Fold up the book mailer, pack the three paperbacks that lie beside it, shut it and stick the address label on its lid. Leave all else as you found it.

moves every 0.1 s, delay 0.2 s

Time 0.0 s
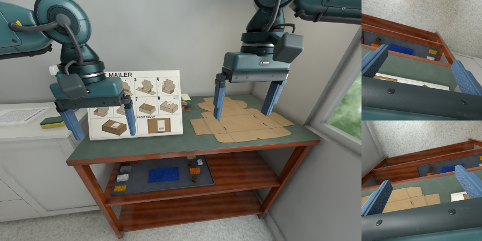C532 R537540321500600501401500485110e602499287 L457551316500600500401500485110e395509273 E492532

hold
B503498495
B512492482
B524483465
B535475450
B543469438
B546466433
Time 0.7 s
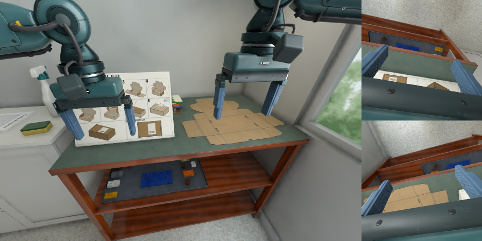C531 R537539321500600501401500485110e602499287 L457551316500600501401500485110e396509273 E492532

B546465431
B542469437
B537473446
B527481460
B515489477
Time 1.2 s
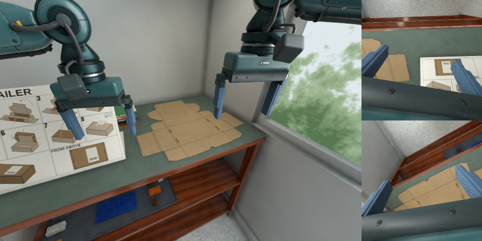C532 R537540321500600500401500485110e600499287 L457551316500600500401500485110e393509268 E492532

hold
hold
hold
hold
hold
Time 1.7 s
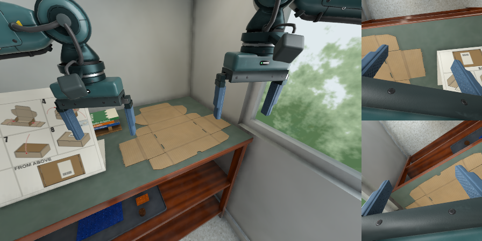C532 R537540321500600501401500485110e602499287 L457551316500600500401500485110e396509273 E492532

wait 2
R500496500e500496500 L500496500e500496500
R500489500e500489500 L500489500e500489500
R500482500e500482500 L500482500e500482500
R500476500e500478500 L500476500e501478500
R500473500e499477500 L500473500e501476500
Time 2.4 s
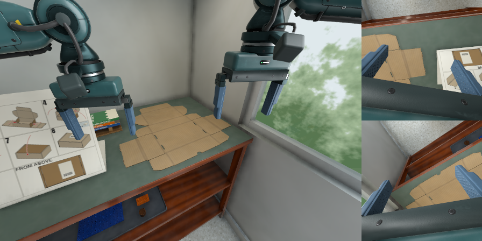C532 R537539321500600501401500485110e602499287 L457551316500600500401500485110e396508273 E492532

R500475500e499477500 L500475500e501477500
R500478500e500478500 L500478500e500478500
R500479500e500478500 L500479500e500479500
R500479500e500479500 L500479500e500479500
R500480500e500480500 L500480500e500480500
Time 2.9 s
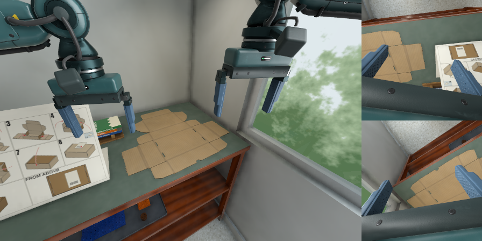C532 R537538321500600501401500485110e602498287 L457550316500600500401500485110e396508273 E492532

R500482500e501480500 L500482500e500480500
R500488500e502483501 L500488500e499483501
Re501491501
hold
hold
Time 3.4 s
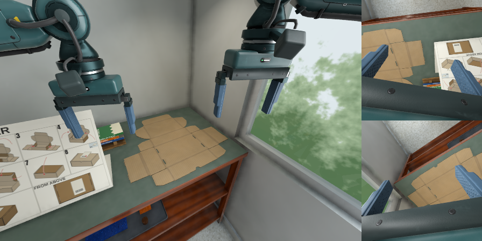C532 R537539321500600501401500485110e602499287 L457551316500600500401500485110e396508273 E492532

hold
hold
R501514508502506503465 L483518502507493500460
R502529516504513506500 L466537505514486500460
R503536518504516508500 L461548506517481498460
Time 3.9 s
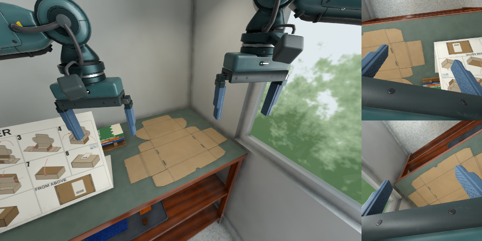C532 R537540321500600501401500485110e602499287 L457551316500600500401500485110e395509273 E492532

R502536516504516509500e517518498 L468549506517479496460
R503537515504516510500e517518496 L479551506517476493460
R502537513504515510500e516519496 L491551507517473489460
R502538512503515510500 L507548510515471485460
R502538511502515511500 L521542513511471481460
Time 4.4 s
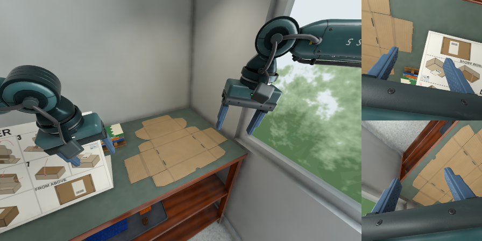C532 R538558329487599509402486511075e610508287 L440575319499596529412513454074e379522260 E492532

R502538510501515511500 L535534518506471478460e510516526
R501538509500516512500 L543526522501471476460e520514536
R501538509500515512500e513527497 L547516528496471475462e526512539
R501537509499515512500e512528497 L547508533492471475500
R501537509499515512500e510527497 L544501539488472476500
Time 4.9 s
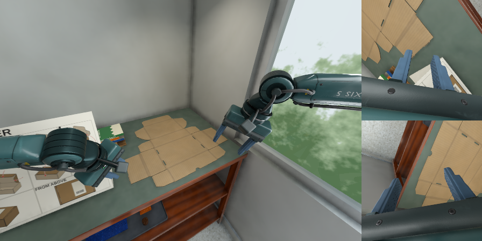C532 R539578335471594518413466537075e618520286 L453596327510588547457546422029e381533268 E492532

R501538510498515512500e509526497 L540495544485473477500
R501538510497515511500e506523499 L533489547483474480500
R501537510497515511500e502519501 L527485550481474481500
R501535510497514511500e502516501 L519483550480476484500
R501533510497514511500e503519500 L513482550481478486500
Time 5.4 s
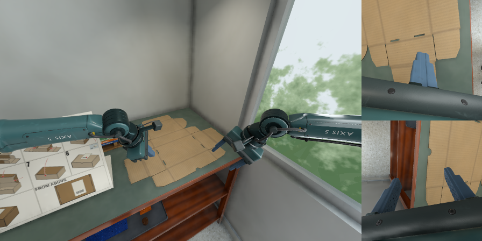C532 R539597340458588524433453558075e622534285 L473598345525589538514535408000e397538286 E492532

R501523507498510507500e501515501 L507486535487486491500
R501510503499504503500 L503494515494494496500
hold
hold
hold
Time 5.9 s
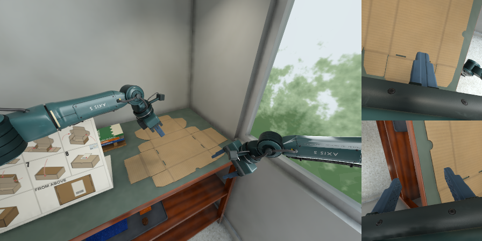C532 R539613344450582529456447573075e622541285 L480591367536591521551500414000e413540296 E492532

hold
hold
L499499499
hold
hold
hold
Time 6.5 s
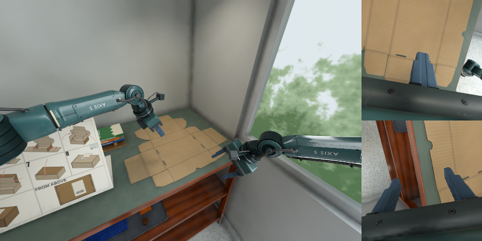C532 R540612344450581529456447573075e623541286 L480591367536591522552500414000e413540296 E492532

Le500505500
Re500500500 Le500516501
Re500499500 Le501525501
L500499501e502525500
Le505528500
L500499501501500500500e506526500
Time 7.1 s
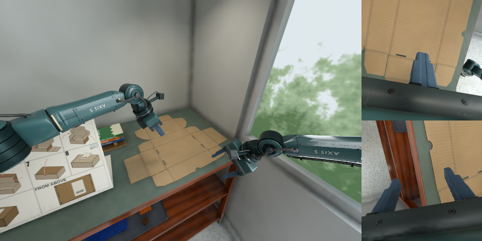C532 R539612344450581529456447572075e623541286 L480590367536591522552500414000e413546296 E492532

Le509527500
Le511527500
Le513525500
L500500501e515524499
L500499501e518523499
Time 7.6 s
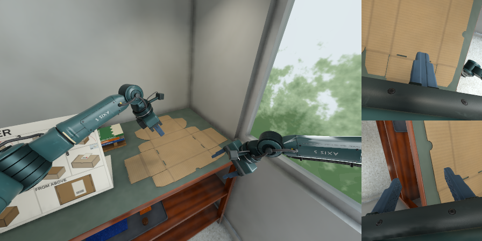C532 R540612344450581529456447573075e623541286 L480590367536591522552500414000e417560296 E492532

Le519523498
Le520520498
Le515514498
L500500500
hold
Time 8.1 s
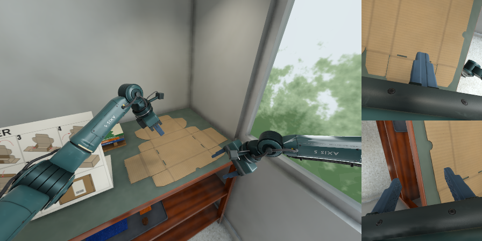C532 R540612344450581529456447573075e623541286 L480590367537591521552499414000e426572296 E492532

hold
hold
Re503510497
Re504516496
Re503518495 Le500500500
R499500500e502517495
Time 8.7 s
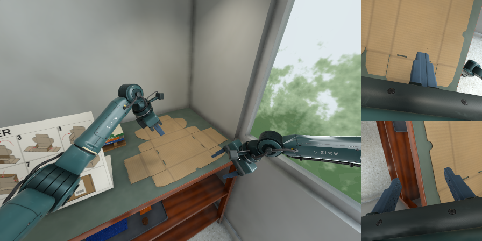C532 R539612344450581529456447572075e623542285 L480590367536591521551500414000e428573296 E492532

Re502515496
R500500500e501515496
Re502515495
Re501516495
Re500515496 L500500500
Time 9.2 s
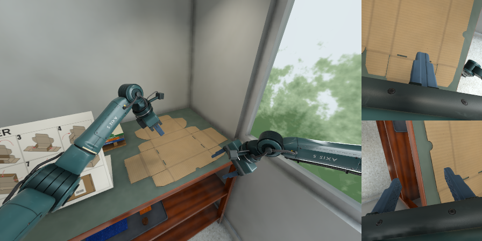C532 R539612344450582529456447573075e624551283 L480590367536591521551500414000e428573296 E492532

Re500514496
Re500514496
Re499516496
R500500500500500501500e498518495
Re498519494
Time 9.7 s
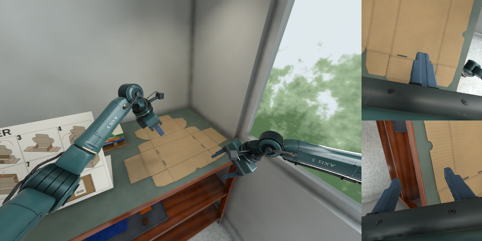C532 R540612344450582529456447572075e624559281 L480590367536591521551500414000e428573296 E492532

Re497519495
Re496520495
Re495521495
Re493523495
Re491525495
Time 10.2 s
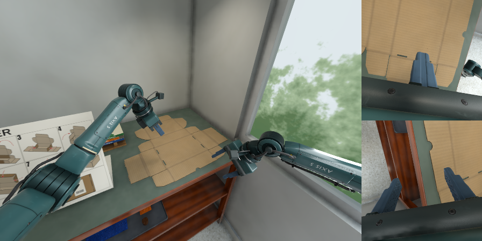C532 R539612344450581529456447572075e623569278 L480590367536591521551500414000e428573296 E492532

R500500500500501500500e492522495
Re495512497
R500500500
hold
hold
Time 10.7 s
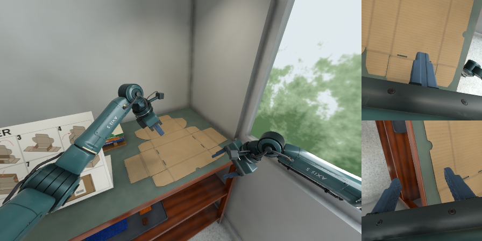C532 R539612344450581529457447573075e620579275 L480590367536591521551500414000e428573296 E492532

hold
R500502500 L506520504498500504500
R500505499 L512540507496500507500
R501507499 L516549509495500509500
R501507499 L516548509495499509500e530501503
R501506500 L516547508496499509500e534499503
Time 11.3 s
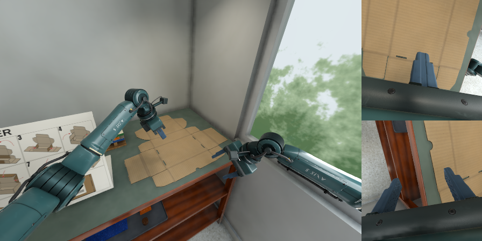C532 R539613344450581530457447573075e620580275 L483599368532593518551499414000e431574296 E492532

R500506500 L515546508496500508500
R500506499 L511535507497500505500
R500506499 L508523505
R501506499 L504511503
R501506499 L502503500
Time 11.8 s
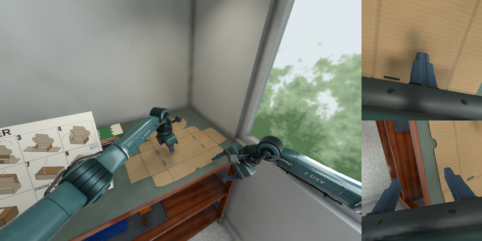C532 R540616343450581530456447573075e620580274 L490622372518598510552500414000e448571298 E492532

R501507500 L506503492
R500506500 L512503484
R500506499 L516503478
R501506499 L516503478
R501506500 L516503478
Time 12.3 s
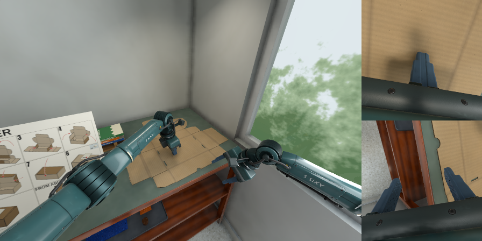C532 R540620343450581530456447573075e620581273 L493625370517598511552501414000e449574297 E492532

R500506500 L515503478
R500506500 L516503478
R500505499 L515503479e502514493
R500503500 L510503487
R500502500
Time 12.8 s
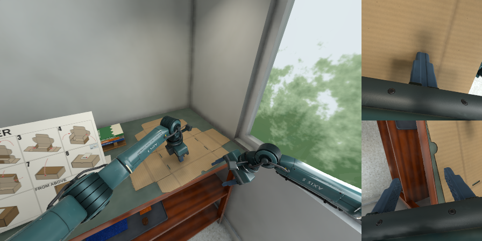C532 R540623343450581530456447573075e620582273 L502624360517598512552501415000e447581294 E492532

L501503498
hold
hold
R502500501500498500500 L507503489
R504500502500496500500 L513503479
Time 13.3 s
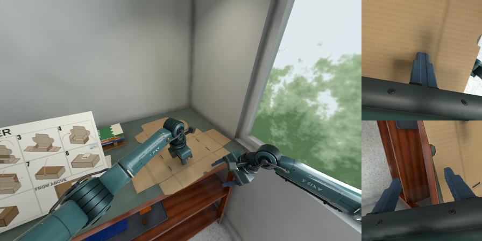C532 R540624343450581530456447573075e620582272 L504624357518598511552501415000e447583293 E492532

R505500503500495500500 L517504474
R505500502500496500500 L515504476
L510504484
R501500501500499500500 L504504493
hold
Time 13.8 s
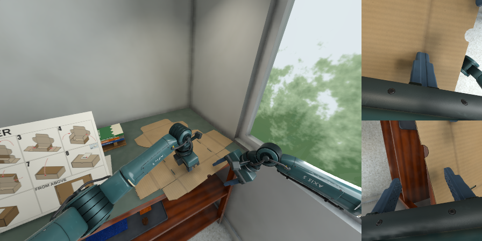C532 R542624344448581526452447570075e620581273 L511624347518598512552501415000e447587291 E492532

L501504498
L500502500499500500500
R501500500 L494495511497498503500
R501500500500499500500 L487488525496496505500e508471516
R501500501 L483489534495495506500e513463518
L482496535495494507500
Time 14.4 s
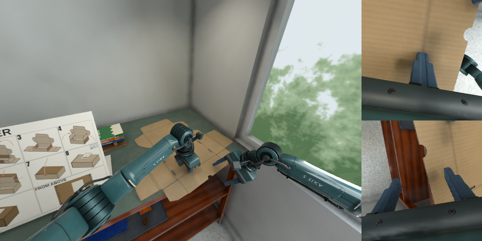C532 R542624344448581526451447569075e620581273 L510624348516598510553500415000e448586292 E492532

R501500500500499500500 L484502530496495506500
L490510519498497504500
R501499500500499500500 L497514505500498502500
R501499501 L505509493
R501500501500499500500 L510503486
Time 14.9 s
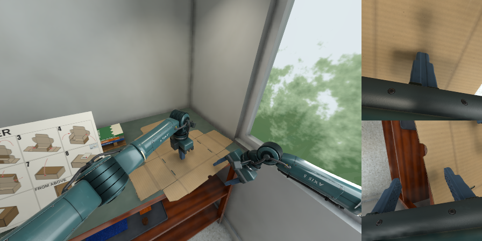C532 R543624344448581525450447569075e620581273 L502623363505600503560499420000e458569298 E492532

R501501500 L512503482
R501500500500499500500 L511503484
hold
L503503496
hold
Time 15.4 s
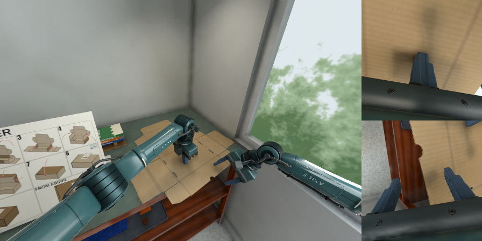C532 R543624344447582524449447568075e620581273 L506625358504600504560501420000e457574296 E492532

hold
R496501506
R492502512500499500500
R491503514
R491503515500499500500
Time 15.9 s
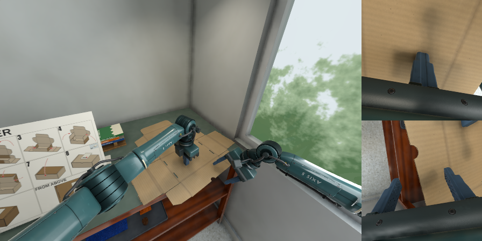C532 R542624346447581524449447568075e619581274 L507625357504600504561501420000e457574296 E492532

R491502515500499500500
R491500514
R494494509
R498486503
R499482501
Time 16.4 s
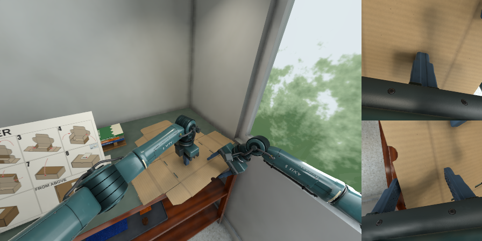C532 R538624352447582523448447567075e613586281 L507625356504600504561501420000e457574296 E492532

R498482503500500500495
R498484504
R496486505500500501486
R496489505
R494492506501500501481
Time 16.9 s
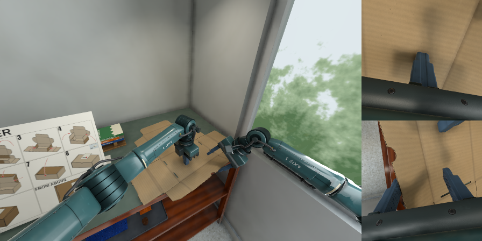C532 R537616354447582523447448567067e612584283 L507624357504600504561501420000e457574296 E492532

R494497505
R494500504500500500480
R496502503
R498503502500500501477
R500504500
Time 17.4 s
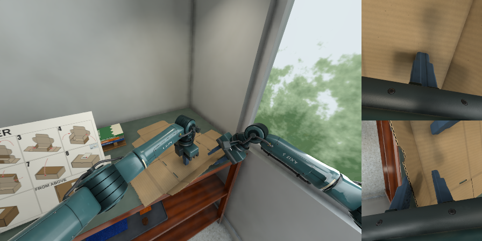C532 R535614356447582523447447566031e610583286 L506625357504600504561501420000e457574296 E492532

R501503498
hold
hold
hold
R499500500500500500487
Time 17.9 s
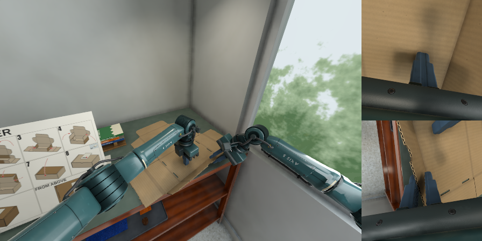C532 R536615356447582523447447566013e611584285 L507625357504600504561501420000e457574296 E492532

hold
hold
hold
hold
hold
hold
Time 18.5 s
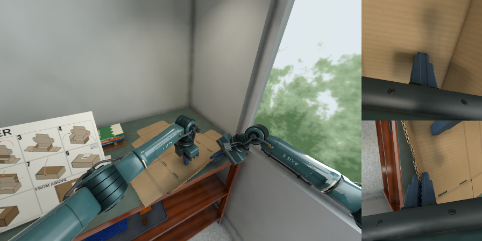C532 R535614356447581523447446565003e611584285 L507625356504600504561501420000e457574296 E492532

hold
L495492499503499495540
L489480497506498491540
L483472497508497489540
L483471496508496489540e463516492
L479463492508492484539e459520487
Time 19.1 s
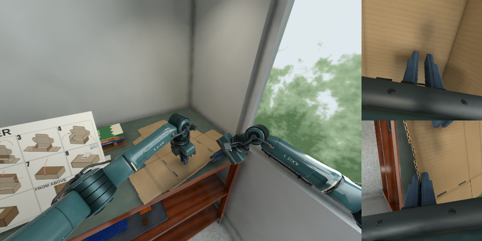C532 R535614356446581524447445565003e611584285 L505621356510599508562501421012e449578296 E492532

R502501497 L474456486507488479500e455523481
R507485489498498500500 L470457477502481476500e458526475
R513468481499495500500 L472464470496477475500
R517459476497495499500 L474469465491474474500
R517460476494497499500 L476474465488474475500
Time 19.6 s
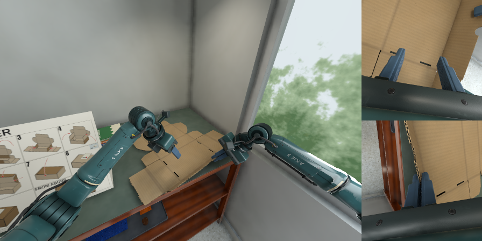C532 R536612354446581523446446565003e612582284 L493601350537589526574488434057e428588287 E492532

R517460477493498498500 L476475465486474474500
R517460477493498498500 L476476466487474474500e482520467
R518460476493498497500 L476477467486474474500e482519466
R518461477493498497500 L477480470486474475500e491520465
R518460477492498498500 L478490477485474474500
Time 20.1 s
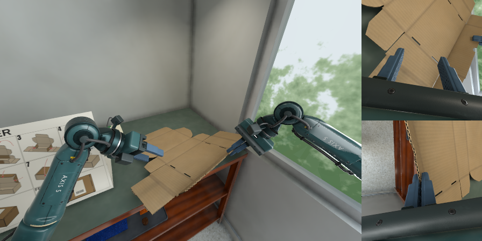C532 R545591342447584513441452566003e621571281 L479586331561571535579442480060e416602270 E492532

R517460477492498498500 L480504486484474475500
R517460478492498497500 L483522498481474475500
R517463480493498497500 L485536508480475475500
R511477487 L486546515480475474500e534522453
R504492495 L487546516481477477500e536517461
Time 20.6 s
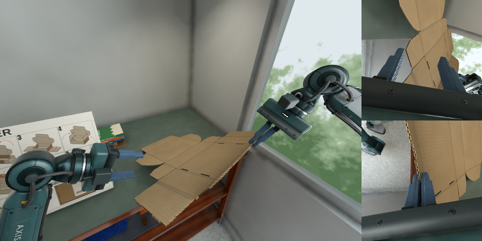C532 R556567328451587499437465569003e624561281 L467587322569551551537414536060e418614248 E492532

R500500500499500500500 L492531510488485486500e522508478
Le508503492
hold
hold
hold
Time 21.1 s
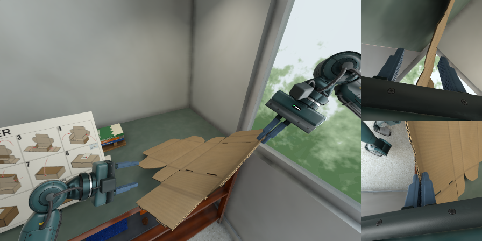C532 R558563326452587497436467570003e624559281 L463603327567544560500420560060e430621232 E492532

L500500500
L506501505501500501500
L516503515504501503500
R500500500 L521504520504501504500
L520504519
L517504517
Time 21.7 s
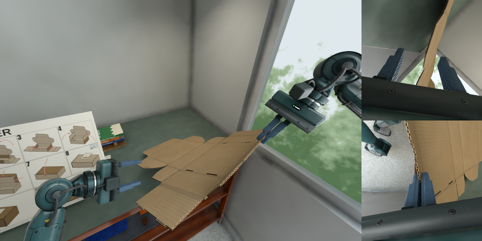C532 R558563326452587497436467570003e624559282 L466603329566544560502418557060e432621235 E492532

L517504517
L513503513500500500460
L506498508501500500460
L500495504500499500463
L498493503
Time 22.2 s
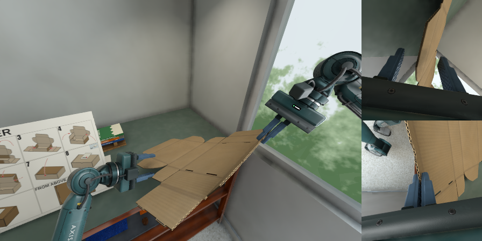C532 R558563326452587497436467570003e624559282 L475605338565545561505417556059e436620242 E492532

L499494502500500500463
hold
hold
hold
hold
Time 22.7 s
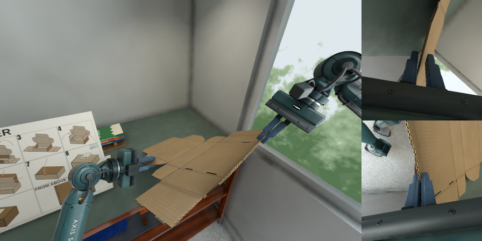C532 R558563326451587497437467570003e624559281 L475603340565545561504417556014e436620244 E492532

hold
R500502499500499499500 L497491505504501505500
R500506499 L494475512511503514500
R500509498501499499500 L494464515517505522500
R501510498502499499500 L498464511521505527500
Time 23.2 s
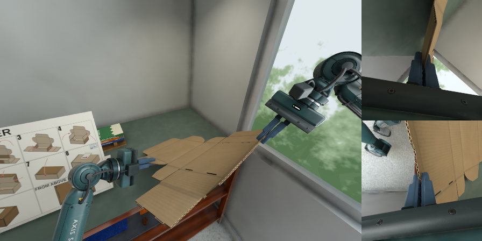C532 R558564326451587497436467570003e624559281 L475601341565545562506416554002e436620245 E492532

R500513499503500500500 L501467510526505525500
R497518502504502501500 L503475513529507518500
R494522504504504501500 L506479515531510513500
R493523505505505501500 L509482513531512511500
R493524505505505502500 L512484508531513511500
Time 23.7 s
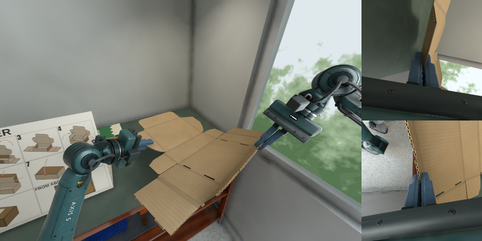C532 R557570326451587501437464569003e627559276 L473584348553541574545412516002e426614256 E492532

R493524506506504502500 L515486503531514510500
R492523506506504502500 L517489499530515510500
R491524506506504502500 L518492495529516510500
R491521505505504502500 L519493490529516512500
R492515505504503501500 L520492484529514514500
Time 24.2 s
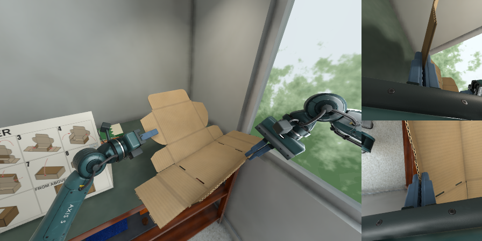C532 R554583329450586513444457570003e630557268 L478576353564511576561432459002e417612254 E492532

R493508506504503500500 L522493479529513515500
R492505506503503500500 L524495474529512516500e489492501
R492503506503503499500 L525501471530512518500e494497499
R492503506503503499500 L525507470530512518500
R493503506503503499500 L523514470529512518500
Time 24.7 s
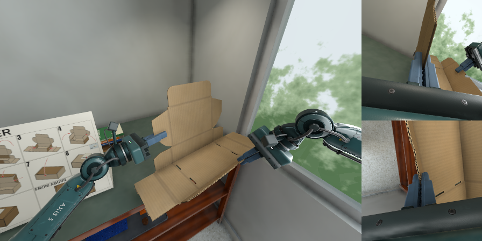C532 R551590331450584521449451571003e630558267 L488573345579495560559485421002e405605254 E492532

R492503506503503499500 L522520470529511519500
R493502505503502499500 L518519477522509515500
L511511487510506507500
R497500502502501500500
hold
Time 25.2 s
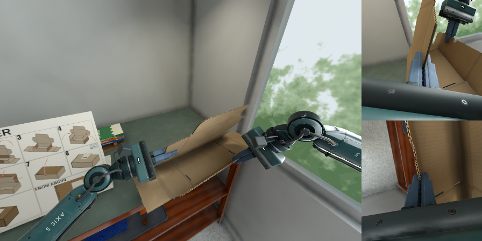C532 R548592334452584526451450572003e629562270 L497580332589498545540547422002e404606251 E492532

R496501503500501499500 L500496505491501493500
R494504506496502497500 L492491519481497484500
R492507508493503495500 L484489531473494478500
R492508508492502494500 L482491536470493477500
R492508508492502493500 L481494538469492478500
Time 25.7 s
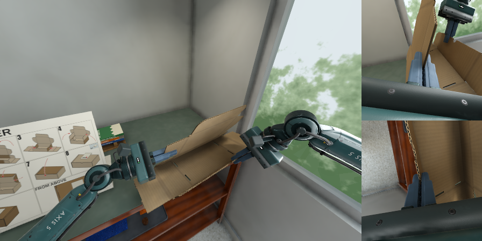C532 R547592334453585525451451572003e627565273 L496580333589497545541544420002e404606252 E492532

R493509508492502493500 L481498538468492479500
R493509507493501494500 L484502533471492482500
R495507505495501495500 L489504524477493487500e499494510
R496506504496501496500 L493505517482494491500e503498506
R496506504497500497500 L495506515483494492500
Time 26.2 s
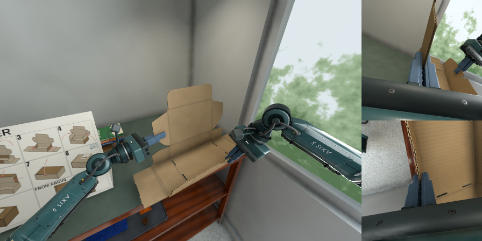C532 R544596338463592513450468581003e617572285 L485578352579494562560484422002e403602257 E492532

R495508505496501496500 L494509517480493492500
R495511506495501495500 L493513520475490492500
R495513506495501495500 L491516523470488493500
R494514507495501495500 L491519524468488494500
R495514507494501494500 L492520523468489495500
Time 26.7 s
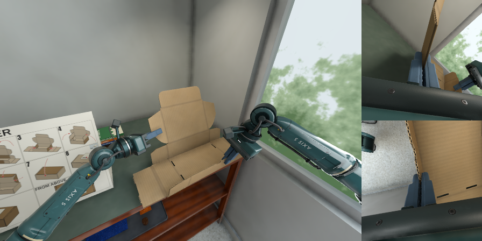C532 R543600340468595505450479584003e612574290 L480582362569506572566454440002e407603261 E492532

R495513507494501494500 L493522522468490496500
R496510506496501496500 L495517516474493497500
hold
R499504502500500498500 L501504501496499499534
R499506501500500497500 L502505500502500501500
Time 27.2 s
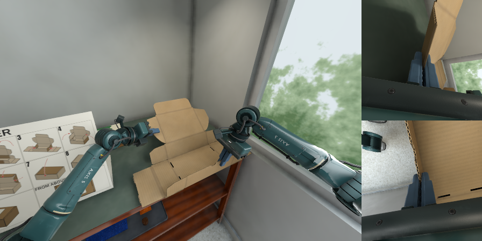C532 R540608343474596494451493587003e605577296 L474593374554542573570430488002e416600272 E492532

R499509501499500497500 L501507502506500502500
R499511500497499497500 L499507503508500503500
R499508500 L499506502506500503500
R499504500 L499504501503500502500
hold
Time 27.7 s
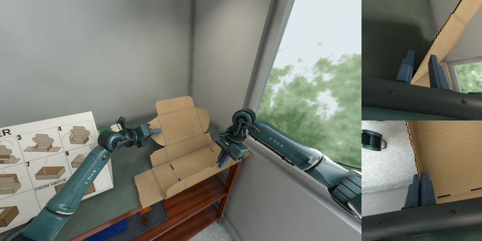C532 R540611344477597493451495587003e604578297 L474595376552541575573433486025e416601271 E492532

hold
hold
L487493483501501502500
L474488467502502506500
R500501500 L473496468499507514500
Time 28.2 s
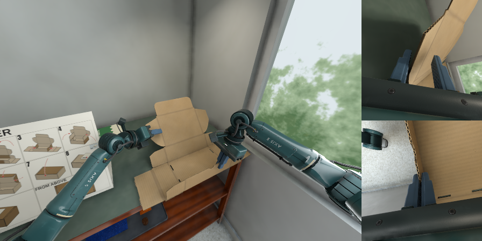C532 R540612344478597492451496587003e603578297 L473596375552539576574435483036e416602270 E492532

L482508481495512521464
L487515490492514525500
L489518494491513526500
L491518496492513526500
L491519497491514525500
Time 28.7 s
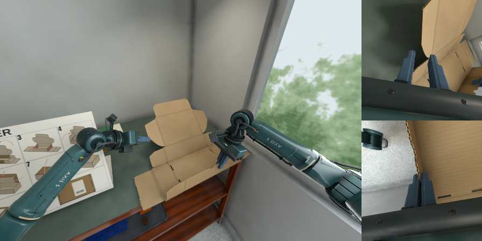C532 R540612344478597492451496587003e603578297 L462597363548560564587460472019e402595267 E492532

L491520498491514525500
L493523498492513524500
L498534501494510519500
L504542503495506513500
L504531503
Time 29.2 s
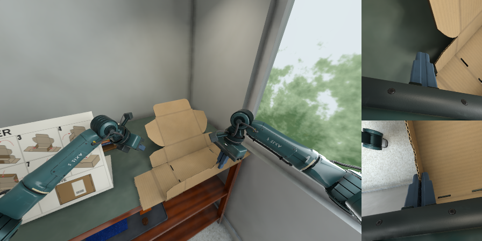C532 R540612344478597492451496587003e603578297 L458607362530584545589492455000e402584277 E492532

L502511501500501502500
L500501500
hold
L502499501
L513500501
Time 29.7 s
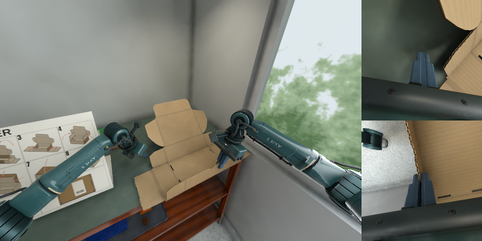C532 R540612344478597492451496587003e603578297 L459619363522589540587501450000e406585280 E492532

L525500499
L527501488500501500500
L522500476500502500500
L520496471500505499500
L524493470501509498500
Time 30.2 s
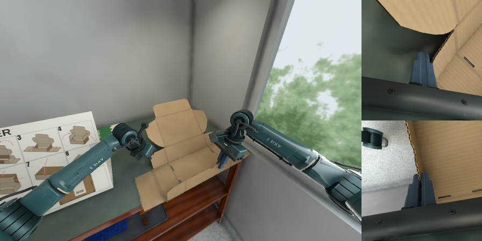C532 R540612344479597492451497587003e603578297 L467618361522589540586501450000e409586281 E492532

L528490480505510495500
L531485491509508493500
L533486504510505492500
L534491514509503492500e519509504
L528499522506501495500
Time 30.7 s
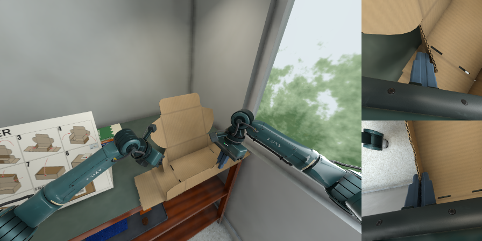C532 R540612344478597491451497587003e603578297 L480613350533584543579500439000e408589278 E492532

L523506526503500497500
L516513528
L511517527
L505512517
L500503504
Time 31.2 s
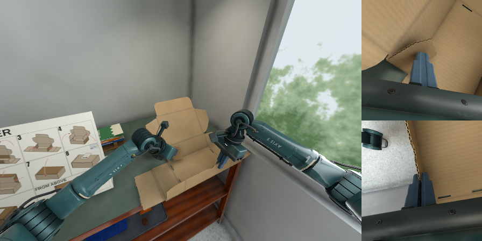C532 R540612344478597492451496587003e603578297 L494614363540577550578500437000e420590283 E492532

L493490484
L486482467500501501500
L480481455497505503500
L480486448494511506500
L487487442492520510500
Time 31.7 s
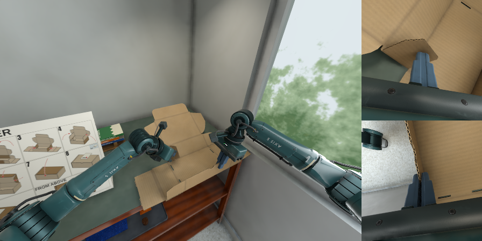C532 R540612344478597492451496587003e603578297 L492612359540577550577500437000e417591282 E492532

L496486436491526512500
L507488435492521509500
L514492437494514506500
L518501444
L518512454
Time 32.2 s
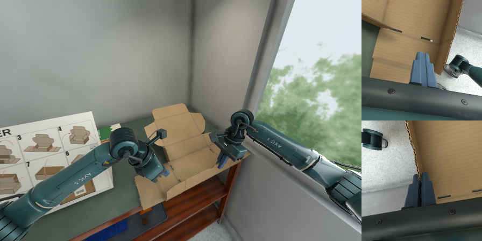C532 R540612344478597492451496587003e603578297 L490604326540588525552501415000e406586279 E492532

L513527472
L505536494
L494528514
L487513527e494501495
L489501536502500496500
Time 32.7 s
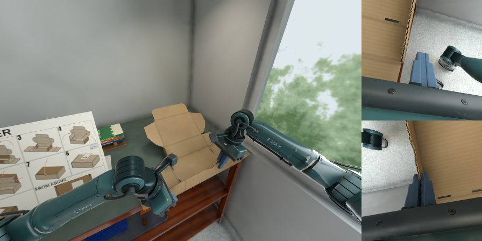C532 R540612344478597492451496587003e603578297 L496615311540589522549500413000e408592275 E492532

L496499538504500492500
L508498538506500489500
L519499534507500489500
L529499526506500491500
L535499516504500494500
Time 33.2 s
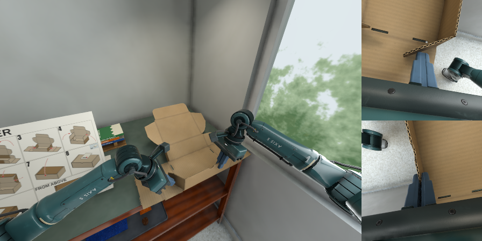C532 R540612344478597492452496587003e603578297 L494616330550582527549499413000e406592274 E492532

L538500502502500496500
L535501493
L522501493
L506500498
L483499504
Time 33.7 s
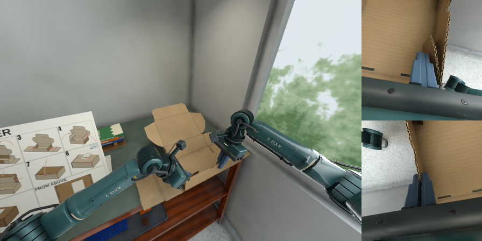C532 R540612344478597492451496587003e603578297 L510617334556577531548500413000e418595278 E492532

L464497507500500501500
L456491500499500502500
L457482489498500504500
L462471481497500505500
R500499500 L464463478497500505500
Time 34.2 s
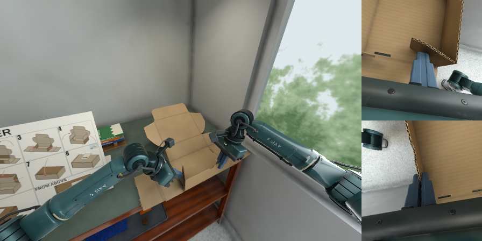C532 R540612344478597492451496587003e603578297 L498614334555578531549500413000e411593276 E492532

R501488500500500503500 L462466474497500505500
R502477500501500505500 L456474471497500505500
R503472500501500506500 L453483469498500504500
R503473500500500507500 L452490469498500504500
R504473501500500508500 L457499473497501504500
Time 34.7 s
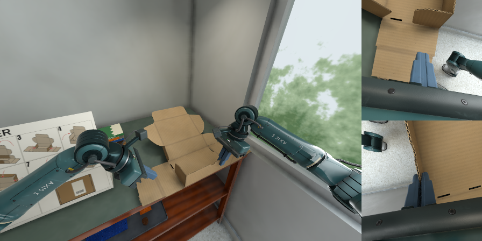C532 R540607344475596493451494587003e604576297 L479599322548583528549500413000e394584270 E492532

R504472502500500508500 L467505479497501504500
R503473503500501508500 L482506489
R503476503501502508500
R502485502
R501495501500500502500 L500500500
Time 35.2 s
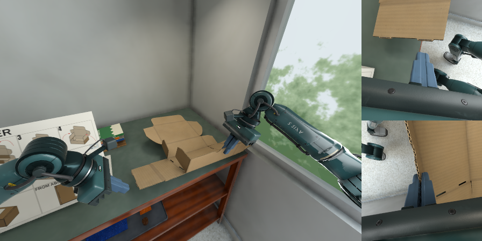C532 R542593345462592494452486587003e608572296 L460598310544586525549500413000e380577254 E492532

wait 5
R499501500
hold
hold
hold
L510502507
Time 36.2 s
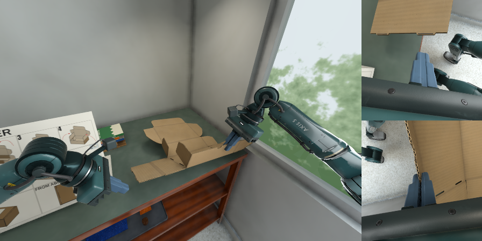C532 R542589345459591495454484587003e609571296 L460598310544587524549500413000e380577254 E492532

L521505513
R500500500499500501500 L526507516500499500500
R499503499499500500500 L524506515
R498515498499500497500e496507500 L518503514502500497500
R492527496498499495500 L515500511503501494500
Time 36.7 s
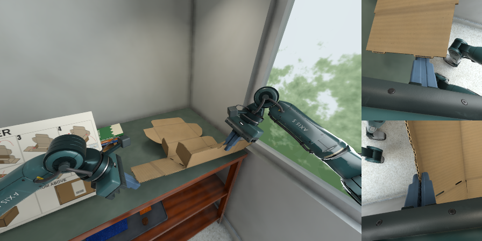C532 R543589345459591495454484587003e608571296 L468600315543587524549500413000e386580261 E492532

R490536496498500494500 L513499511504501492500
R491537497498501493500 L512499510504500492500
R493537498498501492500 L511499510504500493500
R495535499498500492500 L510497511504500493500
R498523499499499494500 L513493518
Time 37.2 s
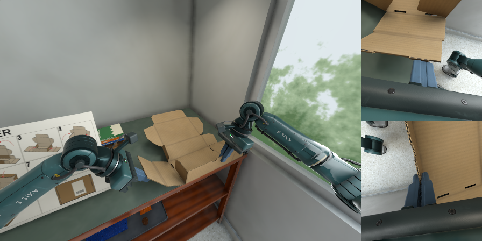C532 R540604344472596493451492587003e606576296 L475600321552580529549500413000e390584264 E492532

R499509499 L518489523
L524486522
L526487519
L528490517
L530495517
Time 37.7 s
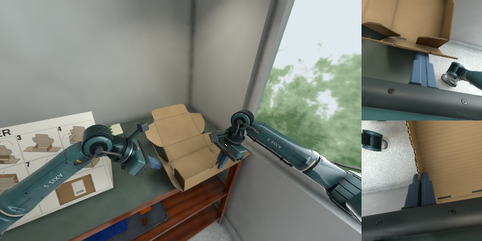C532 R539612344477597492451495587003e603578297 L484595331556577531549500413000e397585272 E492532

L531499517
L529501516
L518501509
L507501501
L499500486
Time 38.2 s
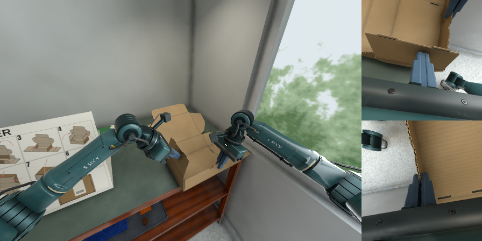C532 R539612344477597492451495587003e603578297 L498593339556577531549500413000e411583284 E492532

L498499471
L501499464e492510489
L505499465
L510500466
L514502470500501500533
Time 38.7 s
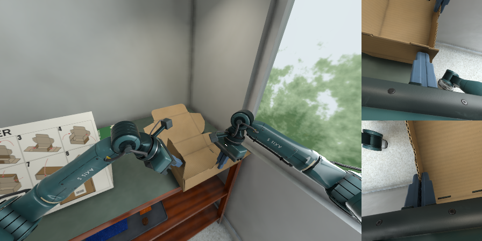C532 R539612344477597492451496587003e603578297 L500593329556577532549500413000e410585282 E492532

L515509488501501500500
L513517507502500501500
L511521517502500501500
L510520517502500501500
L507513510502500501500
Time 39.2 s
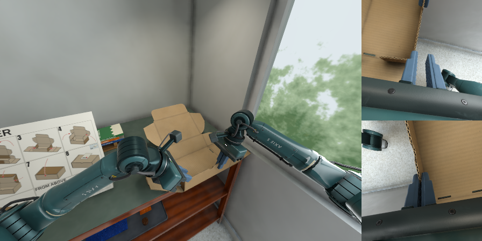C532 R539612344477597492451496587003e603578297 L507598322555577533549503413020e413589281 E492532

hold
hold
hold
L509513509499500500500
L518527517499499499500
L522532517499499499500
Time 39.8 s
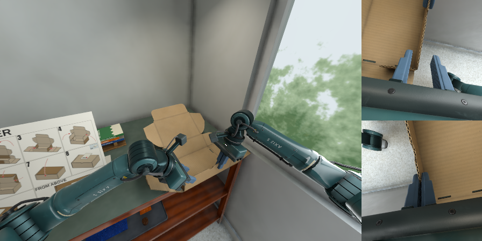C532 R539612344477597492451496587003e603578297 L509602326554576535549505413033e415590281 E492532

L519527513500499500467
L512516508
L504506502500500500500
hold
hold
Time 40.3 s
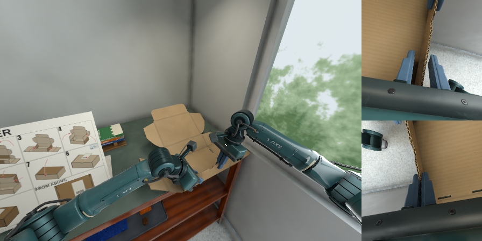C532 R539612344477597492451496587003e603578297 L518615333554577534550504413021e423594282 E492532

hold
R501501500500500499528
hold
hold
hold
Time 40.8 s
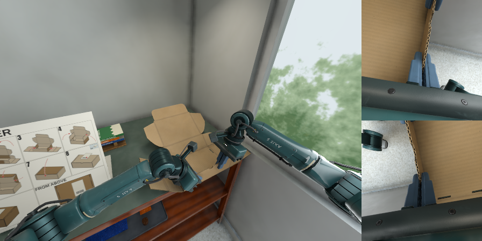C532 R539612344477597492451496587003e603578297 L518615332554577534549504413003e423594282 E492532

hold
hold
R500496500
R504482502
R507467506499501501500e504480508 L497500500500501499500
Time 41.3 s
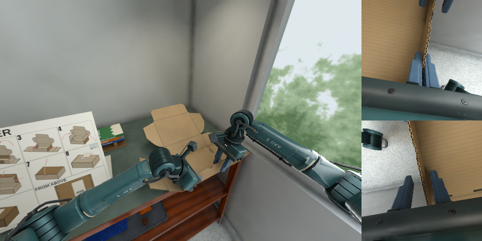C532 R540612344478597492451496587031e603578297 L518615333554577534549504413003e423594282 E492532

R503463518498504503500e498475515 L482500499499504499500
R495469532496508506500e489476520 L466500497498507498500
R487480546494512509500e476484524 L457500496498509498500
R484491556493516511470 L457500496499510499500
R486501560495523510500 L458500497500510500500
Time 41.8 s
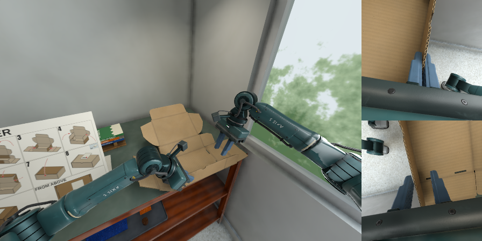C532 R540597354471595490459497591031e602569303 L508615332557577529543502410003e416593279 E492532

R491506562498529507500 L460500497500509500500
R497509563500534504500 L474500498
R501512562500535502500 L491500499499502500500
R502518559500535501500
R501524554501533500500
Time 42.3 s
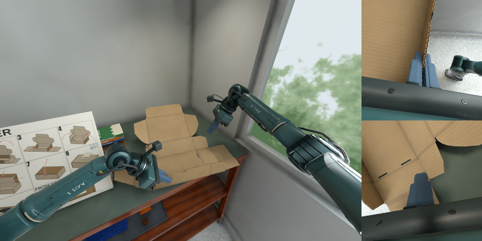C532 R535598385456590502506500600000e584564314 L491615330561576521529502404003e400589272 E492532

R498538534501522500500 L501501500
R496551516501511500500
R498540504
R499517501
hold
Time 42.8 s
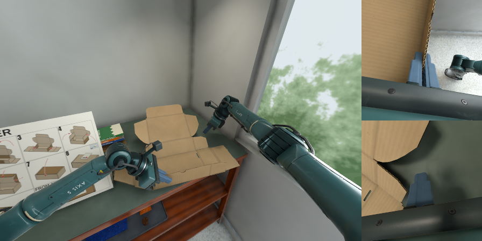C532 R534616403459589519544501590000e566562319 L491615330561577520529502404003e400588272 E492532

hold
R500501500
hold
hold
L501501500
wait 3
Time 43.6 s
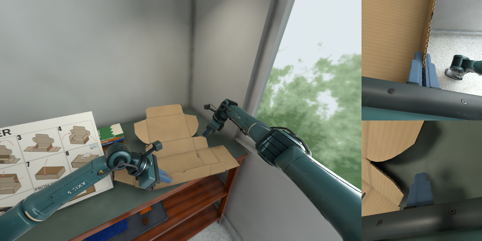C532 R534617404459589520544500590000e565563318 L491615330561577520529502404003e400589272 E492532

R489499493
R480499484500499500500
R487499473
R500499467500497500500
R507495463500490501500
R503495461499481503500
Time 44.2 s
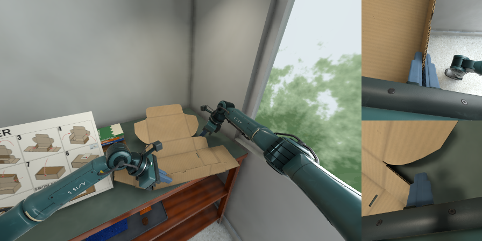C532 R528617398459589520543500590000e574569315 L491615330561577520529502404003e401589272 E492532

R494494464500477507500
R484485472502477512500
R472484480502484513500
R466488487501493512500e492512498
R462498495500498508500
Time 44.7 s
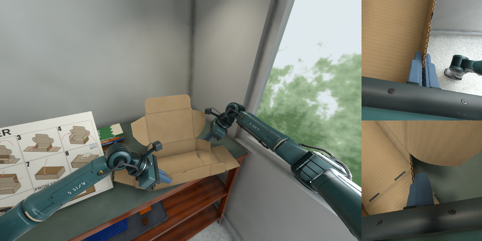C532 R528611380447584508515500599000e588574308 L491615330561576520529502404003e400589272 E492532

R464507501500500505500
R468516506
R474521508
R485515506
R497504502
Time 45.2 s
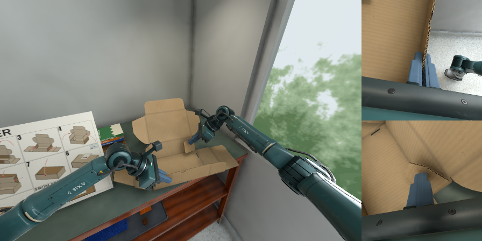C532 R510612378436577505509500600000e580579309 L491615330561577520529502404003e400589272 E492532

R517488496
R533477491500499499500
R545478485500495496500
R549484478501489492500
R549487466501481488500
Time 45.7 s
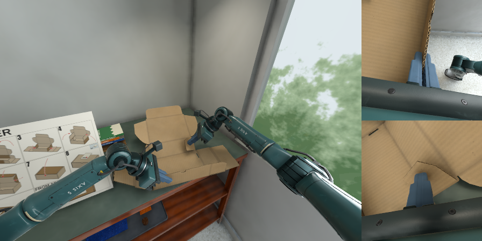C532 R511612378436577505509500600000e582578309 L491615330561577520529502404003e400589272 E492532

R546486454501475487500
R541488446501478489500
R535492443500485492500
R527500445500492496500
R520509452499497499500
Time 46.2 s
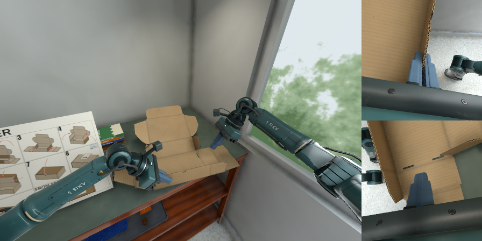C532 R537603358453588490477499597000e601572302 L491615330561577520529502404003e400589272 E492532

R510525470
R501537491
R494530513
R489515528 L500501500
R482504534499500504500
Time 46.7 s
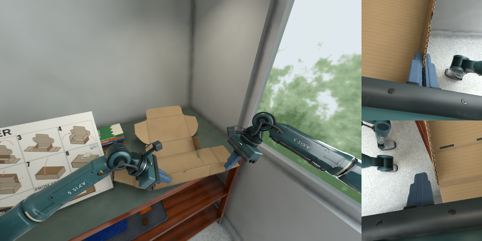C532 R546611340456589487470500596000e615573288 L491615330561577520529502404003e400589272 E492532

R476501530498500508500
R469500522497500512500
R463499512497501513500
R461499498498501510500
R464500485498500506500
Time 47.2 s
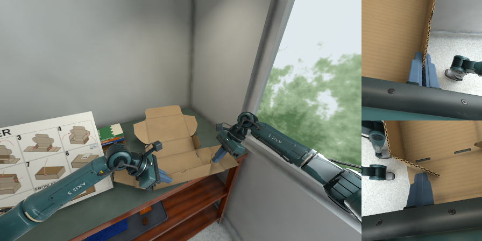C532 R535615353448583483470501595000e601578298 L491615330561577521530502405003e400589272 E492532

R471500474499500504500
R479500471
R490500480
R498500495
R510500516
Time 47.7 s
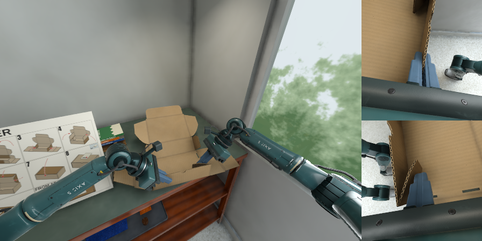C532 R520615347439577481470500596000e598583297 L491615330561577520529502404003e400589272 E492532

R522499530500501498500
R535494528501507494500
R543489517501514491500
R545483505501522490500
R542481497502529491500
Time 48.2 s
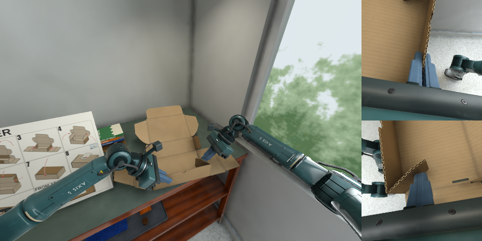C532 R526614353440579484474501597000e599580299 L491615330561577520529502404003e400589272 E492532

R536485491502532496500
R530490487503533503500 L500499500
R526494485504532509500 L500493499501500499500
R525496485504532511500 L499487498503500498500
R523497487505531512500 L499484498504500497500
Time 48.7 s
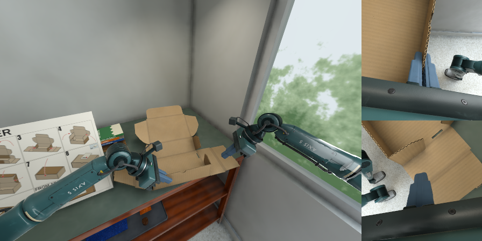C532 R547606351448584516525498597000e619571283 L491615330561577520529502404003e400589272 E492532

R521498490506530512500 L499485499503499497500
R515499496506523510500 L499487500503499498500
R509501503506516507500 L499491500502500498500
R506502507506514506500 L499493500501500498500
R506502506505512506500 L499492500502500498500
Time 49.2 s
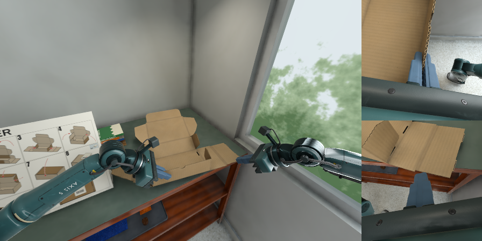C532 R558604345450570551571499570000e633551262 L490608330563574525529507405003e398587271 E492532

R503501503503507504500 L499488500503500497500
L499487500503500497500
R501500501501501500500 L499492500
hold
R500500500
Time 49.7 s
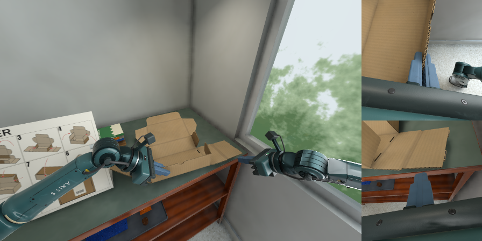C532 R560605347454562564581500558000e634548260 L489602329565570528530510405003e396586270 E492532

L500500500
R499501502
R497508510
R494515518
R492519523
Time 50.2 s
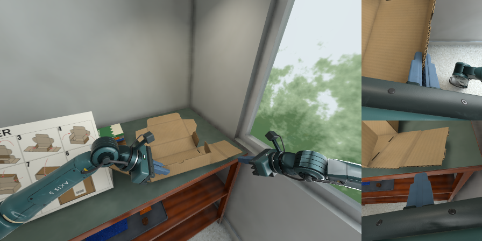C532 R560605348455561565582500558000e634548260 L489602329566570529530511405003e396586270 E492532

R492517522500501500500 L501502500
R495510513 L501509500498500501500
R499503504 L502517500496500502500
R502499499 L503521500495500503500
R502498499500499500500 L503522500495501503500
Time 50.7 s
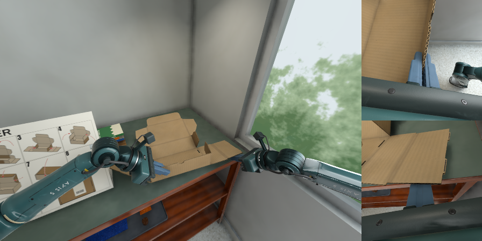C532 R556613357455561565582500557000e629565266 L489603329565571528530510405003e396586270 E492532

R501497499 L502522501495501504500
R501496500500499500500 L501521500494501504500
R498490500498495498500 L500514500
R495484500496490496500
R493480499495487496500
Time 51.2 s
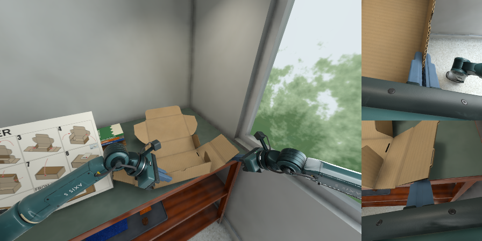C532 R557612357454562564581500558000e630563266 L491614330562575522530504405003e400589271 E492532

R490480499495486496500
R482477499494481494500
R474473498493475491500 L500502498
R466473497493472489500 L500502498
R463479497493472488500
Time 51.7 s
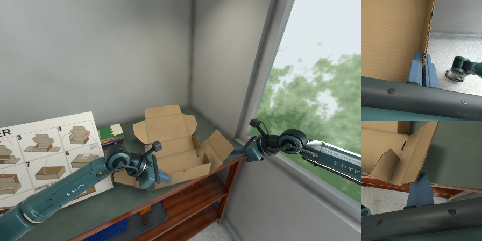C532 R553603356447571546565500576000e628563272 L491615330561576522530503405003e400589271 E492532

R460486496494472487500 L501500499499501500500
R459491495496472487500
R459497494498473487500
R462501494499475488500
R477502496499485493500
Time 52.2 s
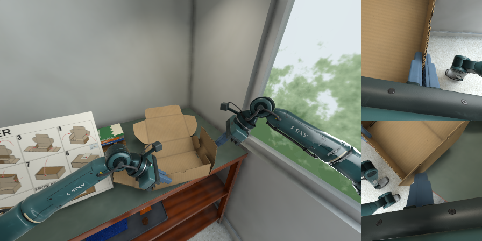C532 R534593354450586510520500598000e609569296 L490615330560577521530503405003e400589271 E492532

R492500501 L501500500
R500499517500504502500
R502499535501508504500
R501499544501510505500
R500499545500509505500
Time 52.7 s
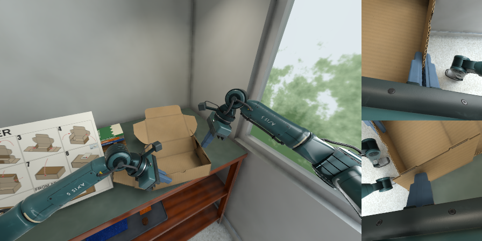C532 R523592355459591499498500600000e597568306 L490615330560577521530503405003e400589272 E492532

R496500544500507503500
R493501542501504502500
R490500542
R489500539
R492501525
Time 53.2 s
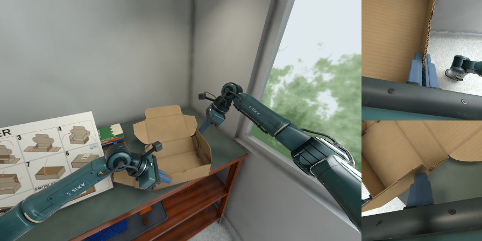C532 R523592375453588504510501599000e585565313 L491615330560577521530503405003e400589272 E492532

R499502509501499498500 L502500501
R512505503502490490500 L515500506500497500500
R521508503503481482540 L528500513500495500500
R525510505504476479540 L535500516499494500500
R527511505504475478540 L535500517499493500500
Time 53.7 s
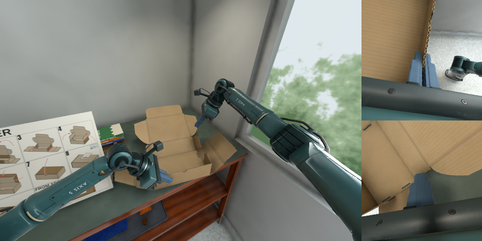C532 R520592388455589504509500600000e572558318 L491615330561577521530503405003e402589273 E492532

R527510505504475478540 L535500516500493500500
R524508506504476479540 L532500515500494500500
R516505504502485486540 L521500509499496500500
R506502501501494495540
R501500500501499499540
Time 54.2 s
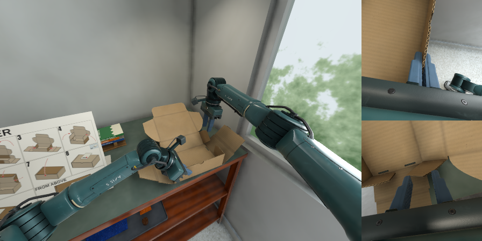C532 R534598391495600499461499592039e561550321 L511615339557577529542503409003e418590283 E492532

R500500500500500500537
hold
hold
hold
hold
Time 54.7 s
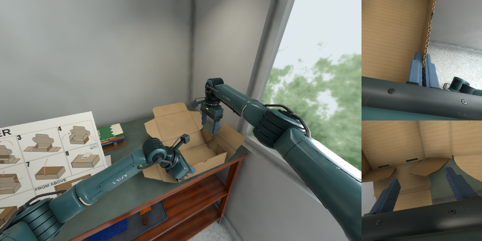C532 R536598391500600500456500590084e560549321 L513615340557577529543503410003e420590284 E492532

R499513499
R499524497
R502524495500501500500
R503514493
R505506490
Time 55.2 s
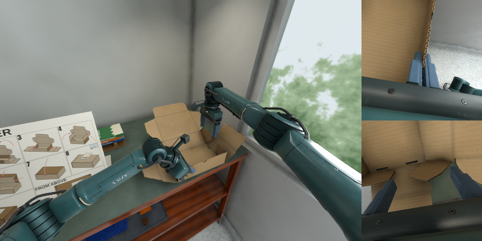C532 R536603391500600500456500590094e561552320 L513615340557577529543503410003e420590284 E492532

R506501488
R507501487
R507501487
R507502486
R507503486
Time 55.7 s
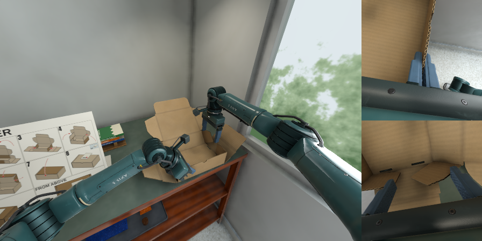C532 R538605386500600502456498590094e572557319 L513615340557577529543503410003e420590284 E492532

R507505487
R507506487498500499484
R507507486
R506507487 L501501501500500500527
R503504492
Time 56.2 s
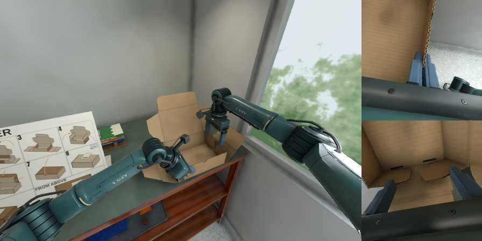C532 R541605380499600502456498590094e581559316 L513615340557577529543503410003e420590284 E492532

R500503496 L498497500
R499505498 L489485495
R498505498 L479470491
L476457493
L476450498500501501490
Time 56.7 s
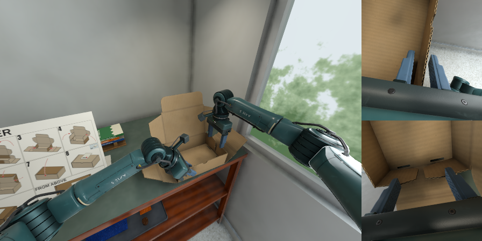C532 R542606376500600500456500590078e584560315 L511613339557577529543503410030e419590283 E492532

L471452503504508505500e484474508
L463461506508516509500
L454479504512524514500
L447496500515530518500
L445504498516532519500
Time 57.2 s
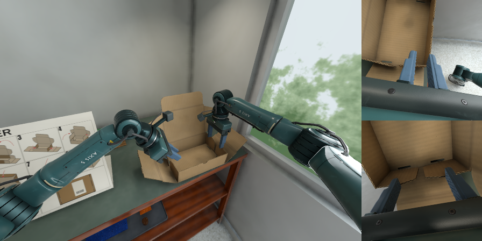C532 R542606376500600500456500590078e584560315 L496589339555579528532511406020e408578286 E492532

L444505498517533519500
L445506499517533519500
L446509499517533519500
L455518500516532519500
L465530501516532519500
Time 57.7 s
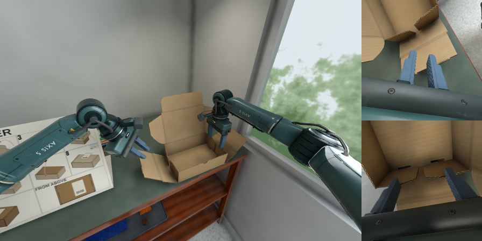C532 R542606376500600500456500590078e584560315 L467589338541588525470539413020e392569277 E492532

L482546503515529517500
L496554504513524515500
L502538503507515509500
L502514502
hold
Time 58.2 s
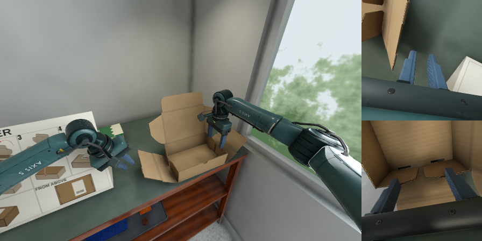C532 R542606376500600500456500590078e584560315 L452608338527591531420539455020e385571268 E492532

L501500500500500500500
L502498502
L513490510500501500500
L524481518
L525479517500501500500
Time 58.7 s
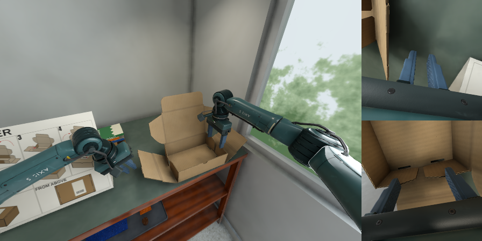C532 R542606376500600500456500590078e584560315 L452611339526591531416537460020e386572268 E492532

L520483511500501500540
L516487507500500502540
L516488507498500504540
L519488509496500509540
R501506500500500501484 L523489511495500513536
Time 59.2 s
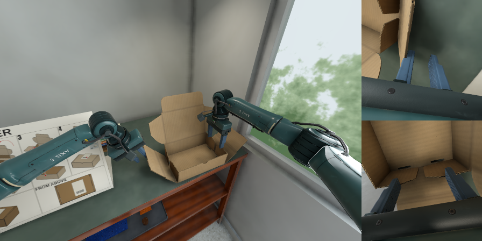C532 R542606376500600500456500590078e584560315 L463602345525592531415537461030e394569279 E492532

R501507500 L527492512495500513500
R501509500 L527497512495500510500
R500508501 L525503512496500508500
L524508511497500507500
L522509511498500508500
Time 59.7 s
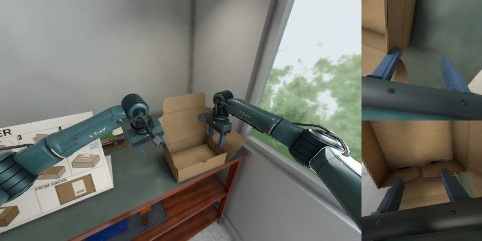C532 R542607376499600500457499590062e585560315 L475596351508597523411517458074e412561294 E492532

L520512510498500508500
L517514509499500507500
L515517508500500506500
L511523505
L506529503
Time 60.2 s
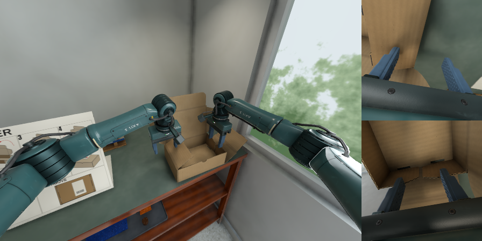C532 R542607376500600501457499590062e585560315 L486601356494598518409502458075e429558301 E492532

L501532501e501518496
L498532500e499520495
L497532500e498517495
L495531500
L496520499
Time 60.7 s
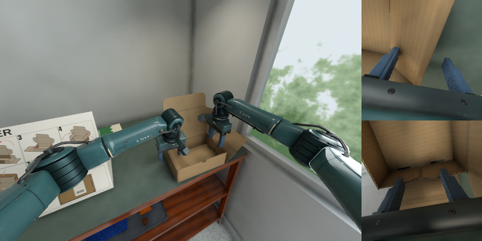C532 R542607376499600501457499590062e585560315 L488615357491598519409500458075e434565300 E492532

L498509500
hold
L499501500500500500460
L499500500500500500460
L500500501500500500460
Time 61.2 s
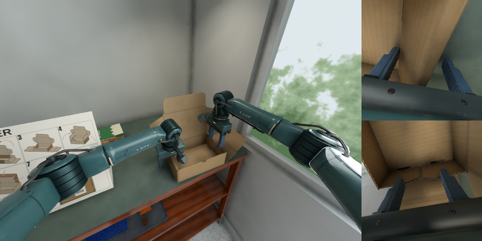C532 R542607376499600501457499590062e585560315 L487623357491598519409500458075e433568299 E492532

L500500501500500501460
L499500501500500501460
R501507500499500499500 L497501500499500501460
L496502500499500501464
hold
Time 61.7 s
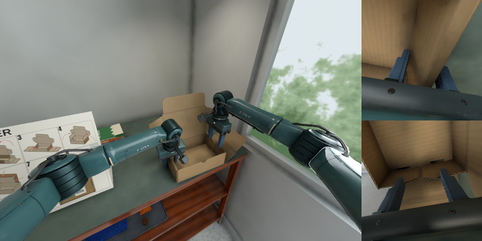C532 R541607376499600501456499590062e584560315 L488623357492598520409501458036e433568299 E492532

R503507501
hold
hold
hold
L502501501500500499517
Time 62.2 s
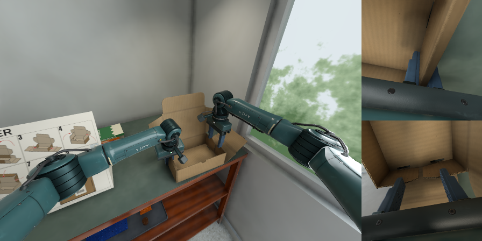C532 R542607376500600500456499590062e584560315 L487623357491598519409500458009e433568299 E492532

hold
hold
L501501501500500500500
hold
hold
L500498500504500504500
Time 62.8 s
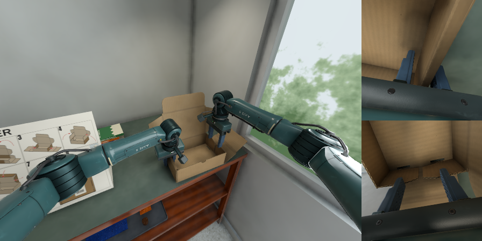C532 R542607376500600500456499590062e584560315 L487623357491598519409500458026e433568299 E492532

L498494499511501510500
L497491499516502515500
L496491499517502517500
L496492498515502518500
L494494497514502519500e512490504
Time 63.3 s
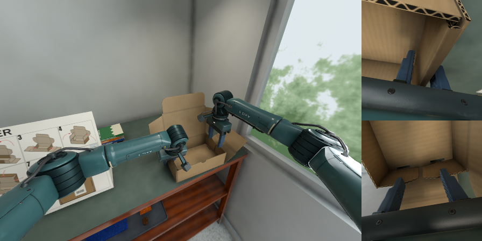C532 R542607376500600500456499590062e584560315 L486620356477591535409492459026e433567299 E492532

L494500498510502516500e512489504
L496510499505501509500e509496502
L496517500
L496524500
L495526500
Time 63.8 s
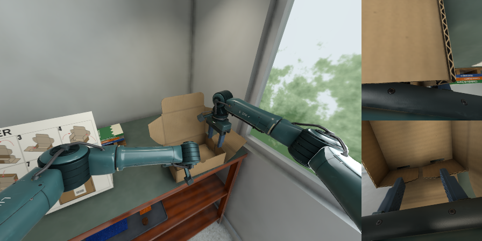C532 R541607376499600501456499590062e584560315 L485618355458574552411479460026e438562301 E492532

L495525500
L495518500500499502500
L496508501502499501500
R501499501502500501500 L498499503502499496500
R501484503508500503500 L500493504499499490500
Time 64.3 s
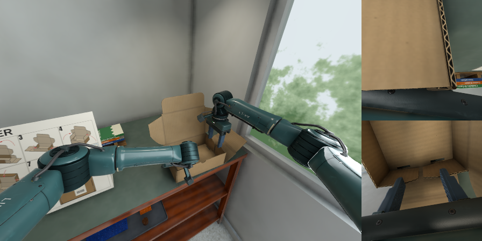C531 R542607376500600500456499590061e584560315 L485620355461577550411480460026e438563301 E492532

R501471504512499506500 L501490504494498485500
R500464504513496507500e520495491 L505490502489498482500
R502469505512491506500 L504495502485499483500
R505479507510486505500 L502500502481500486500
R507486507507482504460 L501502501483500490474
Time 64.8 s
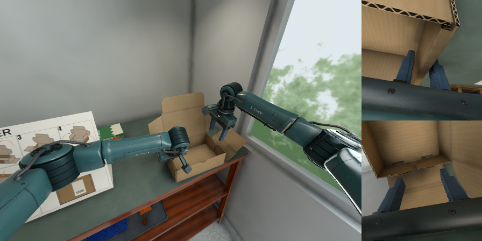C532 R542595377491598517453481586062e592559312 L486616356479590539409497458026e431562300 E492532

R508490506506479503460
R507492505505479503462 L494500497
R508494504505479503500 L482500493e481505495
R508496505505478502500 L472500491500501500500
R508497505505478502500 L470500490500502500500
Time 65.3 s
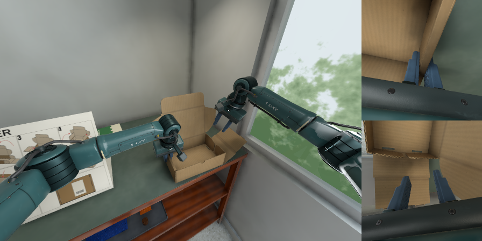C532 R545588380477595523429468562035e598557308 L485617355490597522409500459009e429562300 E492532

R507498504504478502500 L471500490
R507500504504478502500 L471501489500501500500
R506504503505478502500 L471501490500501500500
R505509502505478502500 L470500490500501500500
R503518501504480501500 L477500492500501500500
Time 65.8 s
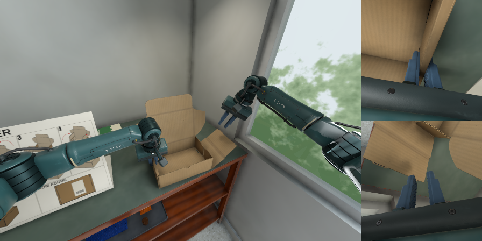C532 R549587382466592519413462531020e599557307 L471617350491597522408500461009e414563294 E492532

R498528500504483501500 L489500496
R496535498503486501500
R496536497503487501500
R496528498502491501500 L500500500
R498514499
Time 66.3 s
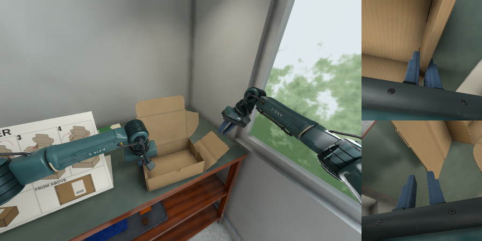C532 R549600382458590512409458495020e599562307 L462617347491597522408500462009e405563290 E492532

R498504499500499500500
hold
hold
R493507497499499500500
R488511494499498500500
R480502490501495500500
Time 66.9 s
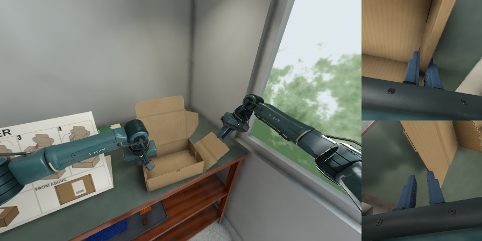C532 R549605382457590511410458488019e598565306 L461617347490597522408500462009e405563290 E492532

R474490488502492499540
R476482490504491497540
R476481491505490495540
R474484490507490490540
R473488490508492486534
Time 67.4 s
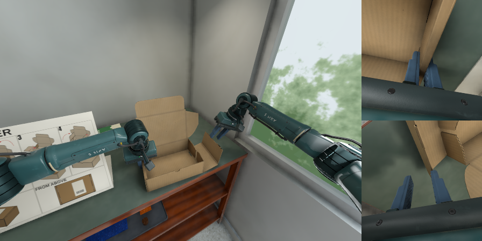C532 R540601378458590511411461476036e598565307 L461617347490597522407499462009e405563290 E492532

R472492489507494486500
R473495489506496488500
R474500489504497491500
R476504490503499493500
R479508491502500492500
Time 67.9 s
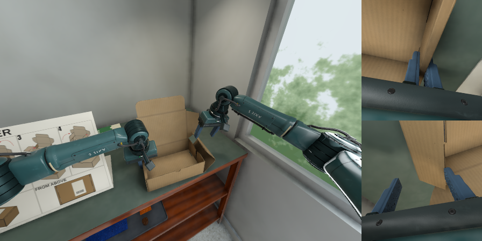C532 R526596373476595518409485462075e592560311 L462617347491597522407500463009e405563290 E492532

R480510492503500492500
R483514493503500493500
R486518494502500495500
R491523495
R496527497500499499500
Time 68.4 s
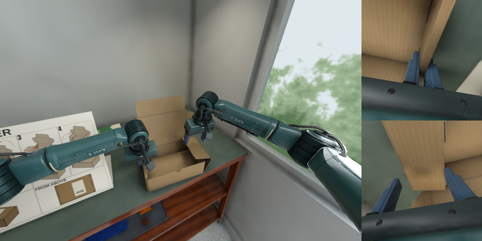C532 R515601369488597523408498462075e584561315 L462617347491597522407500462009e406563290 E492532

R500530500
R502531501
R504540501
R506550502499501497460
R507551502499502494460
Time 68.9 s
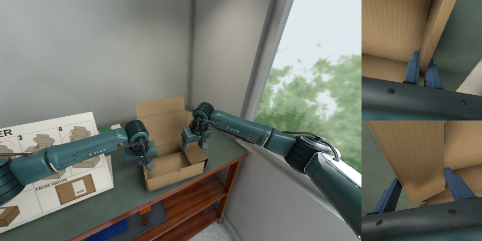C531 R513609369487596524408498460075e582565315 L461617348491597522407500462009e405563291 E492532

R501503504499500499500 L500503503499500500500
R504502505500501497509
hold
R500505500502500495500
R499505500
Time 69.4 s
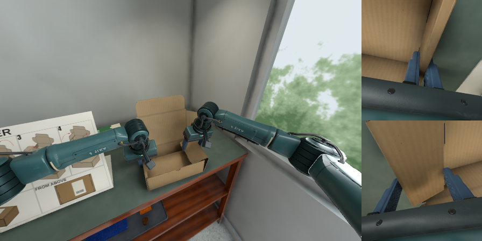C532 R513609368479595522409489460072e585565313 L461616348491597522407500462009e406563290 E492532

hold
hold
hold
R500502500500501498478
R497502499499501497500
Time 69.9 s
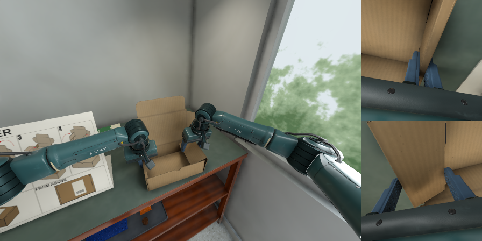C532 R513610368482595523409492459075e584566314 L462617348491597522407500462009e406563290 E492532

R496501498498501497500
R496502498498501498500
hold
hold
hold
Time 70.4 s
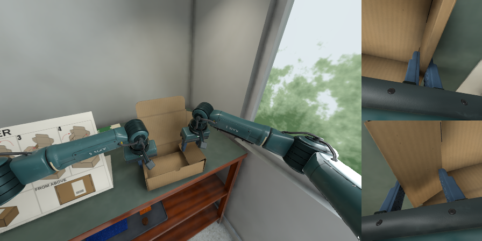C532 R511610368484596522408493462057e582565314 L461617348491597522407500462009e406563290 E492532

hold
R498502499499499499500
hold
R496503499500499499500
R495504499500499498500
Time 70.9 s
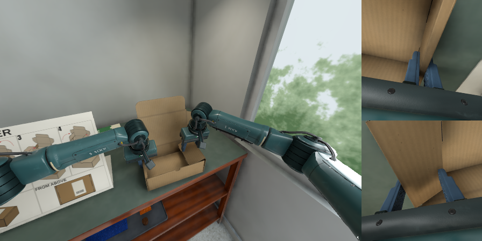C532 R511610368485596522408494462056e581565315 L461617348491597522407500462009e406563290 E492532

R495508499501499497500
R497512499501500496500
R498517500501500496500
R499521500501500496500
R499521500500500496500
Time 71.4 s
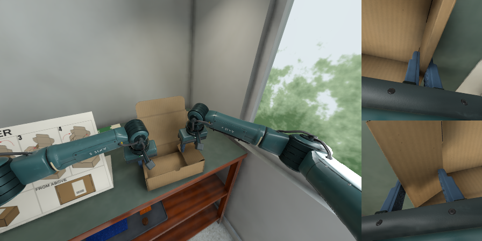C532 R510610368490596524408500462055e579565316 L461617348491597522408500462009e406563291 E492532

hold
R500521500
hold
hold
hold
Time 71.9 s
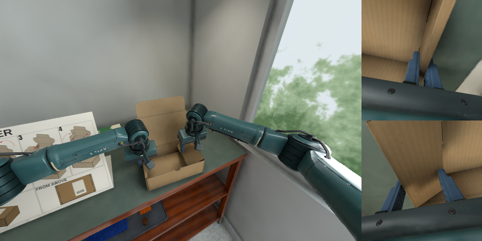C531 R510610368491596525408501462055e578564316 L461617348491597522408500462009e406563291 E492532

R499515500498500500500
R499508499497500503500 L500503500499500500510
R499501499497499505500 L500503500499500500509
R499495499497499505500
R499494499498500504500
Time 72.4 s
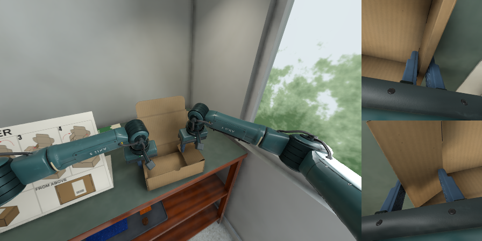C532 R510610368488597523408498462055e579564315 L461617348491597522408500462018e406563290 E492532

R499495500
hold
hold
hold
hold
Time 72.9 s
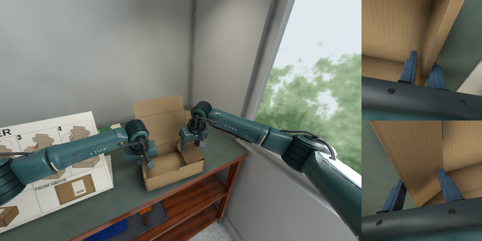C532 R510609367484597520408493462053e581564315 L461617347491597521408500462018e406563290 E492532

R500499500 L501500500
R501499500
hold
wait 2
R498505501502499498500
R496509502503498496500
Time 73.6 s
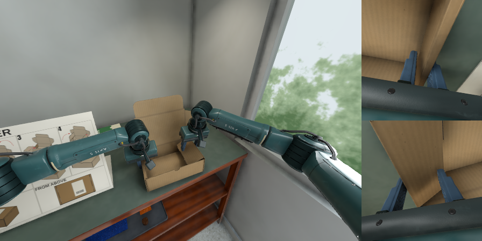C532 R510608367484597520408493462053e581564315 L462617347491597521408500462018e406563290 E492532

R496510501502498495500
R498508500502499496500
R499507500501500498500
hold
hold
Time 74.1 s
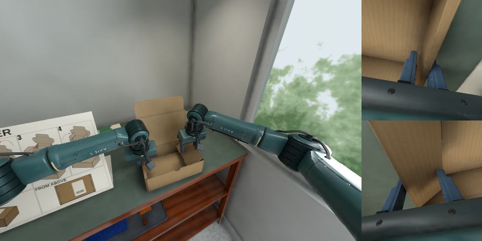C532 R509611368489597523409499459053e579565315 L461617347491597521408499462018e406563290 E492532

hold
R500506499
R502509499
R503511499
R504510500
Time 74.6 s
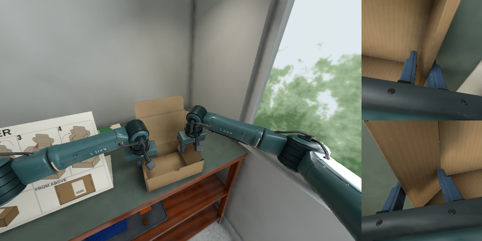C532 R509613368490596525408501460053e578565315 L462617347491597521408499462018e406563290 E492532

R503507500
hold
hold
hold
R504506502 L499500500
R507511503 L498499499501499500500
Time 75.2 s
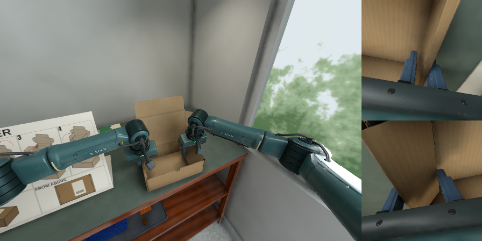C532 R511616368489596524409500460053e579566315 L462617347491597521408500462018e406563290 E492532

R509513504 L497498499501498500500
R509512504 L497498499
R506507503
hold
hold
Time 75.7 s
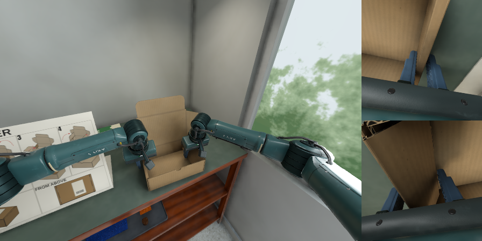C532 R514621369489597524409500459053e581568314 L461617347490597522408500460018e405563290 E492532

R501500500500500500460 L499500500500500500482
R501500500500500500460
R501500501500500500460
R501500501500501499460
hold
L498501499
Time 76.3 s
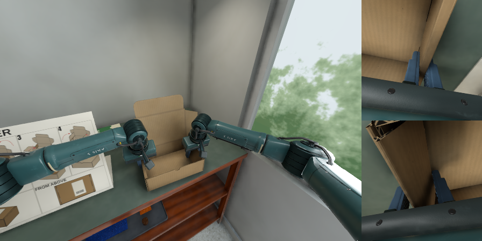C532 R514621369489597523409499459032e581568313 L461616347491597523408501460009e405563290 E492532

hold
hold
hold
hold
hold
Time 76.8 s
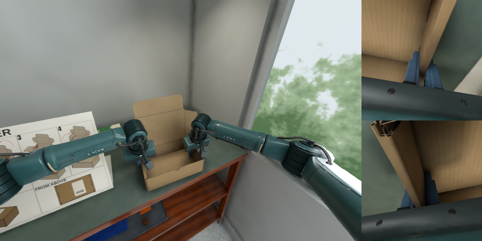C532 R515622369490597524408501460010e581568313 L460617347491597522408500460009e405563290 E492532

hold
hold
R499498499
R499498499500499502500
hold
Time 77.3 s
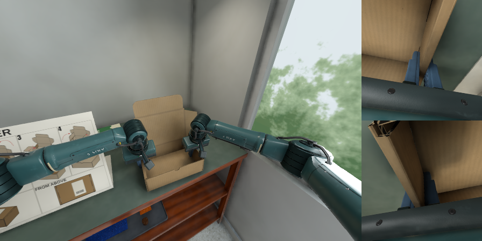C532 R515622370491597524408501460009e581568314 L460616347491597522408500460009e405563290 E492532

hold
R498499500500499502517
hold
hold
hold
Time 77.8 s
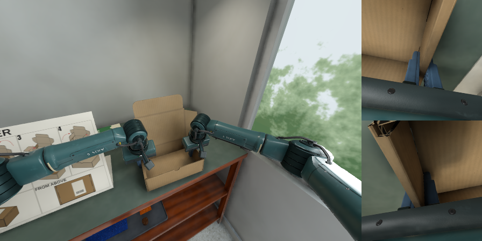C532 R514621369491597524408502460013e581568314 L460616347490597523408500460009e405563290 E492532

R502500500501500501500
R501496503509499501500
R501491505517499500500
R502490505521498499500
R503491505522498499500
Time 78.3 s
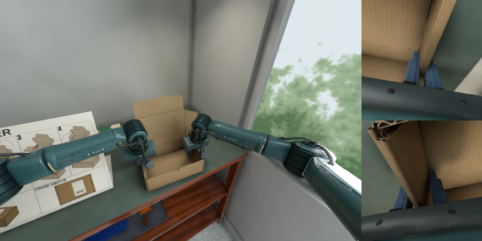C532 R514621370489595529409502459026e583568313 L461617347491597522408501460009e405563289 E492532

R505493504523498498500e515507490 L499501499500500501500
R507495504521498497500e513509490 L499501499
R506504503513499497500
R505513503
R504519502502500499500
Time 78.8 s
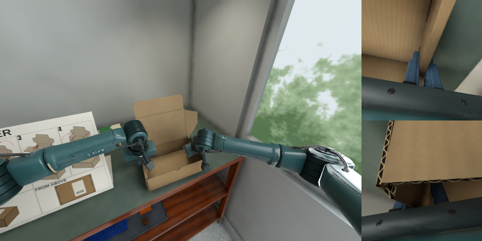C532 R515616371488577562411519459027e590571309 L461617347491597523408501460009e405563290 E492532

R504524501
R504524500
R504521500500501500500
R503513500500501502500
R502503500499501504500
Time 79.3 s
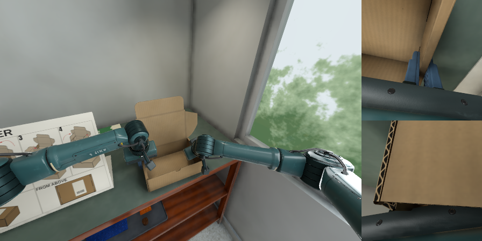C531 R515618373488575566412522459026e590572309 L461617347490597522409500460009e406563291 E492532

R500496500493501505500
R499490500487501506500
R496485500482502506500
R496481499479502504500
R497469499478501499500
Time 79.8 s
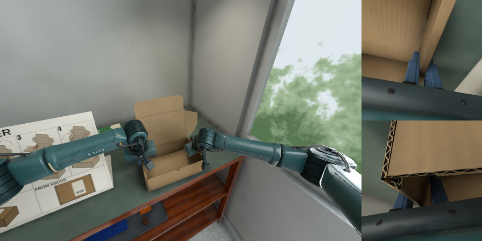C532 R515616371485582555410512458026e590570309 L461617347491597523408501460009e405563290 E492532

R500458499479499494500 L501500499
R507462497486497494500 L508500497500498500500
R515478494493496497500 L517499495500495500500
R522486494497496498500 L523499494500494500500
R522485495498495498500 L523500494500494500500
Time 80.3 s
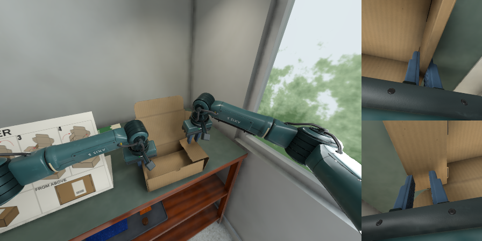C532 R514602371488596525409500458026e582558316 L461617347490597522409500460009e406563290 E492532

R521485495498495498500 L522500494500494499500
R521486494497495499500 L520500494500494499500
R521486495497495499500 L513499496
R520486495498496499500 L505500499501499500523
R512491497499498499500 L500500500
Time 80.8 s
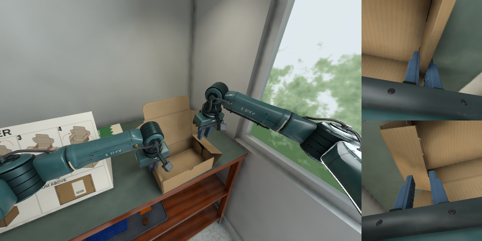C532 R526593368490598518413500450026e590554313 L473617343488597520414500449009e414564294 E492532

R505497498499499499500
R500501500
hold
hold
L500496500
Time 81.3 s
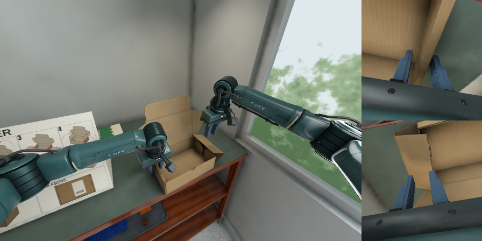C532 R532589366491598515416500446026e593552312 L474617343487597521415500448032e415564295 E492532

L500472498498499499500
L502447494496499498500
L507439479488499493500e496468504
L510446466481500489500e493462502
L507468475485500491500e494474500
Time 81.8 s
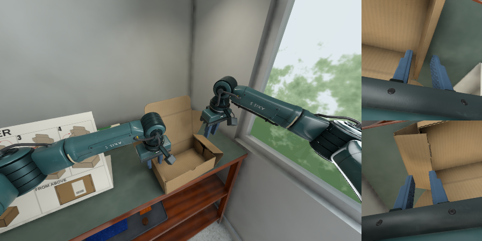C532 R532589366491598515416500446026e593552312 L474609343488597520415500447032e415559296 E492532

L503488490
hold
hold
hold
hold
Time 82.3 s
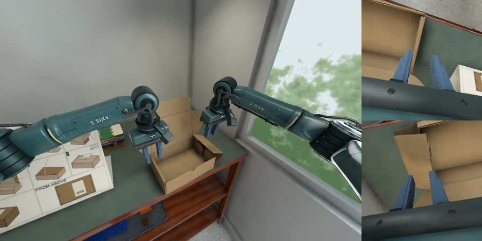C532 R532589366491598515416500446026e593553312 L478591333500600500415501447032e413549296 E492532

hold
R501501500
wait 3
R502507508495507509540 L496520516510501506500
R505514516491514518540 L492538530518501511500
R508518520488517523537 L493545526516501510500
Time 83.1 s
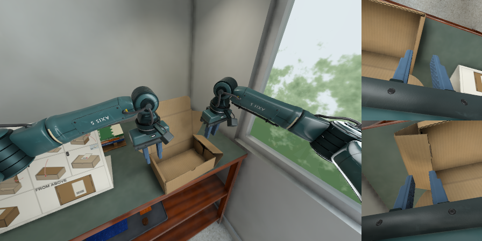C532 R532590366491598515416500446026e593553312 L478591333500600500415500447032e413549296 E492532

R507517519489516522500 L496540514509501505500
R505519515490513519500 L498538505504500502500
R503524510492509516500 L499534502501500501477
R501527505493505513500 L500521501500500500500
R499525501495502509500 L500507500
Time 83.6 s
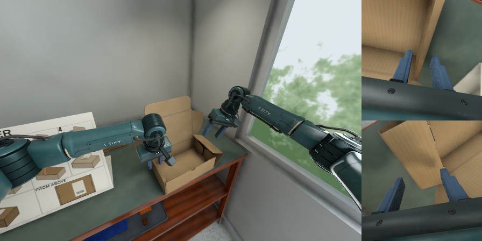C532 R535598375459591503412461473067e595561310 L475611343488597521415500448032e415556296 E492532

R491515495497500505500
R483504490
R480499488
R480500487
R480501487
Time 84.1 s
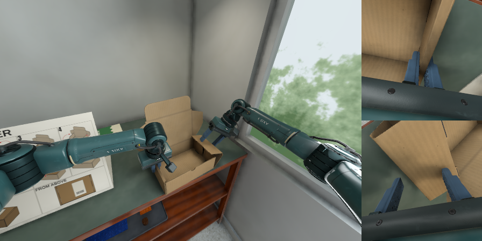C532 R531608374446584497418447480068e593567308 L475617343487597521415500448009e415558296 E492532

R480503488501499498487
R487507495508494491500
R494510501516489483500
R498511504518487479500
R500512505517487477500 L501500500
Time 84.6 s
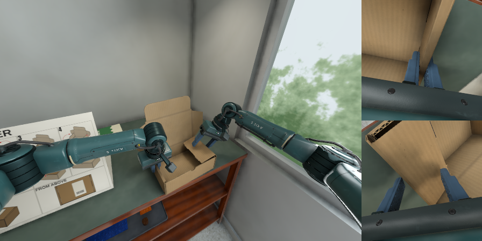C532 R522609369452587500415453475059e593568309 L474617343487597521415500448009e415558296 E492532

R503516506515489479500
R506518507512491483500
R510522507507495490500
R510521506503499496460
R507514503500500499460
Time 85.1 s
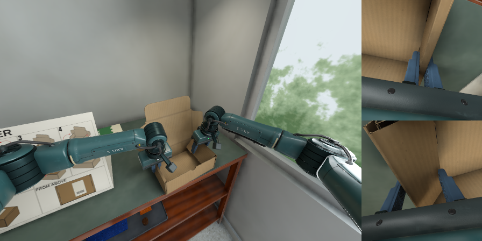C532 R522615371481596519414493450056e589565312 L475617343487597521415500448009e415558296 E492532

R503506501500500500460
R500500500500500500460
R500499500500501500463
hold
hold
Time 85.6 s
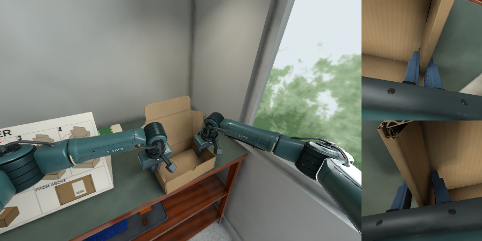C532 R525622373487597522415500447028e589567311 L475617343487597521415500448009e415558296 E492532

hold
R501499501
hold
hold
R501498501500500501518
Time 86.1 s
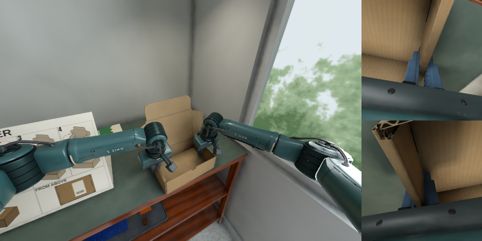C532 R525622373488597523415501448008e588567311 L475617343488597521415500448009e415558296 E492532

hold
hold
R500500500
hold
hold
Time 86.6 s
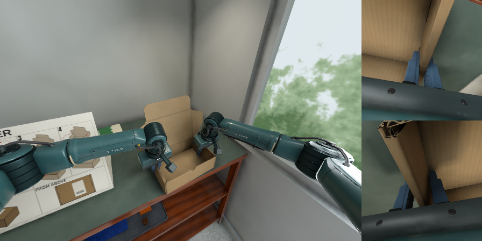C532 R525622373487597523415501448027e589567311 L475617343488597521415500448009e415558296 E492532

R500497501504499501500
R499493502513499503500
R500490503520498503500
R501490503522497502500
R503492504522497501500
R505493504522497501500e518510484
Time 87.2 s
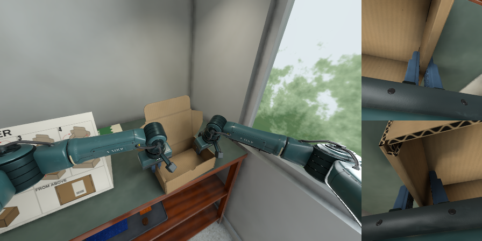C532 R525620374484593534415505447027e594567308 L475617343488597521415500448009e415558296 E492532

R505499503518498500500e513510487
R504509502e506509492
R503517502
R503524501
R504525501
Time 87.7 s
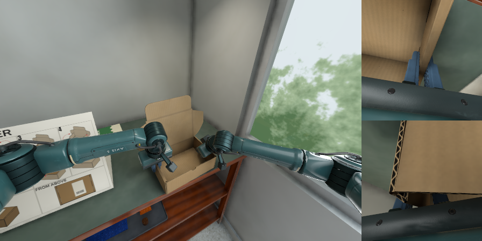C532 R526617375479575563418522447027e601570302 L475616343488597521415500448010e415558296 E492532

R504523501
hold
hold
R503512501500501502500
R502503501498501503500
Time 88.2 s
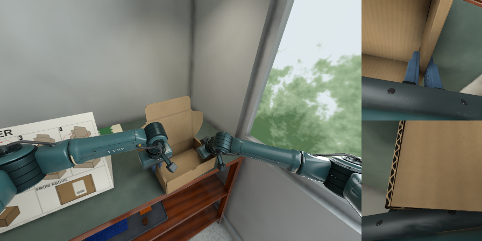C531 R526619376479575563418522447027e601571303 L475617343488597521415500448009e415559297 E492532

R500496500493502504500
R498489500487502504516
R496487499481501503500
R495487498478501501500
R496484498478501495500
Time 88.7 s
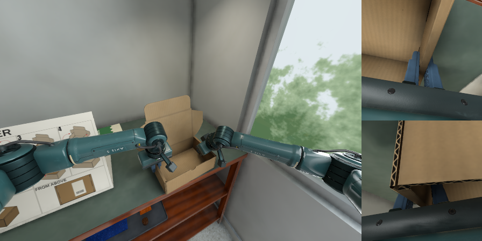C532 R526617374478582553416512447030e600569304 L475616343488597521415500448009e415558296 E492532

R498480499481500491500
R499485499488500493500
R500495499495500497500
hold
R500500501
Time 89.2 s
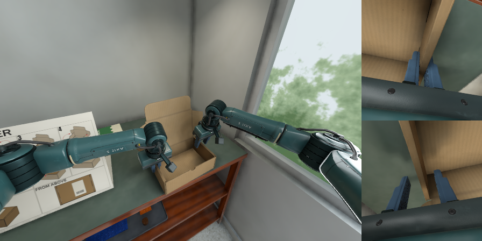C532 R525609374486596523416500446042e589561313 L475616343487597521415500448009e415558296 E492532

hold
R501496499500500500490 L500500500500500500523
R506476495499500500500
R512453490498500499500 L500497500
R514440488497501498500 L500478500
R514444488497501498500 L499458499
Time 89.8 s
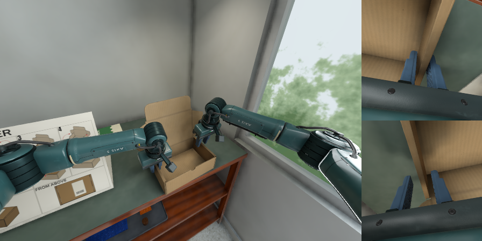C532 R525605373487597521416500446032e589559313 L475617343487597521415500448022e415558296 E492532

R508464492498500499500 L500448495
R503488496 L501450488499499499500
R500500500 L503452484498499499500
L503455483498500499500e498474499
L503471488e501480500
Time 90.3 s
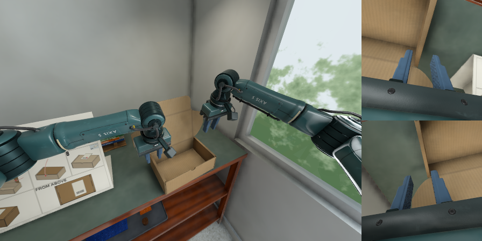C532 R531583368489598518415500447032e593549312 L475597340488597520415501447032e413549296 E492532

L501490496499500500500
hold
hold
hold
hold
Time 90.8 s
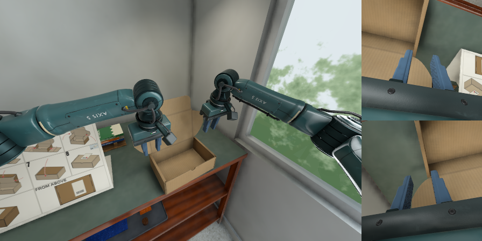C532 R531583368489598518415500447032e592549312 L476584336489598518415500447032e413541296 E492532

R500498500 L500499500
R500494500e499494500 L500494500e499494499
R500487500e499487500 L500487500e499487499
R500481500e500480500 L500481500e500480500
R500476500e499477500 L500476500e500477500
R501472500e499474501 L500471500e500474500
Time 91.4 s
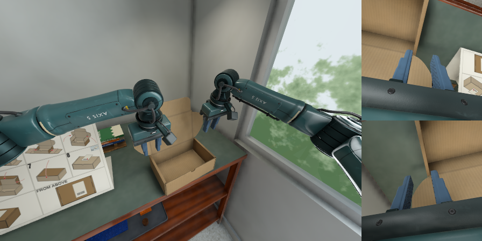C532 R531583368489598518415500447032e592550312 L476584336489598518415500447032e413541296 E492532

R500473500e499475501 L500473500e500475500
R500476500e499477500 L500477500e500477500
R500479500e499478500 L500479500e500478500
R500478500e500477500 L500477500e500477500
R500477500e500476500 L500476500e500477500
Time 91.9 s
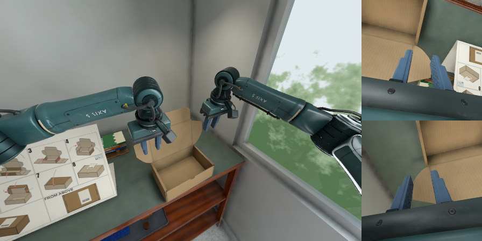C532 R531582368489598518415500447032e592549313 L476583336489598518415500447032e413540296 E492532

R500476500e500476500 L500477500e500477500
R500478500e500477500 L500478500e500477500
R500478500e500478500 L500478500e500477500
R500478500e500478500 L500478500e500478500
R500480500e500479500 L500480500e500479500
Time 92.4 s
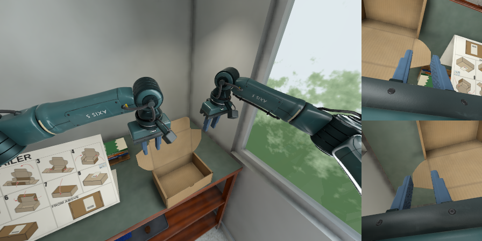C532 R531582368489598518415500447032e592548313 L476583336489598518415500447032e413539296 E492532

R500486500e500482500 L500486500e499482500
R500494500 L500493500
R500498500
hold
hold
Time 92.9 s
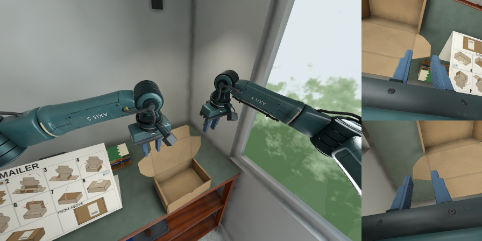C532 R531584368489598518415500447032e592550313 L476585336489598518415500447032e413542296 E492532

hold
hold
L500500500 E500512
E500538
E500569
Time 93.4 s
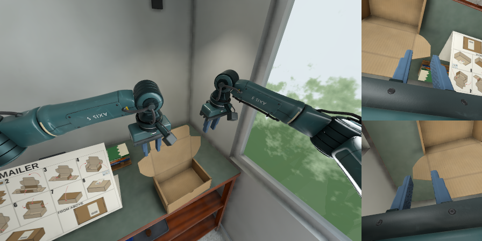C532 R531584368489598518415500447032e592550312 L476584336489598518415500447032e413541296 E492532

E500590
E500590
E500568
hold
hold
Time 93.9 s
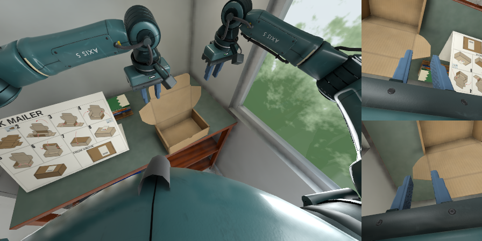C553 R531576372489598518415500447032e593543316 L476577339489598518415500448032e413534300 E492553

hold
hold
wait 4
B501500501
B502501502
B503501504
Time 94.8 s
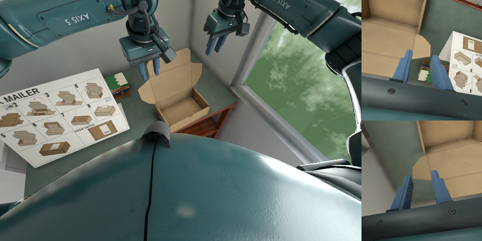C558 R531575373489598518415500447032e593541317 L476576340489598518415500448032e413533301 E492558

B503502505
B504502506
B505503507
B506503509
B506503510
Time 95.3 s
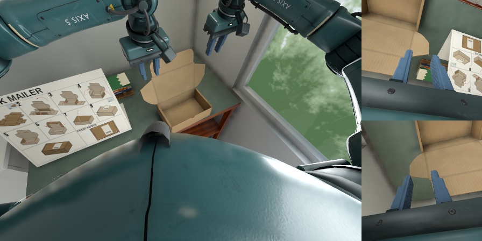C558 R531575373489598518415500447032e593541316 L476576340489598518415500448032e413533301 E492558

B507503511
B508504512
B508504512
B508504513
B509505514
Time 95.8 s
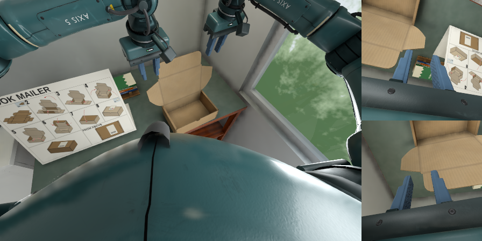C558 R531575373489598518415500447032e592541317 L476576340489598518415500448032e413533301 E492558

B510505514
B510505514
B510505515
B509505516
B509505515
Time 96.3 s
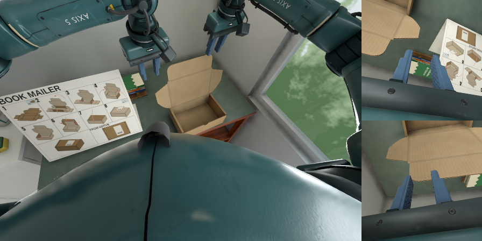C558 R531575373489598518415500447032e593541316 L476576340489598518415500448032e414533301 E492558

B510505515
B510505514
B510505515
B509504514
B509504513
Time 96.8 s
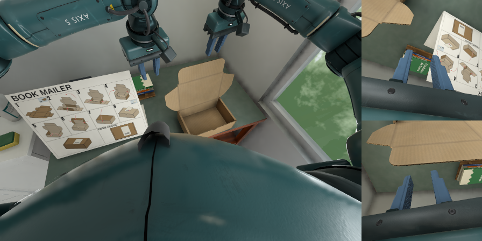C558 R531575373489598518415500447032e593541316 L476576340489598518415500448032e414533301 E492558

B508504513
B508504512
B507504511
B507504510
B506503510
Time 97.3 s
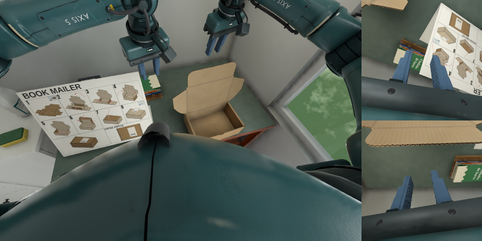C558 R531575373489598518415500447032e593541316 L476576340489598518415500448032e414533301 E492558

B505503508
B505502507
B504502506
B503501505
B502501503
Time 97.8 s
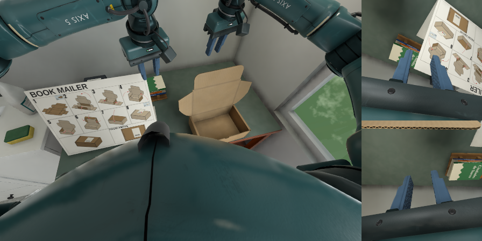C558 R531575373489598518415500447032e593541316 L476576340489598518415500448032e413533301 E492558

hold
hold
hold
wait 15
B500499498
B500495488
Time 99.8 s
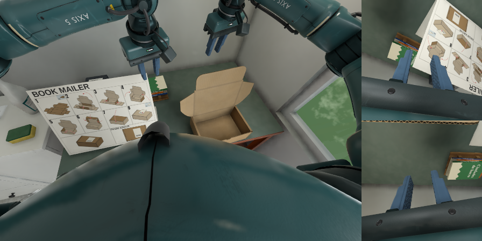C558 R531575373489598518415500447032e593541317 L476576340489598518415500448032e413533301 E492558

B500488471
B500481453
B499477442
B499476440
B500478446
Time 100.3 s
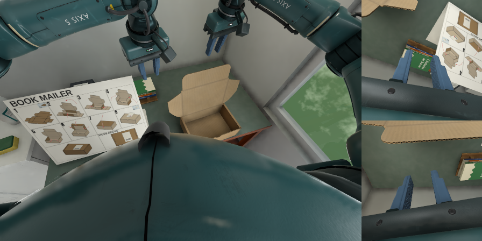C558 R531575373489598518415500447032e589541318 L476576340489598518415500448032e410533299 E492558

B500483459
B500491478
hold
hold
hold
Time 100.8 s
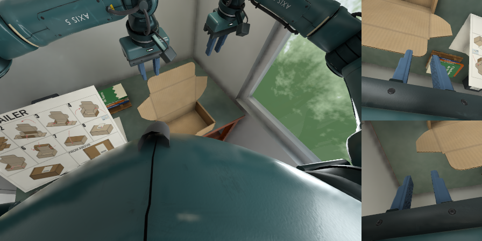C558 R531575373488598518415500447032e592541316 L476576340489598518415500448032e412533301 E492558

hold
hold
hold
hold
R499522485501500501500 L508495477489499492500e493499497
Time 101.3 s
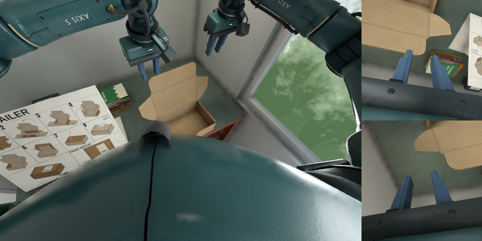C558 R531575373489598518415500447032e592541317 L476576340489598518415500448032e413533301 E492558

R498544470502501501500 L516489454478499484500e487498494
R498556462502501501500 L518480443472499480500e485503493
R497554464502501501500 L515474442471501480500
R498558471501500501500 L511468443470502481500
R498560480501500501500 L508464445470503482500
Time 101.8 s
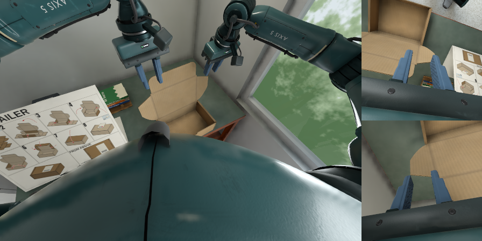C558 R530589363488597521415500448032e599548312 L481571325508600494416503446032e409532299 E492558

R499562490 L504461450471505483500
R500563496 L500461455470506483500
R500559499 L498462462469507484500
R500550500500500501500 L497465469470508485500
R500543500 L497469477470508485500
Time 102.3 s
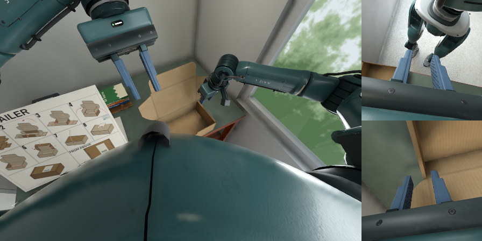C558 R530625354487597522415500448032e602561306 L485550296537571440413504451032e404540296 E492558

R500537500500500500476 L498475483469508485500e504525498
R500523500 L498480488468509486500
R501507501 L498483493469510488500
R506500502 L496484495469511489500
R512499505 L493483497470511489500
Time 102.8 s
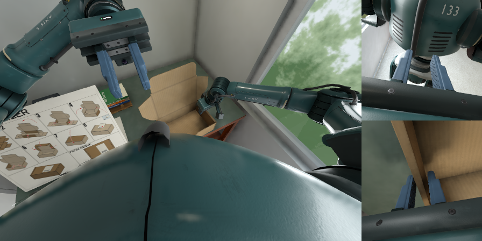C558 R530643354486597522415500448017e599570304 L484537286538517409408505462032e405553295 E492558

R515499507 L489482500470512489500
R514499507 L485480504470513488500e510526493
R508499505 L480480508471513488500
R502499502500499500523 L475480512472514488500
L470482517473516487500
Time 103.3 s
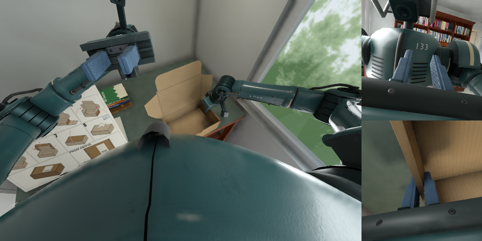C558 R536643357487597522415500448010e601568303 L479527286515460410403509480032e412569292 E492558

R500496499 L467484521474517486540
R500477499 L464488526475517485540
R499458499 L465492527477516485540e510524486
R499466500 L476496519485510490540e509519489
R500488499 L491499507494504496532
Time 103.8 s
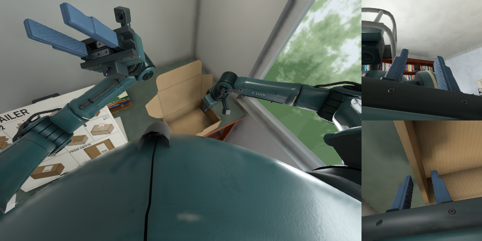C558 R536637357487597522415500447033e602567303 L461519297477424439405530499051e415580287 E492558

hold
hold
hold
hold
R499500500 L500499500
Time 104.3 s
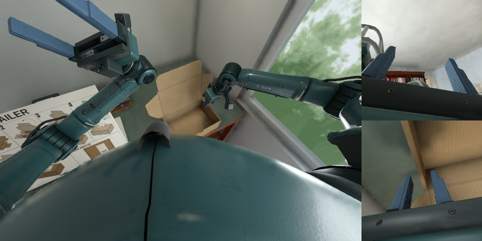C558 R536631356487597522415500447033e604563304 L457518300468420448407536502087e418585284 E492558

R498500500 L499499499
L499499499
hold
hold
R488483492 L483501516491507492500e510514491
R474465483499500500500 L465503532482514485500e519527482
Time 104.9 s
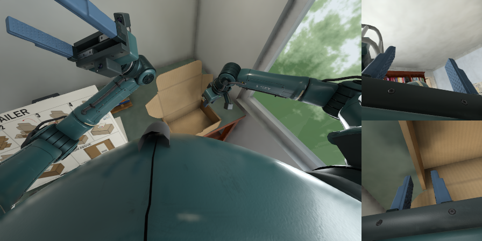C558 R535631356487597522415500447033e604563304 L457518299468421448407536502087e418585284 E492558

R466456478 L456510540479518480500e522529478
R467462478499500499500 L455516542480518479500
R480477486 L457523545481518478500
R492492494 L459529547481518476500
L462534547482517475500
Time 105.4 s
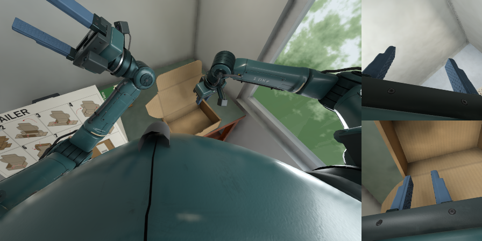C558 R525617349487597521415500447033e600560309 L443521312443422475418557508087e425595277 E492558

L465538546483516474500e511507494
L468543548483515473500e512505497
L472546549484514473500e514503500
L477549551484513472500e518500505
L481549551484512471500e518496510
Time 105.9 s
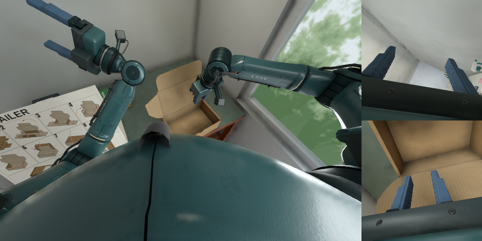C558 R521613347487597521415500447033e598560310 L421540338411458521458591503087e431600273 E492558

L486548551484512470500e519491515
L491545548485511472500e517487518
L497528530491507482500
R500500500 L500511512
hold
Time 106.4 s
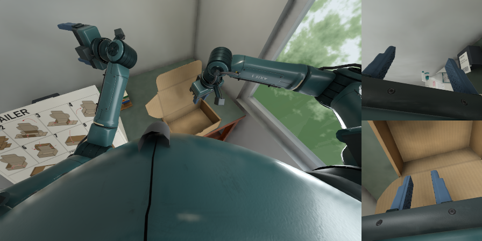C558 R521613347487597521415500448033e598559309 L411563362410510542503599483087e440596279 E492558

hold
L500499500
hold
L499499500
hold
hold
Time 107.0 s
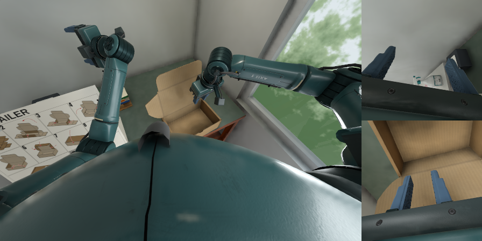C558 R521613347487597521415500447033e598560309 L411568367413522545513597478087e441595280 E492558

hold
L499525504501499501500
L498551508501498502500
L495565507500498502500
L492562503500498500500e495509487
L489558498498498499500e493508488
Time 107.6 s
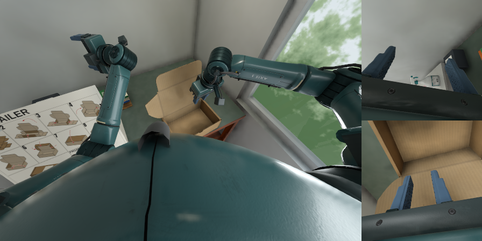C558 R521613347487597521415500447033e598560310 L410578368412520544511597479087e442598278 E492558

L487553495496499498500e494507489
L488548491495499498500e496507488
L491542487494498497500e498507489
L495537484494498497500
L497531483495498498500
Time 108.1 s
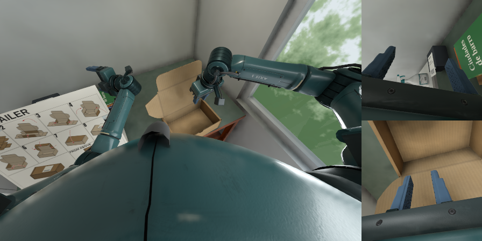C558 R521613347487597521415500447033e598560309 L405608367411523540513596475087e439602271 E492558

L499519489497498499500
L500506496
L500500500
hold
L500501499
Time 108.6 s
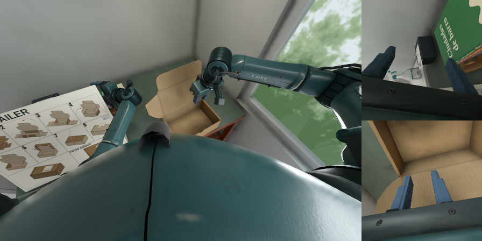C558 R521613347487597521415500447033e598559310 L403621361411528535517593469087e440604267 E492558

L501508496501501500500
L501517493502502500500
L501521492502503500500
L501521494503503501500
L503521496506503502500
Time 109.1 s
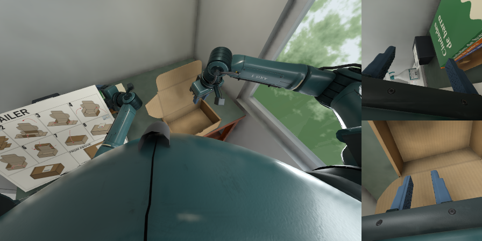C558 R521613347487597521415500447033e598559310 L404625358412528538517594470087e440606265 E492558

L504521499508504503500
L505521500508504503500
L504521500507503503500
L503513500505502502500
hold
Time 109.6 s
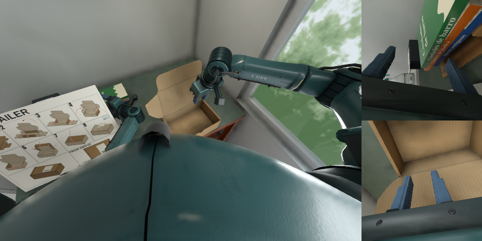C558 R521613347487597521415500447033e598559310 L405637357413519546511597480087e439608260 E492558

hold
hold
L499502506
L498504513
L497502517
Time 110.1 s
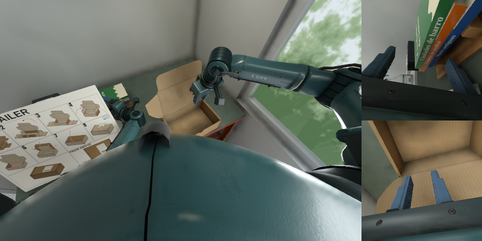C558 R521613347487597521415500447033e598559310 L406639357414516548509598483087e439607261 E492558

L497501516
L496500515
L497500515
L498500510
hold
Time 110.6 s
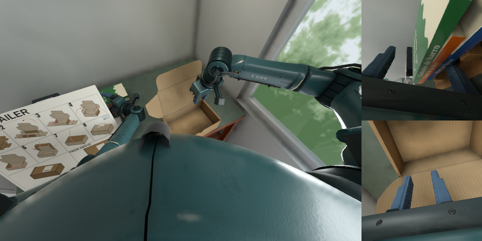C558 R521613347487597521415500447033e598559310 L404640365413516548509598483087e440603270 E492558

hold
L500500500500500500460
L500500500500500500460
L500499500500500500460
L500498500500500500460
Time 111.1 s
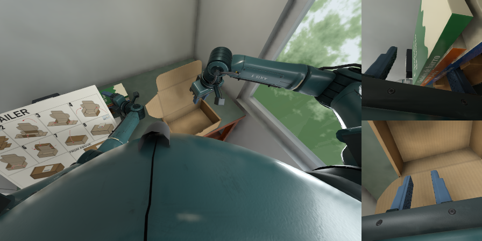C558 R521613347487597521415500447033e598559310 L404640367414516548509598483082e441601273 E492558

L499499500500500500460
L500500500500500500460
L500499500500500500460
L500500500500500500460
L500500500500500500460
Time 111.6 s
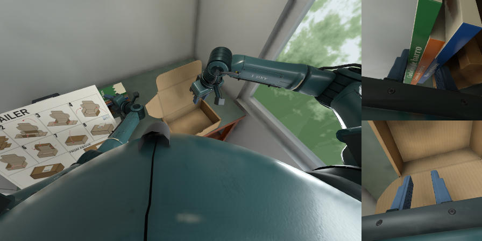C558 R521613347487597521415500447033e598559309 L404640367414516548509598483042e441601272 E492558

L500500500500500499460
hold
hold
hold
hold
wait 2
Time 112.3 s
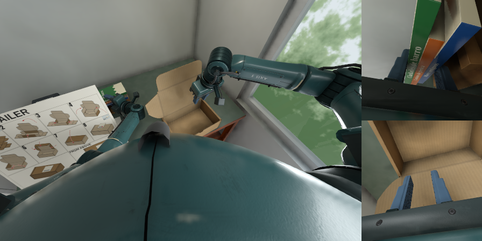C558 R521613347487597521415500447033e598559309 L404640367414516548508598483041e441601272 E492558

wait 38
L500501501
hold
hold
L500501500
hold
hold
hold
hold
hold
hold
hold
hold
hold
hold
hold
hold
hold
hold
hold
hold
hold
hold
hold
hold
hold
hold
hold
hold
hold
hold
hold
hold
hold
hold
R498492501 L500490501502500500500e495500498
R497484502499500500500 L501478502503500501500e493502495
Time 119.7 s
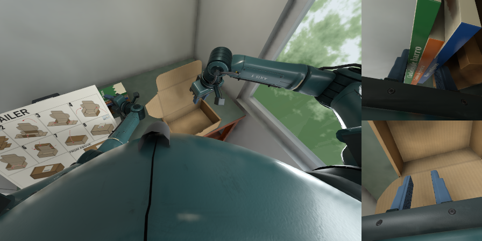C558 R521613347487597521415500447033e598559310 L404640367414515548508598483041e441601273 E492558

R496479502 L501466503505500502500e493503494
R497480502 L501462502506500503500e495504494
R497481502500500499500 L501457503505500503500e495503496
R496481502 L503453505504500503500e496501498
R496480502 L503450505504500503500e496499501
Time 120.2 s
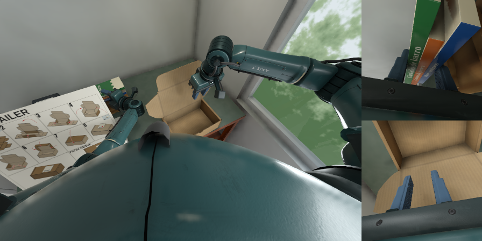C558 R520606348487597520415500448033e597557311 L404629368413512548507599488041e438603270 E492558

R497480502499500500500 L503450504e497498502
R497481502 L504449503503501502500e498498503
R497481502 L505448502e499497505
R497480502 L505447502502501501500e499496507
R496480502 L506448502502501501500e500494509
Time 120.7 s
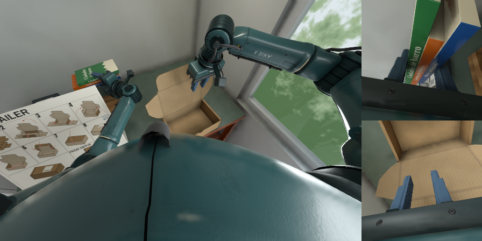C558 R518595349488597519415500448033e594552314 L406604370413508549504600492041e437602270 E492558

R496481502499500499500 L508449500502502502500e501494509
R496481502 L512450496502503502500e502496507
R497480502 L520458485502504501500e504502498
R497480502 L528468474502505501500
R497480502500499500500 L533480465502507501500
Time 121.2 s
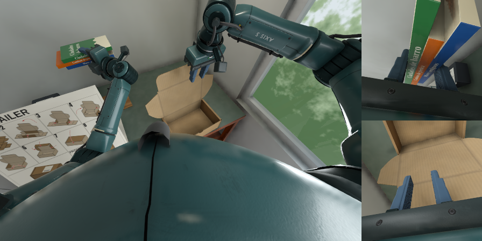C558 R516585350489598518415500448033e591548317 L409578371415506552503600494041e437600274 E492558

R497482502 L535490460501507501500
R498489501 L536497459501507501500
L537498459502507501500e506514470
L537497459502507501500e505512472
R500500500 L537497459501507501500e507510472
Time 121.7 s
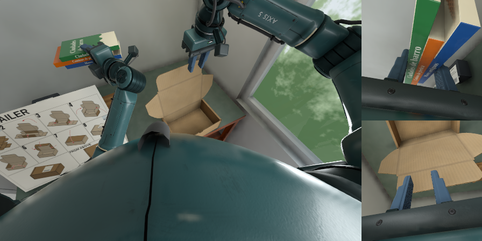C558 R514576351489598518415500447033e588543318 L424568355421505561502600494041e442607263 E492558

L536498460501507500500e509508472
L534498462501506500500e503506478
L522499475501504500500e498503489
hold
L501500500
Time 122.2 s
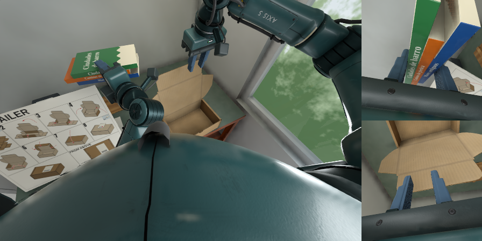C558 R514576351489598518415500447033e588543319 L445567332430504571501600495041e445612249 E492558

hold
hold
hold
hold
R501499500
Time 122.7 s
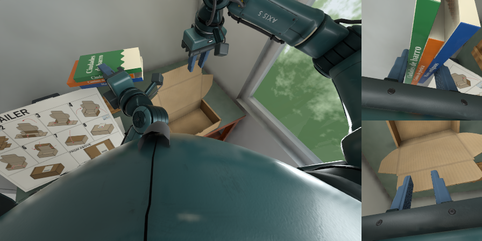C558 R514576351489598518415500447033e588543318 L447567330431504572501600495041e445612248 E492558

hold
hold
R500500499
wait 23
B499500503
B495501512
B488501528
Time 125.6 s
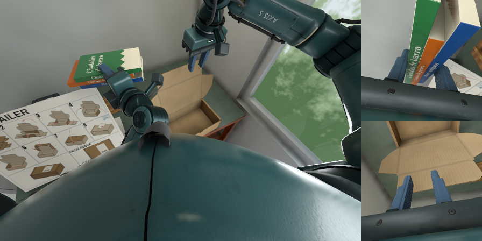C558 R514576351489598518415500447033e588543318 L447567330431504572501600495041e445612248 E492558

B480501544
B474502557
B471502566
B469502571
B469501571
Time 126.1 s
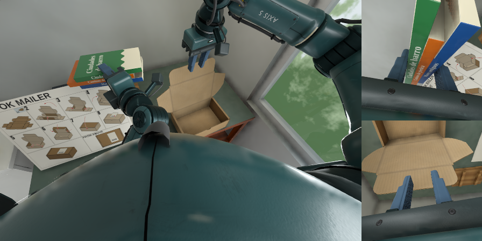C558 R514576351489598518415500447033e588543318 L447567330431504572501600495041e445612248 E492558

B471501566
B475501558
B480501546
B487501530
B495501513
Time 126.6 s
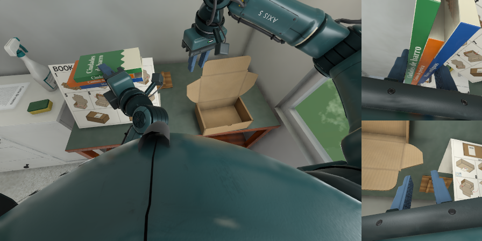C558 R514576351489598518415500447033e587543319 L447567330431504572501600495041e445612246 E492558

hold
hold
hold
hold
hold
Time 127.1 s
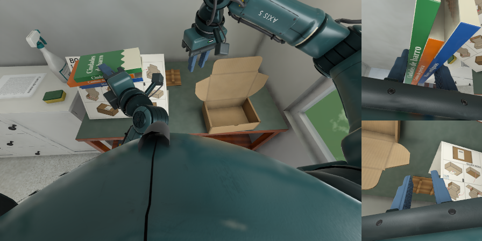C558 R514576351489598518415500447033e588543318 L447567330431505572501600495041e445612248 E492558

hold
L500500500500500500500
hold
R500502500 L500501499
R500508500e500508500 L500506500e499508500
R500515500e500516500 L500514500e499516501
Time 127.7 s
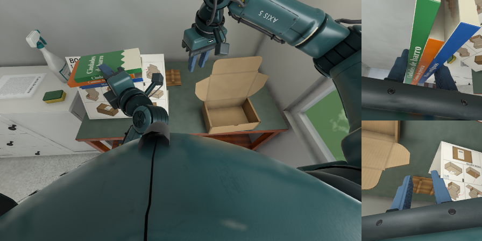C558 R514576351489598518415500447033e588543318 L447567330431505572502600494041e445612248 E492558

R500521499e500522500 L500521500e499522500
R500525500e501524500 L501525500e498523498
R500526499e501524500 L501524500e498522498
R501523500e501522500 L500521500e498521499
R500520500e500520500 L500519499e499521500
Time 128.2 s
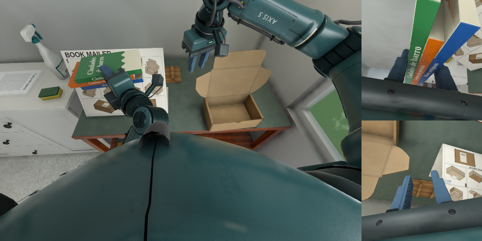C558 R514576351489598518415500447033e588545318 L447568330431505572502600494041e445613247 E492558

R500520500e500520500 L500519499e499521500
R500520499e500520500 L500519500e499521500
R500521499e500521500 L500520500e499521500
R500521500e500522500 L500520500e499522500
R500521500e500522500 L500520499e499521500
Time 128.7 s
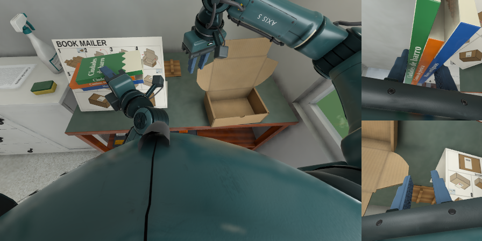C558 R514577351489598518415500447033e589544318 L448569330431505572502600494041e445612247 E492558

R500520500e500521500 L500519500e499521500
R500518500e500519500 L500517500e500520502
R500513500e499516501 L500511500e502519505
L500505499
hold
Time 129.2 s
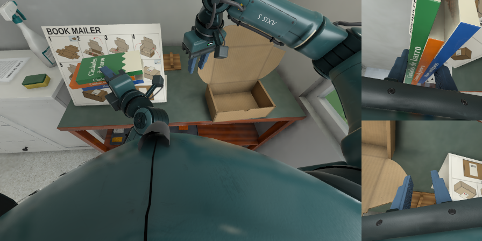C558 R514577351489598518415500447033e589545318 L447569330431505572502600494041e445613247 E492558

hold
hold
hold
hold
E501494
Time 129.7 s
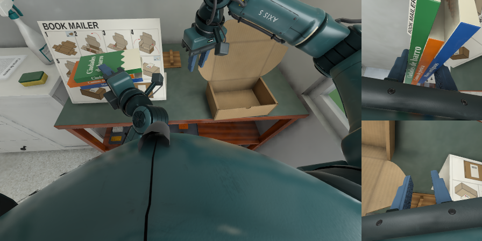C558 R514575351489598518415500447033e588543318 L447567330431505572502600494041e445612248 E492558

E504476
E509452
E512437
E511443
hold
hold
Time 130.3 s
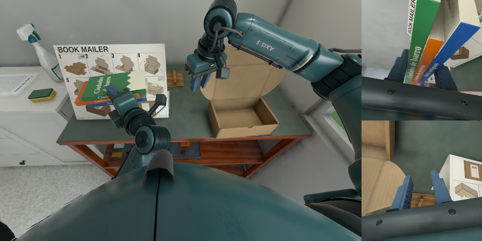C550 R517578349489598518414500449033e591546314 L450570329433505574501600494041e446615247 E494549

hold
hold
hold
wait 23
R508506496500505500508 L498514496502502500500
R516512492500509500500 L496529492502503501500
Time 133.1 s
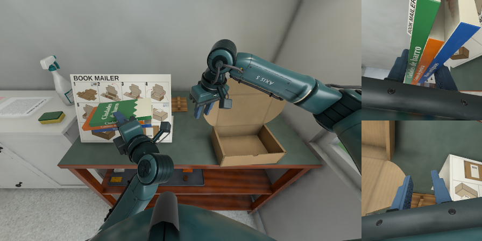C542 R520581347490598519413500451033e593548311 L452572329435505575501600494041e446617247 E495542

R520515490500511500500 L495537490502504501500
R519515491500511500500 L495536490502504500500
R519516491500512500500 L495537490502503500500e472499475
R519515491499512500500 L494537490503503501500
R519514491499512500500 L494536491503503501500
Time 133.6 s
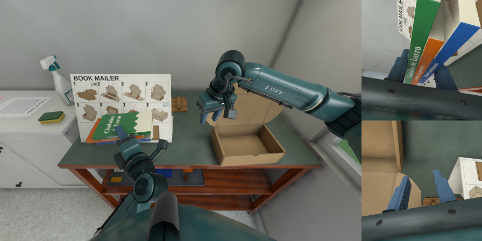C542 R527586344492598520407500465041e599551307 L451587326439504579501600496041e436618235 E495542

R519514491500511500500 L495536490502504500500
R519515490500511500500 L495536490502504500500
R518514491500511499500 L495534491502503500500
R512509494 L496521494
R504503498500502500500 L498506498501501500500
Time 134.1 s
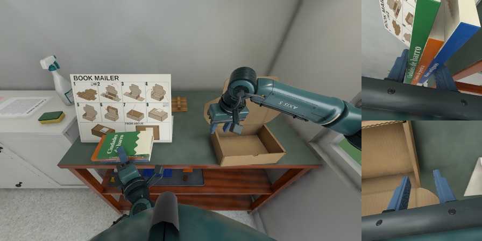C542 R538594339497598521401500485041e608554300 L448607320445501583500600499041e423616223 E495542

L500499500
hold
hold
hold
hold
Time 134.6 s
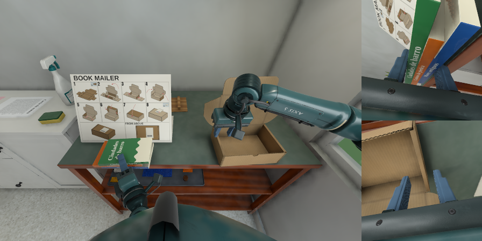C542 R540597338498598521400500491041e610555298 L447613319446500584500600500041e421615221 E495542

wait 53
R500511500 L500506499
R500523500 L500513499e498500502
R500528500 L500516499e498500502
R500527501500501500500 L500513500e500500501
R499527500 L500511499e501500500
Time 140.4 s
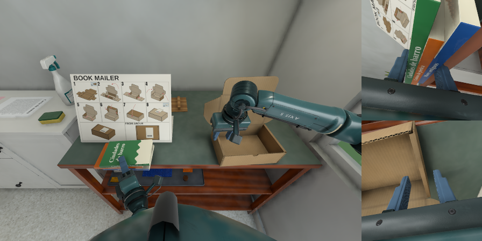C542 R540603338498598521400500491041e610556298 L447616318446500584500600500041e421615221 E495542

R499526500 L500508499e501500501
R499516500 L500504500
R500505500
hold
R501500499500500500468 L500499500501500500525
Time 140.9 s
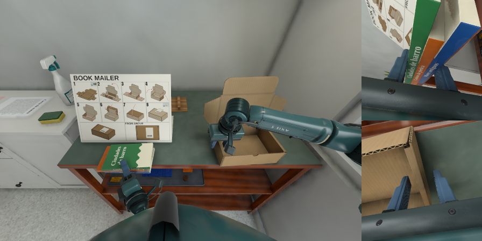C542 R540614338499598521400500492041e609562297 L447621318446499584499600500041e421615221 E495542

hold
R500499500
hold
hold
hold
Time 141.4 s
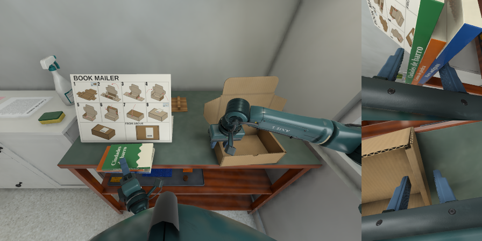C542 R540614338499598521400500492040e609562296 L447621318446499584499600501064e421615222 E495542

R500500500
hold
hold
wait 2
Le491498512
Le482495524
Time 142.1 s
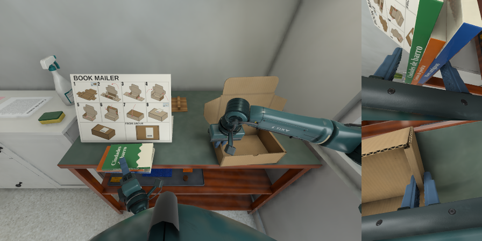C542 R540614338499598521400500492010e609562297 L447621318446499584499600501066e421615222 E495542

Le480493530
L500501500499500499500e481491530
Le484491530
Le486490530
L501500498e489490528
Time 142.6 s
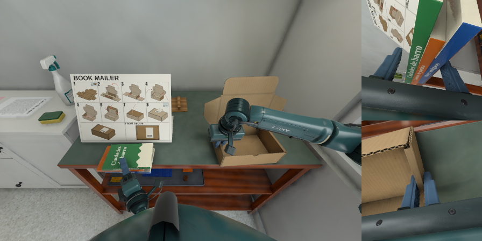C542 R540614338499598521400500492009e609561297 L447621318446498584499600501066e413612232 E495542

L505500492e495494519
L509501485e502500506
L511501481
L512500481
L512500481
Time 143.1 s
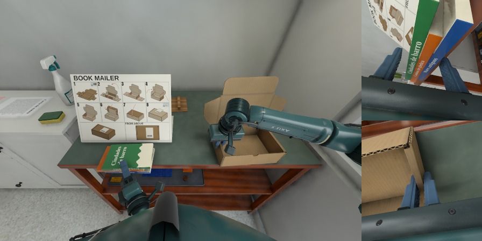C542 R540614338499598521400500492009e609562297 L449621315446499584500600501066e408609243 E495542

L511500483
L506500489
L502500497500499501500
hold
L500500501500500500500
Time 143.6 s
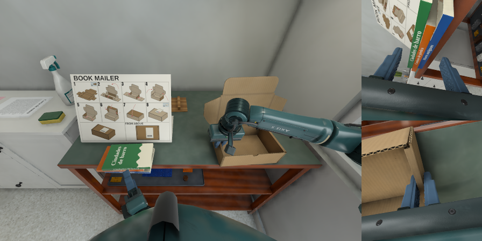C542 R540614338499598521400500492009e609562297 L454621306446499584500600501066e412611239 E495542

hold
L500500500
R500500501
hold
hold
R498500500 L499496501501500501500
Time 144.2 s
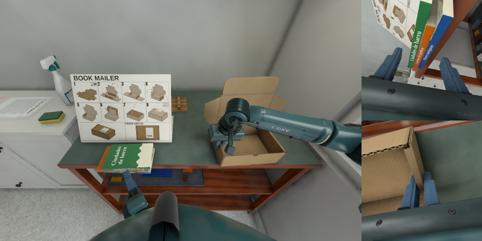C542 R540614338499598521400500492009e609562297 L454621307446499584500600501066e412611239 E495542

R491500499500499500500 L494473508509498509500e501501497
R482500498500498500500 L488448516518495518500e502502491
R478500498500498501500 L486436518523494522500e503502490
R478500498500498501500 L486433517523494523500e496498503
R477500498500498500500 L487433517523494524500e488492519
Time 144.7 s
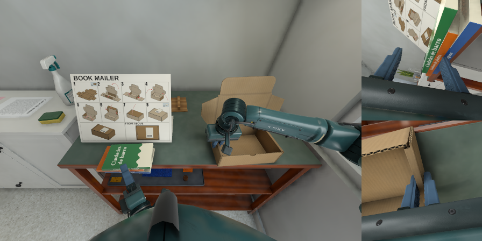C542 R536614338499598521400501491010e606562299 L452610310445482581487598513066e412612238 E495542

R477500498500498500500 L488435514523493523500e483487528
R477500498500497500500 L493440504523490522500e486487526
R478500498 L498445493523488521500e490488523
R478500498500498501500 L500449487523487520500e491488520
R478500498500498501500 L501450486523486519500e489486520
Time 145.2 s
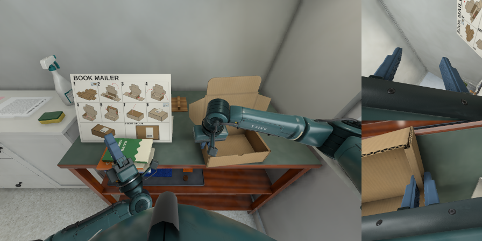C542 R525614337498598521401501487010e598564305 L446576317454431556445571544066e407607246 E495542

R477500498500497500500 L502450486523486519500e487483521
R477500498500497500500 L503453485523485519500e485481520
R478500498 L505461482523484517500
R478500497500498501500 L508470479524483514500
R478500498500498501500 L510475477524483513500
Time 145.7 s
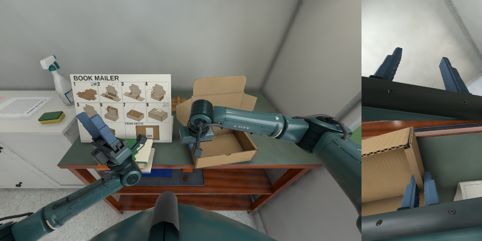C542 R513614336497598521401501483010e587566309 L447550310477403511415526546066e401599256 E495542

R479500498500498500500 L510478478524483513500
R486500499500498500500 L511479478524482513500
L511481479524482512500e487479512
R500500500 L511487481526482510500e489479512
R501500500500500501516 L511494484527483509500e492482511
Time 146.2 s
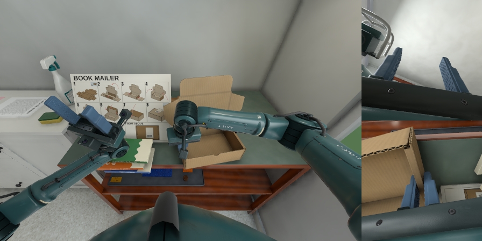C542 R503614334497598520402501480010e578566312 L452536299506406466403487519066e396592263 E495542

L511498486526483508500e493483509
L512499486526483508500
L511500489527483507500
L509503493528484506500
L507505498528485506500
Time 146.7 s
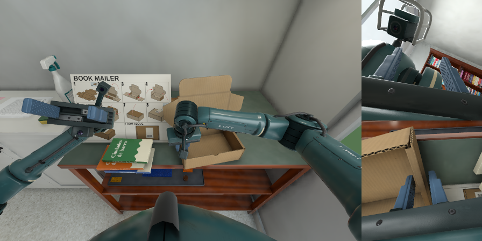C542 R502614335496598520402500480026e579566312 L458532290537435434407471477066e391582269 E495542

L506506500527486505500
L504504500517491503500
hold
hold
R500486500 L501504502512495502500e495489502
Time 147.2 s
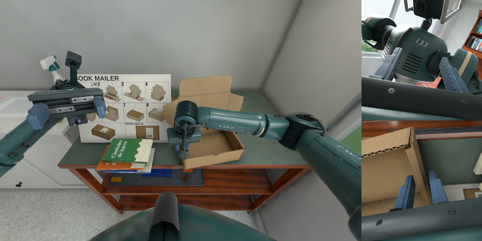C542 R503614335496598520402500480026e579566312 L462534289560472425420480444066e388574271 E495542

R500472500 L502507506524489505500
R499464500 L501508510530487506500
R496468498499501499500 L499508513529488506460
R480473493494504499500 L496507516530489506460
R461481486489508499474e457484512 L492507519530490507460
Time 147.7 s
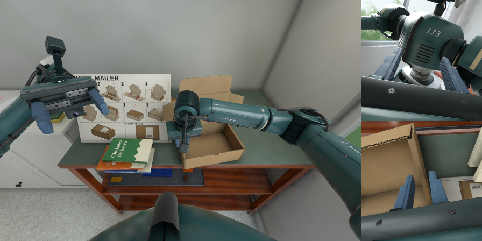C542 R502605335495598521402500480026e578562314 L462536291571498429429494429066e386568272 E495542

R447488482486511498500e442483511 L487507522531491508460
R446495481486512498500e444483506 L483509522529493510460
R465498487491508499500e464487502 L475521518524498513461
R487499495 L468533514521503516500e491489491
L469537515522505515500e488486487
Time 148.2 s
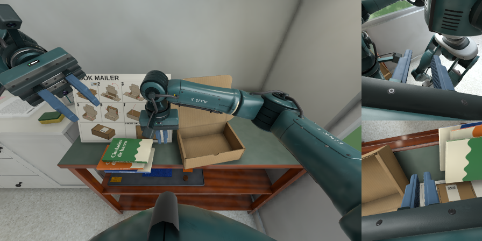C542 R485596328500600505400500492010e556553318 L458540300578538451440524423034e383559273 E495542

L472534520527506514500e486482484
L472532524529508514500e489484487
L472530526528509514500e492488489
L471533527526511516500e493493489
L470538525523512519500
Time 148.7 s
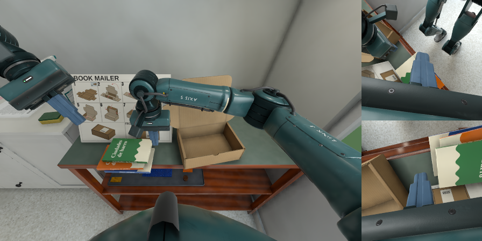C542 R479596326500600500400500497000e553552318 L441558311558578476426538444000e377552267 E495542

L469545522518515522500
L469550518514517524500
L470556513509519525500
L474553507505518524500
L485534503503512516500
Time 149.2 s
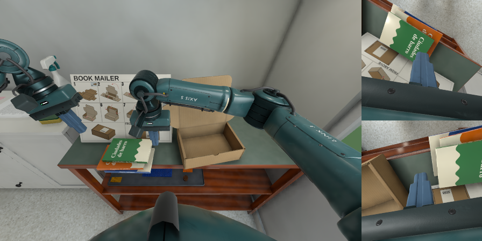C542 R479596326500600500400500497000e553552318 L424580323523597498405522479000e375553263 E495542

L495511501
hold
L500500500500500500500
R499503502 L501504502500501499500
R496519508500502503500 L501522513500502497500
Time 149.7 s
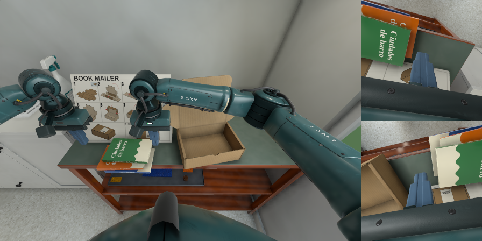C542 R479596326500600500400500497000e553552318 L417595324499600501400499497000e376556263 E495542

R493536515500504505500 L500540524500504495500
R493542516500504506500 L501546525500504494500
R493537512500503506500 L502541518500503493500
R494529506501502506500 L506529509500501493500
R495523502501501505500 L509520503500500494500
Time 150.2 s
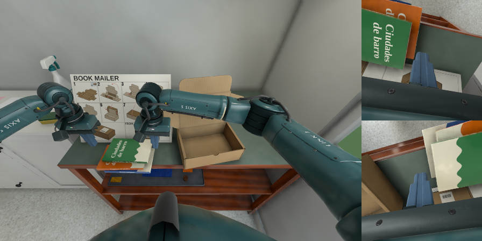C542 R477606330496600500400496501000e553558317 L417606331504600501400504501000e378561265 E495542

R492514500500500506500 L513510500500500495500
R489505501500500506500 L514503499500500495500
R492501501500500504500 L510500500
R496500499 L504500499
R499500497500499501500 L502500496500499500500
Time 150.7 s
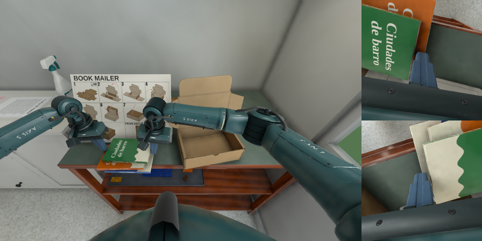C542 R473618333484599500401484503000e554565315 L422618334516599500401516503000e380565266 E495542

R500500494 L502500491
R500500492500498500500 L502501489500499500500
R500500491500498500500 L502501489500498499500
R500500491500498500500 L502501489500498499500
R500500492500498500500 L502501489
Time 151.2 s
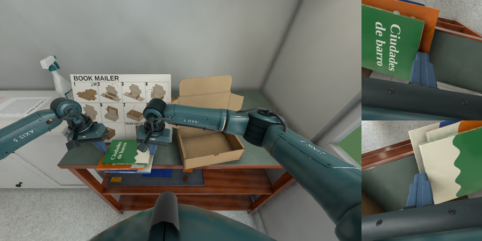C542 R473618331483599500401483501000e555566315 L423618331516599501401516501000e379565264 E495542

R499500495
R500500498 L499501497
R507500498500500498500 L491500499499500502500
R515501498500500495500 L481501498500499505500
R516505499500500494500 L478504499500499506500
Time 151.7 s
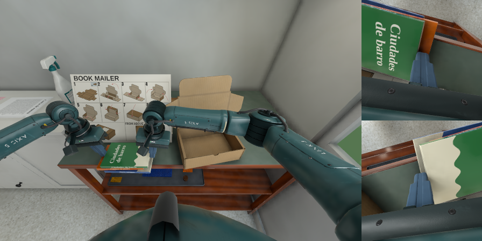C542 R473618328483599500401483499000e556566315 L424618328517599501401517499000e377565261 E495542

R511511500500500495500 L483510499500500505500
R506516500500500496500 L491516500500500504500
R502517500500500497500 L496519501500500504500
R500511500 L500514501
hold
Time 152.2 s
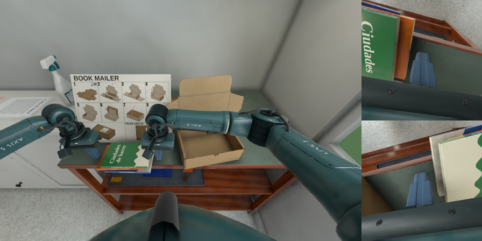C542 R479621328491600500400491499000e557566315 L415621327509600501400509499000e376564259 E495542

L500500500
hold
hold
hold
R498503500 L501503500
R497506500 L503506500
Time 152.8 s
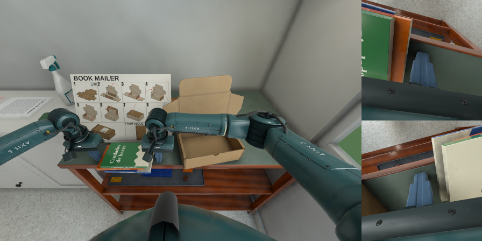C542 R479625328493600500400493499000e557567315 L415625327507600501400507499000e377565260 E495542

hold
L501503500
hold
hold
R494501500499499507500 L511500500500500493500
R491497500499500513500 L520497500500500487500
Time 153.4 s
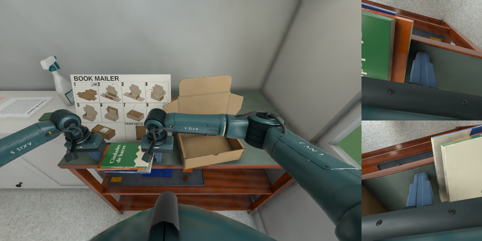C542 R479626328493600500400493499000e556567315 L415626327506600501400506499000e377566260 E495542

R491497500500500513500 L521497500500500487500
R493498500500500509500 L516498500500500491500
R494500499500500505500 L514500500500501495500
R494501500 L512501500
R495501500500500501500 L508501500500500499500
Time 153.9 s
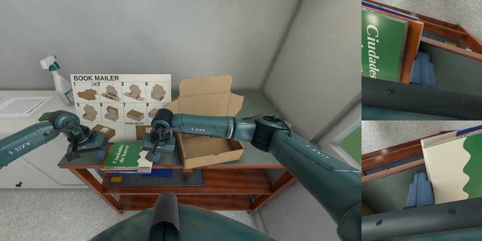C542 R475625328477597499403477499000e561570314 L424626327522597501403522499000e377567259 E495542

R497500500 L504499500500500499500
R497495500 L503495500
R498489500 L503488499
R497481499 L503481499
R497477499 L503477500
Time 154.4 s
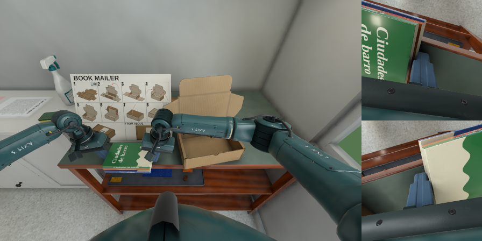C542 R475624328477597499403477499000e561570313 L426625327523597501403523499000e378567260 E495542

R497474500 L502474500
R497472500 L503472500
R497472499 L503472499
R497471499 L503472500
R497472499 L503473500
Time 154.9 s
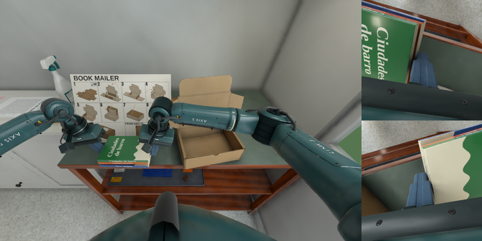C542 R475613328477597499403477499000e561565315 L426613327523597501403523499000e377564260 E495542

R497473500e498492502 L502474500
R497482500 L502483499
R497492499
L503498500
hold
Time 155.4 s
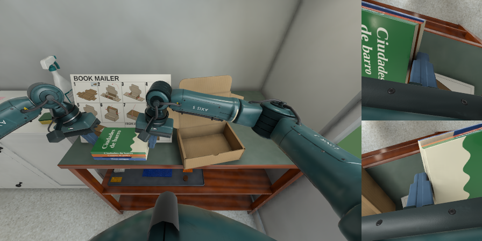C542 R475602328477597500403477499000e560560317 L426602327523597501403523499000e376560261 E495542

R500498499500499501510 L505498500500500499510
R510497500501499501508 L513497500500500499508
R522495502501498502509 L526496500500499499511
R535493504500497502500 L542495499500498499500
R548493507500496502511 L551494500500497499511
R552493508500496502500 L557494501501497498500e520505529
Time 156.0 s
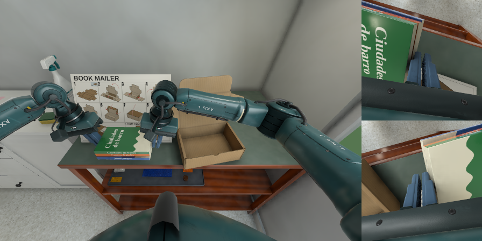C542 R480601328477597500403477498005e566560316 L430601327523597501403523498005e378561263 E495542

R553494509500496502507 L559496502501497498507
R553496509500495502500 L557497504500497498500
R551497511500495502507 L557498505500497497507
R552499513500496502500 L557499506501496498500
R552499514501496502507 L558499507501496498507
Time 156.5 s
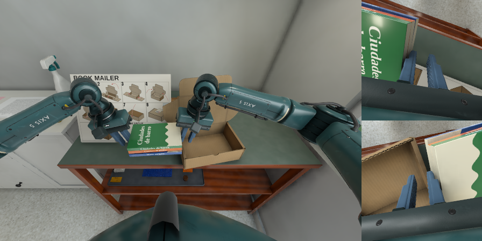C542 R509599333477597498403477492020e591558310 L455599328522598502403522491020e388563278 E495542

R553501515500496502500 L557500509501497498500
R550502517500495502500 L556502510501497497500
R550503518500495501500 L556503512501497497500
R548504518500496501500 L553504512501496498500
R540503516500497501500 L545503511
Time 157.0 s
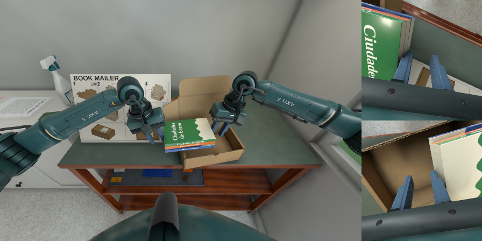C542 R538600341477597496404477485030e609556298 L482601333522597504404522484030e407566293 E495542

R528502512500498501500 L534502509501498498500
R513501506 L519500505
R502499502500499501500
R498498500
hold
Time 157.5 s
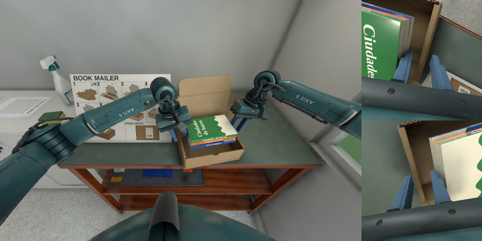C542 R557602349477597495405477481031e615555293 L501603337523597505405523480031e423566300 E495542

R497501499 L502501501
R497513499 L502513501500500500500
R498526498 L503526501
R498532499500500500500 L503531501
R497530499 L502530500501500500500
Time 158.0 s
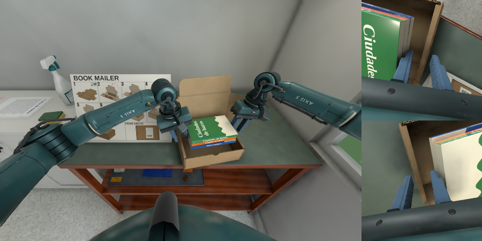C542 R557605349477597495405477480031e615556293 L502605338522597505405523480031e424567300 E495542

R496526499501499499500 L501526500500500501500
R497523499501499497500 L502523501500500503500
R498519499501500495500 L503518501500500505500
R498514500502500494500 L502514500499500506500
R499506500502500494500 L499506500499500506500
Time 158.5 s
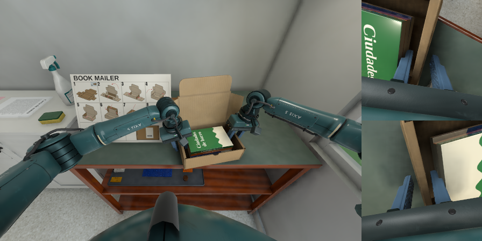C542 R557619349480598496404480480031e614561292 L501619338520598504404520480031e425572298 E495542

R502499500501500495500 L496499500500500505500e506499502
R504497501501500495500 L495496499500500505500
R506495502501499495500 L494494499499500506500
R504482501500499495500 L495482500499500505500
R502468500500500496500 L497468500499500504500
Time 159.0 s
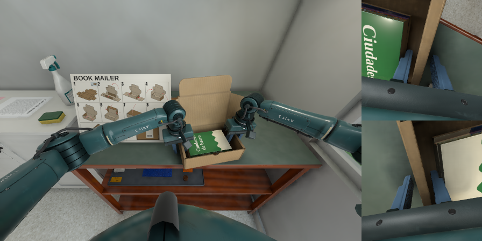C542 R559623349492600499402492480032e612562294 L500624337508600503402509480031e430572299 E495542

R501458500501500497500 L499459498499500503500
R502457499501500497500 L499458497500500503500
R505453496e504479501 L498454494500500502500e497469508
R507454493500500498500 L496454491e493459508
R505470494 L496470493499500501500e494468505
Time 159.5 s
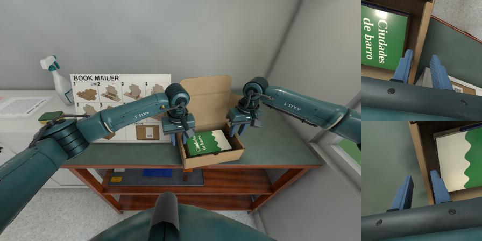C542 R560607349499600500402499479032e612556295 L499607337501600501402501480031e431563303 E495542

R502489498 L499489497e499487502
hold
L501500500500500500500
hold
R499497499499503501519 L499498500499498499519
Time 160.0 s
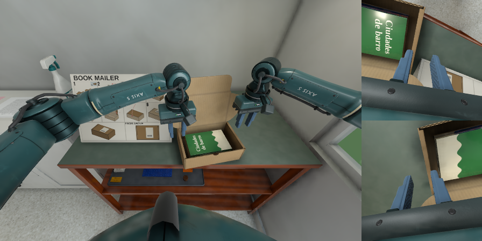C542 R562594347500600500402500479032e614550295 L498595334500600501402500480031e429551305 E495542

R497484498496515503500 L494491500495488494500
R495468497494528505500 L489483500490477488500
R493459496493535506500 L486479499487471485500
R494459495492536506500 L487478499486470485500
R494460496491535506500e500483501 L488477500487471486500
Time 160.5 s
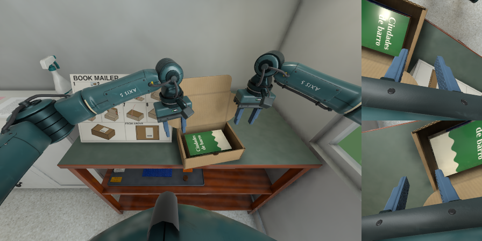C542 R561590347497600497400497493047e613548296 L496592334505600496405504469047e425552304 E495542

R493459497492536507500e502479500 L488477501486471485500
R492460499492536506500e500481499 L488477503487471485500
R490463502492536506500e497487503 L489479505486471485500
R486466510492536507500e492488507 L491479510486471485500e481510488
R480470519492536507500e487488511 L493481517486471485500
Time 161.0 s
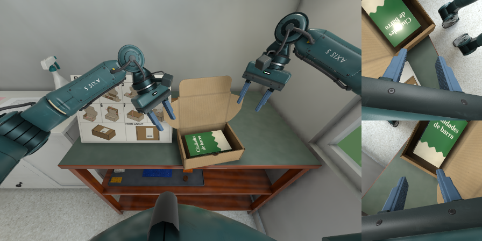C542 R557566345479597490422490562051e613540296 L489580334542589485443513419050e411556298 E495542

R473477533492534506500 L498484527487471486500
R466484544493531506500 L502486536487472486500
R463490549493529505500 L505490546487471485500
R466493546494527504500 L506493548488473486500
R479496529497517503500 L505496531493483491500
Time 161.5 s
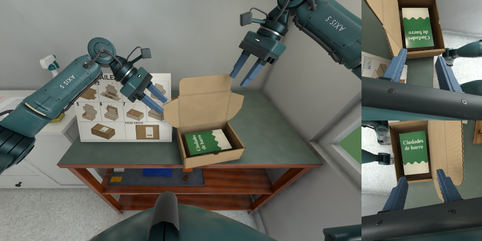C542 R547551355464593494470494595051e603533304 L486569343568573494490501401050e405560294 E495542

R493499511 L503498512498493497500
hold
hold
R500501501
R500501501500500500500
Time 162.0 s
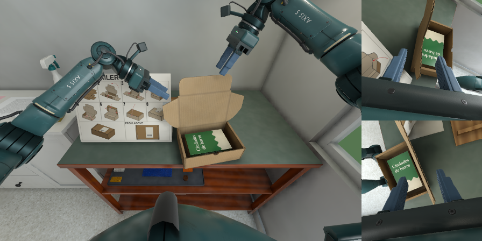C542 R536548370458591500500500600051e592530311 L488567359579561508521486403050e408561295 E495542

R500503499 L505505500
R500507498 L515513501499500500500
R501510498 L523520502
R501512497 L525522503499501499500
R500512497 L524522503499501499479
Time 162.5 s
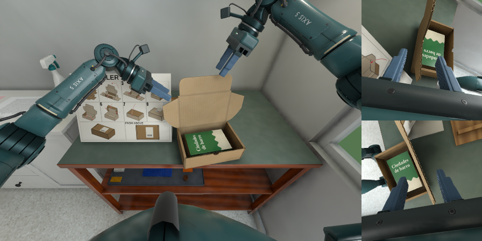C542 R536550370458591500500500600051e593531310 L491569359579561508520486403050e409562296 E495542

R500512497 L524522503
R500512497 L519516503500500500460
R501511497 L510508501500500500460
R501507492 L502502500500499500467
R504502482
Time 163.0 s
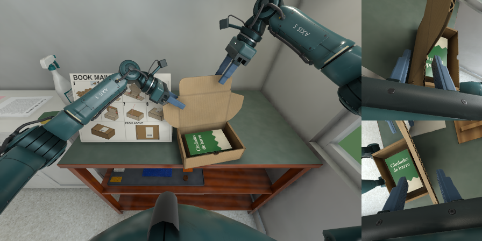C542 R536556368458591500500500600051e596535309 L503580361579561506519484403033e417566298 E495542

R505501474
R506504472
R505511474 L499500501
R504519476
R504527481
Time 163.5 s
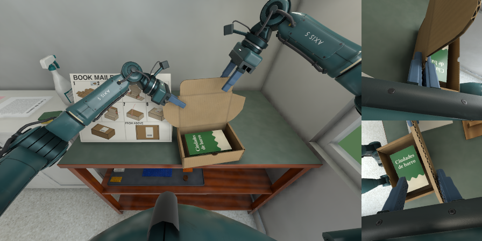C542 R538558359457590501501499600052e604537304 L504581360579561506519485403003e418567298 E495542

R503531489
R502527494
R501516498
R504496505
R508474515
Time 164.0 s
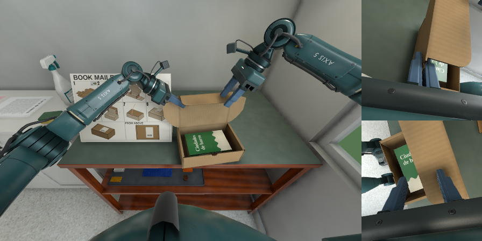C542 R539568351457590501500499600051e611543298 L504581360579561506518485403003e418567298 E495542

R517466527e487479511 L498500502499499500537
R529473533e487482511 L499500501500499500500
R540489532499501500500e493492505 L494497499500498502500
R547504527499503500500e499498501 L482492498498495505500
R544518524496508501500 L477491497497492509500
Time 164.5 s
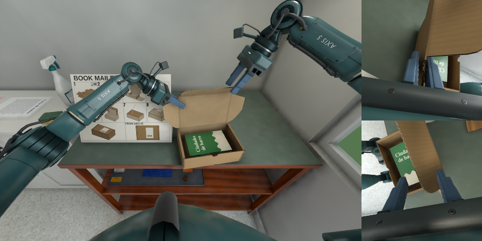C542 R547559361458591500500500600051e607537302 L504581361579561506519484403016e418567298 E495542

R533534523491515502500 L481501495495488513500
R516543519490517502500 L488509495493487516500
R500543509493513501500 L490513495493486516500
R489538500497506501500 L490512495494486516500
R484534494 L490512494494486516500
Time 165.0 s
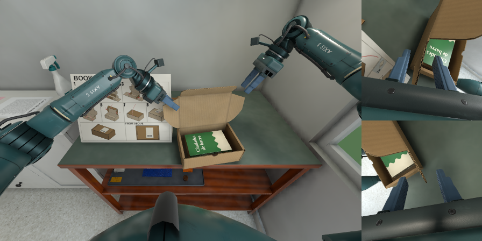C542 R565570373455589498518512598051e605540304 L495581359565575513538482409040e411561297 E495542

R486525491500508499460 L494509493494482514460
R492511487501521496460 L500504491496473510500
R496500486501531495460 L506499490498468506500
R495497487502534496465 L509498491499466504500
R494498491502534496500 L510499494500466504500
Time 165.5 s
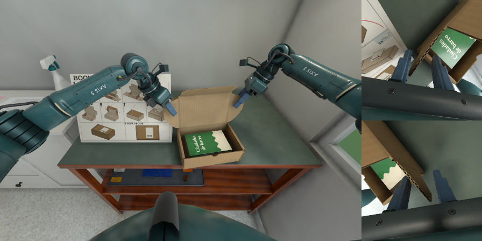C542 R559585370457590504536513592036e610547299 L491585355538590522570487429030e412554299 E495542

R494499492502534496500 L510500495500466505500
R495500494502535496500 L507501497500465506500
R496500497502536495500 L506501500501464505500
R495501498503536496500 L506501501502464505500
R493501497503535496500 L506501502502464505500e539498507
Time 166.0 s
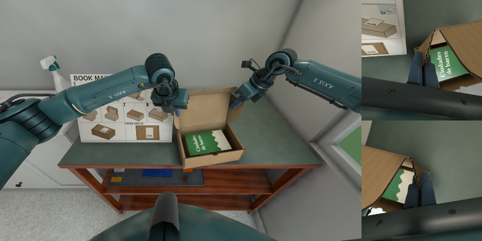C542 R555584365474592530583505556003e617545292 L497584352512592538598495481002e422550304 E495542

R494500497502527497500 L505501501502472504500
R497500499501514498500 L502501501501486502500
hold
hold
R502500500499493501528 L497500500500507499528
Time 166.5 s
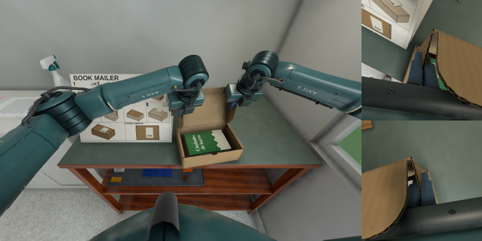C542 R552584363497590543600498509002e613544296 L500584352486591540595502530002e438548307 E495542

R506499499498480503500 L493500498500519497500
R510498497498471504500e517497481 L491498494500529495500
R513495496498467504500 L490496491499533495500
R517492494497467504500 L487493487498533496500
R522488492497467503500 L483489483497532496500
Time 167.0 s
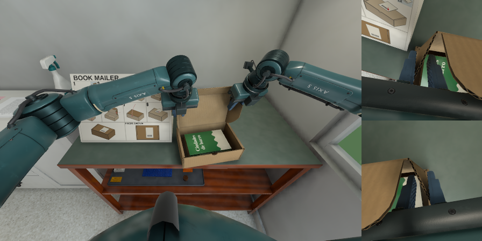C542 R555583363485591538595502532025e618544292 L498584351499591542600498508024e428549305 E495542

R526485490497468502500 L480485481497532496500
R527484489496467501500 L479484480497533497500
R523489496497467503500 L480489488499533497500
R514498509500467506500 L484498503501533495500
R506506520502469507520 L487505516503531493520
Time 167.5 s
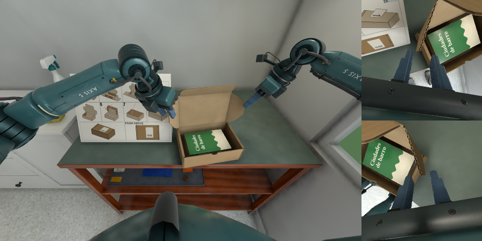C542 R567577358463592516560510579030e622543286 L489577342528592529586490450030e408550298 E495542

R501510525503472508500 L490509522505528493500
R499510525503475508500 L492509523506524493500
R499510523503478507500 L493509522506522494500
R499509520503481506500 L494508519505520495500
R500508518503483506500 L495507517505517495500
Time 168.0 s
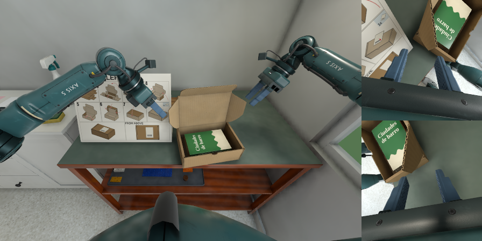C542 R570578366450586496514513598048e611545298 L483579347548587515551487415048e402556293 E495542

R501507515502486505500 L495506514504514496500
R500505509501491502500 L496504508503509498500
L499501503501504499500
hold
hold
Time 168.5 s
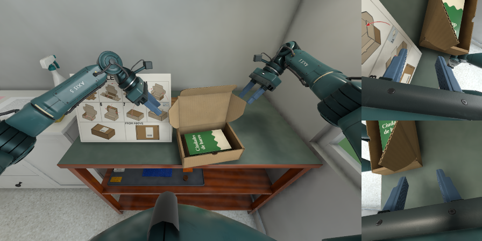C542 R569582375444581481480509598050e592544311 L479583356559581505520491402050e405559294 E495542

hold
hold
R481500496497503511500 L518500508501500490500
R464500491495505520500 L534500513502500480500
R465501488495504520500 L537501508502500479500
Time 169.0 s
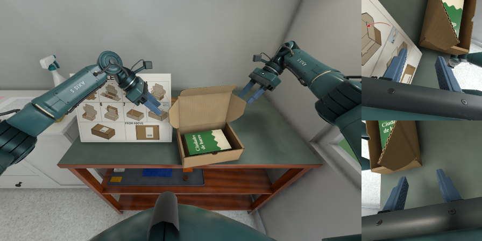C542 R569582376444580481480509598050e592544312 L480582357560580505519491402050e405559294 E495542

R473498486496503516500 L530499499502499484500
R477497486497502514500 L525498495502499487500
R479497488499501513500 L524499495503499488500
R482499486505501510500 L522499492508499493500
R486500481513500506484 L520501486514499498484
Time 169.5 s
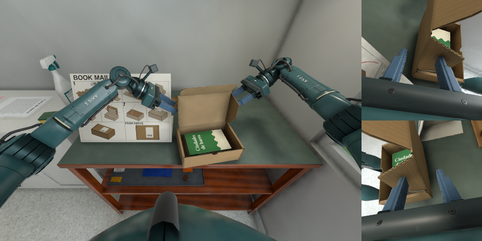C542 R553582369421558480482511598050e600555306 L496583359582557508517489402050e411569294 E495542

R494503474522500505500e541509458 L515504477523500502500
R500506469529501506500 L511508470529500505500
R503511468533501506500 L509513468532500506500
R503514470534500506500 L506515471534500505500
R502516476529500504500 L504516477529500504500
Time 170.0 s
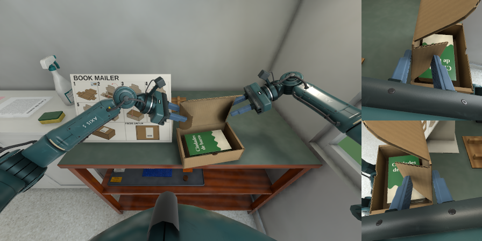C542 R549584357414551499484474595035e617561289 L505585349581551529517526405034e405576287 E495542

R502518482522500503500 L503518482521500503500
R501518485517500503500 L502518486517500503500
R503518487515500503509 L502518487515500503500
R518513493511505496500 L502514491510500502500
R537505502505511488500
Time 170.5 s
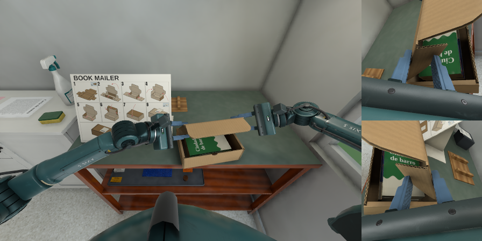C542 R551592346410540520487434574035e629561268 L507593338578539549513566426035e399585275 E495542

R543490504499514482500
R537477499494514479540
R521471494491510482540
R507472492489506486540
R499473491488505489540
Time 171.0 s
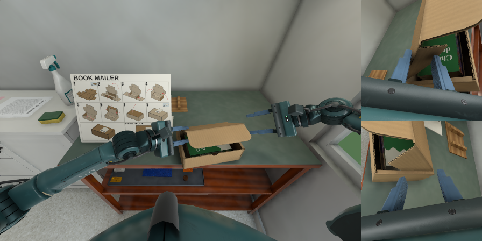C542 R566590345427558536484434574052e634546257 L507595336577536552513571431035e399589272 E495542

R495473490488504489537
R481478488485504486500
R464485486482505483500
R449494487481507481500e464528575
R442503488481507481500e452518579
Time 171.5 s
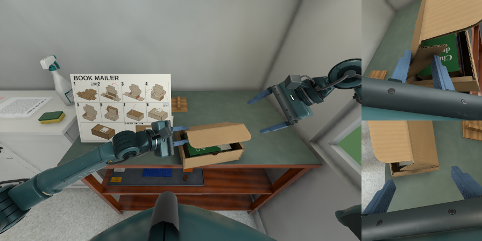C542 R563576339450583525478460589102e633548263 L507595336577537552513571431035e399589272 E495542

R439508487482506482500e444506574
R439509487483505483500e442491564
R458505491488504488500e460484540
R483502496
hold
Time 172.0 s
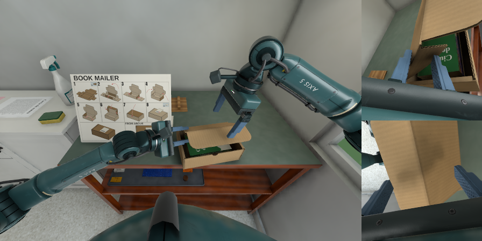C542 R533577332482598501481496598107e608555300 L507595336578537551512571431035e400589272 E495542

hold
R501509501500499501500
R501517502500498501500
R501521503
R500521503500499500500
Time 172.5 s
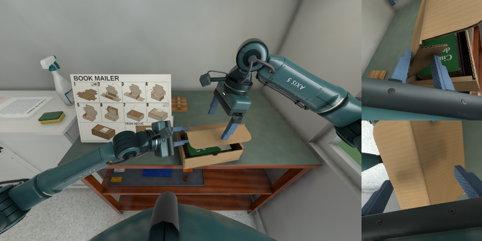C542 R531579332483599499482498598107e604553304 L507595336578537552512571431035e400589272 E495542

R499520504498500499500
R499521504495500499500
R499521504491500499500
R499519503489500498500 L497501500500499501507
R500512502492500498500 L483499498499494506500
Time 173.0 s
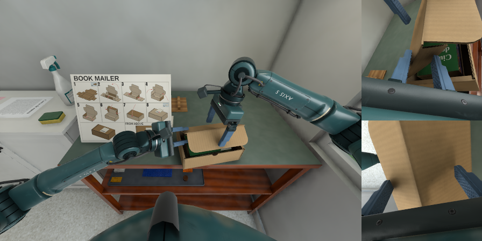C542 R531591334484598493480504598107e603558303 L507596336577537551512571430034e400589272 E495542

R500505501498500500496 L468498494498488510500
R500504502504500501500 L459495491495487510500
R499506505508500502489 L457493488490490507500
R499506506509500502500 L462487486484496499500
R499504506509500501488 L469482485480502492500
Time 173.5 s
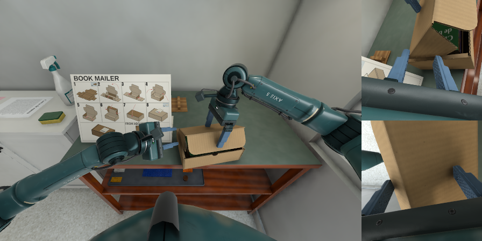C542 R531595335485598488480509598100e601560304 L494595333564549559514568428042e395588267 E495542

R499503506507500501500 L478481487482504490500
R499502505505500501500 L485485491486504491500
R499502504504500501500 L489488492488504492500
R499502504503500501488 L490488494489504492500
L493493496
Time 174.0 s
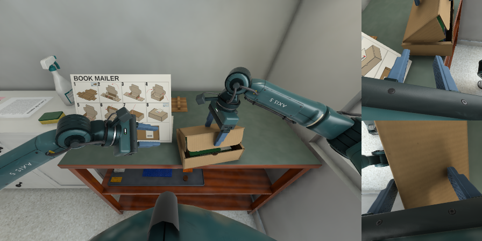C542 R531597337483599499480498598085e603561302 L481587326571555543519545412042e382575261 E495542

R500501502
hold
R500501500501501500503
hold
R500501500501500500500
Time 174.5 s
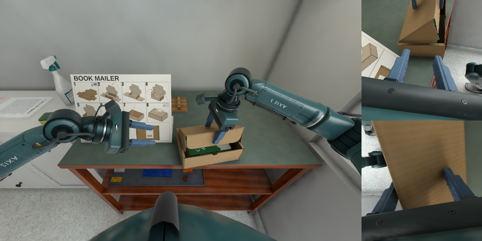C542 R530597338482598502480495598075e603561302 L478584324576554536519535408042e379572259 E495542

R500505500505500501500
R501510498509500502500
R501512497511500502500
R501512496509500502500
R502512493502500501500 L500500501
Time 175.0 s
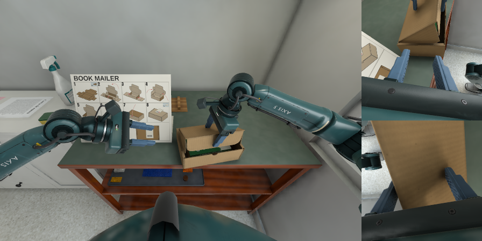C542 R530599338480598510480486597078e606562300 L478584324576554536518535408042e379572259 E495542

R502511490496500499500
R502509491
R501505494496500499500
hold
hold
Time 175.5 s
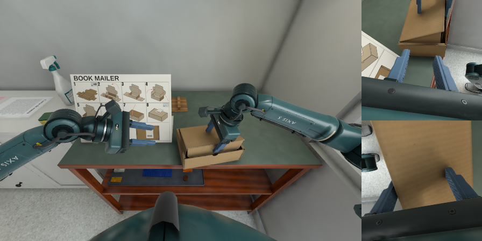C542 R531603335480597514481482596079e609563296 L478584324576554536518535408042e379572259 E495542

hold
R501502495493500499521
R501500492489500498500
R501500495491500498500
R501502498495500499500
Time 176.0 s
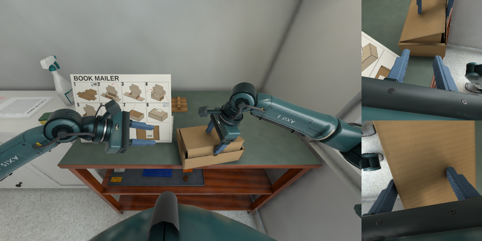C542 R531603334480597511481485597083e608563297 L478584325576554536518535408042e379572259 E495542

R501506498494500499500
R501511497490500498500
R501514498489500498500
R500512499491500499500
R500508499495500499500
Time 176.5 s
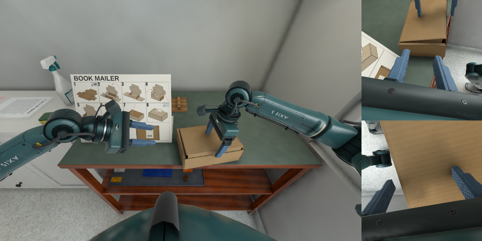C542 R532605332483599496481501598100e606564299 L478584325576554536518535408042e379572259 E495542

R501502499
R504481502498500500500 L500501501499500500500
R510458506498500502500
R525453515500500506500
R541463525501501509460
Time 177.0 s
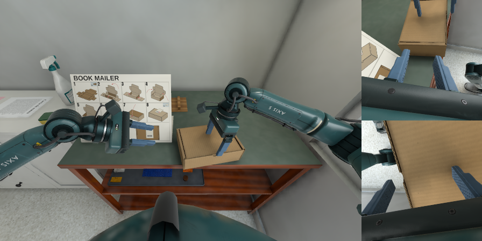C542 R532604332484598491481506598100e604563300 L478584324576554535518534408042e379572258 E495542

R549472531502501511460
R546476530502500511460
R529485518501500507460
R511495507501500502466 L500500500
hold
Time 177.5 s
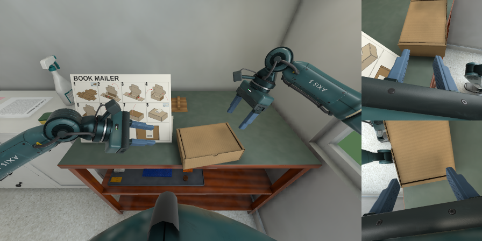C542 R553583346467594493481500598077e614556294 L478584324576554535518534408042e379572259 E495542

hold
hold
hold
R509495510510500506485
R519490521520499513500
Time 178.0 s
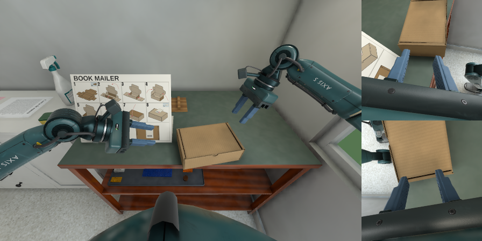C542 R554583347467594494481500598047e615555293 L478584324576554535518534408042e379572259 E495542

R525487525525499516500
R524486526526499516500
R524485526525499516500
R524485525525499516500
R525485524525500515500
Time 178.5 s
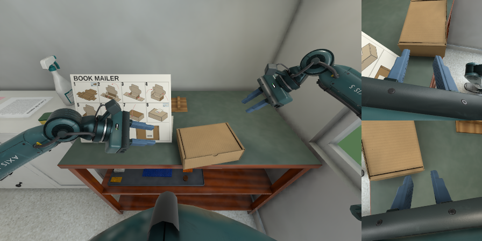C542 R564577358445580526483460590032e624555281 L478584324577554535518534408042e379572259 E495542

R525484524526500516500
R525483524526499516500e505504486
R527483524526499515500
R526482523525500515500
R524484520524500515500
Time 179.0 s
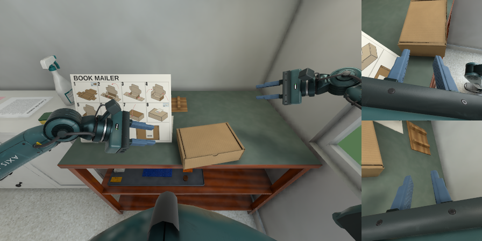C542 R576570369427546551498424566032e630556269 L478584324576554535518534408042e379572259 E495542

R516490513516500509500
R506497504506500503500
hold
hold
hold
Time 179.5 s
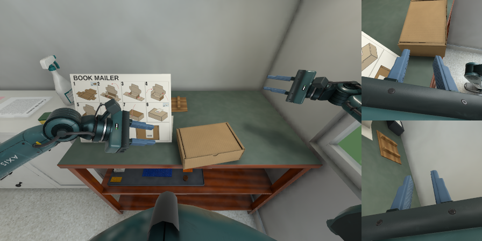C542 R585563378421513560514409539032e627564270 L478584324576554535518534408042e379572259 E495542

B501499505
B502498514
B504497526
B505496536
B507495545
B508494554
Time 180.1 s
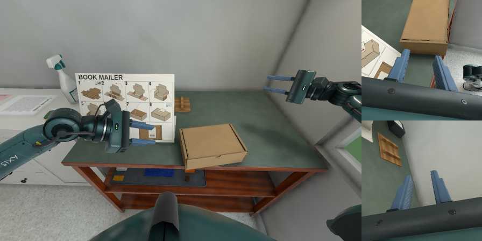C542 R585563378421513560514409539032e626564272 L478584324576554535518534408042e379572258 E495542

B509493562
B510492569
B511492575
B512491579
B512491581
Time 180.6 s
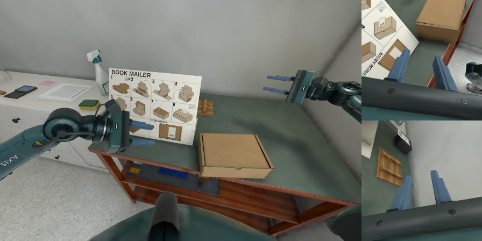C542 R585563378421513560514409539032e627564270 L478584324576554535519534408042e379572259 E495542

B512491582
R500500500 B513491583
B512491580
B511492576
B511492571
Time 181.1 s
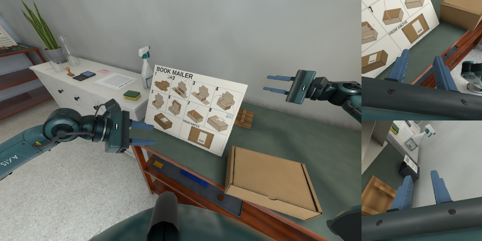C542 R585563378421513560514409539032e626564275 L478584324576554535519534408042e379572256 E495542

B510493565
B509493560
B507494552
B506495542
B505496532
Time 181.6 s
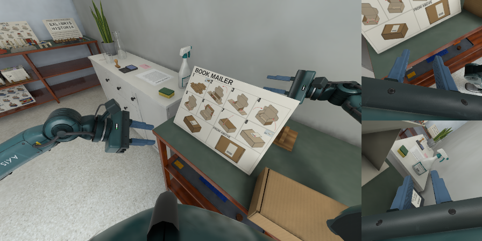C542 R585563378421513560514409539032e627564270 L478584324576554535519534408042e379572259 E495542

B503498522
B502499511
hold
hold
hold
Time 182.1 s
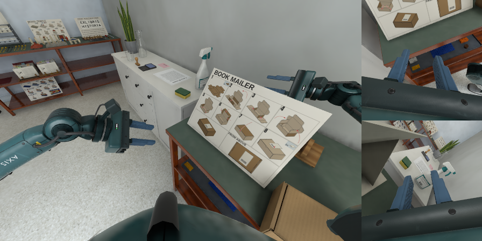C542 R585563378421513560514409539032e627564270 L478584324576554535518534408042e379572259 E495542

hold
hold
R503502502500502500500
R517513512500509500500
R530526522500517500500
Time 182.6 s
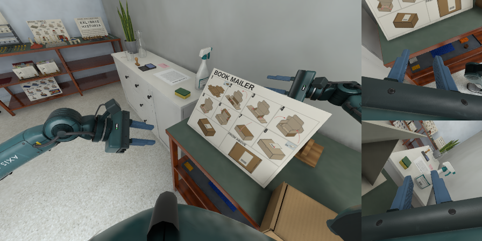C542 R585563378421513560514409539032e627564270 L478584324576554535518534408042e379572259 E495542

R530539522500519500500
R522547515500517500500
R515551510500514500500
R512549508500512500500
R507532505500508500500
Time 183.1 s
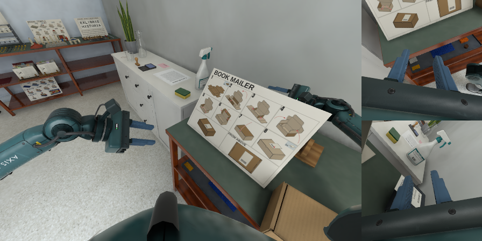C542 R596578386438513578523409534032e625570268 L478584324576554535518534408042e379572259 E495542

R502512501
hold
hold
hold
hold
hold
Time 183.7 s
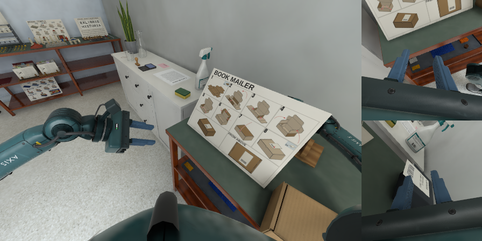C542 R600592388448513584527409531032e622578267 L478584324576554535518534408042e379572259 E495542

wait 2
R495510505
R491520509500501500500
R488526511
R490524511500502500500
R493515507
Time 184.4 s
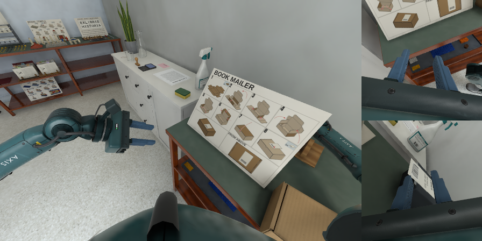C542 R597596390448513584527409531032e620580269 L478584324576554535518534408042e379572259 E495542

hold
hold
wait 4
R501501499
hold
hold
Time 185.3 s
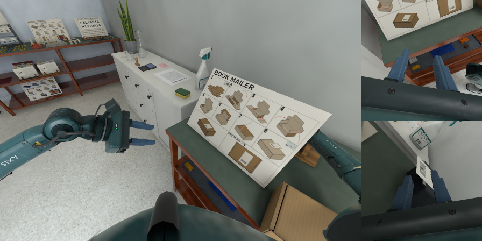C542 R595602393449513585528409530032e615584272 L478584324576554535518534408042e379572259 E495542

hold
R495502509
R491504518500501500500
R488505522
R489505521
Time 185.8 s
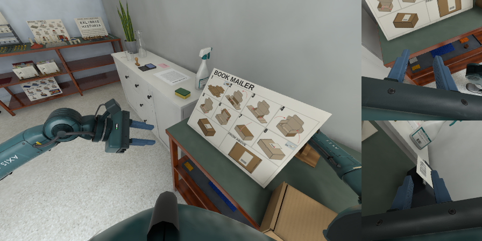C542 R595602393449513585528409530032e615585273 L478584324576554535518534408042e379572259 E495542

R489504521
R490503519
R493502512
hold
R500500500
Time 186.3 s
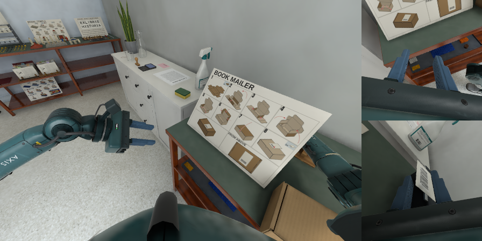C542 R588605405450513586528409530032e606586284 L478584324576554535518534408042e379572259 E495542

R500500500500501500468
hold
hold
hold
hold
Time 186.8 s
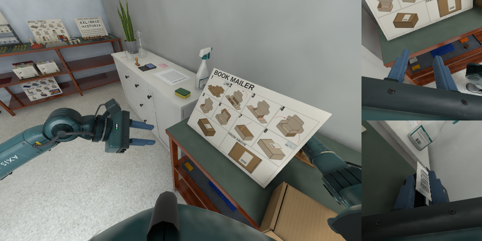C542 R588605406451513586528409530024e605586285 L478584324576554535518534408042e379572259 E495542

hold
R499507499
R497498497
R495487495
R493473493498499500500
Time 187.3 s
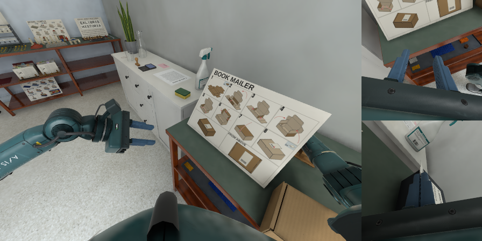C542 R588603407451511587528408528000e605586285 L478584325576554535518534408042e380572259 E495542

R497466492e523479491
R502466490499498500500e523478490
R507470487500497500500e520481489
R515479481500494500500
R520491477500493500500
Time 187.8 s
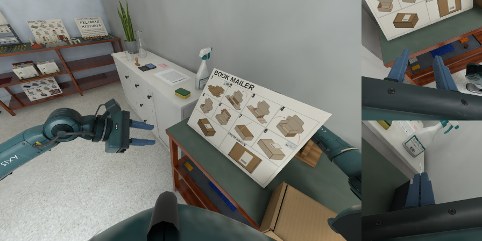C542 R586592403450513586528409530000e615578281 L478584324576554535518534408042e379572259 E495542

R515498484501495500500
R505500494
hold
hold
hold
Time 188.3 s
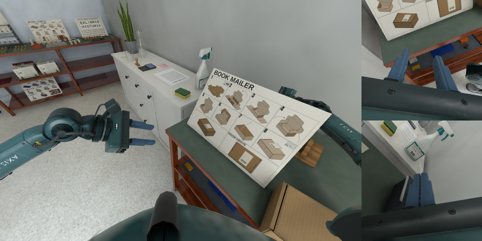C542 R593585395443513581525409532000e620575275 L478584324576554535518534408042e379572259 E495542

hold
B500500498
B499501492
B498502482
B498504472
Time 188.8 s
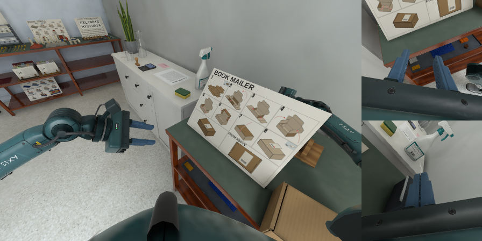C542 R593585395443513581525409532000e620575275 L478584324576554535518534408042e379572259 E495542

B497505463
B496505455
B495506448
B495507440
B495508434
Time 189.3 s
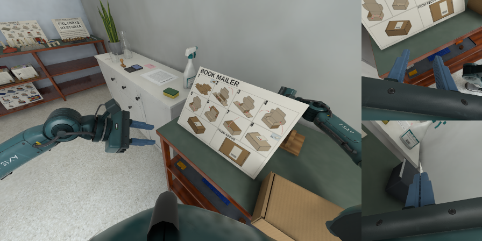C542 R593585395443513581525409532000e621575273 L478584324576554535518534408042e380572261 E495542

B494509428
B493510424
B493510421
B494510418
B494510416
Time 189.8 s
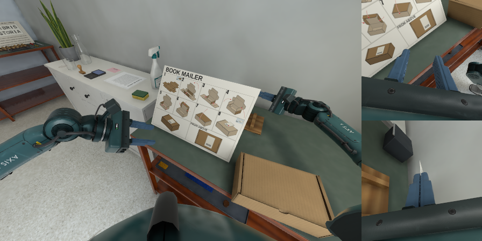C542 R593585395443513581525409532000e620575275 L478584324576554535518534408042e379572259 E495542

B493511416
B493510418
B493510421
B494510422
B494509428
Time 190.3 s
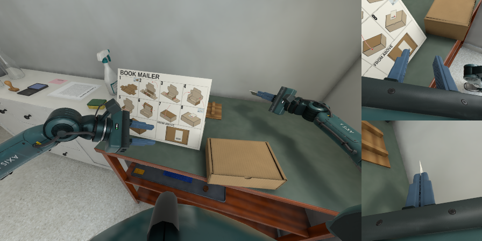C542 R593585395443513581525409532000e620575275 L478584325576554535518534408042e379572259 E495542

B494508433
B495507440
B496507446
B496506454
B497505462
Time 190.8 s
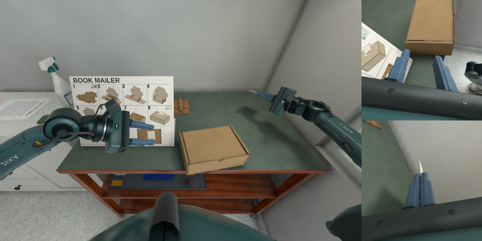C542 R593585395443513581525409532000e621575272 L478584324576554535518534408042e380572261 E495542

B497503471
B498502480
B499501490
hold
hold
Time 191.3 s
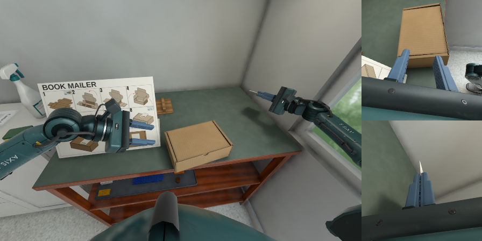C542 R593585395443513581525409532000e620575275 L478584324576554535518534408042e379572259 E495542

hold
hold
R478500483500490500500 L506503507495497507471
R456499467500479500500 L512507514491494513500
R446500458500474500500 L515507518489493516500
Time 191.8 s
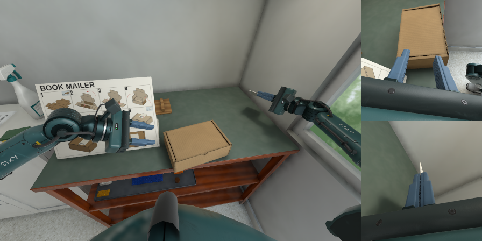C542 R593585395443513581525409532000e620575275 L478584324576554535518534408042e379572259 E495542

R447499458500474500500 L514508517489493516500
R447499457500473500500 L514507517489493516500
R448499458500473501500 L513507516489493516500
R448499457500474501500 L513506516489494516500
R448499457501474500500e494503508 L514506516489494516500
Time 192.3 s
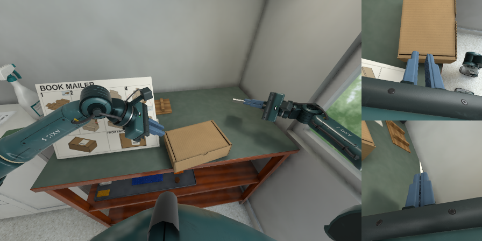C542 R568585374415514550509409540000e621576272 L486587333555578530522521405013e394570281 E495542

R449500457501474500500e492503512 L514506515490493516500
R449499456500473500500 L514506515490493517500
R451500456500473500500 L513505515489493516500
R456499460500476500500 L513504514490494514500
R472499475500485500500 L508503509494496509500
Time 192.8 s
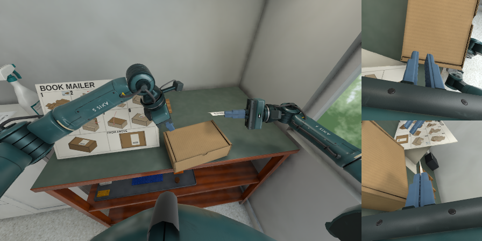C542 R541585351401513506490409539000e617578276 L493591341526595516529508405013e414561298 E495542

R490500490500494500500
hold
R500500500 L500500500
R500501500 L502501501
R501509499 L511503503
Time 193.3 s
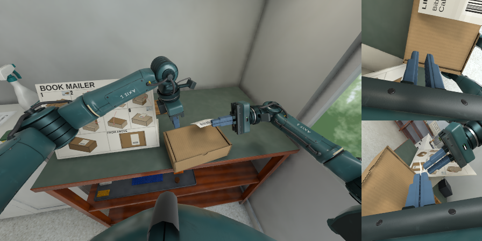C542 R529585340402513483481409536000e613581281 L496592345512599508534503406013e426556304 E495542

R502518498 L521506506
R503521497500499500500 L526508508
R503519495 L526508508
R502518493 L525508508500500500500
R503517493 L525507508
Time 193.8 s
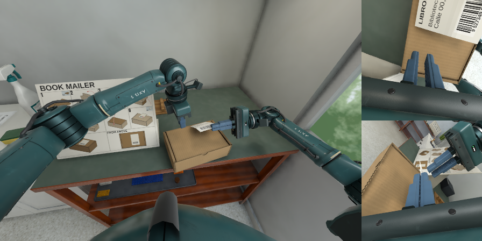C542 R529591339402513482481409536000e612583279 L503594347512599508534503406013e433556305 E495542

R503516494 L526507509
R503514494 L525509508
R501509496 L519518507
L513526506
L507525503
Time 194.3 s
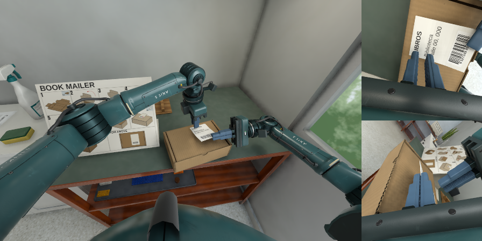C542 R531599336403513482481409536000e612585276 L515598351512599507534503406013e448555306 E495542

R500500500500500500510 L503518500
R500500500500500500509 L500510499
hold
L499509500499499500500
R501499500500500500507
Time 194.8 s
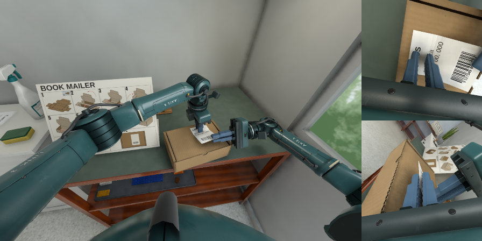C542 R531600335403513482481409536009e612586276 L521607353512599508534504406012e453558305 E495542

R505495494
R512490488
R523484488
R533481492e520479487 L500508500
R541478498e519477490 L500500498
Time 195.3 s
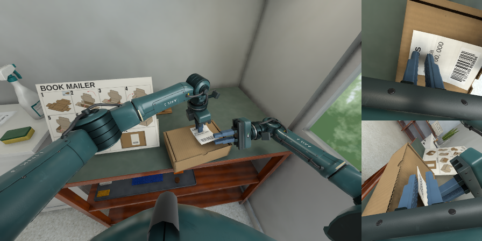C542 R532599333403513482481409536016e615584273 L521607353512599508534504406012e452558305 E495542

R543479501e515479492 L501493495
R528486501 L506492482
R509494500 L509496471
L507509478
L503516492
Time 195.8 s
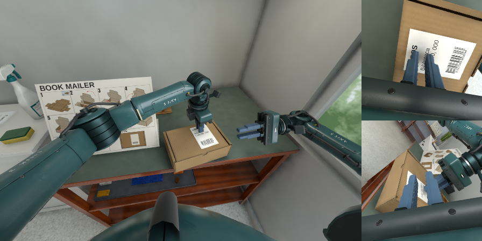C542 R551588331403513482481409536016e624574268 L521605350512599508535503406013e451558305 E495542

L500513500
L500508500
L500501499
L502493495
L506492482e501503500
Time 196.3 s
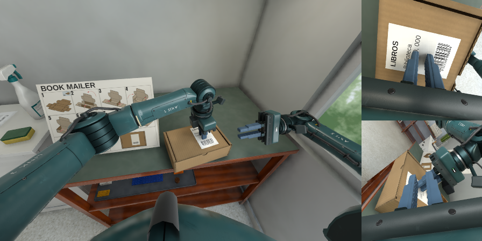C542 R551588331403513482481409536016e624574269 L524607344512599508535504406013e450560305 E495542

L510496472
L507509478
L503516491
L500513500
hold
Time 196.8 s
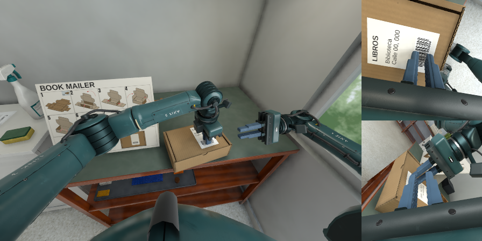C542 R551588331403513482481409536016e624574268 L527606336512599508535503406013e450562304 E495542

hold
hold
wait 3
R501501502
hold
R500501502
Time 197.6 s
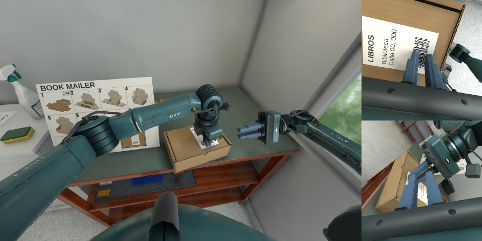C542 R551588331403513482481409536016e624574269 L527607336512599508535503406013e450563305 E495542

hold
hold
hold
R505497503499500500540 L495486499500500499540
R510494504500500500540 L487464498500500497540
R512491504500500500540 L471458494502501493540
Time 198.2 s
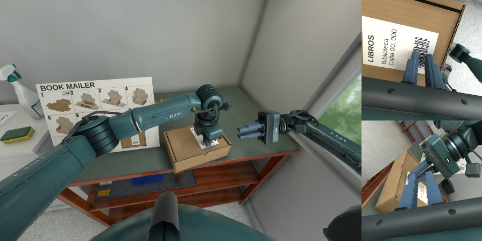C542 R551588331403513482481409536016e624574269 L527607336512599508535503406013e450563305 E495542

R511490503500500500540 L455469489503501490540
R510491504500500500533 L446476488503500488540e432511488
R510492504 L445477487502500488537
R511491504 L446478486502501488500
R511491504 L449479487502501489500
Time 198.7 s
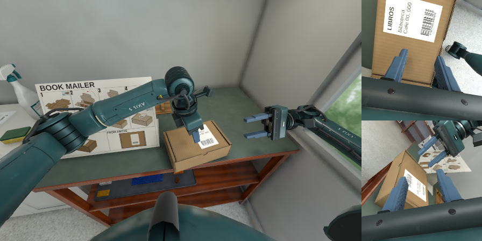C542 R557584333403513482481409536055e624572269 L510591331525596512535502406052e427561303 E495542

L467487492501500493500
R502499500 L488496497
hold
L500500500500500500500
L500500500
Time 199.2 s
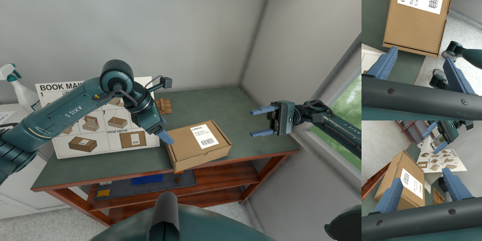C542 R561580335403513482481409536070e625571270 L490582326540591515535500406080e405564292 E495542

hold
hold
hold
hold
hold
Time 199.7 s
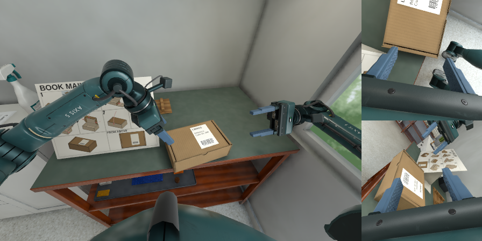C542 R561580334403513482481409536070e624571270 L490582326540591515535500406080e404564292 E495542

hold
hold
hold
hold
hold
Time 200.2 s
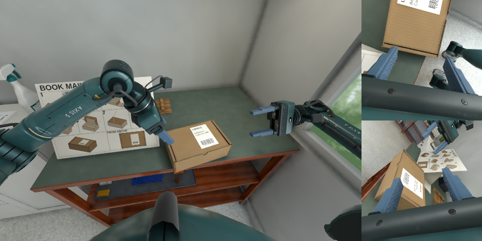C542 R561580334403513482481409536070e624571270 L490583326540591515535500406080e405564292 E495542

hold
hold
hold
hold
hold
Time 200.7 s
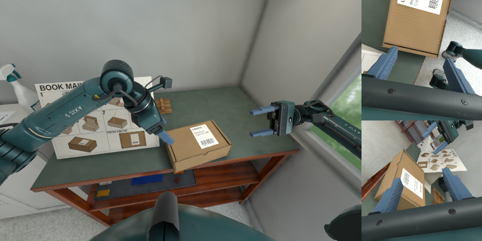C542 R561580334403513482481409536070e624571270 L490583326540591515535500406080e405564292 E495542

done
